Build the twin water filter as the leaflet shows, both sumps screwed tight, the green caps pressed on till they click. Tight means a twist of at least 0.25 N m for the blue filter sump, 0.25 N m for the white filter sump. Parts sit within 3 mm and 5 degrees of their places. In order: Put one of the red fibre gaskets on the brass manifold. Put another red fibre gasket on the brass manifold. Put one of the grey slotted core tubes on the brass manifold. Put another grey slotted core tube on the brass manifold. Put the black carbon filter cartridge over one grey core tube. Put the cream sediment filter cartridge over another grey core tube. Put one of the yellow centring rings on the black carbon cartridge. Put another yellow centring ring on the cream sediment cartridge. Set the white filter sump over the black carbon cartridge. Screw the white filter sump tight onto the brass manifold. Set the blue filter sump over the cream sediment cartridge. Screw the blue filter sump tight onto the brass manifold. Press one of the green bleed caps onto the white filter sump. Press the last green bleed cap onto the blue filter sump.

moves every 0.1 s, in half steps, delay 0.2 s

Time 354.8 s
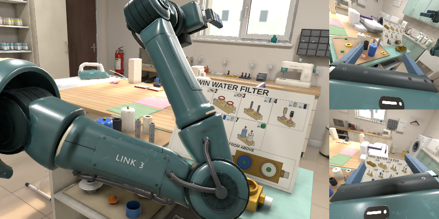C517 R517497407550511586582461458110e520552327 L395547433595509530531487406110e297594390

hold
R500494500 L500494500
R500482500e500482500 L500482500e500482500
R500464500e500466500 L500466500e499464498
R500452500e500454500 L500452500e501454502
R500448500e503446500 L500448500e502452509
R500454500e501454502 L500452500e501456504
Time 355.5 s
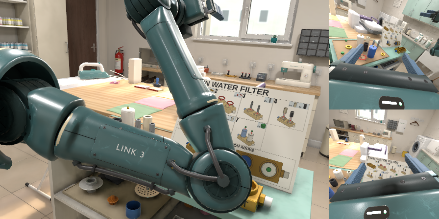C517 R517492407550511586582461458110e520548327 L395541433595509530531487406110e297590390

R500458500e500458500 L500456500e501458502
R500462500e499462498 L500462500e499460496
R500474500e496476498 L500476500e497466487
L500492500
hold
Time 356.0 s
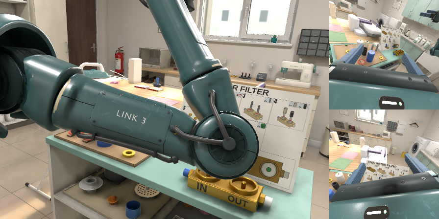C517 R517480407550511586582461458110e520535327 L395529433595509530531487406110e297578391

hold
hold
hold
hold
R498500504
R491500513497496500500
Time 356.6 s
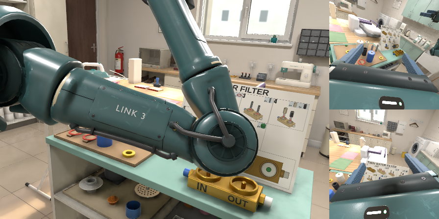C517 R517479407550511586582461458110e520534327 L395529433595509530531487406110e296576390

R484500524494494502500
R478500535491492502500
R468504546490488504500e507444499
R459508557487486506500e508432501
R451514566482486507500
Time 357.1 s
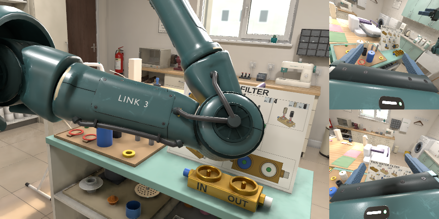C517 R514480413545516588584460464110e521529328 L395529433595509530531487406110e297576390

R444522573481484509500
R435532578479484513500
R427546581476486515500e494410542
R419558583473486515500e487412556
R413568580472486516500e481420567
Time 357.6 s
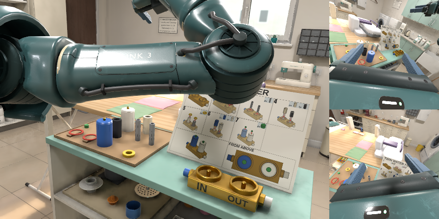C517 R499486432531536588592464483110e522508331 L395529433595509530531487406110e297576390

R410578573472488519500
R406586566470492521500
R405592558470494521500
R406598550472496519500
R409598539472498519500
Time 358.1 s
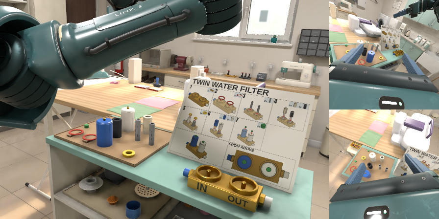C517 R475507451514562577597478500110e516486350 L395529433595509530531487406110e297576390

R413594528473498518500
R419588520476500515500e454482572
R430580513479502513500e454486563
R440566507482502510500
R452554502487502509500
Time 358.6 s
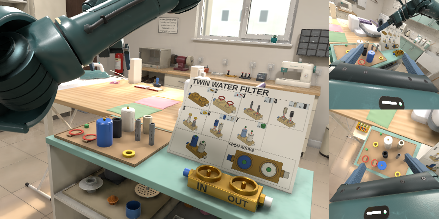C517 R452532460503581559600494504110e504477372 L395529433595509530531487406110e297576390

R466538500490500506500
R479524500493500504500
R489510499
hold
hold
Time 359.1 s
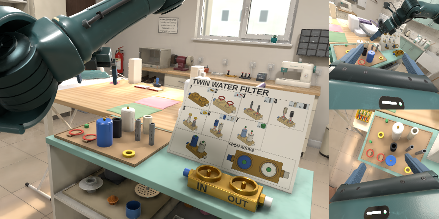C517 R442543460499587550600500503110e497477383 L395529433595509530531487406110e297576390

hold
B501501499
B505505497
B512512492
B519519487
B526525483
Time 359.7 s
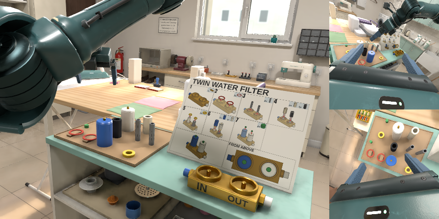C517 R442543461499587550600500502110e496477383 L395529434595509529530487405110e296576391

B531530480
B533532479
B533532478
B531531479
B528528481
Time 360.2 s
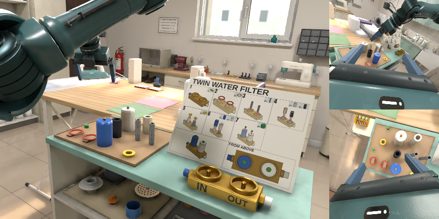C517 R438543475502587550600500496110e488477392 L389529451597509522523487404110e289576413

B523523485
B517516489
B509509494
hold
hold
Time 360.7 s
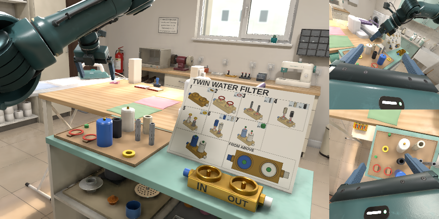C517 R436543486505587549599500490110e480477402 L386529466598509516518487402110e283576435

hold
hold
hold
hold
hold
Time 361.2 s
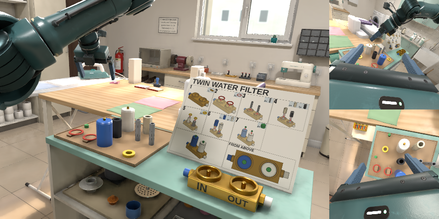C517 R436543486505587550599500490110e480477402 L386529466598509517518487402110e283576436

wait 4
R504498498
R513496498501502499500
R522494496500504497500
R531492492501506496500e503488481
R539488489501506496500e504486474
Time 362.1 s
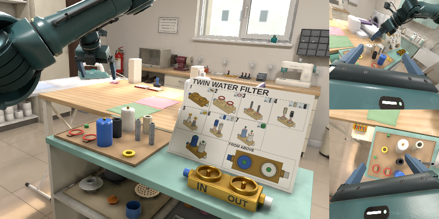C517 R438543486506586550599499489110e480477402 L386529466598509516518487402110e283576436

R544486486501508496500e508486470
R553484483502510494500e510488464
R560482481502510494500e512488460
R564482476504512496500e511488454
R569480470503514497500e511488448
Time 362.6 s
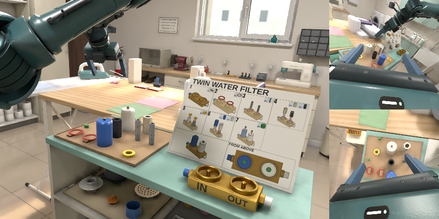C517 R450539482514585551598495481110e482474394 L386529466598509516518487402110e283576436

R571480464503514497500e512490444
R571482459503514497500e512494441
R571486456501516499500e513498437
R568488450501516501500e513504437
R565492448503516503500e513508431
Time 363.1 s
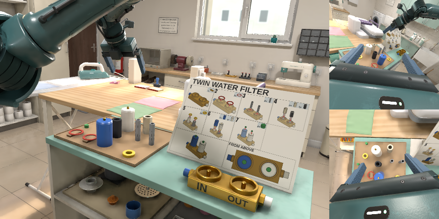C517 R467534474522583551595493470110e486471380 L386529466598509516518487402110e283576436

R559498445503514505500e513516431
R555502444502514507500e513522431
R547508443501514508500e512526436
R539514444501514508500e512532438
R532518446499512510500e511538443
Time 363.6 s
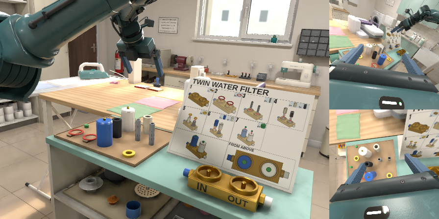C517 R485533459525583550590499456110e490475361 L386529466598509516518487402110e283576436

R527522449499510510500e509540447
R521526449496508510500
R515530452494506510500
R509532457492506509500e508546470
R500532460491504508500e508548475
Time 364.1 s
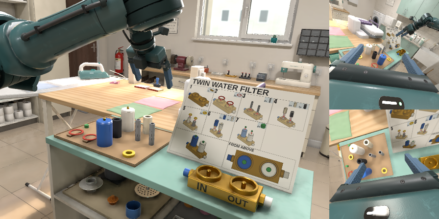C517 R492538445521586547585507448110e493486346 L386529466598509516518487402110e283576436

R494534465489500509500e509550484
R488534471489498509500e509550490
R479534479489494509500e511550496
R474532485489490509500e512550505
R468530491489488506500e512548513
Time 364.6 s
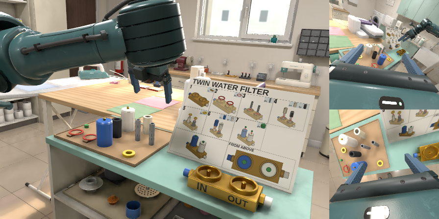C517 R491547435514591540584510447110e495499340 L386529466598509516518487402110e283576436

R463528494490486505500e511542518
R461524495489484504500e511536523
R460518497487482502500e512532529
R462514501489480501500
R462512501489480498500
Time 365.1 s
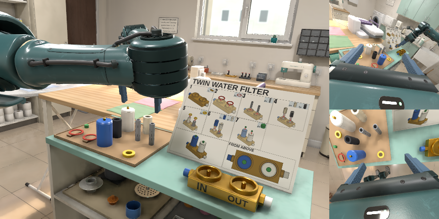C517 R482554433505595532590509457110e497511343 L386529466598509516518487402110e283576436

R465508501488480495500e508516536 Le499500499
R467504501490478494500e508508536
R469500502490476491500e510502540
R473500500488478489500e505496539 Le497498497
R479498497489482488500e504492535 Le497498500
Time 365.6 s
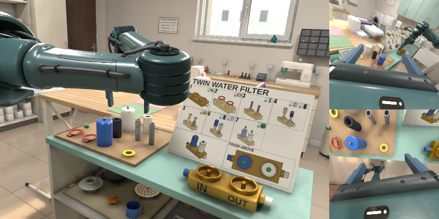C517 R472557433503597523597503475110e500516352 L386529466598509516518487402110e283576436

R483494498491482486500e503490532 Le497500503
R487494497491484486500e500490530
R491492498491486486500e500484527
R494492495491486486500e500482524
R496490496492486488500e499484523
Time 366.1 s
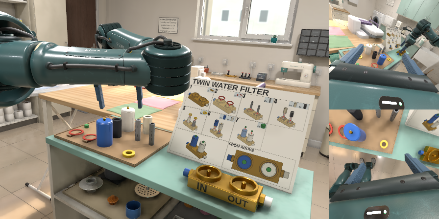C517 R468556432512598515599489491110e501514361 L386529466598509517518487402110e282576436

R498490496492488488500e498482520
R501490496493492486500e500480516
R502490494495494488500e497482516
R502492494494494489500e498486514
R504492496495494490500e497488513
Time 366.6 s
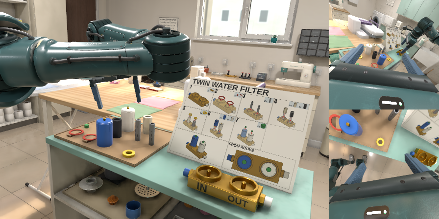C517 R467553431523597510597477503110e501509367 L386529466598509516518487402110e282576437

R503494497497494492500e498490509
R503494497497496495500
R501496499498498496500
hold
R500498500499500499500
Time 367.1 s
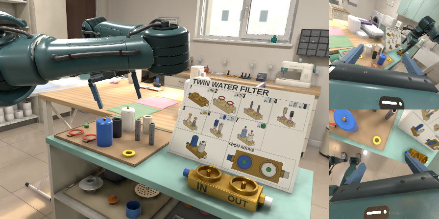C517 R468551430530595507595470509110e500506369 L386529466598509516518487402110e282576436

hold
hold
R489508509500500503460e498494511
R475516523499500507460e496488529
R457524540498498514460
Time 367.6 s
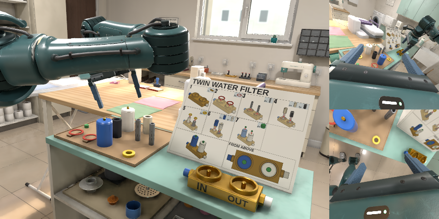C517 R468551430530595507595469509110e500506370 L386529466598509516518487402110e282576436

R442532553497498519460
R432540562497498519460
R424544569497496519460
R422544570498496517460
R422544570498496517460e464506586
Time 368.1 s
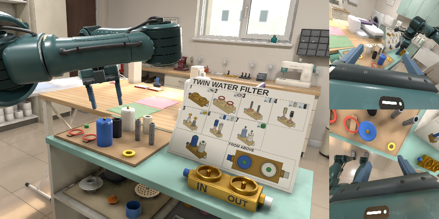C517 R454559443517598504598483511069e498504385 L386529466598509517518487402110e282576436

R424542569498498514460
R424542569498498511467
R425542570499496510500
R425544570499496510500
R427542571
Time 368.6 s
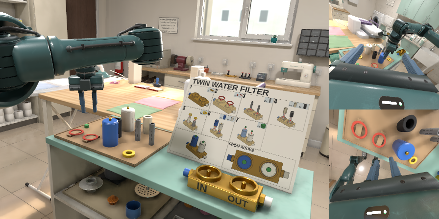C517 R433571462504600501599496514024e487507409 L386529466598509517518487402110e282576436

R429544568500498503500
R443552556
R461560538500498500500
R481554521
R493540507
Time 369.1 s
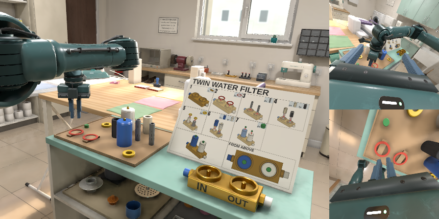C517 R415584478500600500599500516013e471514427 L386529466598509517518487402110e282576437

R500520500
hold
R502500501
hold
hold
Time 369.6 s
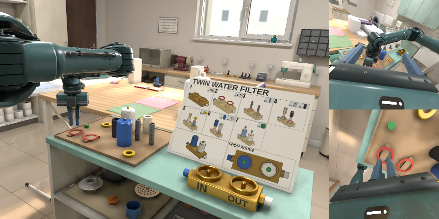C517 R414591480500600500599500516013e467519430 L386529466598509516518487402110e282576437

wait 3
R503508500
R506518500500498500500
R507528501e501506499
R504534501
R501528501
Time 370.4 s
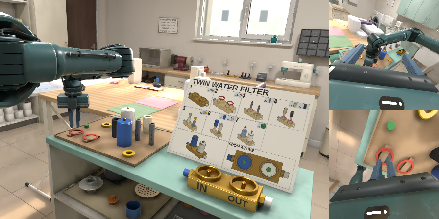C517 R415594480500600500599500517013e467520430 L386529466598509516518487402110e282576436

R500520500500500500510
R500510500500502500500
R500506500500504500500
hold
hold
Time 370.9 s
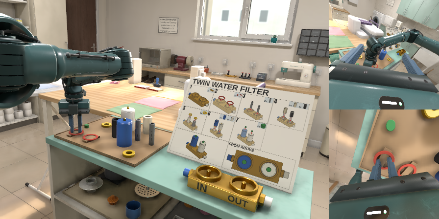C517 R415599480500600500599500516018e466522430 L386529466598509516518487402110e282576437

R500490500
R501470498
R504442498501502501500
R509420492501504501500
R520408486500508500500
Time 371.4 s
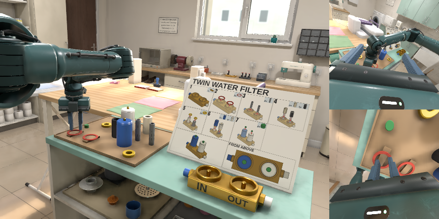C517 R415595480500600500599500515023e467521430 L386529466598509516518487402110e282576437

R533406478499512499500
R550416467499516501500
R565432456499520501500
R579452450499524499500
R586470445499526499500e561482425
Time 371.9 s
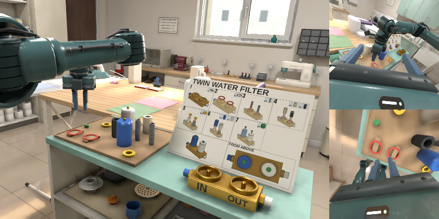C517 R424572474499600501600501505023e475510423 L386529466598509516518487402110e282576437

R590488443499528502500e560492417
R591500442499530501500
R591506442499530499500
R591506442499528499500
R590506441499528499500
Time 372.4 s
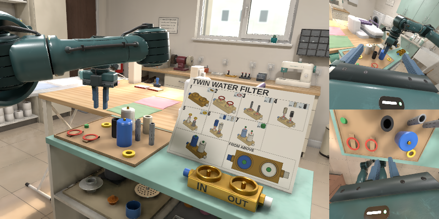C517 R447566459499600501598501479023e492507402 L386529466598509516518487402110e282576436

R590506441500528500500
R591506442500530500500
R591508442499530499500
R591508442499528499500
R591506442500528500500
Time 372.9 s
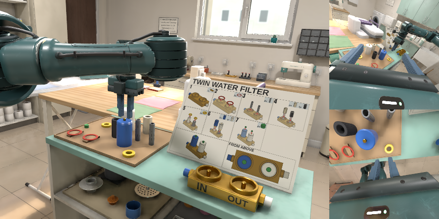C517 R472568444499600501589501454023e500511376 L386529466598509516518487402110e282576436

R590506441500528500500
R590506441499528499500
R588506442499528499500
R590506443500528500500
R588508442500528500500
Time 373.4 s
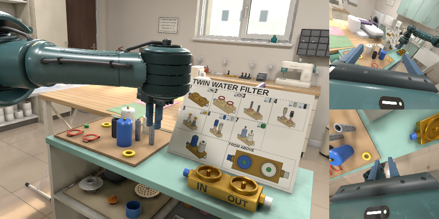C517 R496570428500600500573500432023e500514355 L386529466598509516518487402110e282576436

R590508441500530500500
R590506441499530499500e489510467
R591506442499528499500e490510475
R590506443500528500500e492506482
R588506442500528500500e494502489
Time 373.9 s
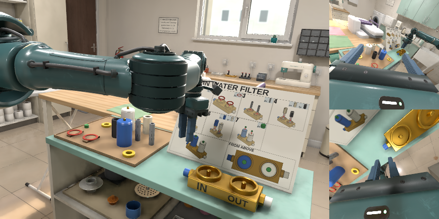C517 R520571412500600500552500415023e497517342 L386529466598509516518487402110e282576436

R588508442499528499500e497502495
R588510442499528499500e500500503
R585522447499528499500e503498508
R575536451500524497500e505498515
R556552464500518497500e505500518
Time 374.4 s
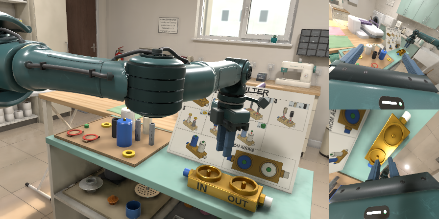C517 R544574397499600500528500404023e496518339 L386529466598509516518487402110e282576436

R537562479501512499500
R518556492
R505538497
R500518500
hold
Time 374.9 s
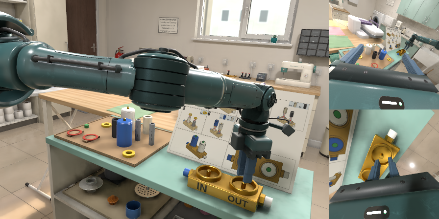C517 R555587390499600501516501401023e498517344 L386529466598509517518487402110e282576436

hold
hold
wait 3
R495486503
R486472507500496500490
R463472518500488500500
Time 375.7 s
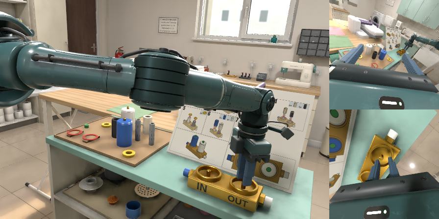C517 R555589390500600501517501401023e498517344 L386529466598509516518487402110e282576436

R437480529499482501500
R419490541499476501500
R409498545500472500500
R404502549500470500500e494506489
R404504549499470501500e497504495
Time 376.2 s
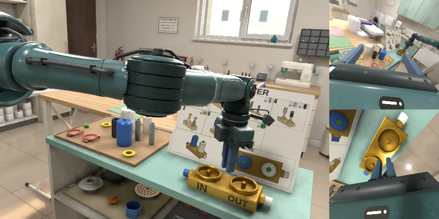C517 R543583396500600500529500404013e496517338 L386529466598509516518487402110e282576436

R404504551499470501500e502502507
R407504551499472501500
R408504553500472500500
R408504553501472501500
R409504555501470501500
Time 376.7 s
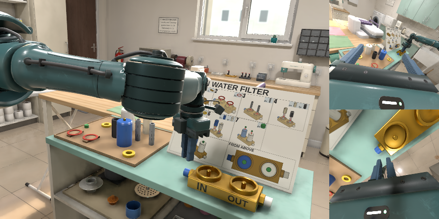C517 R517584409500600499554499416013e496518338 L386529466598509516518487402110e282576436

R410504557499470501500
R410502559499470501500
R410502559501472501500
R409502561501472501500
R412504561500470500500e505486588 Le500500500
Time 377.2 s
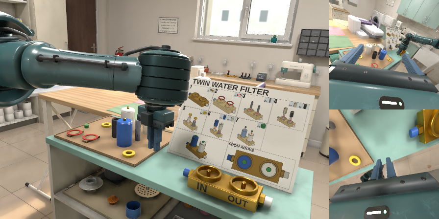C517 R492585424500600499575499434013e500516351 L386529466598509517518487402110e282576436

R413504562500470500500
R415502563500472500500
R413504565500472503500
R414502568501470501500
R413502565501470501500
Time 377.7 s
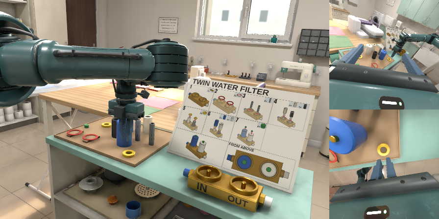C517 R469586440501600499590499456013e500514375 L386529466598509517518487402110e282576436

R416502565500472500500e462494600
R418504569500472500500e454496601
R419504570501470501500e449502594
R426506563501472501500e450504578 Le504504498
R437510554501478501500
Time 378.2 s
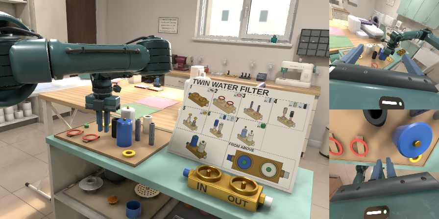C517 R446586458501600499598499482013e492513402 L386529466598509517518487402110e282576436

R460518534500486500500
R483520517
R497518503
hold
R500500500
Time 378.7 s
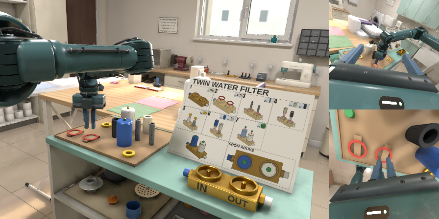C517 R432590470500600499600500499013e481515417 L386529466598509517518487402110e283576436

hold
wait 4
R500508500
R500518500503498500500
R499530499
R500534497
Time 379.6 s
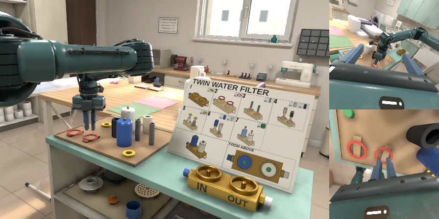C517 R432591470500600499600500499013e481516417 L386529466598509516518487402110e283576436

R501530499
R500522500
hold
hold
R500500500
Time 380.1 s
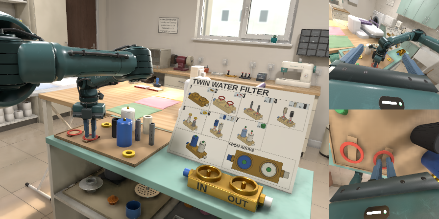C517 R432599469500600500600500500013e481520418 L386529466598509516518487402110e283576436

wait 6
R500502500500500500510
R500502500500502500500
R499502501500504500500
hold
hold
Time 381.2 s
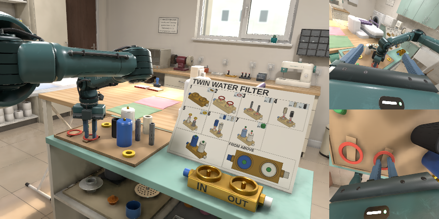C517 R432599469500600500600500499019e481520418 L386529466598509516518487402110e283576436

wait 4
R500502500
hold
hold
R501486499500502500500
R507468493500504500500
R525458474500510500500
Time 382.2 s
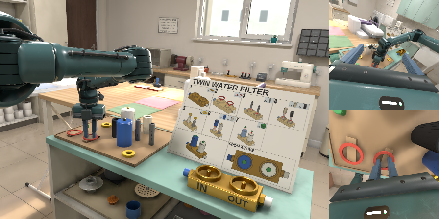C517 R432599469500600500600500498019e481520418 L386529466598509516518487402110e283576436

R546464450500518500500
R565474432500524500500
R573486423500528500500e554486409
R577490421499528501500e549488399
R580492421499528502500e542494395
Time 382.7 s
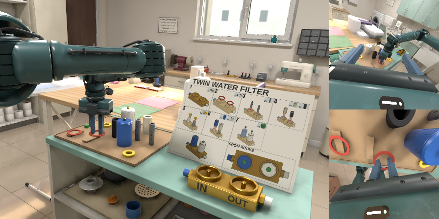C517 R443590458500600501599500483019e490516406 L386529466598509516518487402110e283576436

R582492423499530499500
R582492425499530499500
R585492428499530501500
R589490429500530500500
R589490432499530499500
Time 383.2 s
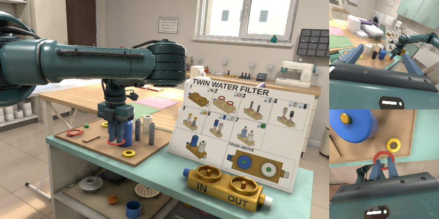C517 R465588437500600500590500457019e500514377 L386529466598509516518487402110e283576436

R589492435499530499500
R592492438500530500500
R595492437500530500500
R595490440497530500500
R596490446497530500500e481510449
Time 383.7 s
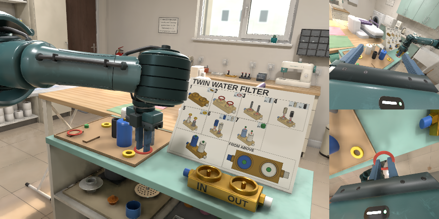C517 R489585420500600501575501433019e499516349 L386529466598509516518487402110e283576436

R599490448500530500500e483510456
R600492450500530500500e485510466
R600492453499530499500
R601492455499528499500
R602490460499528499500
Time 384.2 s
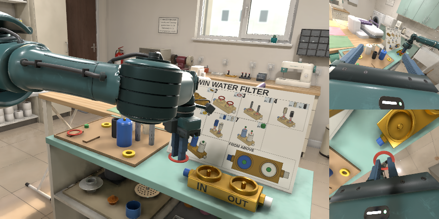C517 R515583406499600500553501415019e495519335 L386529466598509516518487402110e283576436

R604490461499530499500
R603492465500530500500
R603496468501528499500
R590512473500524497500
R575530478499520499500
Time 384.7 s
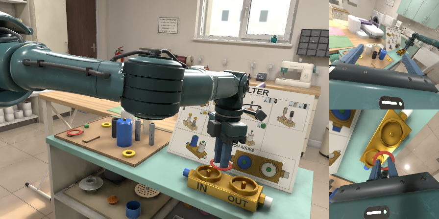C517 R543581395499600500528501404019e496518337 L386529466598509517518487402110e283576436

R545536489499512499500
R515532498
R501520501500500497500
hold
hold
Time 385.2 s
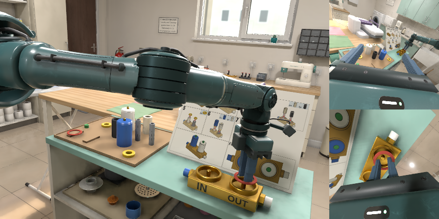C517 R556588391499600500516500401019e499517346 L386529466598509517518487402110e283576436

hold
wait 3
R500506503
R502512504
R502514504
R501514501
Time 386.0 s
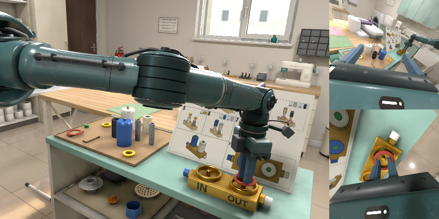C517 R556589391500600500516500401019e499517346 L386529466598509516518487402110e283576436

R500514500
R500514500
R500514500
R500514500
R500510500
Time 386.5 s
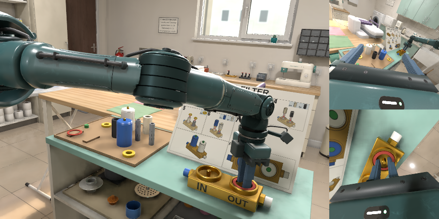C517 R556593392500600500516500401019e499517348 L386529466598509516518487402110e283576436

hold
hold
hold
R500500500500500500495
hold
hold
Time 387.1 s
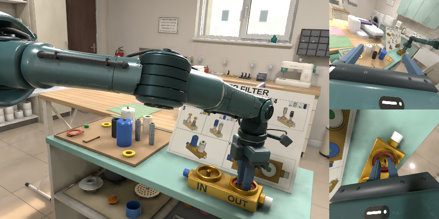C517 R556595392500600500516500401019e499518349 L386529466598509516518487402110e283576436

hold
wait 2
R500484500
R496466502
R479452508500494500500
R459448520500488500500
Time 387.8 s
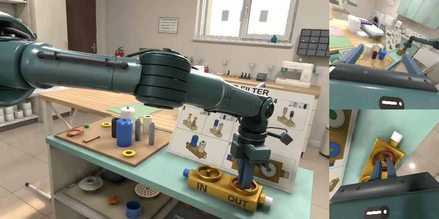C517 R556592392500600500516500401014e499517348 L386529466598509516518487402110e283576436

R433464531500480500500
R413486541500474500500e489508467 Le500500500
R404500546500472500500e491510476
R401502549500470500500
R401504546499470501500
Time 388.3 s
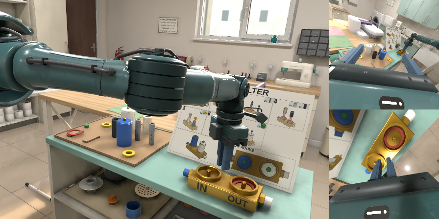C517 R540583399501600500532500405014e497518340 L386529466598509516518487402110e283576436

R401504549500470503500
R404504549500472503500
R404502551499472501500
R404502551500470500500
R403502553501470501500
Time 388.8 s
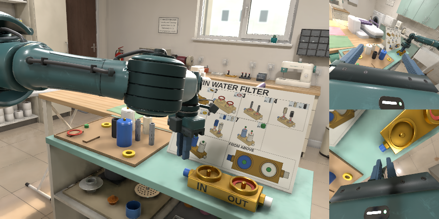C517 R514584412500600500557500418014e497518339 L386529466598509516518487402110e283576436

R404504554500472503500
R406502555499472501500
R407502557500470500500
R406502558501470501500e508486579 Le500500500
R407502557501470501500
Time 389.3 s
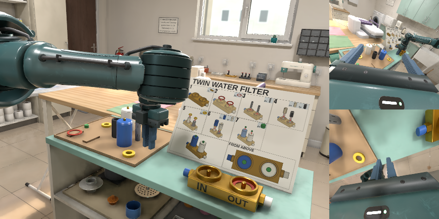C517 R488585426500600499577499436014e500516352 L386529466598509517518487402110e283576436

R410500559500470500500
R407504560500472500500
R408502562501472501500
R409502564501470501500
R409502564500470500500e467492607
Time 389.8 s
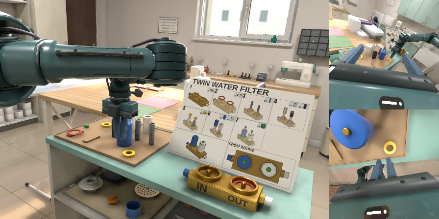C517 R463585442501600500591499459014e500514376 L386529466598509517518487402110e283576436

R409502564500470500500e460492603
R411500565501470501500e452494597
R413502565501472501500 Le500502503
R414500568500472500500
R414500568500470500500
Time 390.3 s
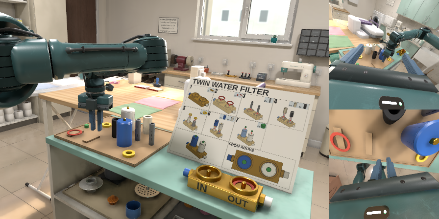C517 R439586459500600500599500486014e491512404 L386529466598510517518487402110e283576436

R413504565501470501500
R423506560501474501500
R435510552501478501500
R460518534500486500500
R481522515500494500500
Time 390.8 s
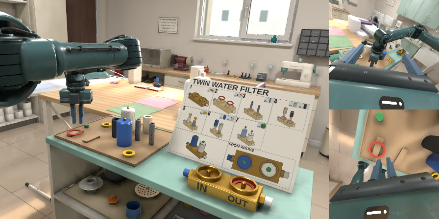C517 R417587476500600500599500512014e472514426 L386529466598509517518487402110e283576436

R496516504
R501506501503500500500
hold
hold
hold
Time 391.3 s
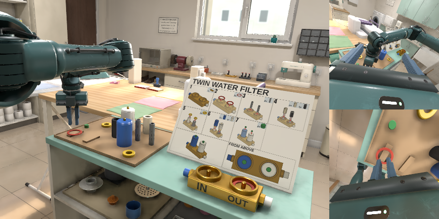C517 R413590480500600500599500517014e466517430 L386529466598509516518487402110e283576436

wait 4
R501510499
R501520499
R501532499499500501500
R501536499
R501532499
R500522500
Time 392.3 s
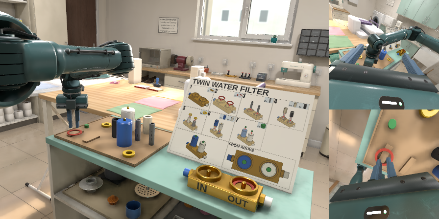C517 R414594479500600500599500517014e466519430 L386529466598509516518487402110e283576436

R499510501
R500504500500500500509
R500502500500502500500
R500502500500504500500
hold
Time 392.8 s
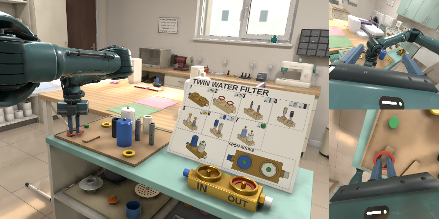C517 R414599479500600500599500517015e466521430 L386529466598509516518487402110e283576436

hold
hold
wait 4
R499484499
R500466497500502500500
R509440492500504500500
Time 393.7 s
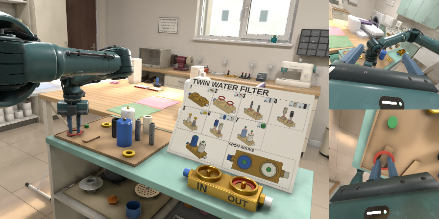C517 R414599479500600500599500515019e466521430 L386529466598509516518487402110e283576436

R524424481500508500500
R546430463500516500500
R566450446500524500500
R578474436500528500500
R585492431500530500500
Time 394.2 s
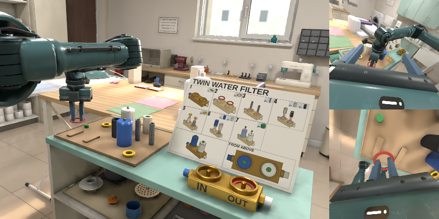C517 R421583473500600500600500506020e473513425 L386529466598509516518487402110e283576436

R588502431497530500500
R588502434497530500500e555496413
R588504434499530499500e548498409
R589504435499530499500e543502402
R591504439500530500500e536506399
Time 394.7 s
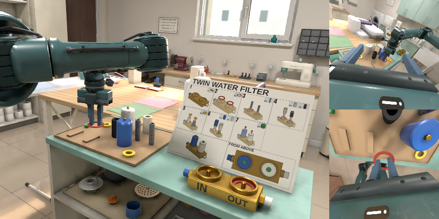C517 R444581455500600500598500478020e491511403 L386529466598509516518487402110e283576436

R591502439500530500500e529506395
R594502439499532499500
R593502440499530499500
R596504443499530499500
R596504443500530500500
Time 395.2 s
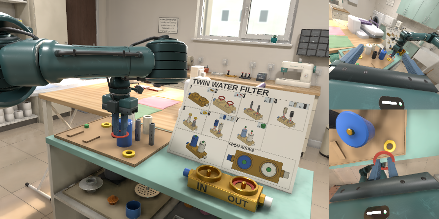C517 R468582439500600500587500451019e500513375 L386529466598509516518487402110e283576436

R597504444500530500500
R597502444499532499500
R596502449499530499500
R597502450500530500500
R599502448500530500500
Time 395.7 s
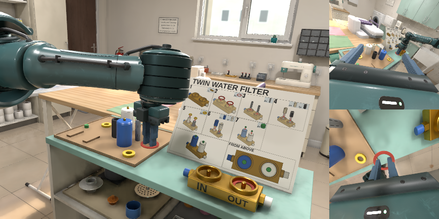C517 R494583424500600500570500429019e500516352 L386529466598509516518487402110e283576436

R599502451499530499500
R599504454499530499500
R598504456500530500500
R591506457501528499500
R579510465500524497500
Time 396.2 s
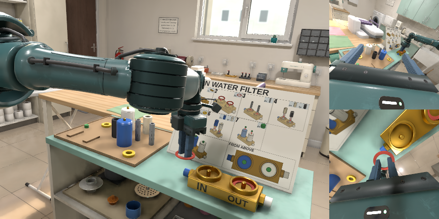C517 R521584411500600500547500412019e497517341 L386529466598509516518487402110e283576436

R551518478499516499500
R524522491
R507516498
hold
hold
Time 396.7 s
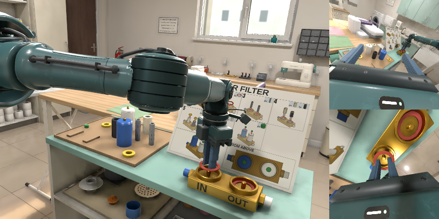C517 R535587404500600500534500406020e497517342 L386529466598509517518487402110e283576436

hold
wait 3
R499506501
R500512503
R500514503
R500514500
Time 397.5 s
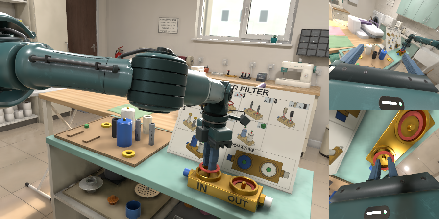C517 R535589405500600500534500406020e497517342 L386529466598509516518487402110e283576436

R500514500
R500514500
R500516500
R500516500
hold
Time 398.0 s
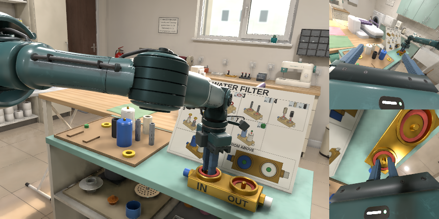C517 R535592405500600500534500406020e498517343 L386529466598509516518487402110e283576436

hold
R500500500
hold
R500500500500502500495
hold
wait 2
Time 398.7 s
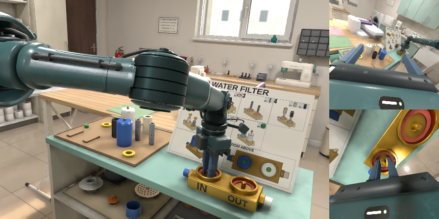C517 R535594405500600500533500406016e498517344 L386529466598509516518487402110e283576436

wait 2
R500486500
R499468501501498499522
R491448510503496497500
R483440522502492494500
R469454547506484487500
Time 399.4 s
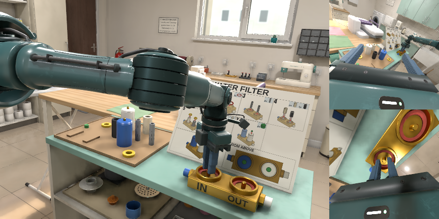C517 R535589405501600500534500406023e498517342 L386529466598509516518487402110e283576436

R455474569510478482500
R445484580513474479500
R445486580514474481500
R447484578514476481500
R446484583516474479500
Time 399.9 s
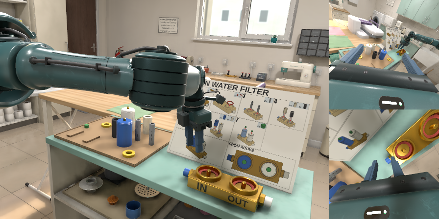C517 R524580421514598510550501413037e498517343 L386529466598509517518487402110e283576436

R444484581517474481500
R444484581516474482500
R444484581516474482500
R443484583517474483500
R443484583519474482500e507496549
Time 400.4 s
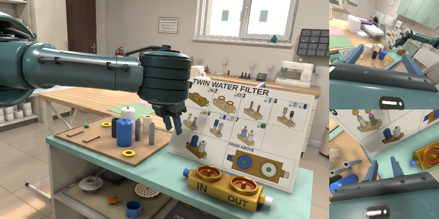C517 R509576442527592529569502428037e500517351 L386529466598509517518487402110e283576436

R443484580519474482500e505494552
R446486573516476485500e503498551
R454494564515480489500e502502547
R471508541509488492500e500502530
R487518518505494497500
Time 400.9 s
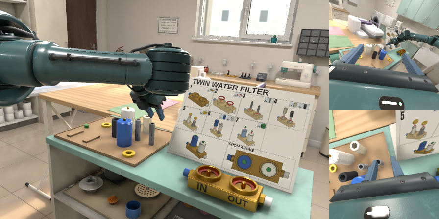C517 R494572463531581549584500446037e501516365 L386529466598509517518487402110e282576436

R497516503
hold
hold
hold
hold
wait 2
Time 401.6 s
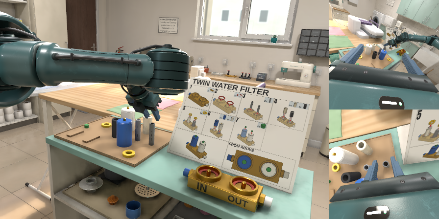C517 R492575467531579554586500450037e501517369 L386529466598509516518487402110e283576436

R501514501
R503528503499500499500
R503544503
R503552503
R501548501
R500534500
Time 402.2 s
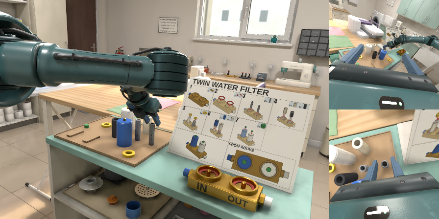C517 R492581468531579553586500450037e501518371 L386529466598509517518487402110e283576436

R499516501
R500504500
hold
R500500500500500500479
hold
R500500500
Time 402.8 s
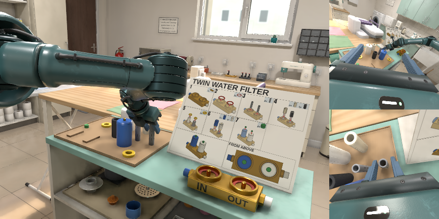C517 R492588468531579553586500450037e501520372 L386529466598509516518487402110e283576436

hold
hold
hold
R500500500500500500494
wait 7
R500484500
R501466499500502500500
R510446482500506500500
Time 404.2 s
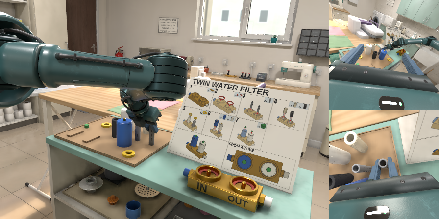C517 R492588468531579553586500450020e501520372 L386529466598509516518487402110e283576436

R522440463500510500500
R538454435500518500500
R551478415500524500500
R562486405500528500500
R565488405500528500500
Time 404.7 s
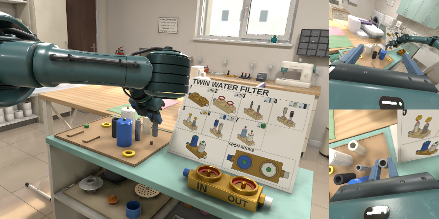C517 R497576460535579551582500443020e501518363 L386529466598509516518487402110e283576436

R566490407500530500500
R568490408500530500500e475500422
R571490411500528500500e471504430
R574488410500528500500e470504434
R574488413500528500500e470504444
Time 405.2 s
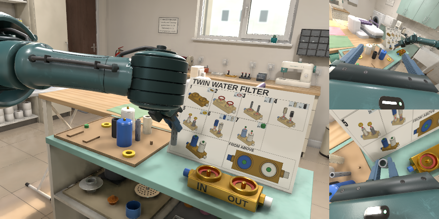C517 R514572435547578540565500424020e497517340 L386529466598509516518487402110e283576436

R577488416500528500500e474504453
R579488420500528500500e478502465
R580488421500530500500e481504470
R583488424499528499500
R583488427499528499500
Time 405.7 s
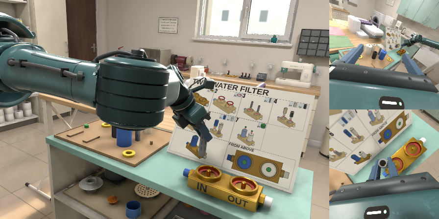C517 R535569412556579527542501409020e489518324 L386529466598509516518487402110e283576436

R579492431500526500500
R569498443500522500500
R543510466500514500500
R519520485
R505516494499502499500
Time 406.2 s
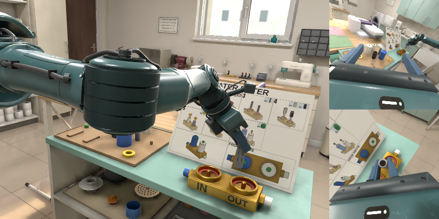C517 R554567395560579513521500402020e487517321 L386529466598509516518487402110e283576436

hold
hold
hold
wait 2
R500510503
R500520506e502506504
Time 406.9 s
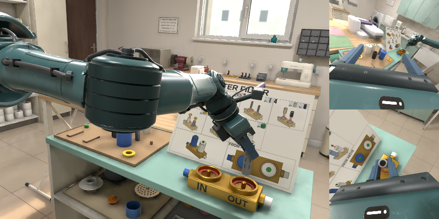C517 R558570391561579510517500401020e487517322 L386529466598509516518487402110e283576436

R500526506e503508505
R502526504
R500522503
R501518501
R501516501
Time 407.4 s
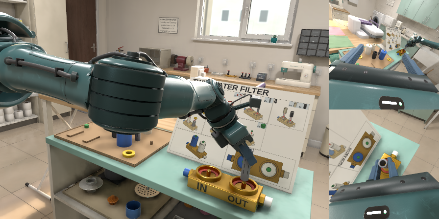C517 R558575393561579510517500401020e488518323 L386529466598509516518487402110e283576436

R500516500
R500520500
R502522501
R499512501
hold
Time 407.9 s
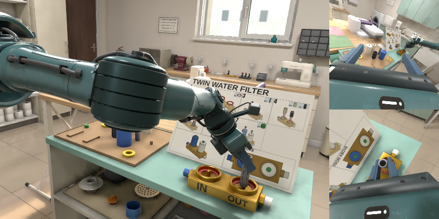C517 R559580393561579510516500401020e489518324 L386529466598509516518487402110e283576436

hold
R500500500500500500515
hold
hold
hold
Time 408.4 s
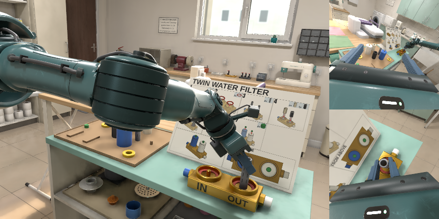C517 R558581393561579510516499401029e489518325 L386529466598509517518487402110e283576436

hold
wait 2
R500484500
R499466501
R496444504501500501500
R493426507501498501500
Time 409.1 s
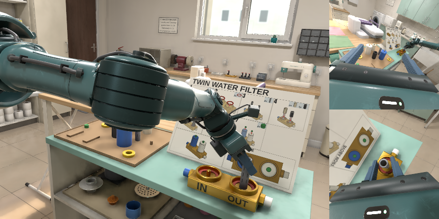C517 R558580393561579510516499401035e489518324 L386529466598509516518487402110e283576436

R485412514500496503500e497502495
R476410524497494503500e501506501
R460420542499490504500
R446442559498486506500
R433470569498484506500
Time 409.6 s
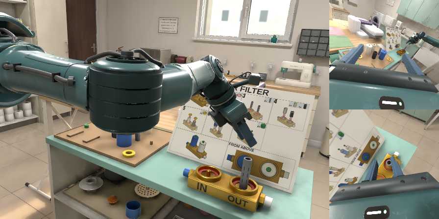C517 R555560396560580512519500402035e488518323 L386529466598509516518487402110e283576436

R427498574496482507500
R427514577498482509500
R427520577498482509500
R425524576496482507500
R425524576496482507500
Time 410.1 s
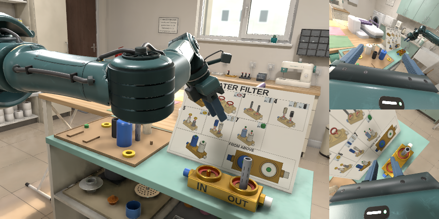C517 R538553414552583518534499406035e493517331 L386529466598509517518487402110e283576436

R425522576498482509500
R425520576498480509500
R425522576496480507500
R427522574496482507500
R424522574496482507500e511494579 Le500498500
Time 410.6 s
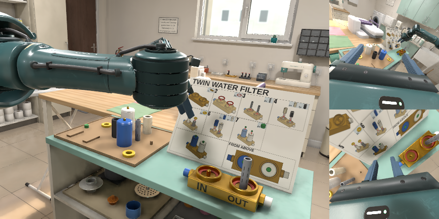C517 R517559434543587524550499413035e499516346 L386529466598509517518487402110e283576436

R424520574496482507500
R427518574495482506500
R424524574493480507500
R424522574496480507500
R427522571496482507500
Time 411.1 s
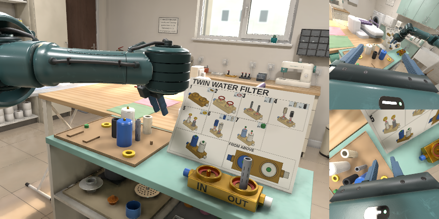C517 R497565454533591526563499423035e501515368 L386529466598509517518487402110e283576436

R433522567496484507500
R444524555496486504500
R464526535499490501500
R487526515
R497516503
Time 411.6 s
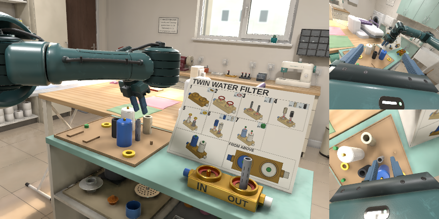C517 R479571472523594526575500434035e497517389 L386529466598509517518487402110e283576436

Re501492499
R500500500
hold
R501502499499500501500
hold
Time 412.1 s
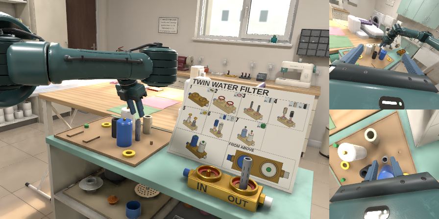C517 R477575474523594527576500435035e497517392 L386529466598509516518487402110e283576436

hold
hold
R504512504
R509526508
R506544505
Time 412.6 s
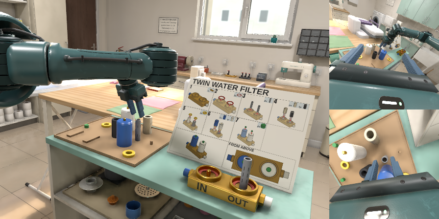C517 R477575474522594526576500435035e497517392 L386529466598509516518487402110e283576436

R501554501
R500550500
R500536500
R500518500
hold
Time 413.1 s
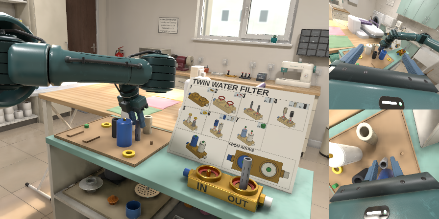C517 R478587475522594526576500435035e496521393 L386529466598509517518487402110e283576436

hold
R500500500500500500480
hold
hold
hold
hold
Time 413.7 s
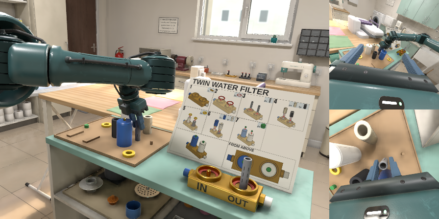C517 R478588475522594526576500435024e496522393 L386529466598509516518487402110e283576436

hold
R500500500500500500494
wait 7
R500486500
R501468499
R506450490500502500500
R518440476500506500500
R541452454500510500500
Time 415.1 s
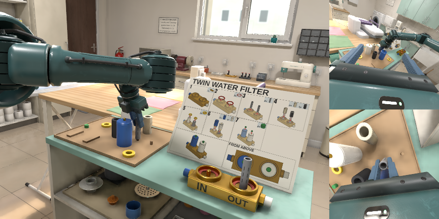C517 R478585475522594526576500435020e496521393 L386529466598509516518487402110e283576436

R558472434500514500500
R566486422500516500500
R567488421500518500500
R567488421498518499500
R566488419497518500500
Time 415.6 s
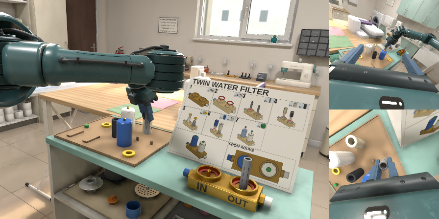C517 R490575461525594525569501428020e500518377 L386529466598509516518487402110e283576436

R566490419499518501500
R567490421500516500500
R567488421500516500500
R566488422500518500500
R567488421499518499500
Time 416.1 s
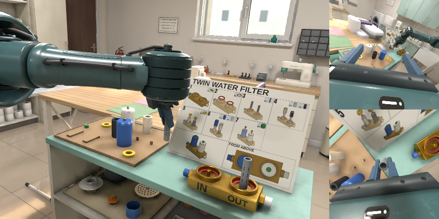C517 R508571440528594520557500418020e500516355 L386529466598509516518487402110e283576436

R567488421499518499500
R566488419500518500500e479504442
R563488422500516500500e480508447 Le500500500
R561492428500516500500
R550500440500514500500
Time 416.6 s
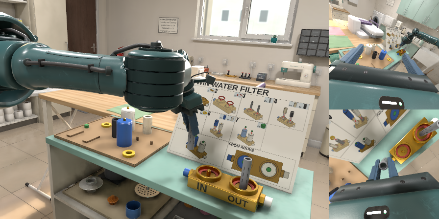C517 R525568419531594515543500410020e496516337 L386529466598509516518487402110e283576437

R530514463
R513518485499504499500
R503514497
R500506500
hold
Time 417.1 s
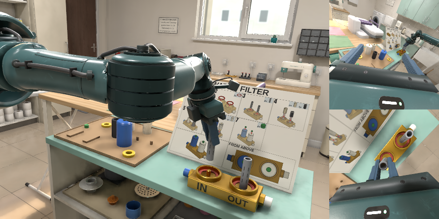C517 R536569406532594512534500406020e492516329 L386529466598509516518487402110e283576436

hold
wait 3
R500510500
R500520497
R500526497
R500526497
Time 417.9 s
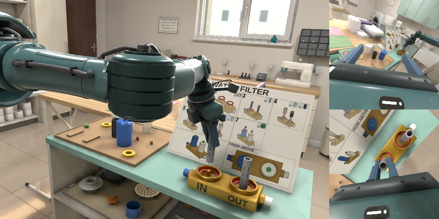C517 R536571406533594511533500406020e492516330 L386529466598509516518487402110e283576436

R501522499
R500516500
R500514500
R500516500
R500518500
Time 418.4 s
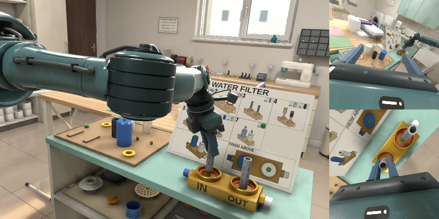C517 R536577405532594511534500406020e492516330 L386529466598509516518487402110e283576436

R500518500
R500510500
R500504500
hold
hold
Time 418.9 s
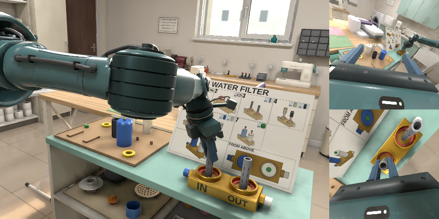C517 R536581405532594511533500406020e493516330 L386529466598509516518487402110e283576436

R500500500500500500515
hold
hold
hold
hold
hold
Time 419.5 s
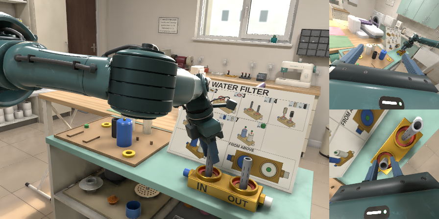C517 R536581405532594511533500406035e493516330 L386529466598509516518487402110e283576436

R500484500
R500466500
R497442503
R493424507e498504496
R484410515501498499500e502508504
R475406526501498499520
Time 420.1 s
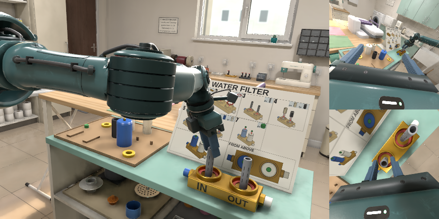C517 R536574405533594511534500406035e492515329 L386529466598509516518487402110e283576436

R459418541501498496500
R444440555502496494500
R435472565504496493500
R429498571504496493500
R425514573502496491500
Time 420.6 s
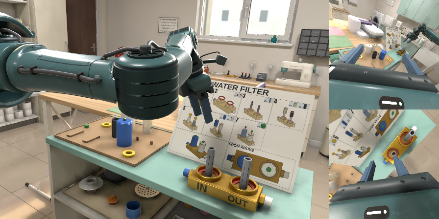C517 R529554412535593513535500406052e494516334 L386529466598509517518487402110e283576437

R424520574504494493500
R425522573502494494500
R425520573502496494500
R425520573504496493500e510500586
R425520573504494493500e506496590 Le496496496
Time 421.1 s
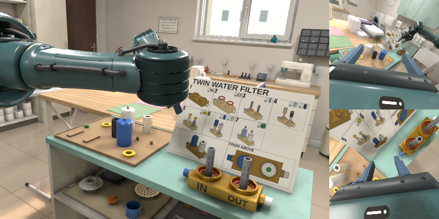C517 R507555433541589518540500408055e500515350 L386529466598509517518487402110e283576437

R425520573504494493500e498500597
R427520571504496493500e493504598
R427520571504496493500
R425520573505494491500
R425520573504494493500
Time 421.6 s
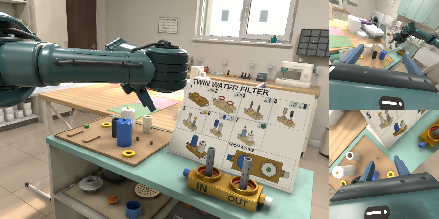C517 R487561452547586522543500410055e500516376 L386529466598509517518487402110e282576436

R424520571504494493500
R425520570504494493500
R429524568504496493500e449510588
R441536558505496494500e455512569 Le503502500
R456548541504496496500
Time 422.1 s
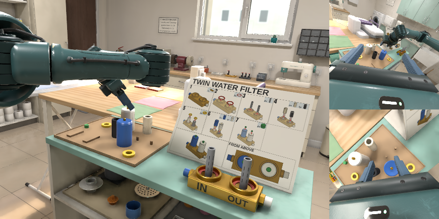C517 R467566472551581528548500412055e491519403 L386529466598509517518487402110e282576436

R479546521
R493534507
R500520500
hold
hold
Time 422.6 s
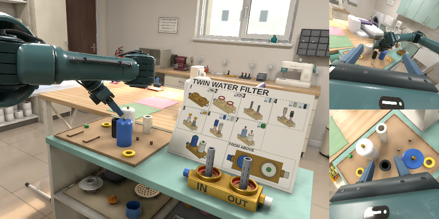C517 R458577481554579530549500413055e483524414 L386529466598509516518487402110e283576436

hold
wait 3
R499514501
R497528503
R499542501
R500550503
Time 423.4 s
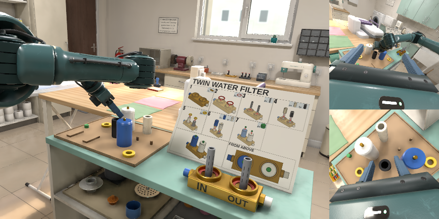C517 R458578481553579531550500413055e483524414 L386529466598509516518487402110e283576436

R500546500
R500532500
R500516500
hold
hold
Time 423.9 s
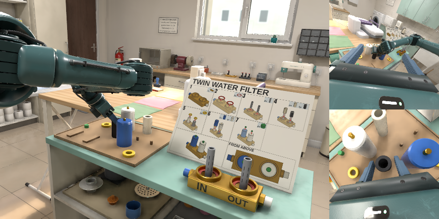C517 R458589482553579530550500413055e482530415 L386529466598509517518487402110e283576436

R500500500500500500478
hold
hold
hold
hold
hold
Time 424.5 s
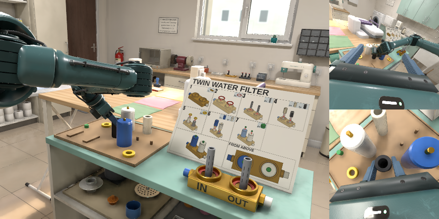C517 R458590482553579531550500413039e482530415 L386529466598509516518487402110e283576436

R500500500500500500493
R500500500500500500504
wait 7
R500484500
R500464500
R501438499
R504418496e512456495
R511402491500502500500
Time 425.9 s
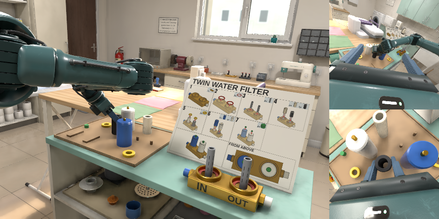C517 R458585482553579531550500413038e482529415 L386529466598509516518487402110e283576436

R516398485
R525398477
R536406468500502500500
R551418454500504500500
R563434444
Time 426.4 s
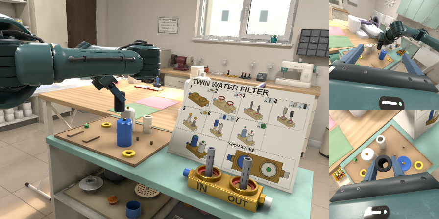C517 R462559478554579531549501413038e487517411 L386529466598509516518487402110e283577437

R573458436499504499500
R579478431499504499500e537492410
R581492430500504500500e533496399
R583500427500506500500
R585506425
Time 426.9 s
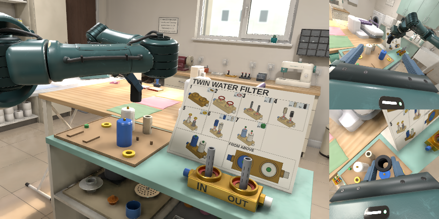C517 R480546461555579529546500411038e497512391 L386529466598509516518487402110e283576437

R583506427500504500500
R580506427500504500500
R580504427499506499500
R579504428
R582506428500504500500
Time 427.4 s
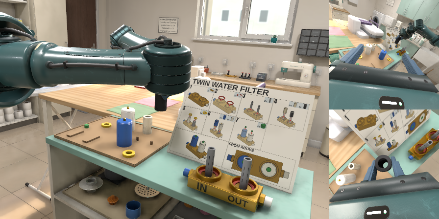C517 R503548441556579526543500410038e501514361 L386529466598509516518487402110e283576436

R582506425500504500500
R582504425500504500500
R582504425500506500500e470508425
R580504427e471512437 Le503504503
R582504425500504500500e470512447
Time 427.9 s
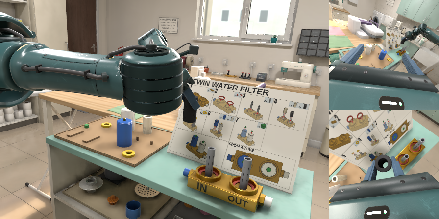C517 R524549422557579524539500408038e495516337 L386529466598509516518487402110e283576436

R582504425500504500500
R580506427500504500500
R579506428500504497500
R575508433500504497500
R562512442500504500500e488506484
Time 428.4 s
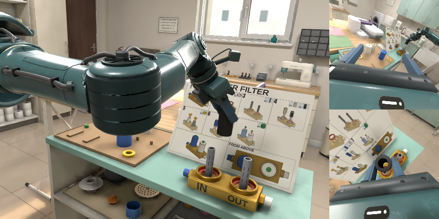C517 R546550402557579522536500407038e488518322 L386529466598509516518487402110e283576436

R540518463e494506492
R519522485500502500500e495504493
R504516495
R499506499
hold
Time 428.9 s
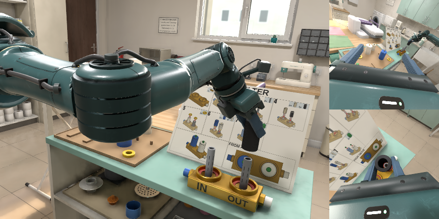C517 R558555392558579520533500406038e485518319 L386529466598510516518487402110e283577436

R500500500
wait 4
R500510503
R502520504501500499500
R503526503
R501526501501500499500
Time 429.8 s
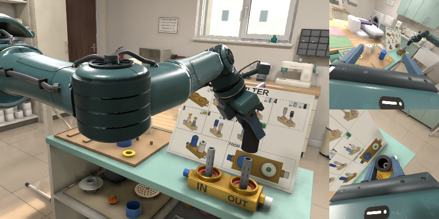C517 R558555392558579520533500406038e485519318 L386529466598509516518487402110e283577437

R501520501
R500518500
R500516500
R500520500
R500530500
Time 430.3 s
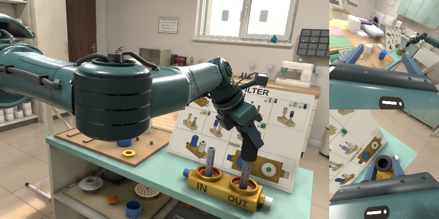C517 R558562393559578521533500406038e485518318 L386529466598509516518487402110e283577437

R500540500
R500550500e502506504
R500554500e503508505
R501554501
R500548500
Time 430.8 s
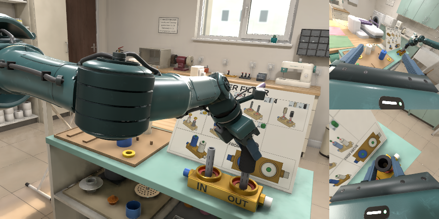C517 R558571393559578521533500406038e486519319 L386529466598509516518487402110e283577437

R499538501
R499526499
R500512500
hold
hold
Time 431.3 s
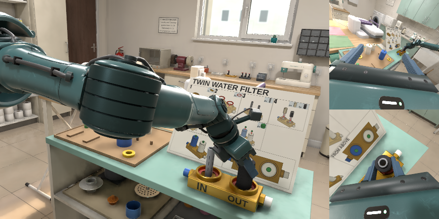C517 R558583393559578521533501406038e487519321 L386529466598509517518487402110e283576436

hold
R500500500500500500515
hold
hold
hold
hold
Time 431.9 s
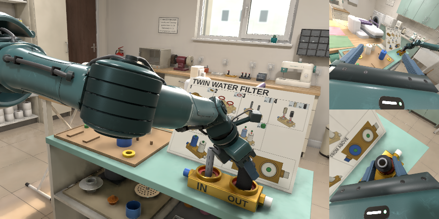C517 R558583393559578521533501406046e487519321 L386529466598509516518487402110e283576436

hold
R494484498
R487466497
R478444494
R471426496500498500500e480504474
R462412501e478506473
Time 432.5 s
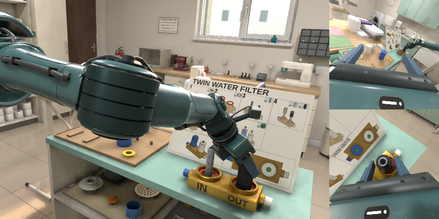C517 R557580393559578521533501406053e486519320 L386529466598509516518487402110e283576436

R452406509500496500500
R442412521500494500500
R437424532499490501500
R431442551499488501500
R426464568500486500500e523500528
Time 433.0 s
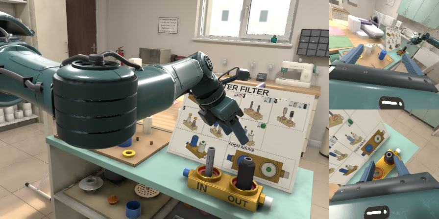C517 R546557394558578523536501407053e481519314 L386529466598509516518487402110e283576436

R426492581500482500500e529500536
R429512587500482500500e534496549
R435524589499482501500e537494554
R439528590500482500500
R442528593500482500500
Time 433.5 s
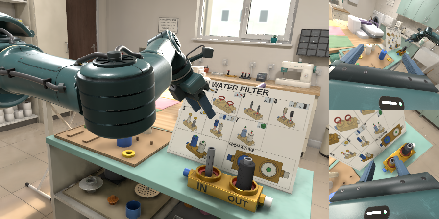C517 R527550412555578530549500413053e487518322 L386529466598509517518487402110e283576436

R444528594500482500500
R448528595500482500500
R451528595500482500500
R452528597500482500500
R452528599500482500500
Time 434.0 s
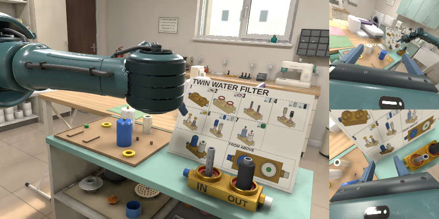C517 R511557437549578539563499422053e497516342 L386529466598509517518487402110e283576436

R455526599500482500500
R455526599501482501500e504500592
R458526599501482501500e497500591
R460526600500482500500e492504591
R462528600500482500500e484512590
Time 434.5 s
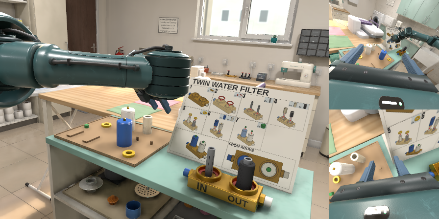C517 R499565463542579546574499433053e501517367 L386529466598509517518487402110e283576436

R464526599500482500500e480508586
R466526590500484500500
R472526577500486500500
R483528549501490501500
R494528522
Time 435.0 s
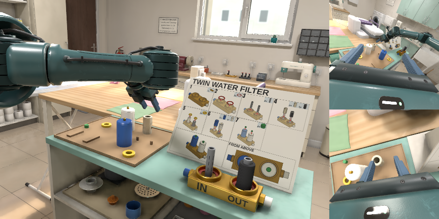C517 R489572489534579551584499446053e496519392 L386529466598509517518487402110e283577436

R502516504
R500506500
hold
hold
hold
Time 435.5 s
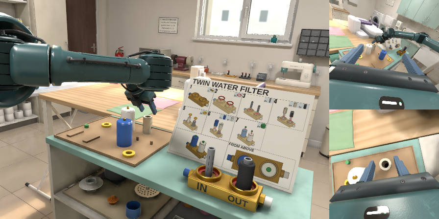C517 R486578496531579553586500450053e494522397 L386529466598509516518487402110e283576436

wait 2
R501512501
R501526501
R501542501500500497500
R501550501
R501544501500500500500
R500530500
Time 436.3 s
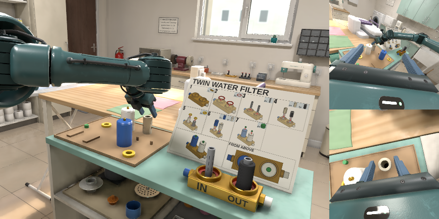C517 R487583496531579553586500450053e493524398 L386529466598509517518487402110e283576436

R500516500
hold
hold
R500498500500500500480
hold
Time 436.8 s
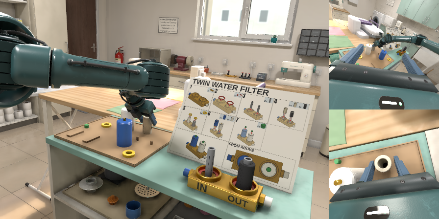C517 R487590497531579553586500450053e493527399 L386529466598509517518487402110e283576436

hold
hold
hold
hold
R500500500500500500493
R500500500500500500504
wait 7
R500486500
R502470494500502500500
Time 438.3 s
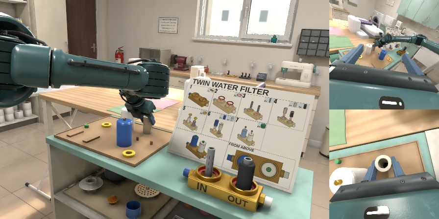C517 R487590497531579553586499450038e493527399 L386529466598509516518487402110e283576436

R508454475500506500500
R517450451500510500500
R527456427500514500500e526474437
R533466412500518500500e526474425
R536470404500520500500
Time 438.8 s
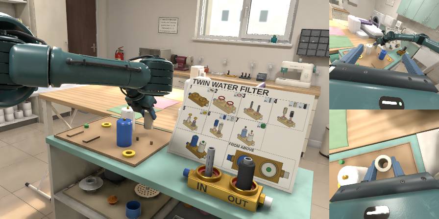C517 R488581491534579552584500446038e495523394 L386529466598509516518487402110e283576436

R539472404500520500500
R542470404499520501500
R544472405499520501500
R545470406500520500500
R548470409500520500500
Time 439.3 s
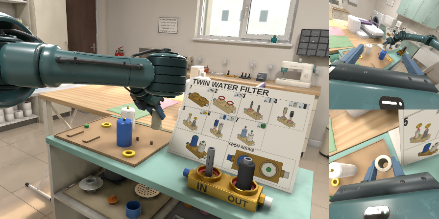C517 R498573466542578546574500433038e501519372 L386529466598509516518487402110e283576436

R551470409500520500500
R551472409499520501500
R554470409499522501500
R555470413500520500500
R556472416500520500500
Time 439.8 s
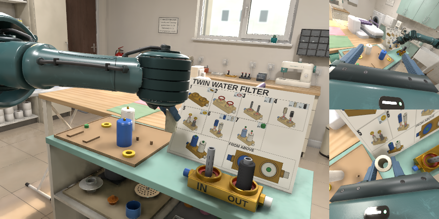C517 R511564442549579538560501420038e499516348 L386529466598509516518487402110e283576436

R558470416499520499500
R561470418499520499500e472504441
R563470420500520500500e473506446
R558476428500518500500e477506456
R550484437500516500500e477504469
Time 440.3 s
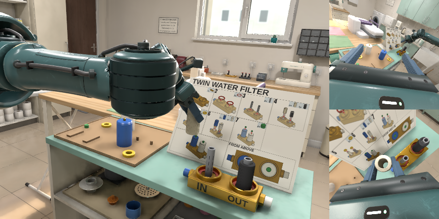C517 R526556419555579528544500410038e492516329 L386529466598509516518487402110e283577437

R533504460500510500500
R515516484500504500500
R504516496
hold
hold
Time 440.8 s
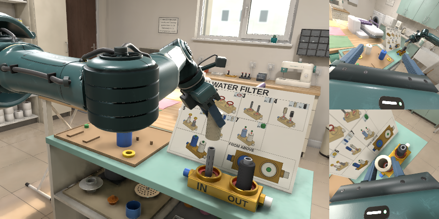C517 R537555406558579521534501406038e487517321 L386529466598509516518487402110e283576436

hold
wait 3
R500510500
R500520500
R500524500
R500524500
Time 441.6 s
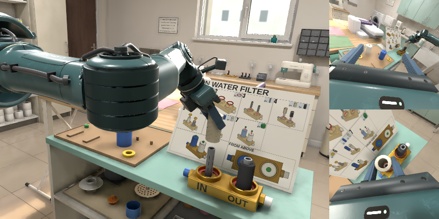C517 R537556406558579521534501406038e487516321 L386529466598509517518487402110e283576436

R500520500
R500516500499500499500
R500516500
R499520501
R500532500
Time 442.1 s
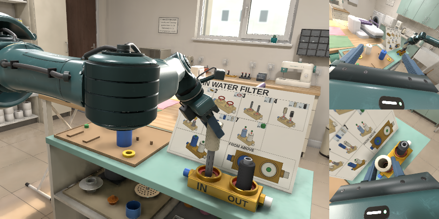C517 R537562405558579521534500406038e487516321 L386529466598509516518487402110e283576436

R500542500
R500550500
R500552500
R501552499e505506507 Le501500499
R500548500
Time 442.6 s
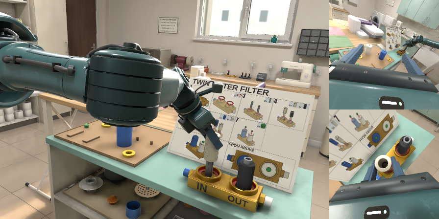C517 R537571406558579521534500406038e488515322 L386529466598509517518487402110e283576436

R500536500
R500526500
R500512500
hold
hold
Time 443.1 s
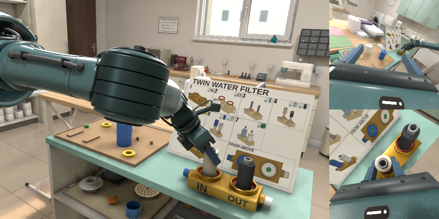C517 R537583406558579521534500406038e490516325 L386529466598509517518487402110e283577436

R500500500500500500515
hold
hold
hold
hold
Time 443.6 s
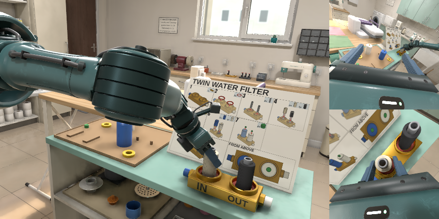C517 R537583406558579521534500406052e490516325 L386529466598509516518487402110e283577436

hold
R500484500
R497464500
R493438502
R488418508500498500506
R474408517500496500500
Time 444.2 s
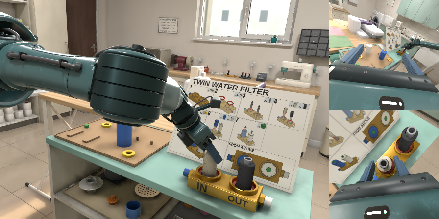C517 R537579406558579521534500406053e489516324 L386529466598509516518487402110e283577436

R459408525500494500500e502508504
R440422538499490501500
R424444547499488501500
R410472557499486501500
R407492560499486501500
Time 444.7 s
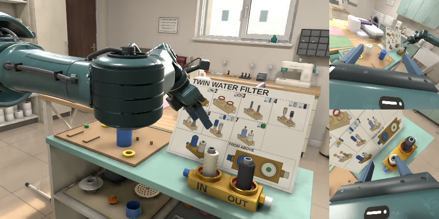C517 R526555412557579524540500408059e489516324 L386529466598509517518487402110e283577436

R407506560500484503500
R408514562500484503500
R409516567499484501500
R411516571499484501500
R413516575499484501500
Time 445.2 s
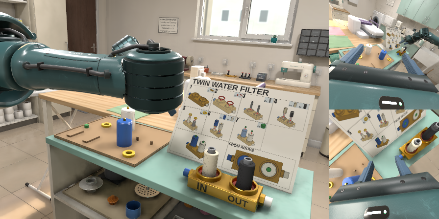C517 R501555428552580531552500415059e496515338 L386529466598509517518487402110e283577436

R417516576499484501500e516500612
R420516579499484501500e506498614 Le496496496
R423516581499484501500e499500613
R426516584500484503500e488504610
R430514585500484503500e480504605
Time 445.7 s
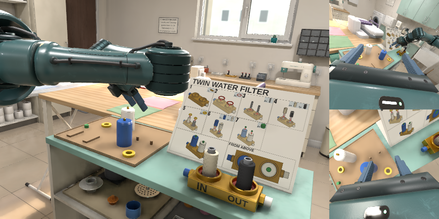C517 R479559448546581537564499423059e501516367 L386529466598509517518487402110e283576436

R432514589500484500500e474502602
R433514591500484500500
R436514593499484502500
R442514593500484503500
R444516594500484503500
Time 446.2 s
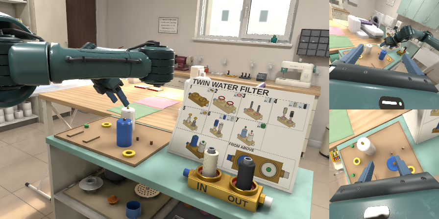C517 R460563472539582542574499433059e495517396 L386529466598509517518487402110e283576436

R446518594499484501500
R449526594500484500500
R453538589500486500500
R464556575501488501500
R472568556501490501500
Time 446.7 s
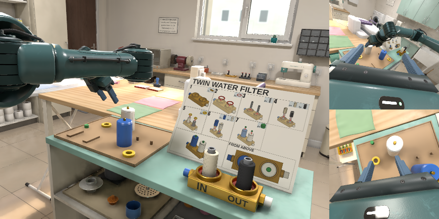C517 R445569498532583546583499444059e482520417 L386529466598509517518487402110e283576436

R484578536e470530522
R491578522500496500500e478530513
R498564509
R500542503
R503520500
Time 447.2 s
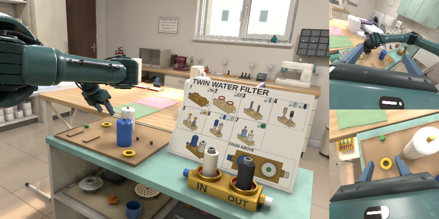C517 R439588509529583548586499449059e471528426 L386529466598509517518487402110e283577436

R501508499
hold
hold
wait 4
R500508500
R500518500
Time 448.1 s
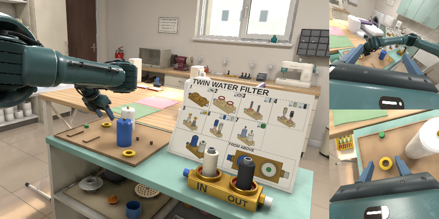C517 R440591509528583548586500449059e470531426 L386529466598509516518487402110e283576436

R500528500
R501532501
R500528500
R500520500
hold
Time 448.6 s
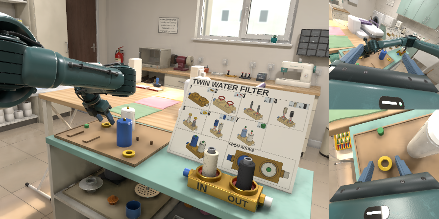C517 R440597509528583548586500449059e469533426 L386529466598509517518487402110e283576436

R499504499
hold
R500500500501500501479
hold
hold
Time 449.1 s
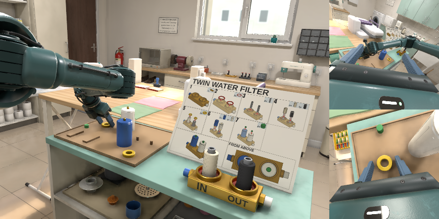C517 R440599509528583548586500449059e469535426 L386529466598509516518487402110e283576436

hold
hold
hold
R500500500500500500494
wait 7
R500484500
R501464499
R504438496
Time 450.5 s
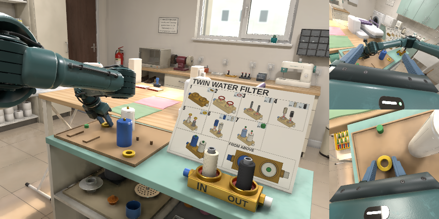C517 R440599509528583549586501449043e469535426 L386529466598509516518487402110e283576436

R509420492499502499500
R517406483499504499500
R528404471500506500500
R543412458500510500500e543450466
R556426448499512501500
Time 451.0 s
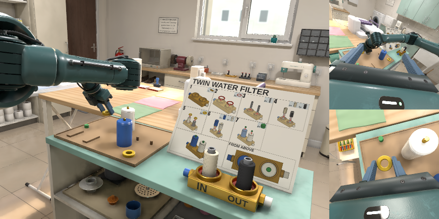C517 R442582507529583548586500448043e473527424 L386529466598509516518487402110e283576436

R567444436499514501500
R573462429499516499500
R579480426499518499500
R580490424499518499500
R583496421500518500500
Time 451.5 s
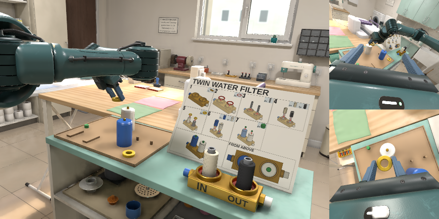C517 R457564492534583545580500439043e487517411 L386529466598509516518487402110e283577436

R580498421500516500500
R579498423500516500500e533490414
R580498421497518500500e526492411
R580496421497518500500e521496409
R580498421499516499500
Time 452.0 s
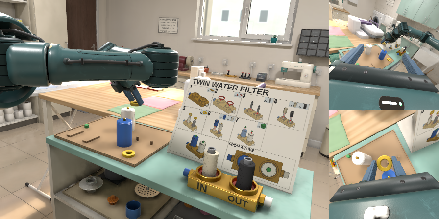C517 R478562471541583539569500428043e498517388 L386529466598509516518487402110e283576436

R582496423500516500500
R580496421500518500500
R579496423500518500500
R579496423499516499500
R580496421499516499500
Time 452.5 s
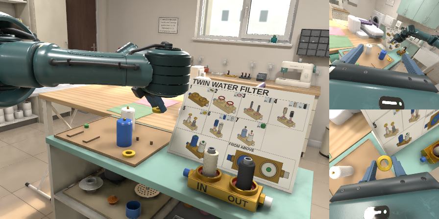C517 R500561450546583532557500418043e501516363 L386529466598509516518487402110e283576436

R580496421500518500500
R579496420500518500500
R577496421500516500500
R579496420500518500500e479502439
R577496421500518500500e480504447
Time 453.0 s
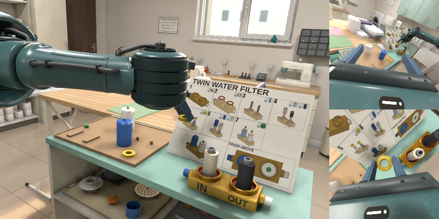C517 R521560429551583524543500410043e497515341 L386529466598509516518487402110e283576436

R580496421499518499500e480502456
R579498420499516499500e482500463
R577498421500516500500e481502467
R576500423501516499500e484502473
R567516433500514500500e489500479
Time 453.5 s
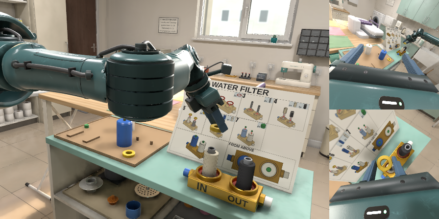C517 R542559408554583515528499404043e491516328 L386529466598509516518487402110e283576436

R553534446499512499500e495498490
R529538470e498498496
R511532488e500500497
R501518499500502500500e500502500
hold
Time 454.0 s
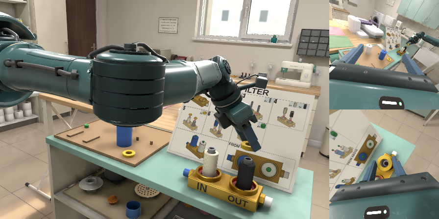C517 R558565393555583509517499402043e489516324 L386529466598509516518487402110e283576436

hold
hold
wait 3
R500508500
R499516499
R499520499
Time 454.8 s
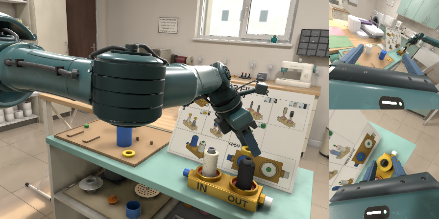C517 R558567392556583509517499401043e489516324 L386529466598509516518487402110e283576436

R499518499
R500514500
R500512500
R500514500
R500514500
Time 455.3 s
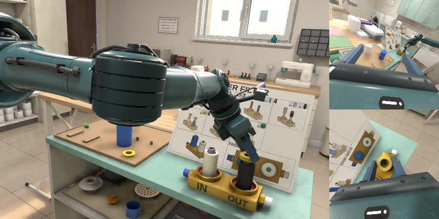C517 R558571392555583509517499401043e489516324 L386529466598509516518487402110e283576436

hold
R500502500
hold
hold
R500500500500498500513
hold
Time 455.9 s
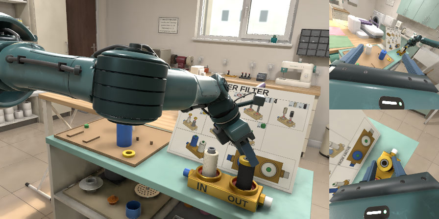C517 R558574392555583509517499401043e489516324 L386529466598509516518487402110e283576436

R500500500
hold
hold
hold
R494486500
R489470501
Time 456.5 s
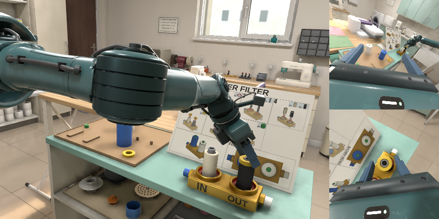C517 R558574392555583509517499402056e489516324 L386529466598509516518487402110e283576436

R476450503500496500500
R460440510500492500503
R438452525501482501500e487504478
R423478542501472501500e488508484
R420506552500466500500e494502489
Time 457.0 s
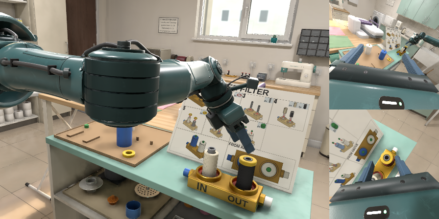C517 R551563394555583512522499402059e487515321 L386529466598509516518487402110e283576436

R420524555500464500500e499498499
R421532553500464500500
R420532555500464500500
R418532556500464500500e509500508
R418532556501464501500e511504515
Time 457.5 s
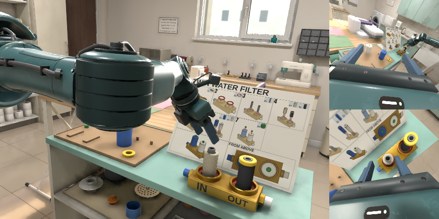C517 R529566407549582529551499414059e485515319 L386529466598509516518487402110e283576436

R420532555501462501500e514504520
R418532553499462501500e519500527
R418530553500464500500e522500535
R418532553500464500500e524500540
R417532552500464500500e526502547
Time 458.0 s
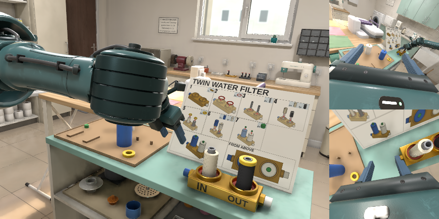C517 R507575422536583543577500436059e489516324 L386529466598509517518487402110e283576436

R418530553500464500500e524504551
R417532552501464501500
R418532550500464500500
R425532546499468501500
R435532541499472501500
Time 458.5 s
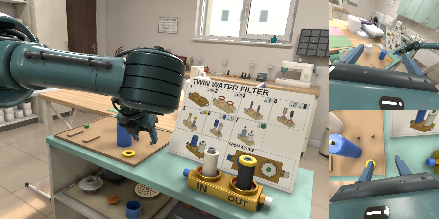C517 R485583436520582553594500465059e496516337 L386529466598509517518487402110e283576436

R462532525500482500500
R484528510
R496516502
hold
R500500500
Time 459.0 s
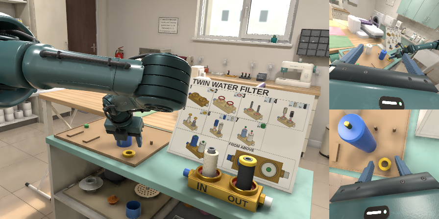C517 R474591443511583555598500482059e499519350 L386529466598509517518487402110e283576436

hold
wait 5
R500508500
R497518500500498500500
R496528499
R497530500
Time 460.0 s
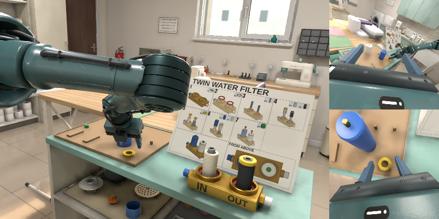C517 R474592443511583555598500482059e500519351 L386529466598509516518487402110e283576436

R499526499
R499520499
hold
R500504500
hold
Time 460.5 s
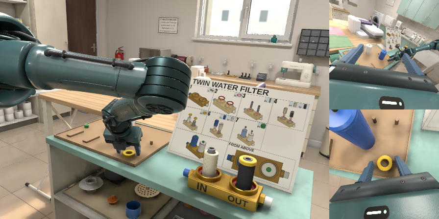C517 R473599443510583555598500482059e500521353 L386529466598509517518487402110e283576436

R500500500500500500479
hold
hold
hold
hold
hold
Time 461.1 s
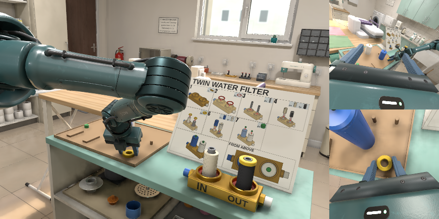C517 R473599443510583555598500482043e500521354 L386529466598509516518487402110e283576436

R500500500500500500494
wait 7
R500484500
R503464500
R515442492500506500500
R527428484501514501500
R551438470499524501500
R570456460499532501500
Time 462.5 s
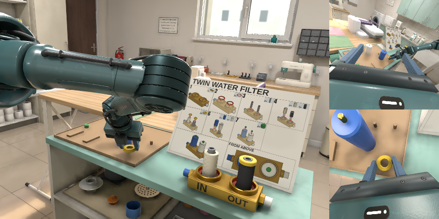C517 R474592442511583555598500481043e499519350 L386529466598509516518487402110e283576436

R579468455500536500500e479496442 Le501500499
R584472454500538500500
R581474454500540500500
R579474453500538500500
R581472454500538500500
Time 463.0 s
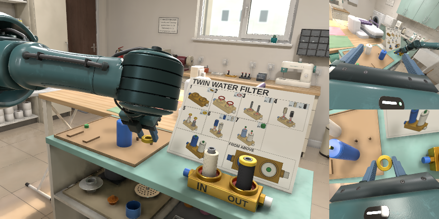C517 R492580432525583550589501454043e494516334 L386529466598509516518487402110e283576436

R581472451500538500500
R581472451499538499500e486502474
R579472453499538499500e490504484
R579474453500538500500e491504486
R579474453500538500500e495504490
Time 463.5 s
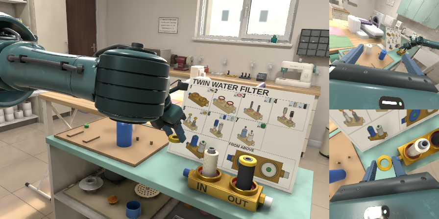C517 R514572419541583538567501426043e489516325 L386529466598509516518487402110e283577436

R576476453500538500500
R567482458499534499500
R545500470499522499500
R522516487500510500500
R507516495
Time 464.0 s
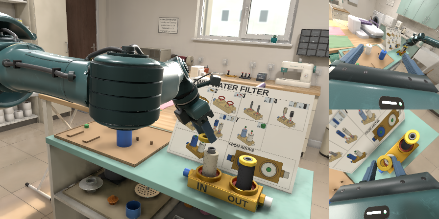C517 R532566408550583523541501409043e488516323 L386529466598509516518487402110e283577436

hold
hold
hold
hold
hold
hold
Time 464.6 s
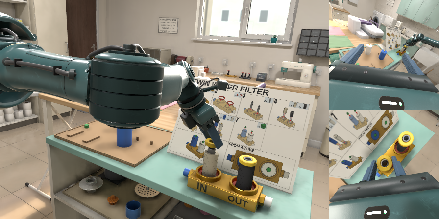C517 R537569405552583519534501406043e488516323 L386529466598509516518487402110e283577436

R499506501
R499512501
R499514501
R499514501
R500512500
R500512500
R500512500
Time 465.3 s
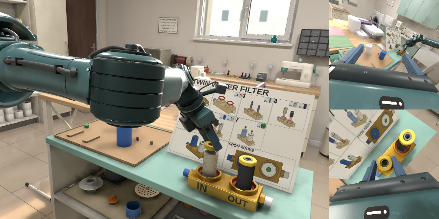C517 R536571405552583519534501406043e489516323 L386529466598509516518487402110e283577436

R500512500
R500508500
hold
hold
R500502500500500500513
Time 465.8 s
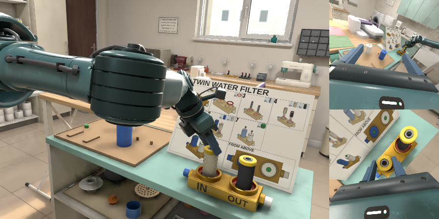C517 R536574405552583519534501406043e489516324 L386529466598509516518487402110e283577436

hold
hold
hold
hold
hold
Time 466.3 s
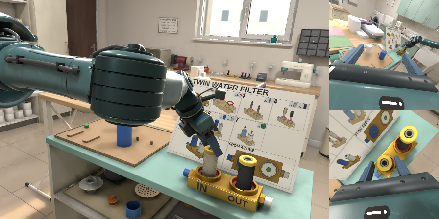C517 R536574405552583519534501406056e489516324 L386529466598509516518487402110e283577436

R494484500
R486468504500498500520
R470454519497492503500
R454450540495482506500
R443468565492474509500
R440490580491468510500
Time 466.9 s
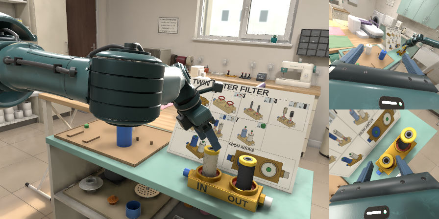C517 R533568407551584520536500407068e489516323 L386529466598509516518487402110e283577436

R439502587491466510500
R440506586489466509500
R437506586488466511500
R437506586488466511500
R439504587489464509500
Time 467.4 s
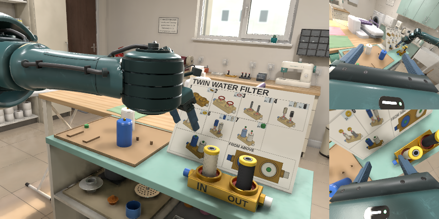C517 R517565427537590525561497421076e496516339 L386529466598509517518487402110e283577436

R437504586489464509500e514494593 Le501500499
R437504586488466508500
R437502586488466508500
R437506583486466509500
R440504583488466508500
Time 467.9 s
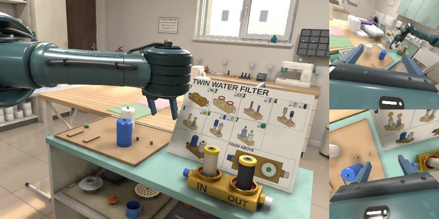C517 R502566448522595524582495443076e501515364 L386529466598509517518487402110e283577436

R440504583488466505500
R439504585488464505500
R440502583488464505500
R440502583485466505500
R439502582486466504500
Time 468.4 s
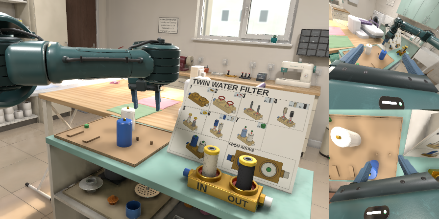C517 R484567473508598516597496476076e497515391 L386529466598509517518487402110e283577436

R440504580487466502500
R445506577487468502500
R452510567487472502500
R470518543493482502500
R487524521497492500500
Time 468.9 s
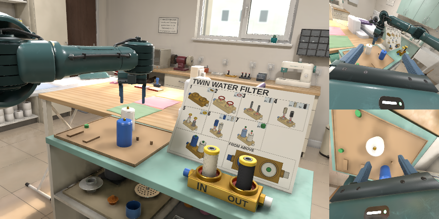C517 R470568493502600505600498505076e480515419 L386529466598509517518487402110e283577436

R500518506
hold
hold
hold
hold
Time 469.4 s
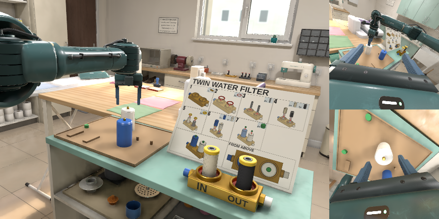C517 R464572501500600499599500516076e471517427 L386529466598509517518487402110e283577436

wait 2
R500512500500498500500
R500526500
R500544500
R499554501501500501500
R499560499
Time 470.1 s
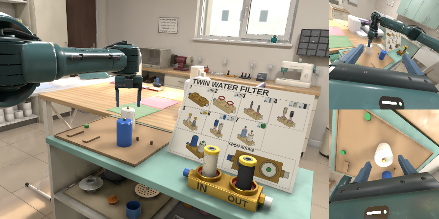C517 R464575501500600500599500517076e471518427 L386529466598509517518487402110e283577436

R500558500
R500544500
R500530500
R500514500
R500506500
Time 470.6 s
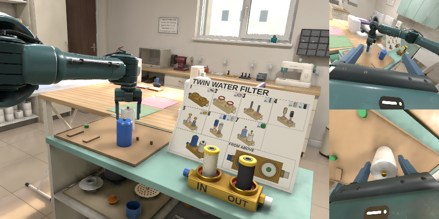C517 R464590501500600500599500517076e470525427 L386529466598509517518487402110e283577436

hold
R500500500500500500475
hold
hold
hold
hold
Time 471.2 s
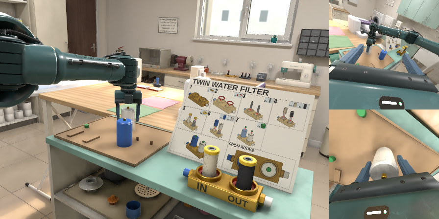C517 R464591501500600500599500517067e470526427 L386529466598509517518487402110e283577436

hold
R500500500500500500492
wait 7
R500484500
R503466497500498500500
R510446485500494500500
R519436469500490500500
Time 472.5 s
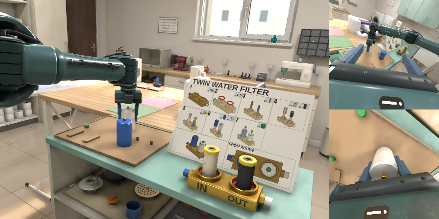C517 R464590501500600500599500517057e470525427 L386529466598509516518487402110e283577436

R534440447500484500500
R545454428500478500500
R553468419499472501500
R556474416497470500500e559482418
R557478414497472500500e553486416
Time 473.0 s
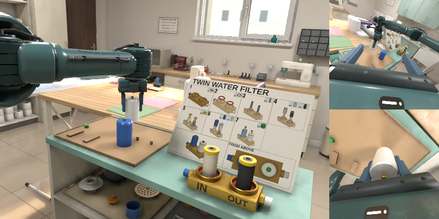C517 R469577492500600501596499527057e483518416 L386529466598509516518487402110e283577436

R560478414500472500500e545488412
R561478415500472500500
R560478417497472500500
R561478418497472500500
R563478420500470500500
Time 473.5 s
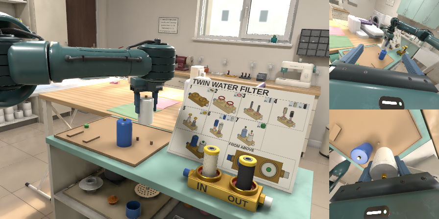C517 R487569467500600501585499553057e496515393 L386529466598509516518487402110e283577436

R564478418500472500500
R566478419500472500500
R566478422497472500500
R567478424497472500500
R569476422500470500500
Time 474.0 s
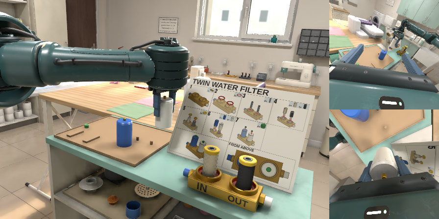C517 R502564447500600501569499572057e501514370 L386529466598509516518487402110e283577436

R569478422500470500500
R570478423499472499500
R570478426499472499500
R570478426500472500500
R572476427500472500500
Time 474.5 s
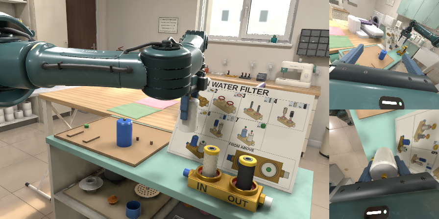C517 R522557425500600500545500589057e500515354 L386529466598509516518487402110e283577436

R573478429499470499500
R572478430499470499500
R574480432500472500500
R574484432500472500500
R564504442499476499500
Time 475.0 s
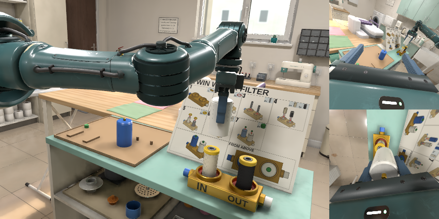C517 R541552405500600500520500598057e499515347 L386529466598509516518487402110e283577436

R551522454499480499500
R528530474498488499500
R511530491
R503518500
hold
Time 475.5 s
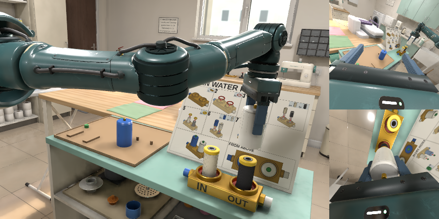C517 R556553392500600500501500600057e499515347 L386529466598509516518487402110e283577436

R499500501
hold
hold
hold
hold
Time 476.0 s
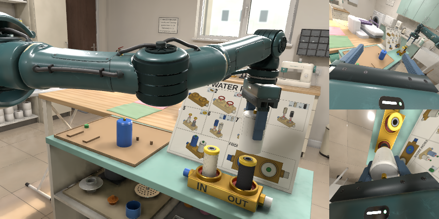C517 R557556392500600500500500600057e499515346 L386529466598509516518487402110e283577436

hold
R501512499
R503528500
R501540499
R503544500
R503558500501500499500
R501568501
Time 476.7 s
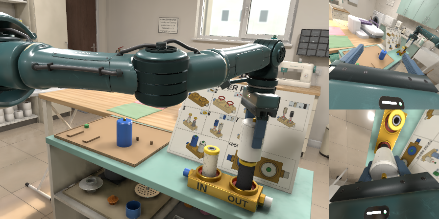C517 R557562391500600500500500600057e498515346 L386529466598509516518487402110e283577436

R500564500
R500554500
R500538500
R500524500
R500514500
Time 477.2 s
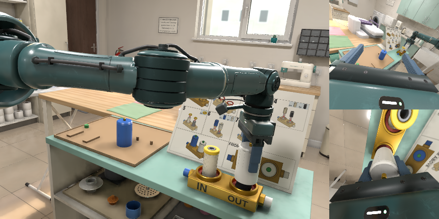C517 R557579391500600500500500600057e498516345 L386529466598509516518487402110e283577436

R500512500
hold
hold
hold
R501502499
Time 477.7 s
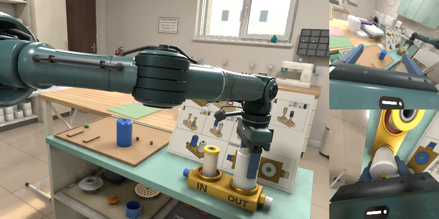C517 R557582392500600500500500600058e499516346 L386529466598509517518487402110e283577436

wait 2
R501504499501522501500
R501504499501548501500
R503504500501576501500
R503502500501596501500
R503502500502606501500
R503502500503608500500
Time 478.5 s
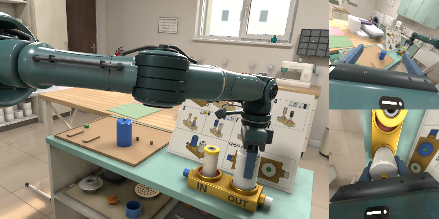C517 R557582392500600500532500595058e499516346 L386529466598509516518487402110e283577436

R503502500503610500500
R503502500503610500500
R501502501503610500500
R503502503503608500500
R504502501503608500500
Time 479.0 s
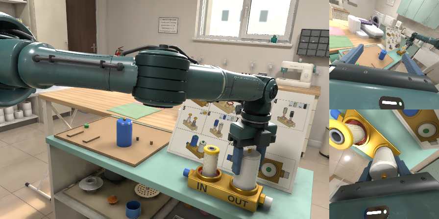C517 R557582391500600499596500527058e499516346 L386529466598509517518487402110e283577436

R504502501503608500500
R504502501501608498500
R504502501501608498500
R504502501501610499500
R506502500501608498500
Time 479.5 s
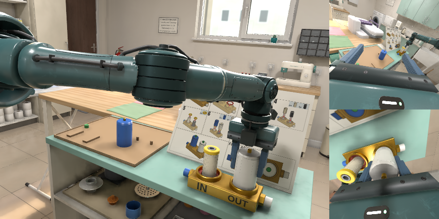C517 R557582392500600500575500434058e499516346 L385529466598509517518487402110e283577436

R506502500501608498500
R506502500501608499500
R506502500501608499500
R506500500501608499500
R506500500501610499500
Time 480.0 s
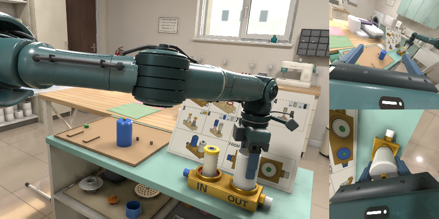C517 R557582392499600500486500401058e499516346 L385529466598509517518487402110e283577436

R506500500501608499500
R507500498501610499500
R505500497501608499500
R505500497501610499500
R504500498500604500500
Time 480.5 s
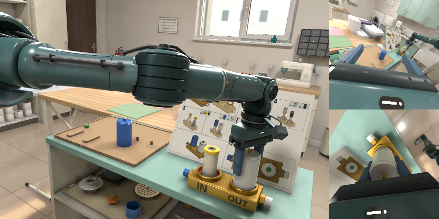C517 R557582392500600500409500458058e499516346 L386529466598509517518487402110e283577436

R504500498500586500500
R504500498500564500500
R504500498500536500500
R504500498500514500500
hold
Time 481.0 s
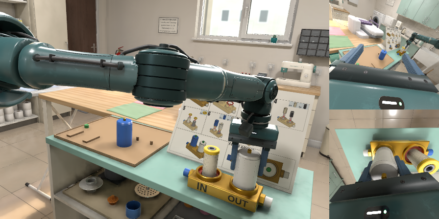C517 R557582392500600500408500538058e499516346 L386529466598509516518487402110e283577436

hold
R500500500
hold
hold
hold
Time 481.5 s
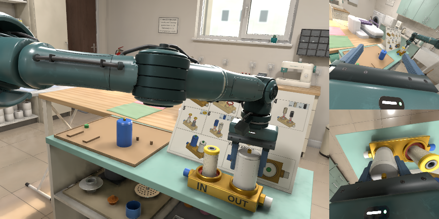C517 R557582392500600500410500543058e499516346 L386529466598509516518487402110e283577436

R503500500500496500510
R504500498500490500500
R503500497500474500500
R500500500500452500500
R500500500500424500500
R500500500500402500500
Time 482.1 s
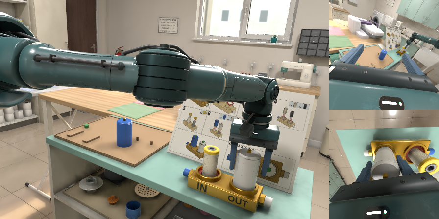C517 R557582392500600500405500530068e499516346 L386529466598509516518487402110e283577436

R500500500499392499500
R500500500500390497500
R500500500500390500500
R500500500500388500500
R500500500500388500500
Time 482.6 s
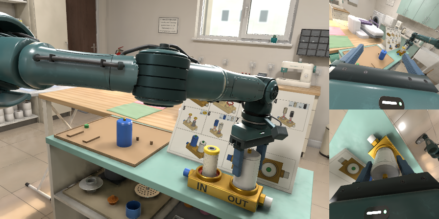C517 R557582392501600500418501442068e499516346 L386529466598509516518487402110e283577436

R500500500500392500500
R500500500499390499500
R500500500499388499500
R500500500500390500500
R500500500500390500500
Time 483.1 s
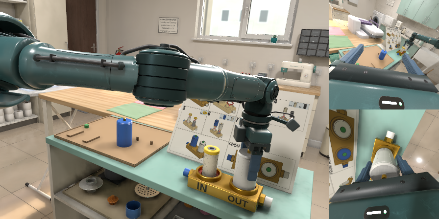C517 R557582392500600500507500400068e499516346 L386529466598509517518487402110e283577436

R500500500500388500500
R500500500500390500500
R500500500500390500500
R500500500501390499500
R500500500501390499500
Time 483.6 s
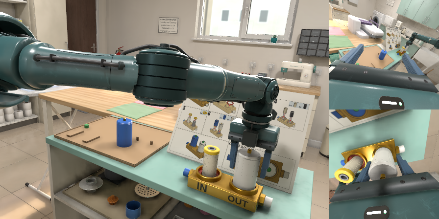C517 R557582392500600500589500454068e499516346 L386529466598509516518487402110e283577436

R500500500499390499500
R500500500499390499500
R500500500500390500496
R500500500500390500500
R500500500500390500500
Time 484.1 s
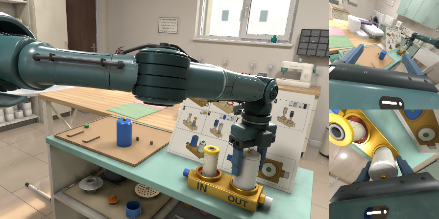C517 R557582392501600500585499552068e499516346 L386529466598509516518487402110e283577436

R500500500499390499500
R500500500499394499500
R500500500500412500500
R500500500500436500487
R500500500500468500500
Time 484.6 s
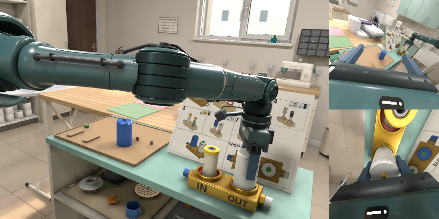C517 R557582392501600500503500600064e499515346 L386529466598509516518487402110e283577436

R501500499500498500500
R501500499500526500500
R501500499500548500491
R501500499500576500500
R501500499500600500500
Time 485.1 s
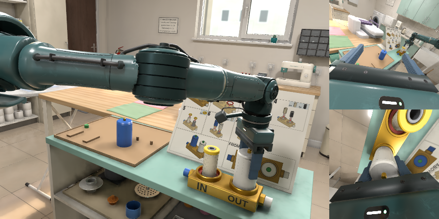C517 R557582392501600500495500600058e499516346 L386529466598509517518487402110e283577436

R500500500502608501500
R500500500502610501500
R502500501502610501500
R502500501502610501500
R502500501503612500500
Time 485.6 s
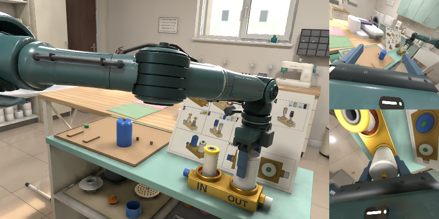C517 R557582391501600500577500564058e499515346 L386529466598509516518487402110e283577436

R503500503503612500500
R503500503503612500500
R505500504503610500500
R506500502503612500500
R506500502503610500500
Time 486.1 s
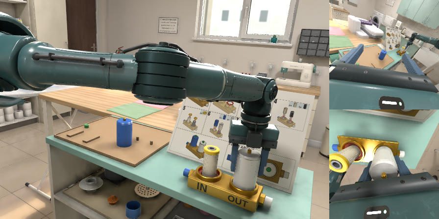C517 R557582391500600499594500467058e499515346 L386529466598509516518487402110e283577436

R507500504503610500500
R509500502501612499500
R509500502501612499500
R510500501501612499500
R508500499501612499500
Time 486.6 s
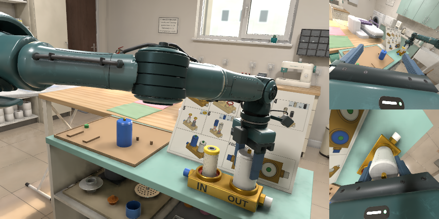C517 R556582392500600499531500405058e499516346 L385529466598509517518487402110e283577436

R508500499501612499500
R510500498501612499500
R508500497501610499500
R508500497501612499500
R508500497501612499500
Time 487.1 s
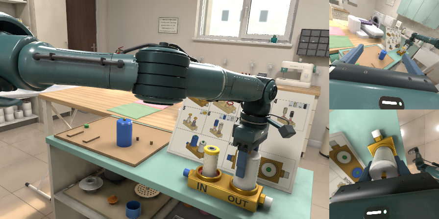C517 R556582392499600500428500431058e499516346 L385529466598509517518487402110e283577436

R507500495501614499500
R507500495501608499500
R505500494500588500500
R504500496500564500500
R504500496500536500500
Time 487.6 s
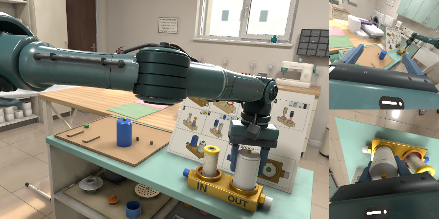C517 R557582392500600500403500523058e499515346 L386529466598509517518487402110e283577436

hold
hold
R500500500
hold
hold
hold
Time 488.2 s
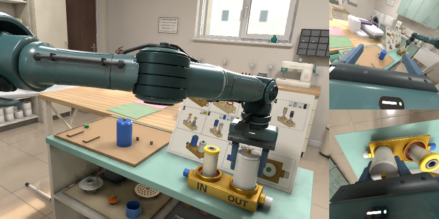C517 R557583392500600500410500544058e499516347 L386529466598509516518487402110e283577436

R503500497500496500510
R502500494500490500500
R500500497500474500500
R500500500500452500500
R502500501501424498500
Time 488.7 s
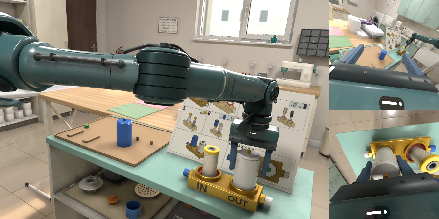C517 R557582391500600500408500539068e499515346 L386529466598509516518487402110e283577436

R500500500498402499500
R500500500499390499500
R499500501500390500500
R500500500500390500500
R500500500500390500500
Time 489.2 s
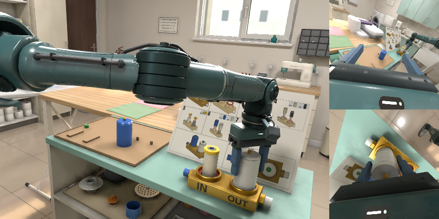C517 R557582392500600500408500460068e499515346 L386529466598509516518487402110e283577436

R500500500500390500500
R500500500500390500500
R500500500500390497500
R500500500500392497500
R500500500500390500500
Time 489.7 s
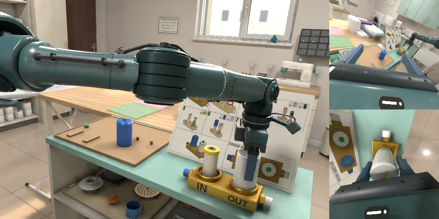C517 R557582392500600500486500401068e499515346 L386529466598509516518487402110e283577436

R500500500500390500500
R500500500500390500500
R500500500499390499500
R500500500499388499500
R500500500500390500500
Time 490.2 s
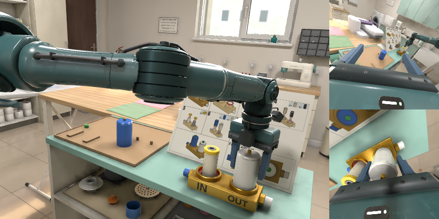C517 R557582392500600500577500437068e499515346 L386529466598509516518487402110e283577436

R500500500500390500500
R500500500500390500500
R500500500500390500500
R500500500500390500496
R500500500499390499500
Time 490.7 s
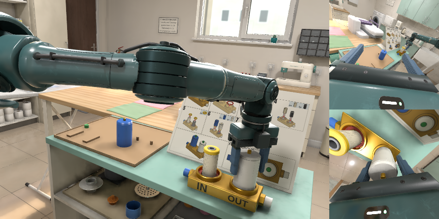C517 R557582392500600500594500533068e499515346 L386529466598509516518487402110e283577436

R500500500499390499500
R500500500500390500500
R500500500500394500500
R500500500500412500500
R500500500500438500487
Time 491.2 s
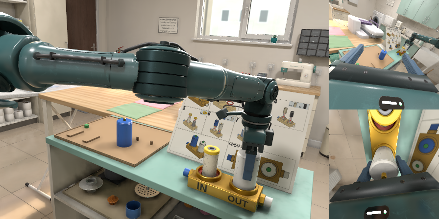C517 R557582392500600500531500595064e499515346 L386529466598509516518487402110e283577436

R500500500500470500500
R500502500500496500500
R501500499500524500500
R501502499500550500500
R501502499500578500492
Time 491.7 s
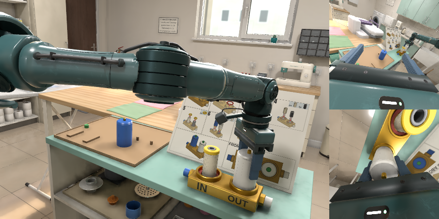C517 R557582392500600500487500599057e499515346 L386529466598509517518487402110e283577436

R501502499501600501500
R500502500501608501500
R500502500501608501500
R501502501501610501500
R502502501502612501500
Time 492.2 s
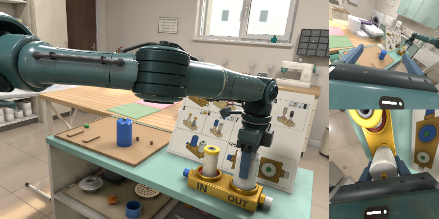C517 R557582392501600500563500578057e499515346 L386529466598509516518487402110e283577436

R502502501503612500500
R503500503503610500500
R503500503503610500500
R506500502503612500500
R506500502503612500500
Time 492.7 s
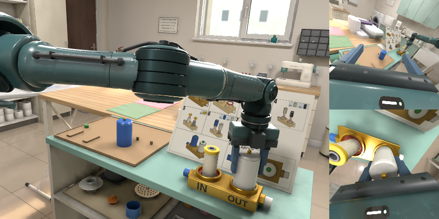C517 R557582391500600499599500487057e499515346 L386529466598509516518487402110e283577436

R506500502501612498500
R507500501501612499500
R507500501501610499500
R507500501501610499500
R508500499501612499500
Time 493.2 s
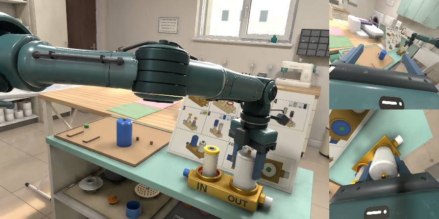C517 R556583392500600500541500409057e499515346 L385529466598509517518487402110e283577436

R508500499501612499500
R508500499501612499500
R508500499501612499500
R508500497501612499500
R508500497501610499500
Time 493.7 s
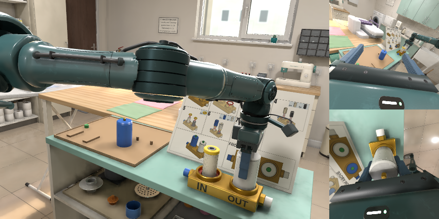C517 R556583392500600500443500418057e499515346 L386529466598509517518487402110e283577436

R507500495501612499500
R507500495501610499500
R505500497501606499500
R505500497501588499500
R504500496501564499500
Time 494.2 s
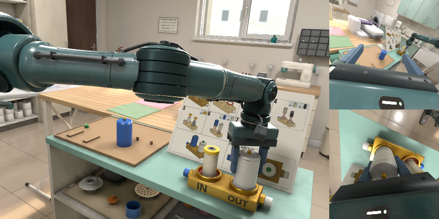C517 R557583392500600500400500506057e499515347 L386529466598509517518487402110e283577436

R504500496501536499500
hold
hold
hold
R500500500500500500500
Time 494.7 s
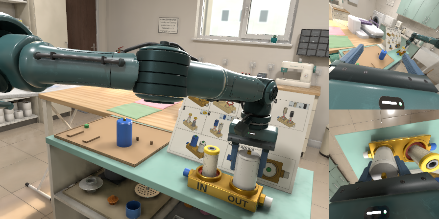C517 R557583392500600500410500544057e499515347 L386529466598509516518487402110e283577436

hold
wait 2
R501500496500496500511
R502500494500490500500
R503500497501472498500
R500500500500452500500
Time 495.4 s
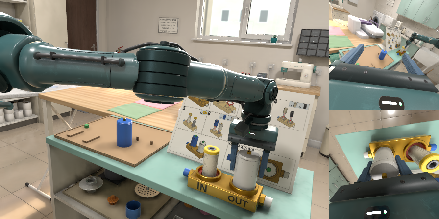C517 R557583392500600500410500544061e499515347 L386529466598509516518487402110e283577436

R500500500500424500500
R502500501500402500500
R500500500498390499500
R499500501499390499500
R500500500500390500500
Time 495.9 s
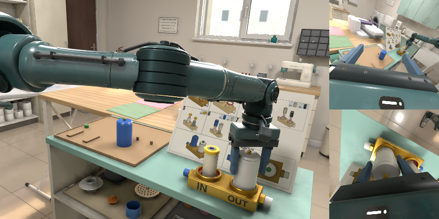C517 R557583392500600500402500480068e499515347 L386529466598509516518487402110e283577436

R500500500500392500500
R500500500500390500500
R500500500500390500500
R500500500500388500500
R500500500499388499500
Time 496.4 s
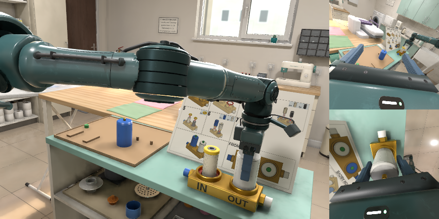C517 R557583392500600500466500406068e499515347 L386529466598509516518487402110e283577436

R500500500500390497500
R500500500500392500500
R500500500500390500500
R501500501500390500500
R500500500500390500500
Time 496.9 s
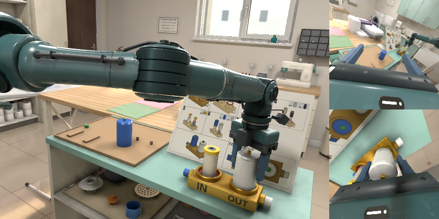C517 R557583392500600500562500422068e499515346 L386529466598509517518487402110e283577436

R500500500500390500500
R500500500499390499500
R500500500499390499500
R500500500500388500500
R500500500500388500496
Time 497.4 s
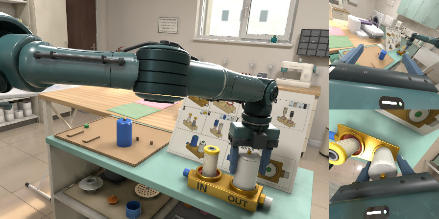C517 R557583392501600500599499513068e499515347 L386529466598509516518487402110e283577436

R500500500500390500500
R500500500500392500500
R500500500500390500500
R500500500499392499500
R500500500499412499500
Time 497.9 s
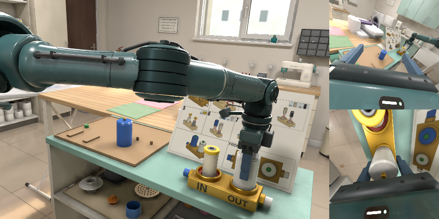C517 R557583392500600500541499591064e499515347 L386529466598509516518487402110e283577436

R500500500500436500487
R500500500500468500500
R500500500500498500500
R500500497500524500500
R500500497500548500500
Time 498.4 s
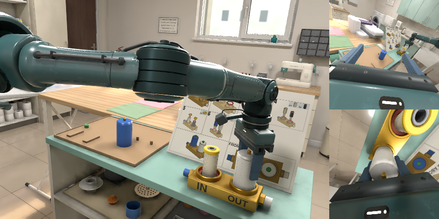C517 R557583392501600500483500599058e499514347 L386529466598509517518487402110e283577436

R499500499501574501492
R499500499501596501500
R500500500501604501500
R500500500501606501500
R500500500502606501500
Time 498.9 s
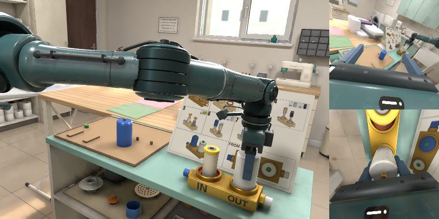C517 R557583392501600500543500590057e499514346 L386529466598509516518487402110e283577436

R502500501502606501500
R502500501503606500500
R503500503503604500500
R503500503503604500500
R505500504503606500500
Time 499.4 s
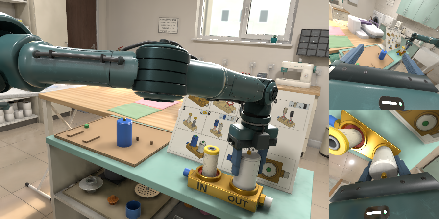C517 R557583391500600499597500524057e499514346 L386529466598509516518487402110e283577436

R505500504503606500500
R506500502503608500500
R507500504503606500500
R509500502501602499500
R509500502501584499500
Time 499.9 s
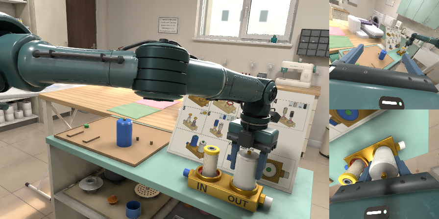C517 R556583391500600499567500426057e499514346 L385529466598509517518487402110e283577436

R510500501501564499500
R510500501501544499500
R510500501501532499500
R508500499501520499500
R508500499
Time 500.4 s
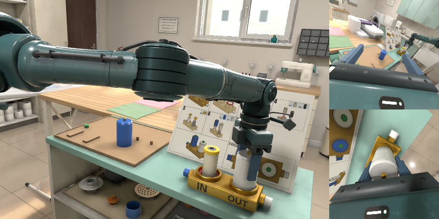C517 R556583392500600500513500401057e499514347 L385529466598509517518487402110e283577436

hold
hold
R507500498501510499500
R507500498501516499500
R507500498501514499500
hold
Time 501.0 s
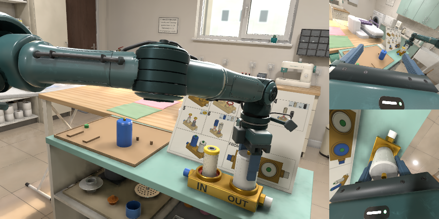C517 R557583392500600500507500400058e499514347 L385529466598509517518487402110e283577436

hold
R500500500500500500500
hold
hold
hold
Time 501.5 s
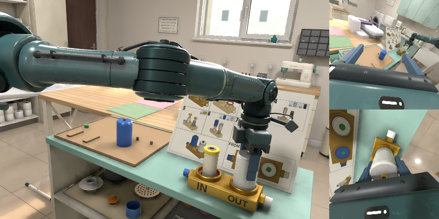C517 R557583392500600500500500400058e499514347 L386529466598509516518487402110e283577436

R501500498500500500514
hold
hold
hold
hold
hold
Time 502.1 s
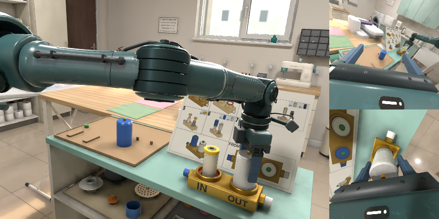C517 R557583392500600500500500400072e499514347 L386529466598509516518487402110e283577436

R500486500501502498500
R503470500
R501446499500502500500
R500430500
R500414500
R499408499
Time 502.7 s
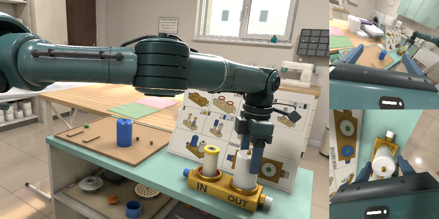C517 R557575392500600500499500400072e498512346 L386529466598509517518487402110e283577436

R499410499
R500426500
R500448500
R499470499
R499484499
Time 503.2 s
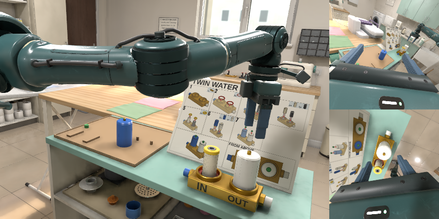C517 R557552392501600501499501400072e498511346 L386529466598509517518487402110e283577436

hold
hold
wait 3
R499502504501498501500
R496508510501496501500
R493514520501492501500
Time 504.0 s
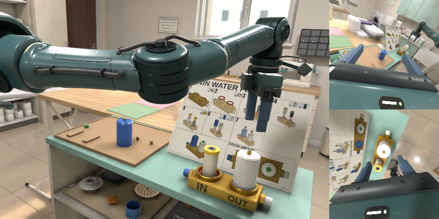C517 R557549391501600500499500400072e499514347 L386529466598509516518487402110e283577436

R488522529500488503500
R483526541503484503500e505518512
R475532553503480503500e504512511
R467534562504474504500e504514517
R459538576504470504500e503520524
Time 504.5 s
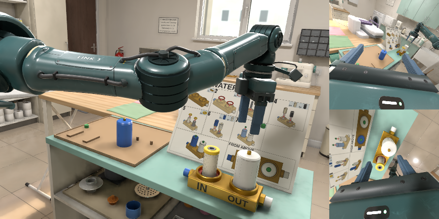C517 R555554398499600502508502400072e500518350 L386529466598509517518487402110e283577436

R453538584506468502500e503518527
R442538593507462504500e502518531
R431534599507458504500e502516540
R420528606509456502500e503512545
R410524608509454502500e500508545
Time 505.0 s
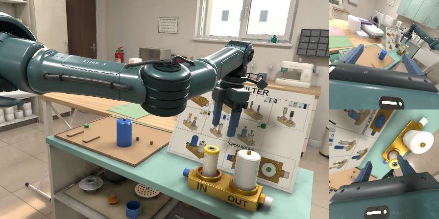C517 R543564418494600505536507407072e500523357 L386529466598509517518487402110e283577436

R399518606509450502500e500500551
R394512599508450499500e499496550
R391506590508450499500e498490551
R388502582507448498500e496482555
R387498571505450497500e495474554
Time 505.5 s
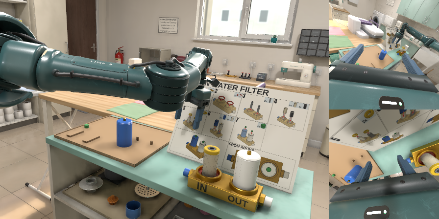C517 R518570446490599509572513432072e500524370 L386529466598509517518487402110e283577436

R393498555504452496500e493472550
R402498542502454494500e493468544
R408498531501456493500e490464542 Le500500500
R421496521499460492500e488462538
R430498510498464493500e488460532
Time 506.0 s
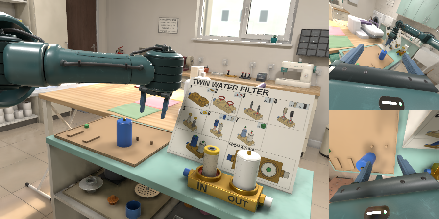C517 R491570462489599508594513468072e499517384 L386529466598509517518487402110e283577436

R442500502498470493500e489460525
R454500497497474492500e489462522
R464500495497478492500e488466519
R473500492497480495500e490470515
R481500491497484495500e492476509
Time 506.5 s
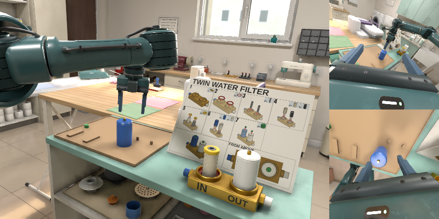C517 R471570465495600503600505503072e496507393 L386529466598509517518487402110e283577436

R487500494498490496500e493482507
R491500495497494497500e495486506
R497500497499496499500e497492503
R499500499
hold
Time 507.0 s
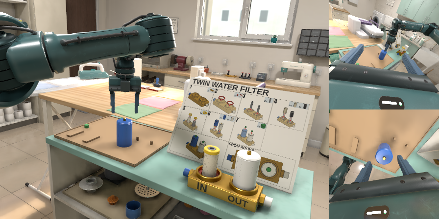C517 R466570464500600500599500515072e494501395 L386529466598509516518487402110e283577436

hold
hold
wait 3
R500514500
R501532499
R503550500
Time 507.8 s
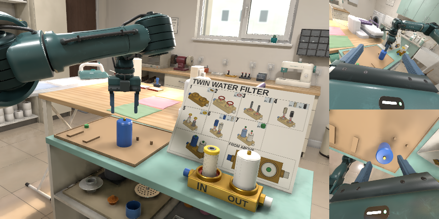C517 R466570463500600500599500517072e493500395 L386529466598509517518487402110e283576436

R503560500
R501566499497500500500
R501564499
R500552500
R500534500
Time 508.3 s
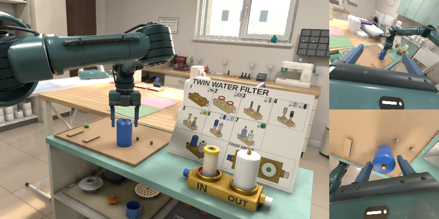C517 R466583463500600499599500517072e493506398 L386529466598509517518487402110e283576436

R500518500
R500506500
hold
R500498500501500501479
hold
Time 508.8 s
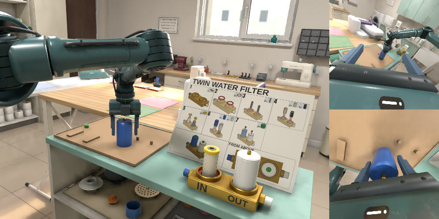C517 R466591463500600499599501516072e493509399 L386529466598509516518487402110e283576436

R500500500
hold
hold
hold
R500500500500500500491
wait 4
R500484500500498500500
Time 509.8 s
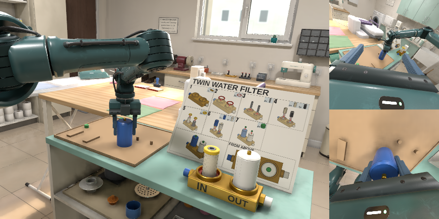C517 R466591463499600499599501516058e493509399 L386529466598509516518487402110e283577436

R504466496500496500500e501480493
R520452483500488500500
R540448466499478499500
R557454454500470500500
R563464446500464500500
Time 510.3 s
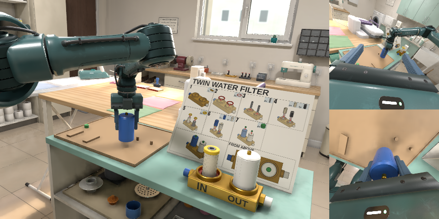C517 R468585461500600499598501521058e494506396 L386529466598509516518487402110e283577436

R565472445499462499500
R566470446498462499500
R567470445500462500500
R566470443500462500500
R565470445499462499500
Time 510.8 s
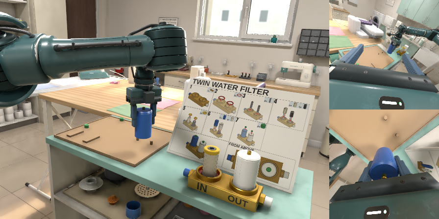C517 R486574447500600500584500554058e500506376 L386529466598509516518487402110e283577436

R565470445499462499500
R566470446499462499500
R567470445497462500500
R567470445499462501500
R565472445500462500500
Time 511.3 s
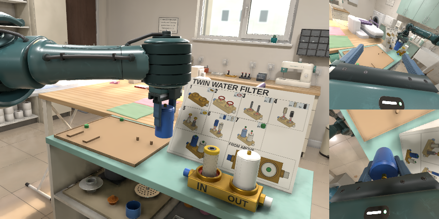C517 R504566432500600500560500580058e501511358 L386529466598509516518487402110e283577436

R565470445499462499500
R565470445499462499500
R563470446500462500500
R563472446500462500500
R563474446500464500500
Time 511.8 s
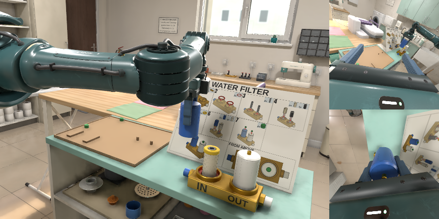C517 R522558417500600500529500596058e499515348 L386529466598509516518487402110e283577436

R559480451499466499500
R539498468499476499500
R519516485499488499500
hold
R501504499
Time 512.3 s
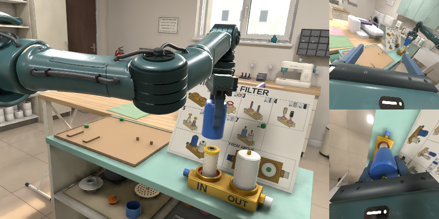C517 R535555406500600500501500600058e498517343 L386529466598509516518487402110e283577436

R499500501
hold
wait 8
R500512500
R500524500501500501500
R500532497
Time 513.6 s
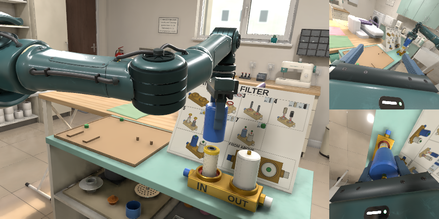C517 R536556405500600500500500600058e498517343 L386529466598509516518487402110e283577436

R500536497
R499544499
R500554500
R500562500
R501562499
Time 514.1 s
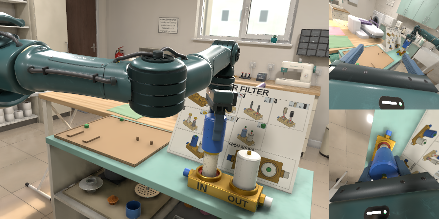C517 R536565405500600500500500600058e497518341 L386529466598509516518487402110e283577436

R500548500
R500534500
R500522500
R500516500
R500512500
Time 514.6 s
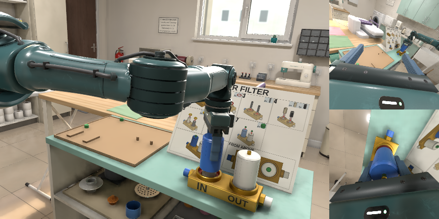C517 R536579405500600500500500600058e497519341 L386529466598509517518487402110e283577436

R500510500
R500506500
hold
hold
R501502501
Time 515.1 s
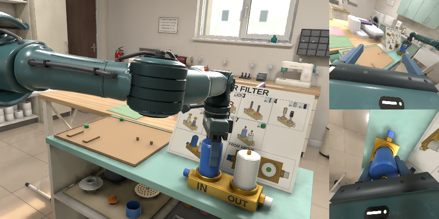C517 R535582405499600500500500600058e497518341 L386529466598509517518487402110e283577436

hold
R502504501
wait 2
R503504500500522500500
R503504500500548500500
R503504500500576500500
R503504503500596500500
R503504503500608500500
R504504501500608500500
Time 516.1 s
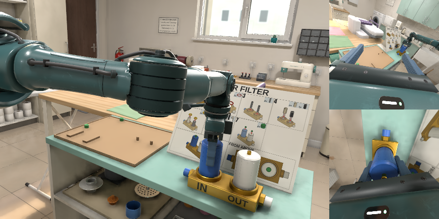C517 R535582405499600500531500595058e497518341 L386529466598509517518487402110e283577436

R504504501500610500500e499504502
R504502501500610500500
R504502501500610500500
R504502501501608501500
R504502501501608501500
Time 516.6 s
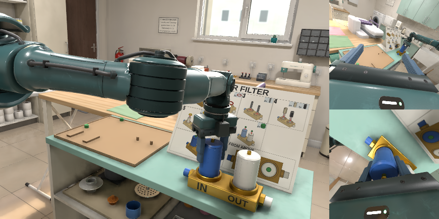C517 R535582405500600500597500525058e497519341 L385529466598509517518487402110e283577436

R504502501501610501500
R504502501501610501500
R504502501501608501500e500506500 Le501500499
R504502501501610501500
R504502501501610501500
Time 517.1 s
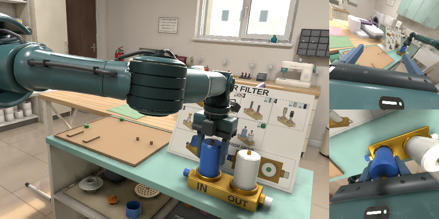C517 R535582405500600500580500440058e497518341 L385529466598509517518487402110e283577436

R504502501501610501500
R504502501501610501500
R504502501501610501500
R504502501501610501500
R503502500501610501500
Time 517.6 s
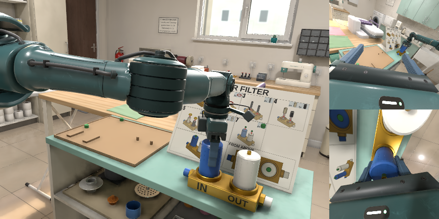C517 R535582405500600500483500401058e497518341 L386529466598509517518487402110e284577436

R503502500501610501500
R503502500501608501500e499506499 Le501500499
R503500500503606500500
R503500500503588500500
R503500500500564500500
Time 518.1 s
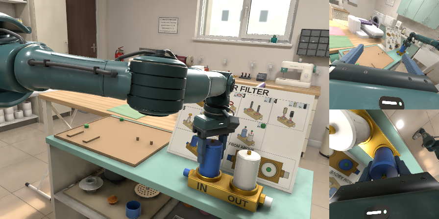C517 R535583405499600500408499461058e497518341 L386529466598509517518487402110e284577436

R503500500500536500500
hold
hold
R503500500500498500510
R503500500500492500500
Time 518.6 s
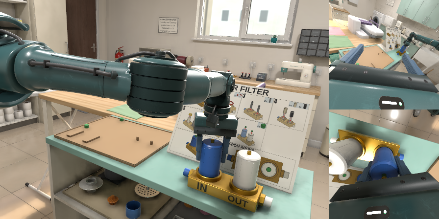C517 R535583405499600500400499509058e497519341 L386529466598509517518487402110e284577436

R501502501500474500500
R500500500500452500500
R500500500500424500500
R500500500500402500500
R500500500501392499500
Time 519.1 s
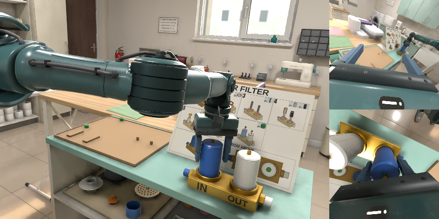C517 R536583405500600500400500495068e497518342 L386529466598509517518487402110e284577436

R500500500501388499500
R499500499500390500500
R500500500500390500500e500506500 Le501500499
R500500500500390500500
R501500501500390500500
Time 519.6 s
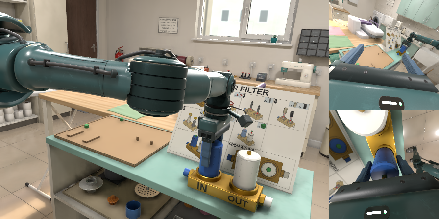C517 R536583405500600501444500417068e497518341 L386529466598509517518487402110e284577436

R500502500499390499500
R500500500501390499500
R500500500500390500500
R500500500500390500500
R500500500500390500500
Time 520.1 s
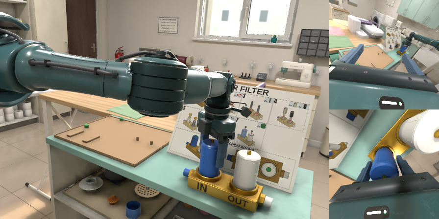C517 R536583405500600500551501414068e497518341 L386529466598509517518487402110e284577436

R500498500501390499500e499504499
R499500499500390500500 Le496496502
R500500500500390500500
R500500500500390500500e499502501
R500500500500388500500
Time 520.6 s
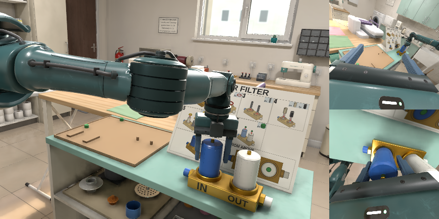C517 R536583405500600500600500498068e497518341 L386529466598509516518487402110e284577436

R500500500500390500500
R500500500501390499496
R500500500501390499500
R500500500500390500500
R500500500500390500500
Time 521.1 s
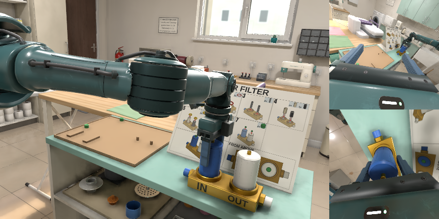C517 R536583405500600501553500585067e497518341 L386529466598509517518487402110e283577436

R500500500500394500500e500506500 Le501500499
R500500500499414499500
R501500501500438500487
R500502500500468500500
R500500500500498500500
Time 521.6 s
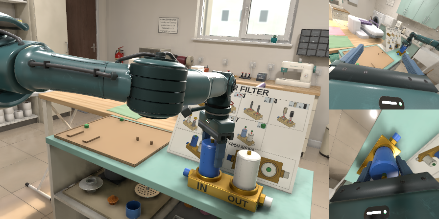C517 R536583405500600501462499593064e497519341 L386529466598509516518487402110e284577436

R500500497500526500500
R500500497500550500500
R500500500500576500492
R500500500500598500500
R500500500500610500500
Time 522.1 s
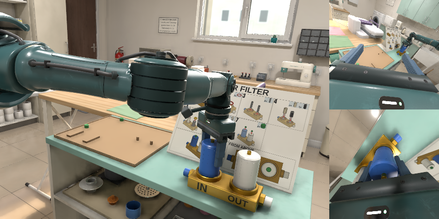C517 R536583405500600500466500594057e497519341 L386529466598509517518487402110e284577436

R500500500500610500500
R499500502502610501500
R499500502502610501500
R500500503502610501500e499504502
R500500503502610501500
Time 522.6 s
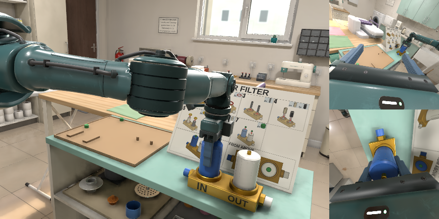C517 R536583405500600500558500581057e497518341 L386529466598509516518487402110e284577436

R502500504502612501500
R502500504502610501500
R503500505502610501500
R503500505502612501500
R505500504502610501500
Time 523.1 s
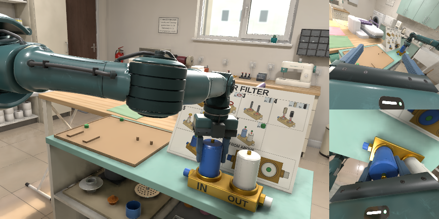C517 R535583404500600500600500503057e497518341 L386529466598509517518487402110e284577437

R504500504501610501500
R506500505501612501500e500506503 Le501500499
R507500504501612501500
R507500504501612501500
R507500501501610501500
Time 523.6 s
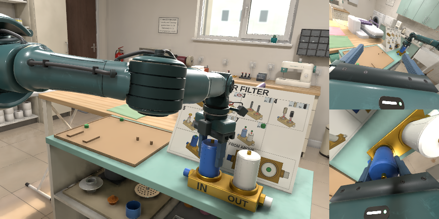C517 R535583405500600500545500411057e497519341 L385529466598509517518487402110e284577436

R507500501500610500500
R507500498500612500500
R507500498500612500500
R507500498500612500500
R505500497500610500500
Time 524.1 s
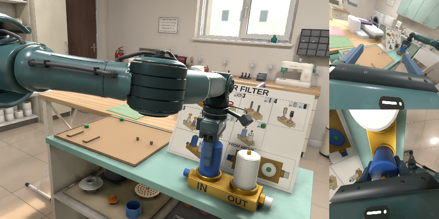C517 R535583405500600500448500415057e497518342 L386529466598509517518487402110e284577436

R505500497500608500500
R504500496500588500500e498508496 Le501500499
R504500496500566500500 Le494494498
R504498496500536500500
hold
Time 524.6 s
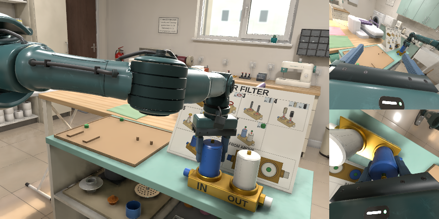C517 R535583406500600500400500494057e497519342 L386529466598509517518487402110e284577436

hold
hold
R500500500
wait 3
R503500497500496500511
R504500495500490500500
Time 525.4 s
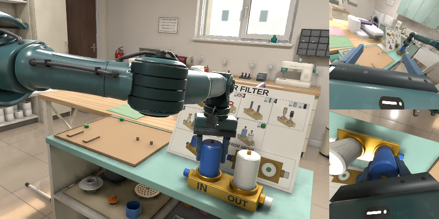C517 R535583406500600500400500510057e497518342 L386529466598509516518487402110e283577436

R501498496500474500500
R498498499500452500500
R500500500500424500500
R502502501500402500500
R500500500500392500500
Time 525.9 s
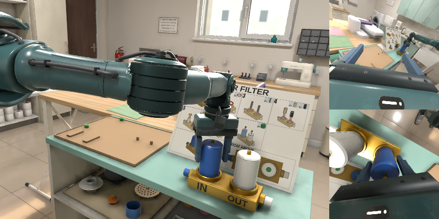C517 R536583405500600500402500483068e497518341 L386529466598509516518487402110e283577436

R499500501501388499500
R500500500500390500500
R500500500500390500500
R500500500500390500500
R500500500501390499500
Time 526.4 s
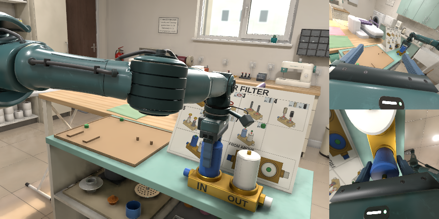C517 R536583405500600500452500412068e497518342 L386529466598509516518487402110e283577436

R500500500500388500500e497504500
R500500500500388500500
R500500500500390500500
R499500499500390500500
R500500500501388499500
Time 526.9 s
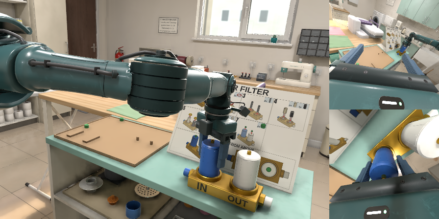C517 R536583405499600500559501419068e497518342 L386529466598509517518487402110e283577436

R500500500501390499500
R500500500500390500500
R500500500500390500500
R501500501500390500500e500506500 Le501500499
R500500500500390500500
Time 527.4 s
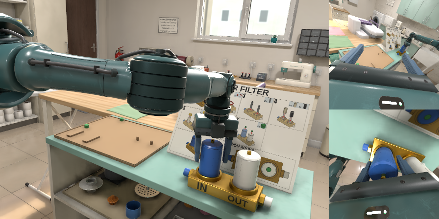C517 R536583405499600500600501509068e497518341 L386529466598509517518487402110e283577436

R501498501501390499500
R499502499499390499496
R500500500500390500500
R500500500500390500500
R500500500500390500500
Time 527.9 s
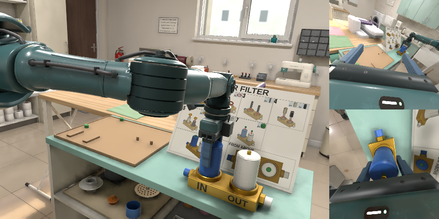C517 R536583405500600500544500590064e497518341 L386529466598509517518487402110e283577436

R500500500500392500500
R500500500500412500500
R500500500500438500487
R500500500501470499500
R501500499500496500500
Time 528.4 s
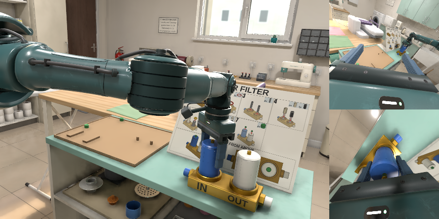C517 R536583405499600500457499590063e497518342 L386529466598509516518487402110e283577436

R501500499500524500500
R501500499500550500500
R501500499500578500491e499508499 Le501500499
R501500499500600500500
R500500500500610500500
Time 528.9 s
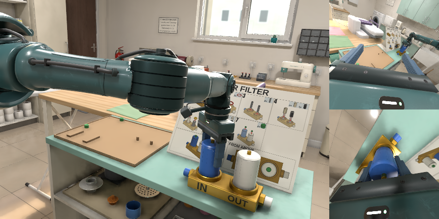C517 R536583405500600500472500596058e497518342 L386529466598509517518487402110e283577436

R500500500500610500500
R500500500502610501500
R500500500502612501500
R502500501502610501500
R502500501502610501500
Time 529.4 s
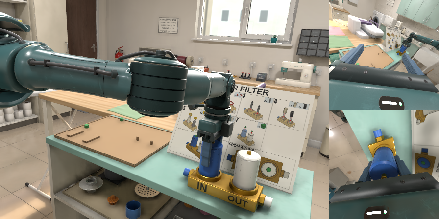C517 R536583405500600500567500575058e497518341 L386529466598509517518487402110e284577436

R502500501502610501500
R502500501502610501500
R503500503502610501500
R503500503501612501500e499504501
R503500503501610501500 Le497496500
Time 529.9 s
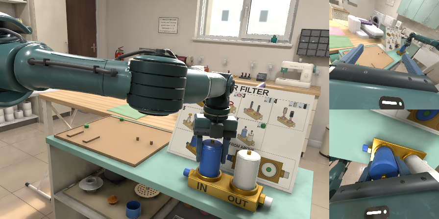C517 R535583405500600500600500493058e497518341 L386529466598509517518487402110e284577436

R504500501501612501500e499502501
R504500501502612501500
R504500501501610501500
R506500502501610501500
R506500500501610501500
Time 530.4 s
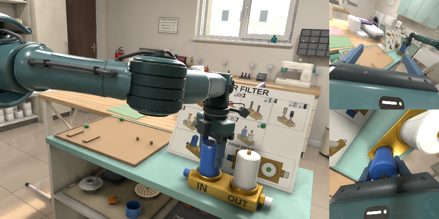C517 R535583405500600500536500407058e497518341 L385529466598509517518487402110e283577436

R506500500501612501500
R506500500503610500500
R506500500503612500500e499506499 Le501500499
R506500500500612500500
R504500498500612500500
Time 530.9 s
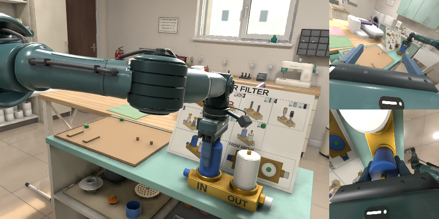C517 R535583405499600500440500420058e497518342 L386529466598509517518487402110e283577436

R505500497500608500500
R505500497500588500500
R504498498500564500500
R503498497500536500500
hold
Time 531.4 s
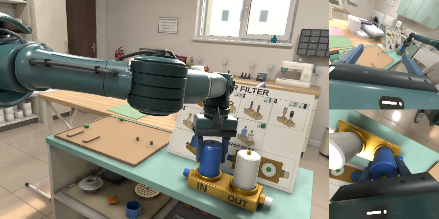C517 R535584405499600500400499499058e497518342 L386529466598509517518487402110e284577436

hold
R500500500
hold
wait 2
R501500498500496500510
R503498497500490500500
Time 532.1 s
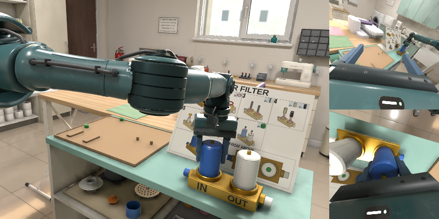C517 R535584405499600500400499509058e497518342 L386529466598509516518487402110e284577436

R503498497500474500500
R501500498500452500500
R500500500500424500500
R499500502501402498500
R499500502501392498500
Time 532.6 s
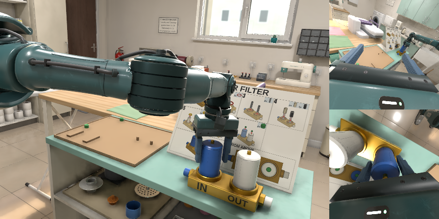C517 R536583405499600500402499482068e497518342 L386529466598509517518487402110e283577436

R500500500500388500500
R500500500500388500500
R500500500500390500500
R500500500500390500500
R500500500501390499500
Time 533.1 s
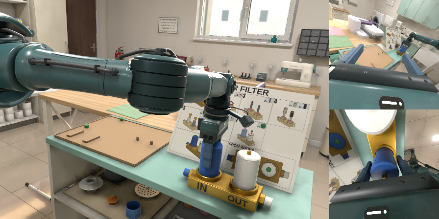C517 R536583405499600501453500412068e497518342 L386529466598509517518487402110e283577436

R500500500501390499500
R501500499500388500500e497504500
R500500500499390499500
R500500500501390499500
R500500500501388499500
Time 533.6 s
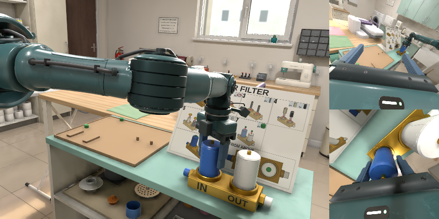C517 R536583405499600500559501419068e497517342 L386529466598509517518487402110e284577436

R501500499500388500500
R500500500500390500500
R500500500500390500500
R500500500500390500500
R500500500500390500500
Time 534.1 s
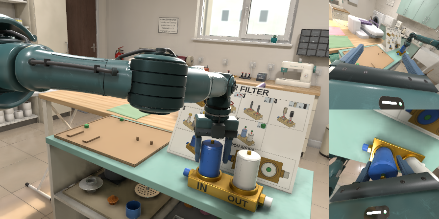C517 R536583405499600501600501509068e497517342 L386529466598509517518487402110e284577437

R499500501501390499500e499506499 Le501500499
R500500500501388499496
R501500501500388500500
R501502499499388499500
R499500502500390500500
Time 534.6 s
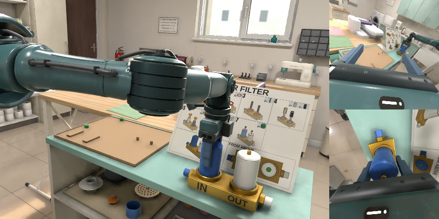C517 R536583405500600501544499590064e497518341 L386529466598509517518487402110e284577437

R500500500500394500500
R500500500500414500500
R500500500500438500487
R500500500500468500500
R500500500500496500500
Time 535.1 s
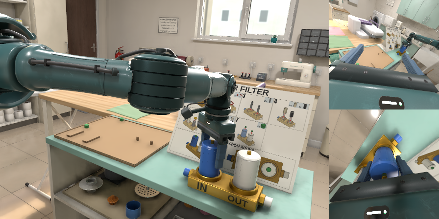C517 R536583405499600500456499590063e497517342 L386529466598509517518487402110e284577436

R501500499500524500500
R501500499500548500500
R501500499500574500492
R501500499500594500500
R500500500500602500500
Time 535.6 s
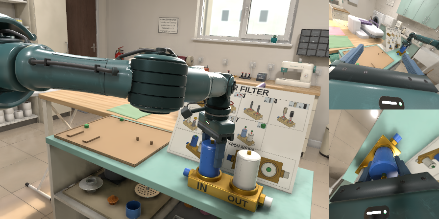C517 R536583405499600500471499596057e497517342 L386529466598509517518487402110e284577437

R500500500500604500500e499506499 Le501500499
R500500500500604500500
R500500500500604500500
R500500500500604500500
R502500501500604500500
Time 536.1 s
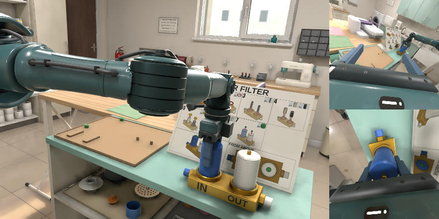C517 R536584405500600500561500579057e497518341 L386529466598509517518487402110e284577436

R502500501502606501500
R502500501502604501500
R503500503502604501500
R503500503501606501500
R503500503501606501500
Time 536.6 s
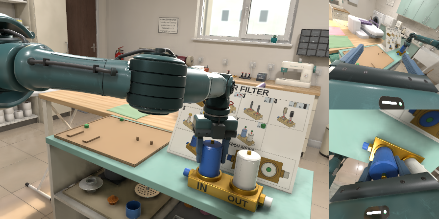C517 R535584405500600500600500495057e497518341 L386529466598509517518487402110e284577436

R503500503501604501500
R503500503501604501500
R506500502501602501500e500506503 Le501500499
R506500502501584501500
R506500502501562501500
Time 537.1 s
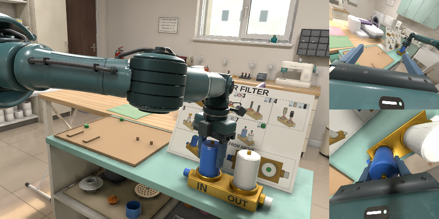C517 R535584405500600500553500415057e497517341 L386529466598509517518487402110e284577436

R506500500501544501500
R506500500501532501500
R506500500501520501500
hold
hold
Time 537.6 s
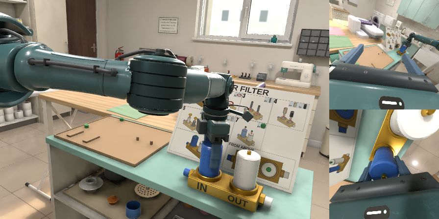C517 R535584405500600500510500400057e497518341 L386529466598509517518487402110e284577436

R500500500500500500500
hold
hold
hold
R501500498500500500515
hold
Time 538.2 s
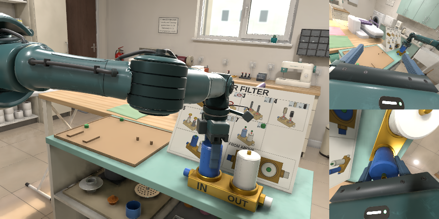C517 R535584405500600500508500400057e497518341 L386529466598509517518487402110e284577436

hold
hold
hold
hold
R502484501502502501500
R502464501
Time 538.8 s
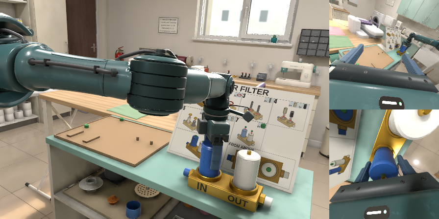C517 R535584405500600500508500400072e497518341 L386529466598509517518487402110e284577436

R501438501
R493422505501498499462
R470426519501486496500
R447446536504474493500
R434476548506468490500
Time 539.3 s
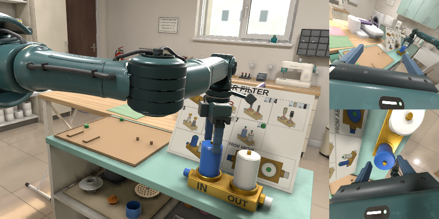C517 R534570406500600502509502400067e497518340 L386529466598509517518487402110e284577436

R427502550508466488500
R425514551508466488500
R427516553508466491500
R427516556508464491500
R427514556509464490500
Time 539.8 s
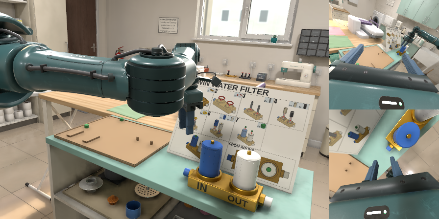C517 R516567419509599509539505408034e497517340 L386529466598509517518487402110e284577436

R426514557511464491500
R426514557509466492500
R427516558509466492500
R426516560512464492500
R427516561512464492500
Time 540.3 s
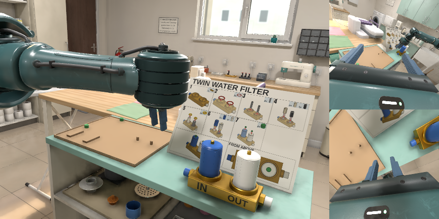C517 R496571434513597521567507426034e499516347 L386529466598509517518487402110e284577436

R427514561512464492500e508492555 Le500500500
R427514561511466494500
R427512564512466495500
R426516563512464495500
R429514563514464493500
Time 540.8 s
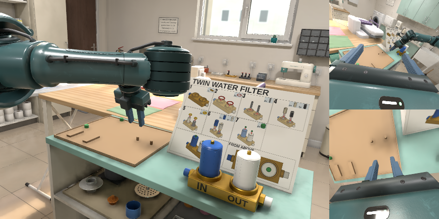C517 R476574450511593535588508452034e501515361 L386529466598509517518487402110e284577436

R429514565514466493500
R429514565512466495500e489500570
R429514565513464498500e487500569
R430512567514464496500e486504567
R430514567514464496500
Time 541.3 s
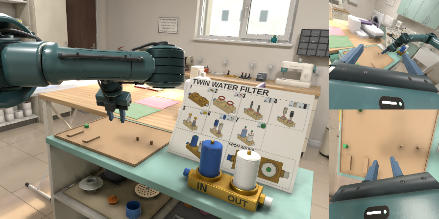C517 R457579467502588548599507484034e500516380 L386529466598509517518487402110e284577436

R430514567514464499500
R430514567514466499500
R430514567514466499500
R432512568514464499500e470508559
R435512568514464499500e465508557
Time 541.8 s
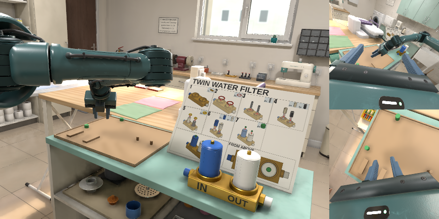C517 R438583485486581556598505518034e494519398 L386529466598509517518487402110e284577436

R439514566514468499500e462510555 Le500500500
R444520557513472501500e462512552
R464524538510480501500e474514533
R485522516e487514515
R497516503e496514502
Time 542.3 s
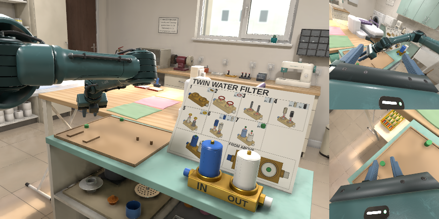C517 R421587502469575559589501546034e484522414 L386529466598509517518487402110e284578436

R501506501500500500500e499504501
Re500498500
hold
hold
hold
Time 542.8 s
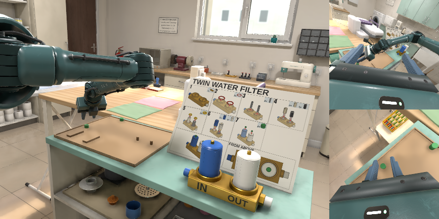C517 R420590503467574559588500548034e482524416 L386529466598509517518487402110e284578436

hold
R501502499
hold
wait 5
R493504496500498500500
R487512491499496499500
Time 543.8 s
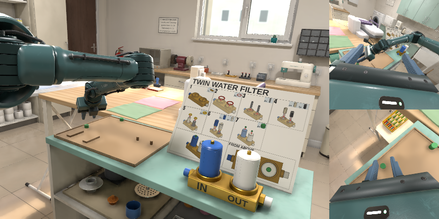C517 R421590503467574559588500548034e482524415 L386529466598509517518487402110e284577436

R487528491
R493538496
R497536500
R500524500
R501514499
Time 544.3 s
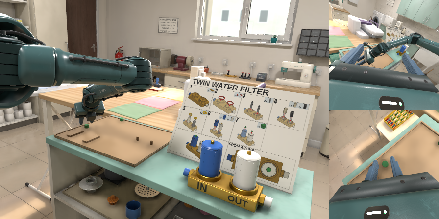C517 R418596501467575558587500550034e481527416 L386529466598509517518487402110e284577436

R500504500
hold
R500500500500500500476
hold
hold
hold
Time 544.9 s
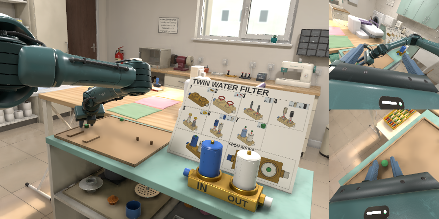C517 R418599501467574558587500550034e481529416 L386529466598509517518487402110e284577436

hold
hold
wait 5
R500484500
R504466498500502500500
R516446490500506500500e519466485
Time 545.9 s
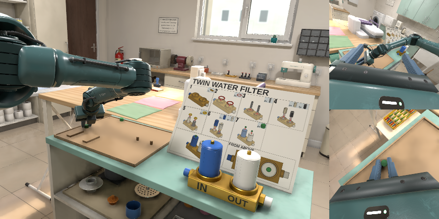C517 R418599501467574558587500550018e481529416 L386529466598509517518487402110e284577436

R534438479500512500500
R559442467500520500500
R579458455500528500500
R592470450500534500500
R594478447500534500500e540490421
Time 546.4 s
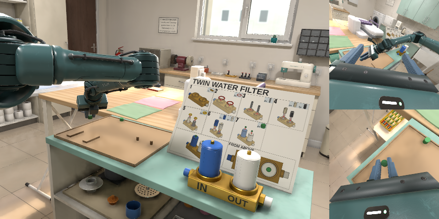C517 R426586497472574561591500542018e487522409 L386529466598509516518487402110e284577436

R596480446500534500500e533486423
R593482446500534500500
R593482443500534500500
R594480442500534500500
R593480440499534501500
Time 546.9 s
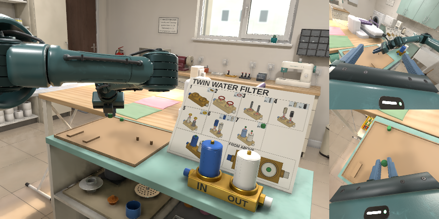C517 R451579483493574567599500511018e498520388 L386529466598509516518487402110e284578436

R591480439500534500500
R590482438499534499500
R591482436499534499500
R589482435500534500500
R588480434500534500500
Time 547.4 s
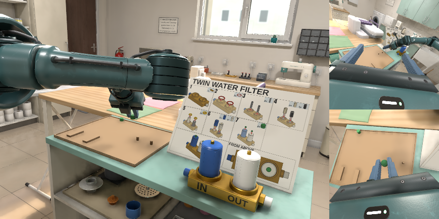C517 R475573467514574566598500480018e501519365 L386529466598509516518487402110e284578436

R586480432500534500500
R586480432500534500500
R586480429500534500500
R585480428500534500500
R585480428500536500500e478504446 Le501500499
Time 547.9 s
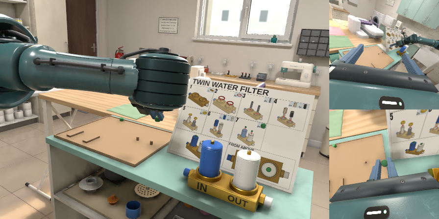C517 R499568449533574558587500450018e498517344 L386529466598509516518487402110e284578436

R583480427500536500500
R582480425500534500500
R582480423499534499500
R579480423499534499500
R579480423500534500500e481506473
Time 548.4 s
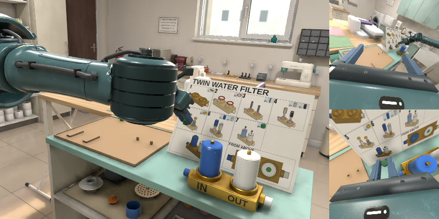C517 R522563429550574545566501425018e492517330 L386529466598509517518487402110e284578436

R577480421500534500500e483508471
R577480419500534500500e486504480
R574482419500534500500e489502485
R574486422500534500500e494502492
R565504429499530499500
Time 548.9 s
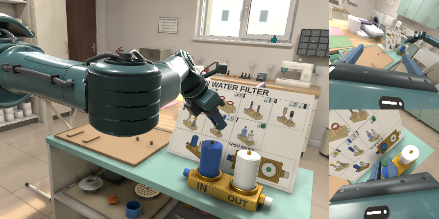C517 R543557408561574527540500408018e487518322 L386529466598509516518487402110e284578436

R552522444499524499500
R528530469500514500500
R509530490
R501518499
hold
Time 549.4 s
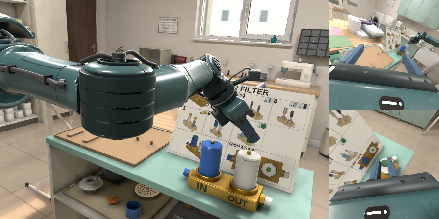C517 R558560392566574511517500401018e486518320 L386529466598509517518487402110e284578436

R499502501
hold
hold
hold
hold
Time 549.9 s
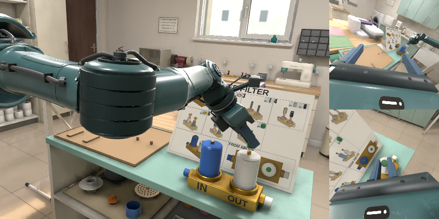C517 R558562392566574511517500401018e486518320 L386529466598509517518487402110e284578436

hold
R499506501
R499512501
R500516503
R500516503
R500514500
R499512499
R500514500500500500500
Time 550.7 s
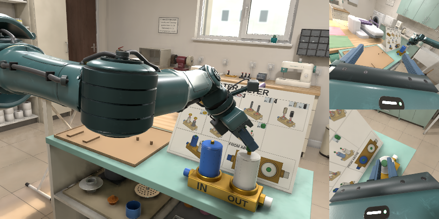C517 R558565392566574511517500401018e487518320 L386529466598509517518487402110e284578436

R501514501
R500510500
R500512500
hold
R500512500
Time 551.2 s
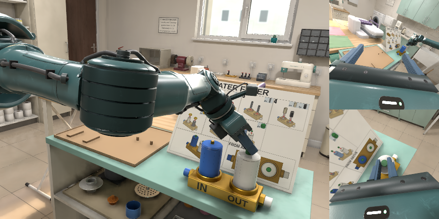C517 R558567392567574512517500401018e487518320 L385529466598509517518487402110e284578436

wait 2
R502506501
R502502501
R501500501
R501498501
hold
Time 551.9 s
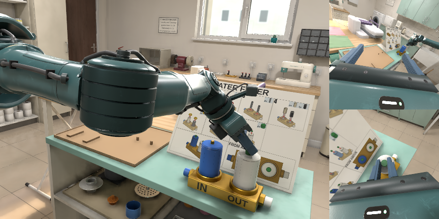C517 R558567392566574511517500401018e487518320 L386529466598509517518487402110e284578436

hold
R501496501
R501494501
hold
hold
R500500500500500500500
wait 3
R500500500500500500514
hold
hold
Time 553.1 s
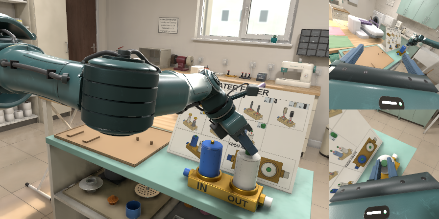C517 R558567392565575511517500401018e487518320 L386529466598509517518487402110e284578436

hold
hold
hold
R493482502500500497500
R485466505500498497500
R467458522500496500503
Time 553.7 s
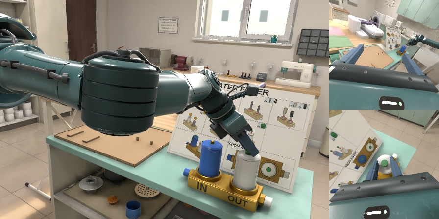C517 R558567392565575511517500401032e487518320 L386529466598509517518487402110e284578436

R450460541500492500500
R440480565500488500500
R437502580500486500500
R436516590500484500500
R436520590500484500500
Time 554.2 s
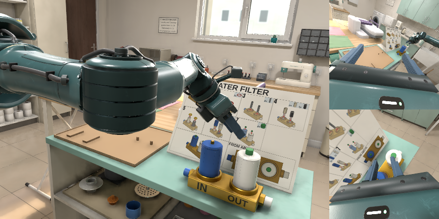C517 R548558400566574515522500403035e487517321 L386529466598509517518487402110e284578436

R436520590500484500500
R438520589500484500500
R438522589500484500500
R436520590500484500500
R435520589499482501500
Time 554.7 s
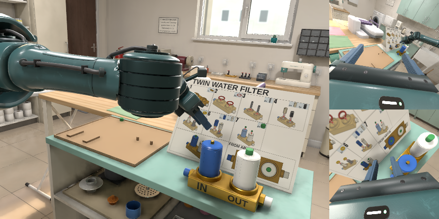C517 R530563424563574524536500407035e495516337 L386529466598509517518487402110e284578436

R436518588500482500500
R436520590500484500500
R436520590501484501500e508502590
R435518589501484501500e503498588
R435518589500484500500
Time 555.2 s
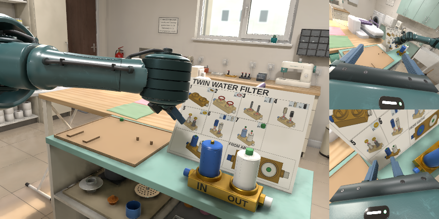C517 R515568446559574533549499413035e501518359 L386529466598509517518487402110e284578436

R436520588500484500500
R435520589500482500500
R436520588500484500500
R435518589500484500500
R435518586500484500500e470504580
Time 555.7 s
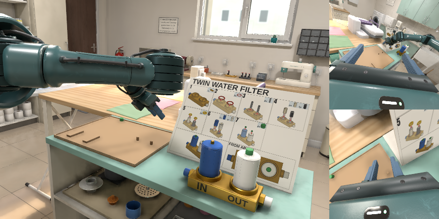C517 R496574472553574542563499422035e499520383 L386529466598509517518487402110e284578436

R435520586501482501500
R435518589503484500500
R435518589501484499500
R433518588500482500500
R435520586500482500500
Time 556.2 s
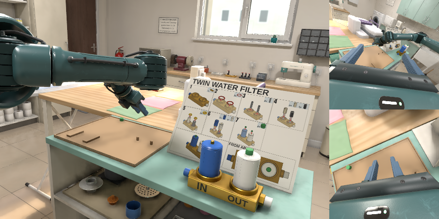C517 R479579496546574549573500432035e490523406 L386529466598509517518487402110e284578436

R435520586500484500500
R437520586500484500500
R441520579501484501500e433510555
R450522565501488501500
R470524543501492499500
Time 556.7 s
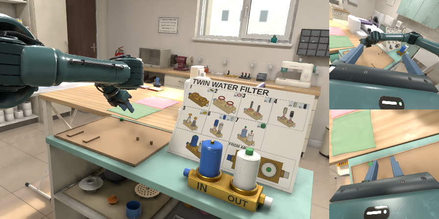C517 R461585520538574555583499444035e473528424 L386529466598509517518487402110e284578436

R487528518
R499518504
hold
hold
hold
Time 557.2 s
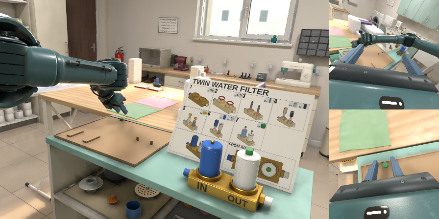C517 R454591530535574557586499449035e462531431 L386529466598509517518487402110e284578436

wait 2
R500508500500500503500
R500518500
R500528500
R497532500
R497528500
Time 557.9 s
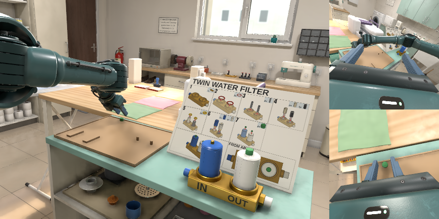C517 R454593530534574558586500449035e462532431 L386529466598509517518487402110e284578436

R500520500
R500508500
hold
hold
R500500500500498500475
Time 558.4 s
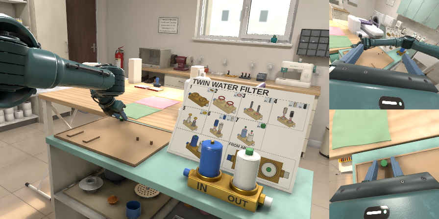C517 R453599530534574558586500449035e460535431 L386529466598509517518487402110e284578436

hold
hold
hold
hold
hold
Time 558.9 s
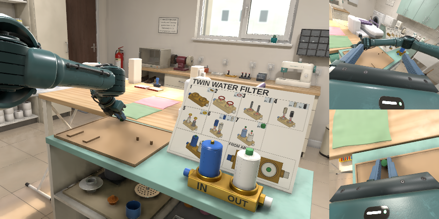C517 R453599530533574558587500450018e461535431 L386529466598509517518487402110e284578436

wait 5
R501484499
R505468494500502500500
R521456473500506500500
R535454448500510500500
R551460427500512500500
R558472416499514501500
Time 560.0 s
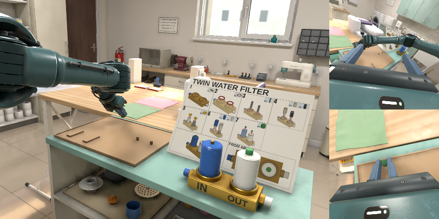C517 R456592526535574557585500448018e465532429 L386529466598509516518487402110e284578436

R564478410499514501500
R564478410500516500500e564474434
R562478408500516500500e558478428
R562478408497516500500e552482426
R562478408497516500500
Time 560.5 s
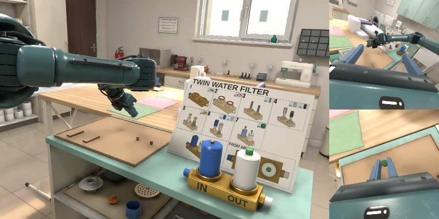C517 R472584503542574553578501437018e484526413 L386529466598509516518487402110e284578436

R564478407499516499500
R564476407500516500500
R564478407500516500500
R562478408500516500500
R564478410499514499500
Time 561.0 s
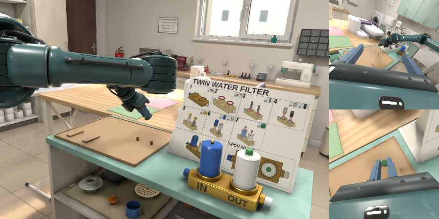C517 R488577478549574546568501427018e496522391 L386529466598509516518487402110e284578436

R564476407499514499500
R564476407500516500500
R562478408499516501500
R559478408499516501500
R559478408500516500500
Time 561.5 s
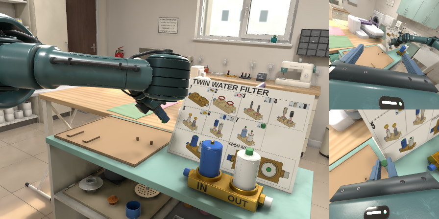C517 R505571453555574539558501418018e501519365 L386529466598509516518487402110e284578436

R561478407500516500500
R561478407499514499500
R561476410499514499500e469502414 Le500500500
R561476407500516500500
R561478407500516500500
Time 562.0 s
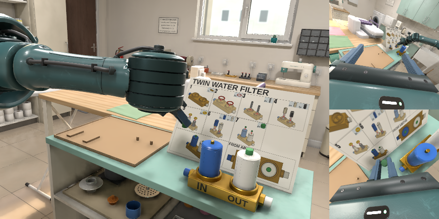C517 R521565429559574531546500411018e497516340 L386529466598509516518487402110e284578436

R557482414500514500500
R548488428500512500500
R531504453
R514518478499504499500
R505516491
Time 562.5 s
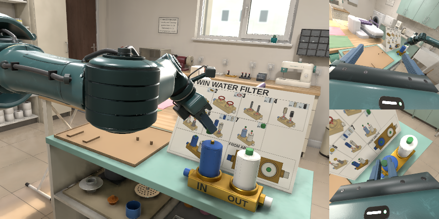C517 R534560408562575524535501406018e487517321 L386529466598509516518487402110e284578436

hold
hold
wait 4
R500506503
R500512506
R502514504
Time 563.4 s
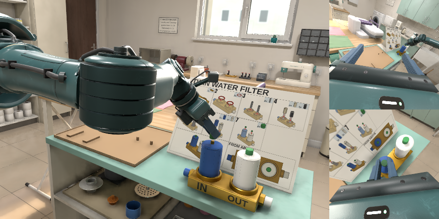C517 R536563405563574522533500406018e486517320 L386529466598509517518487402110e284578436

R501514501
R500512500
R500514500
R500518500
R501512501
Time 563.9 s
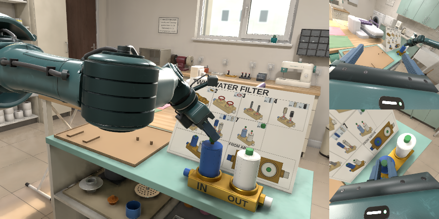C517 R536565406564574522533500406018e487516321 L386529466598509517518487402110e284578436

R499512502
R500516500
hold
hold
R500510503499500504500
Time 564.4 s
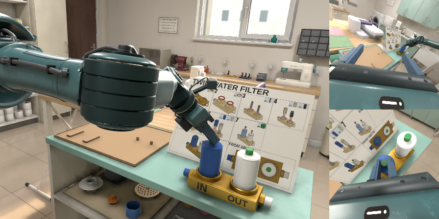C517 R536567406564573522533500406018e487516321 L385529466598509517518487402110e284578436

R500504503
R500502503
R500500503
hold
R500498503
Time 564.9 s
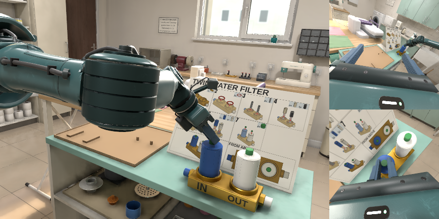C517 R536567406563574522533500406018e487516321 L386529466598509517518487402110e284578436

hold
hold
hold
R500496503
hold
hold
R500500500500500500500
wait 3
R500500500500500500514
hold
hold
R500500500
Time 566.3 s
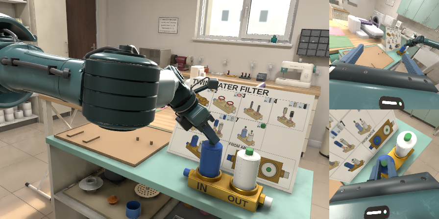C517 R536567406563575522533500406021e487516321 L386529466598509517518487402110e284578436

hold
hold
R497484500
R494464500
R483444501
R472432505500500500540
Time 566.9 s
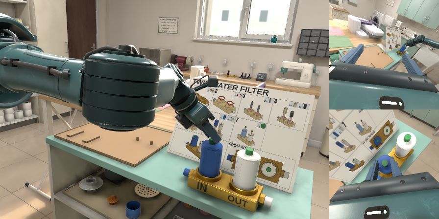C517 R536566406563575522533500406032e487516321 L386529466598509517518487402110e284578436

R449434516500500500540
R430446529500500500540
R423460533500500500539
R430472531
R448482526
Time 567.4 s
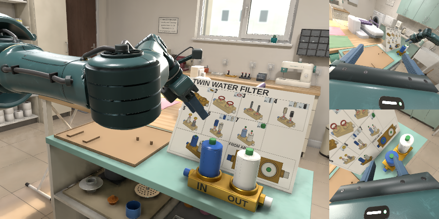C517 R523549410563575522533500406055e488516322 L386529466598509517518487402110e284578436

R466490518
R482496508
hold
hold
hold
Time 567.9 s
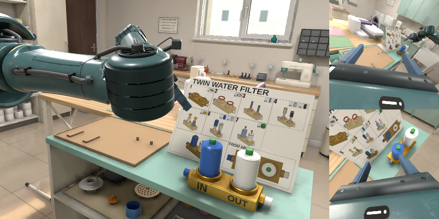C517 R513545414563575522533500406080e492516329 L386529466598509517518487402110e284578436

hold
hold
hold
hold
hold
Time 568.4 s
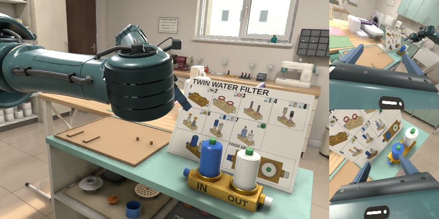C517 R513545414563575522533500406080e492516329 L386529466598509517518487402110e284578436

hold
hold
hold
hold
hold
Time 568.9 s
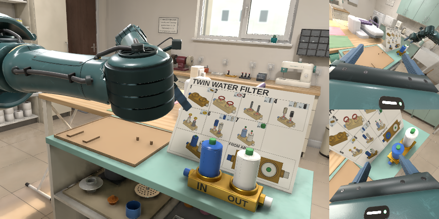C517 R513545414563575522533500406080e492516329 L386529466598509517518487402110e284578436

done
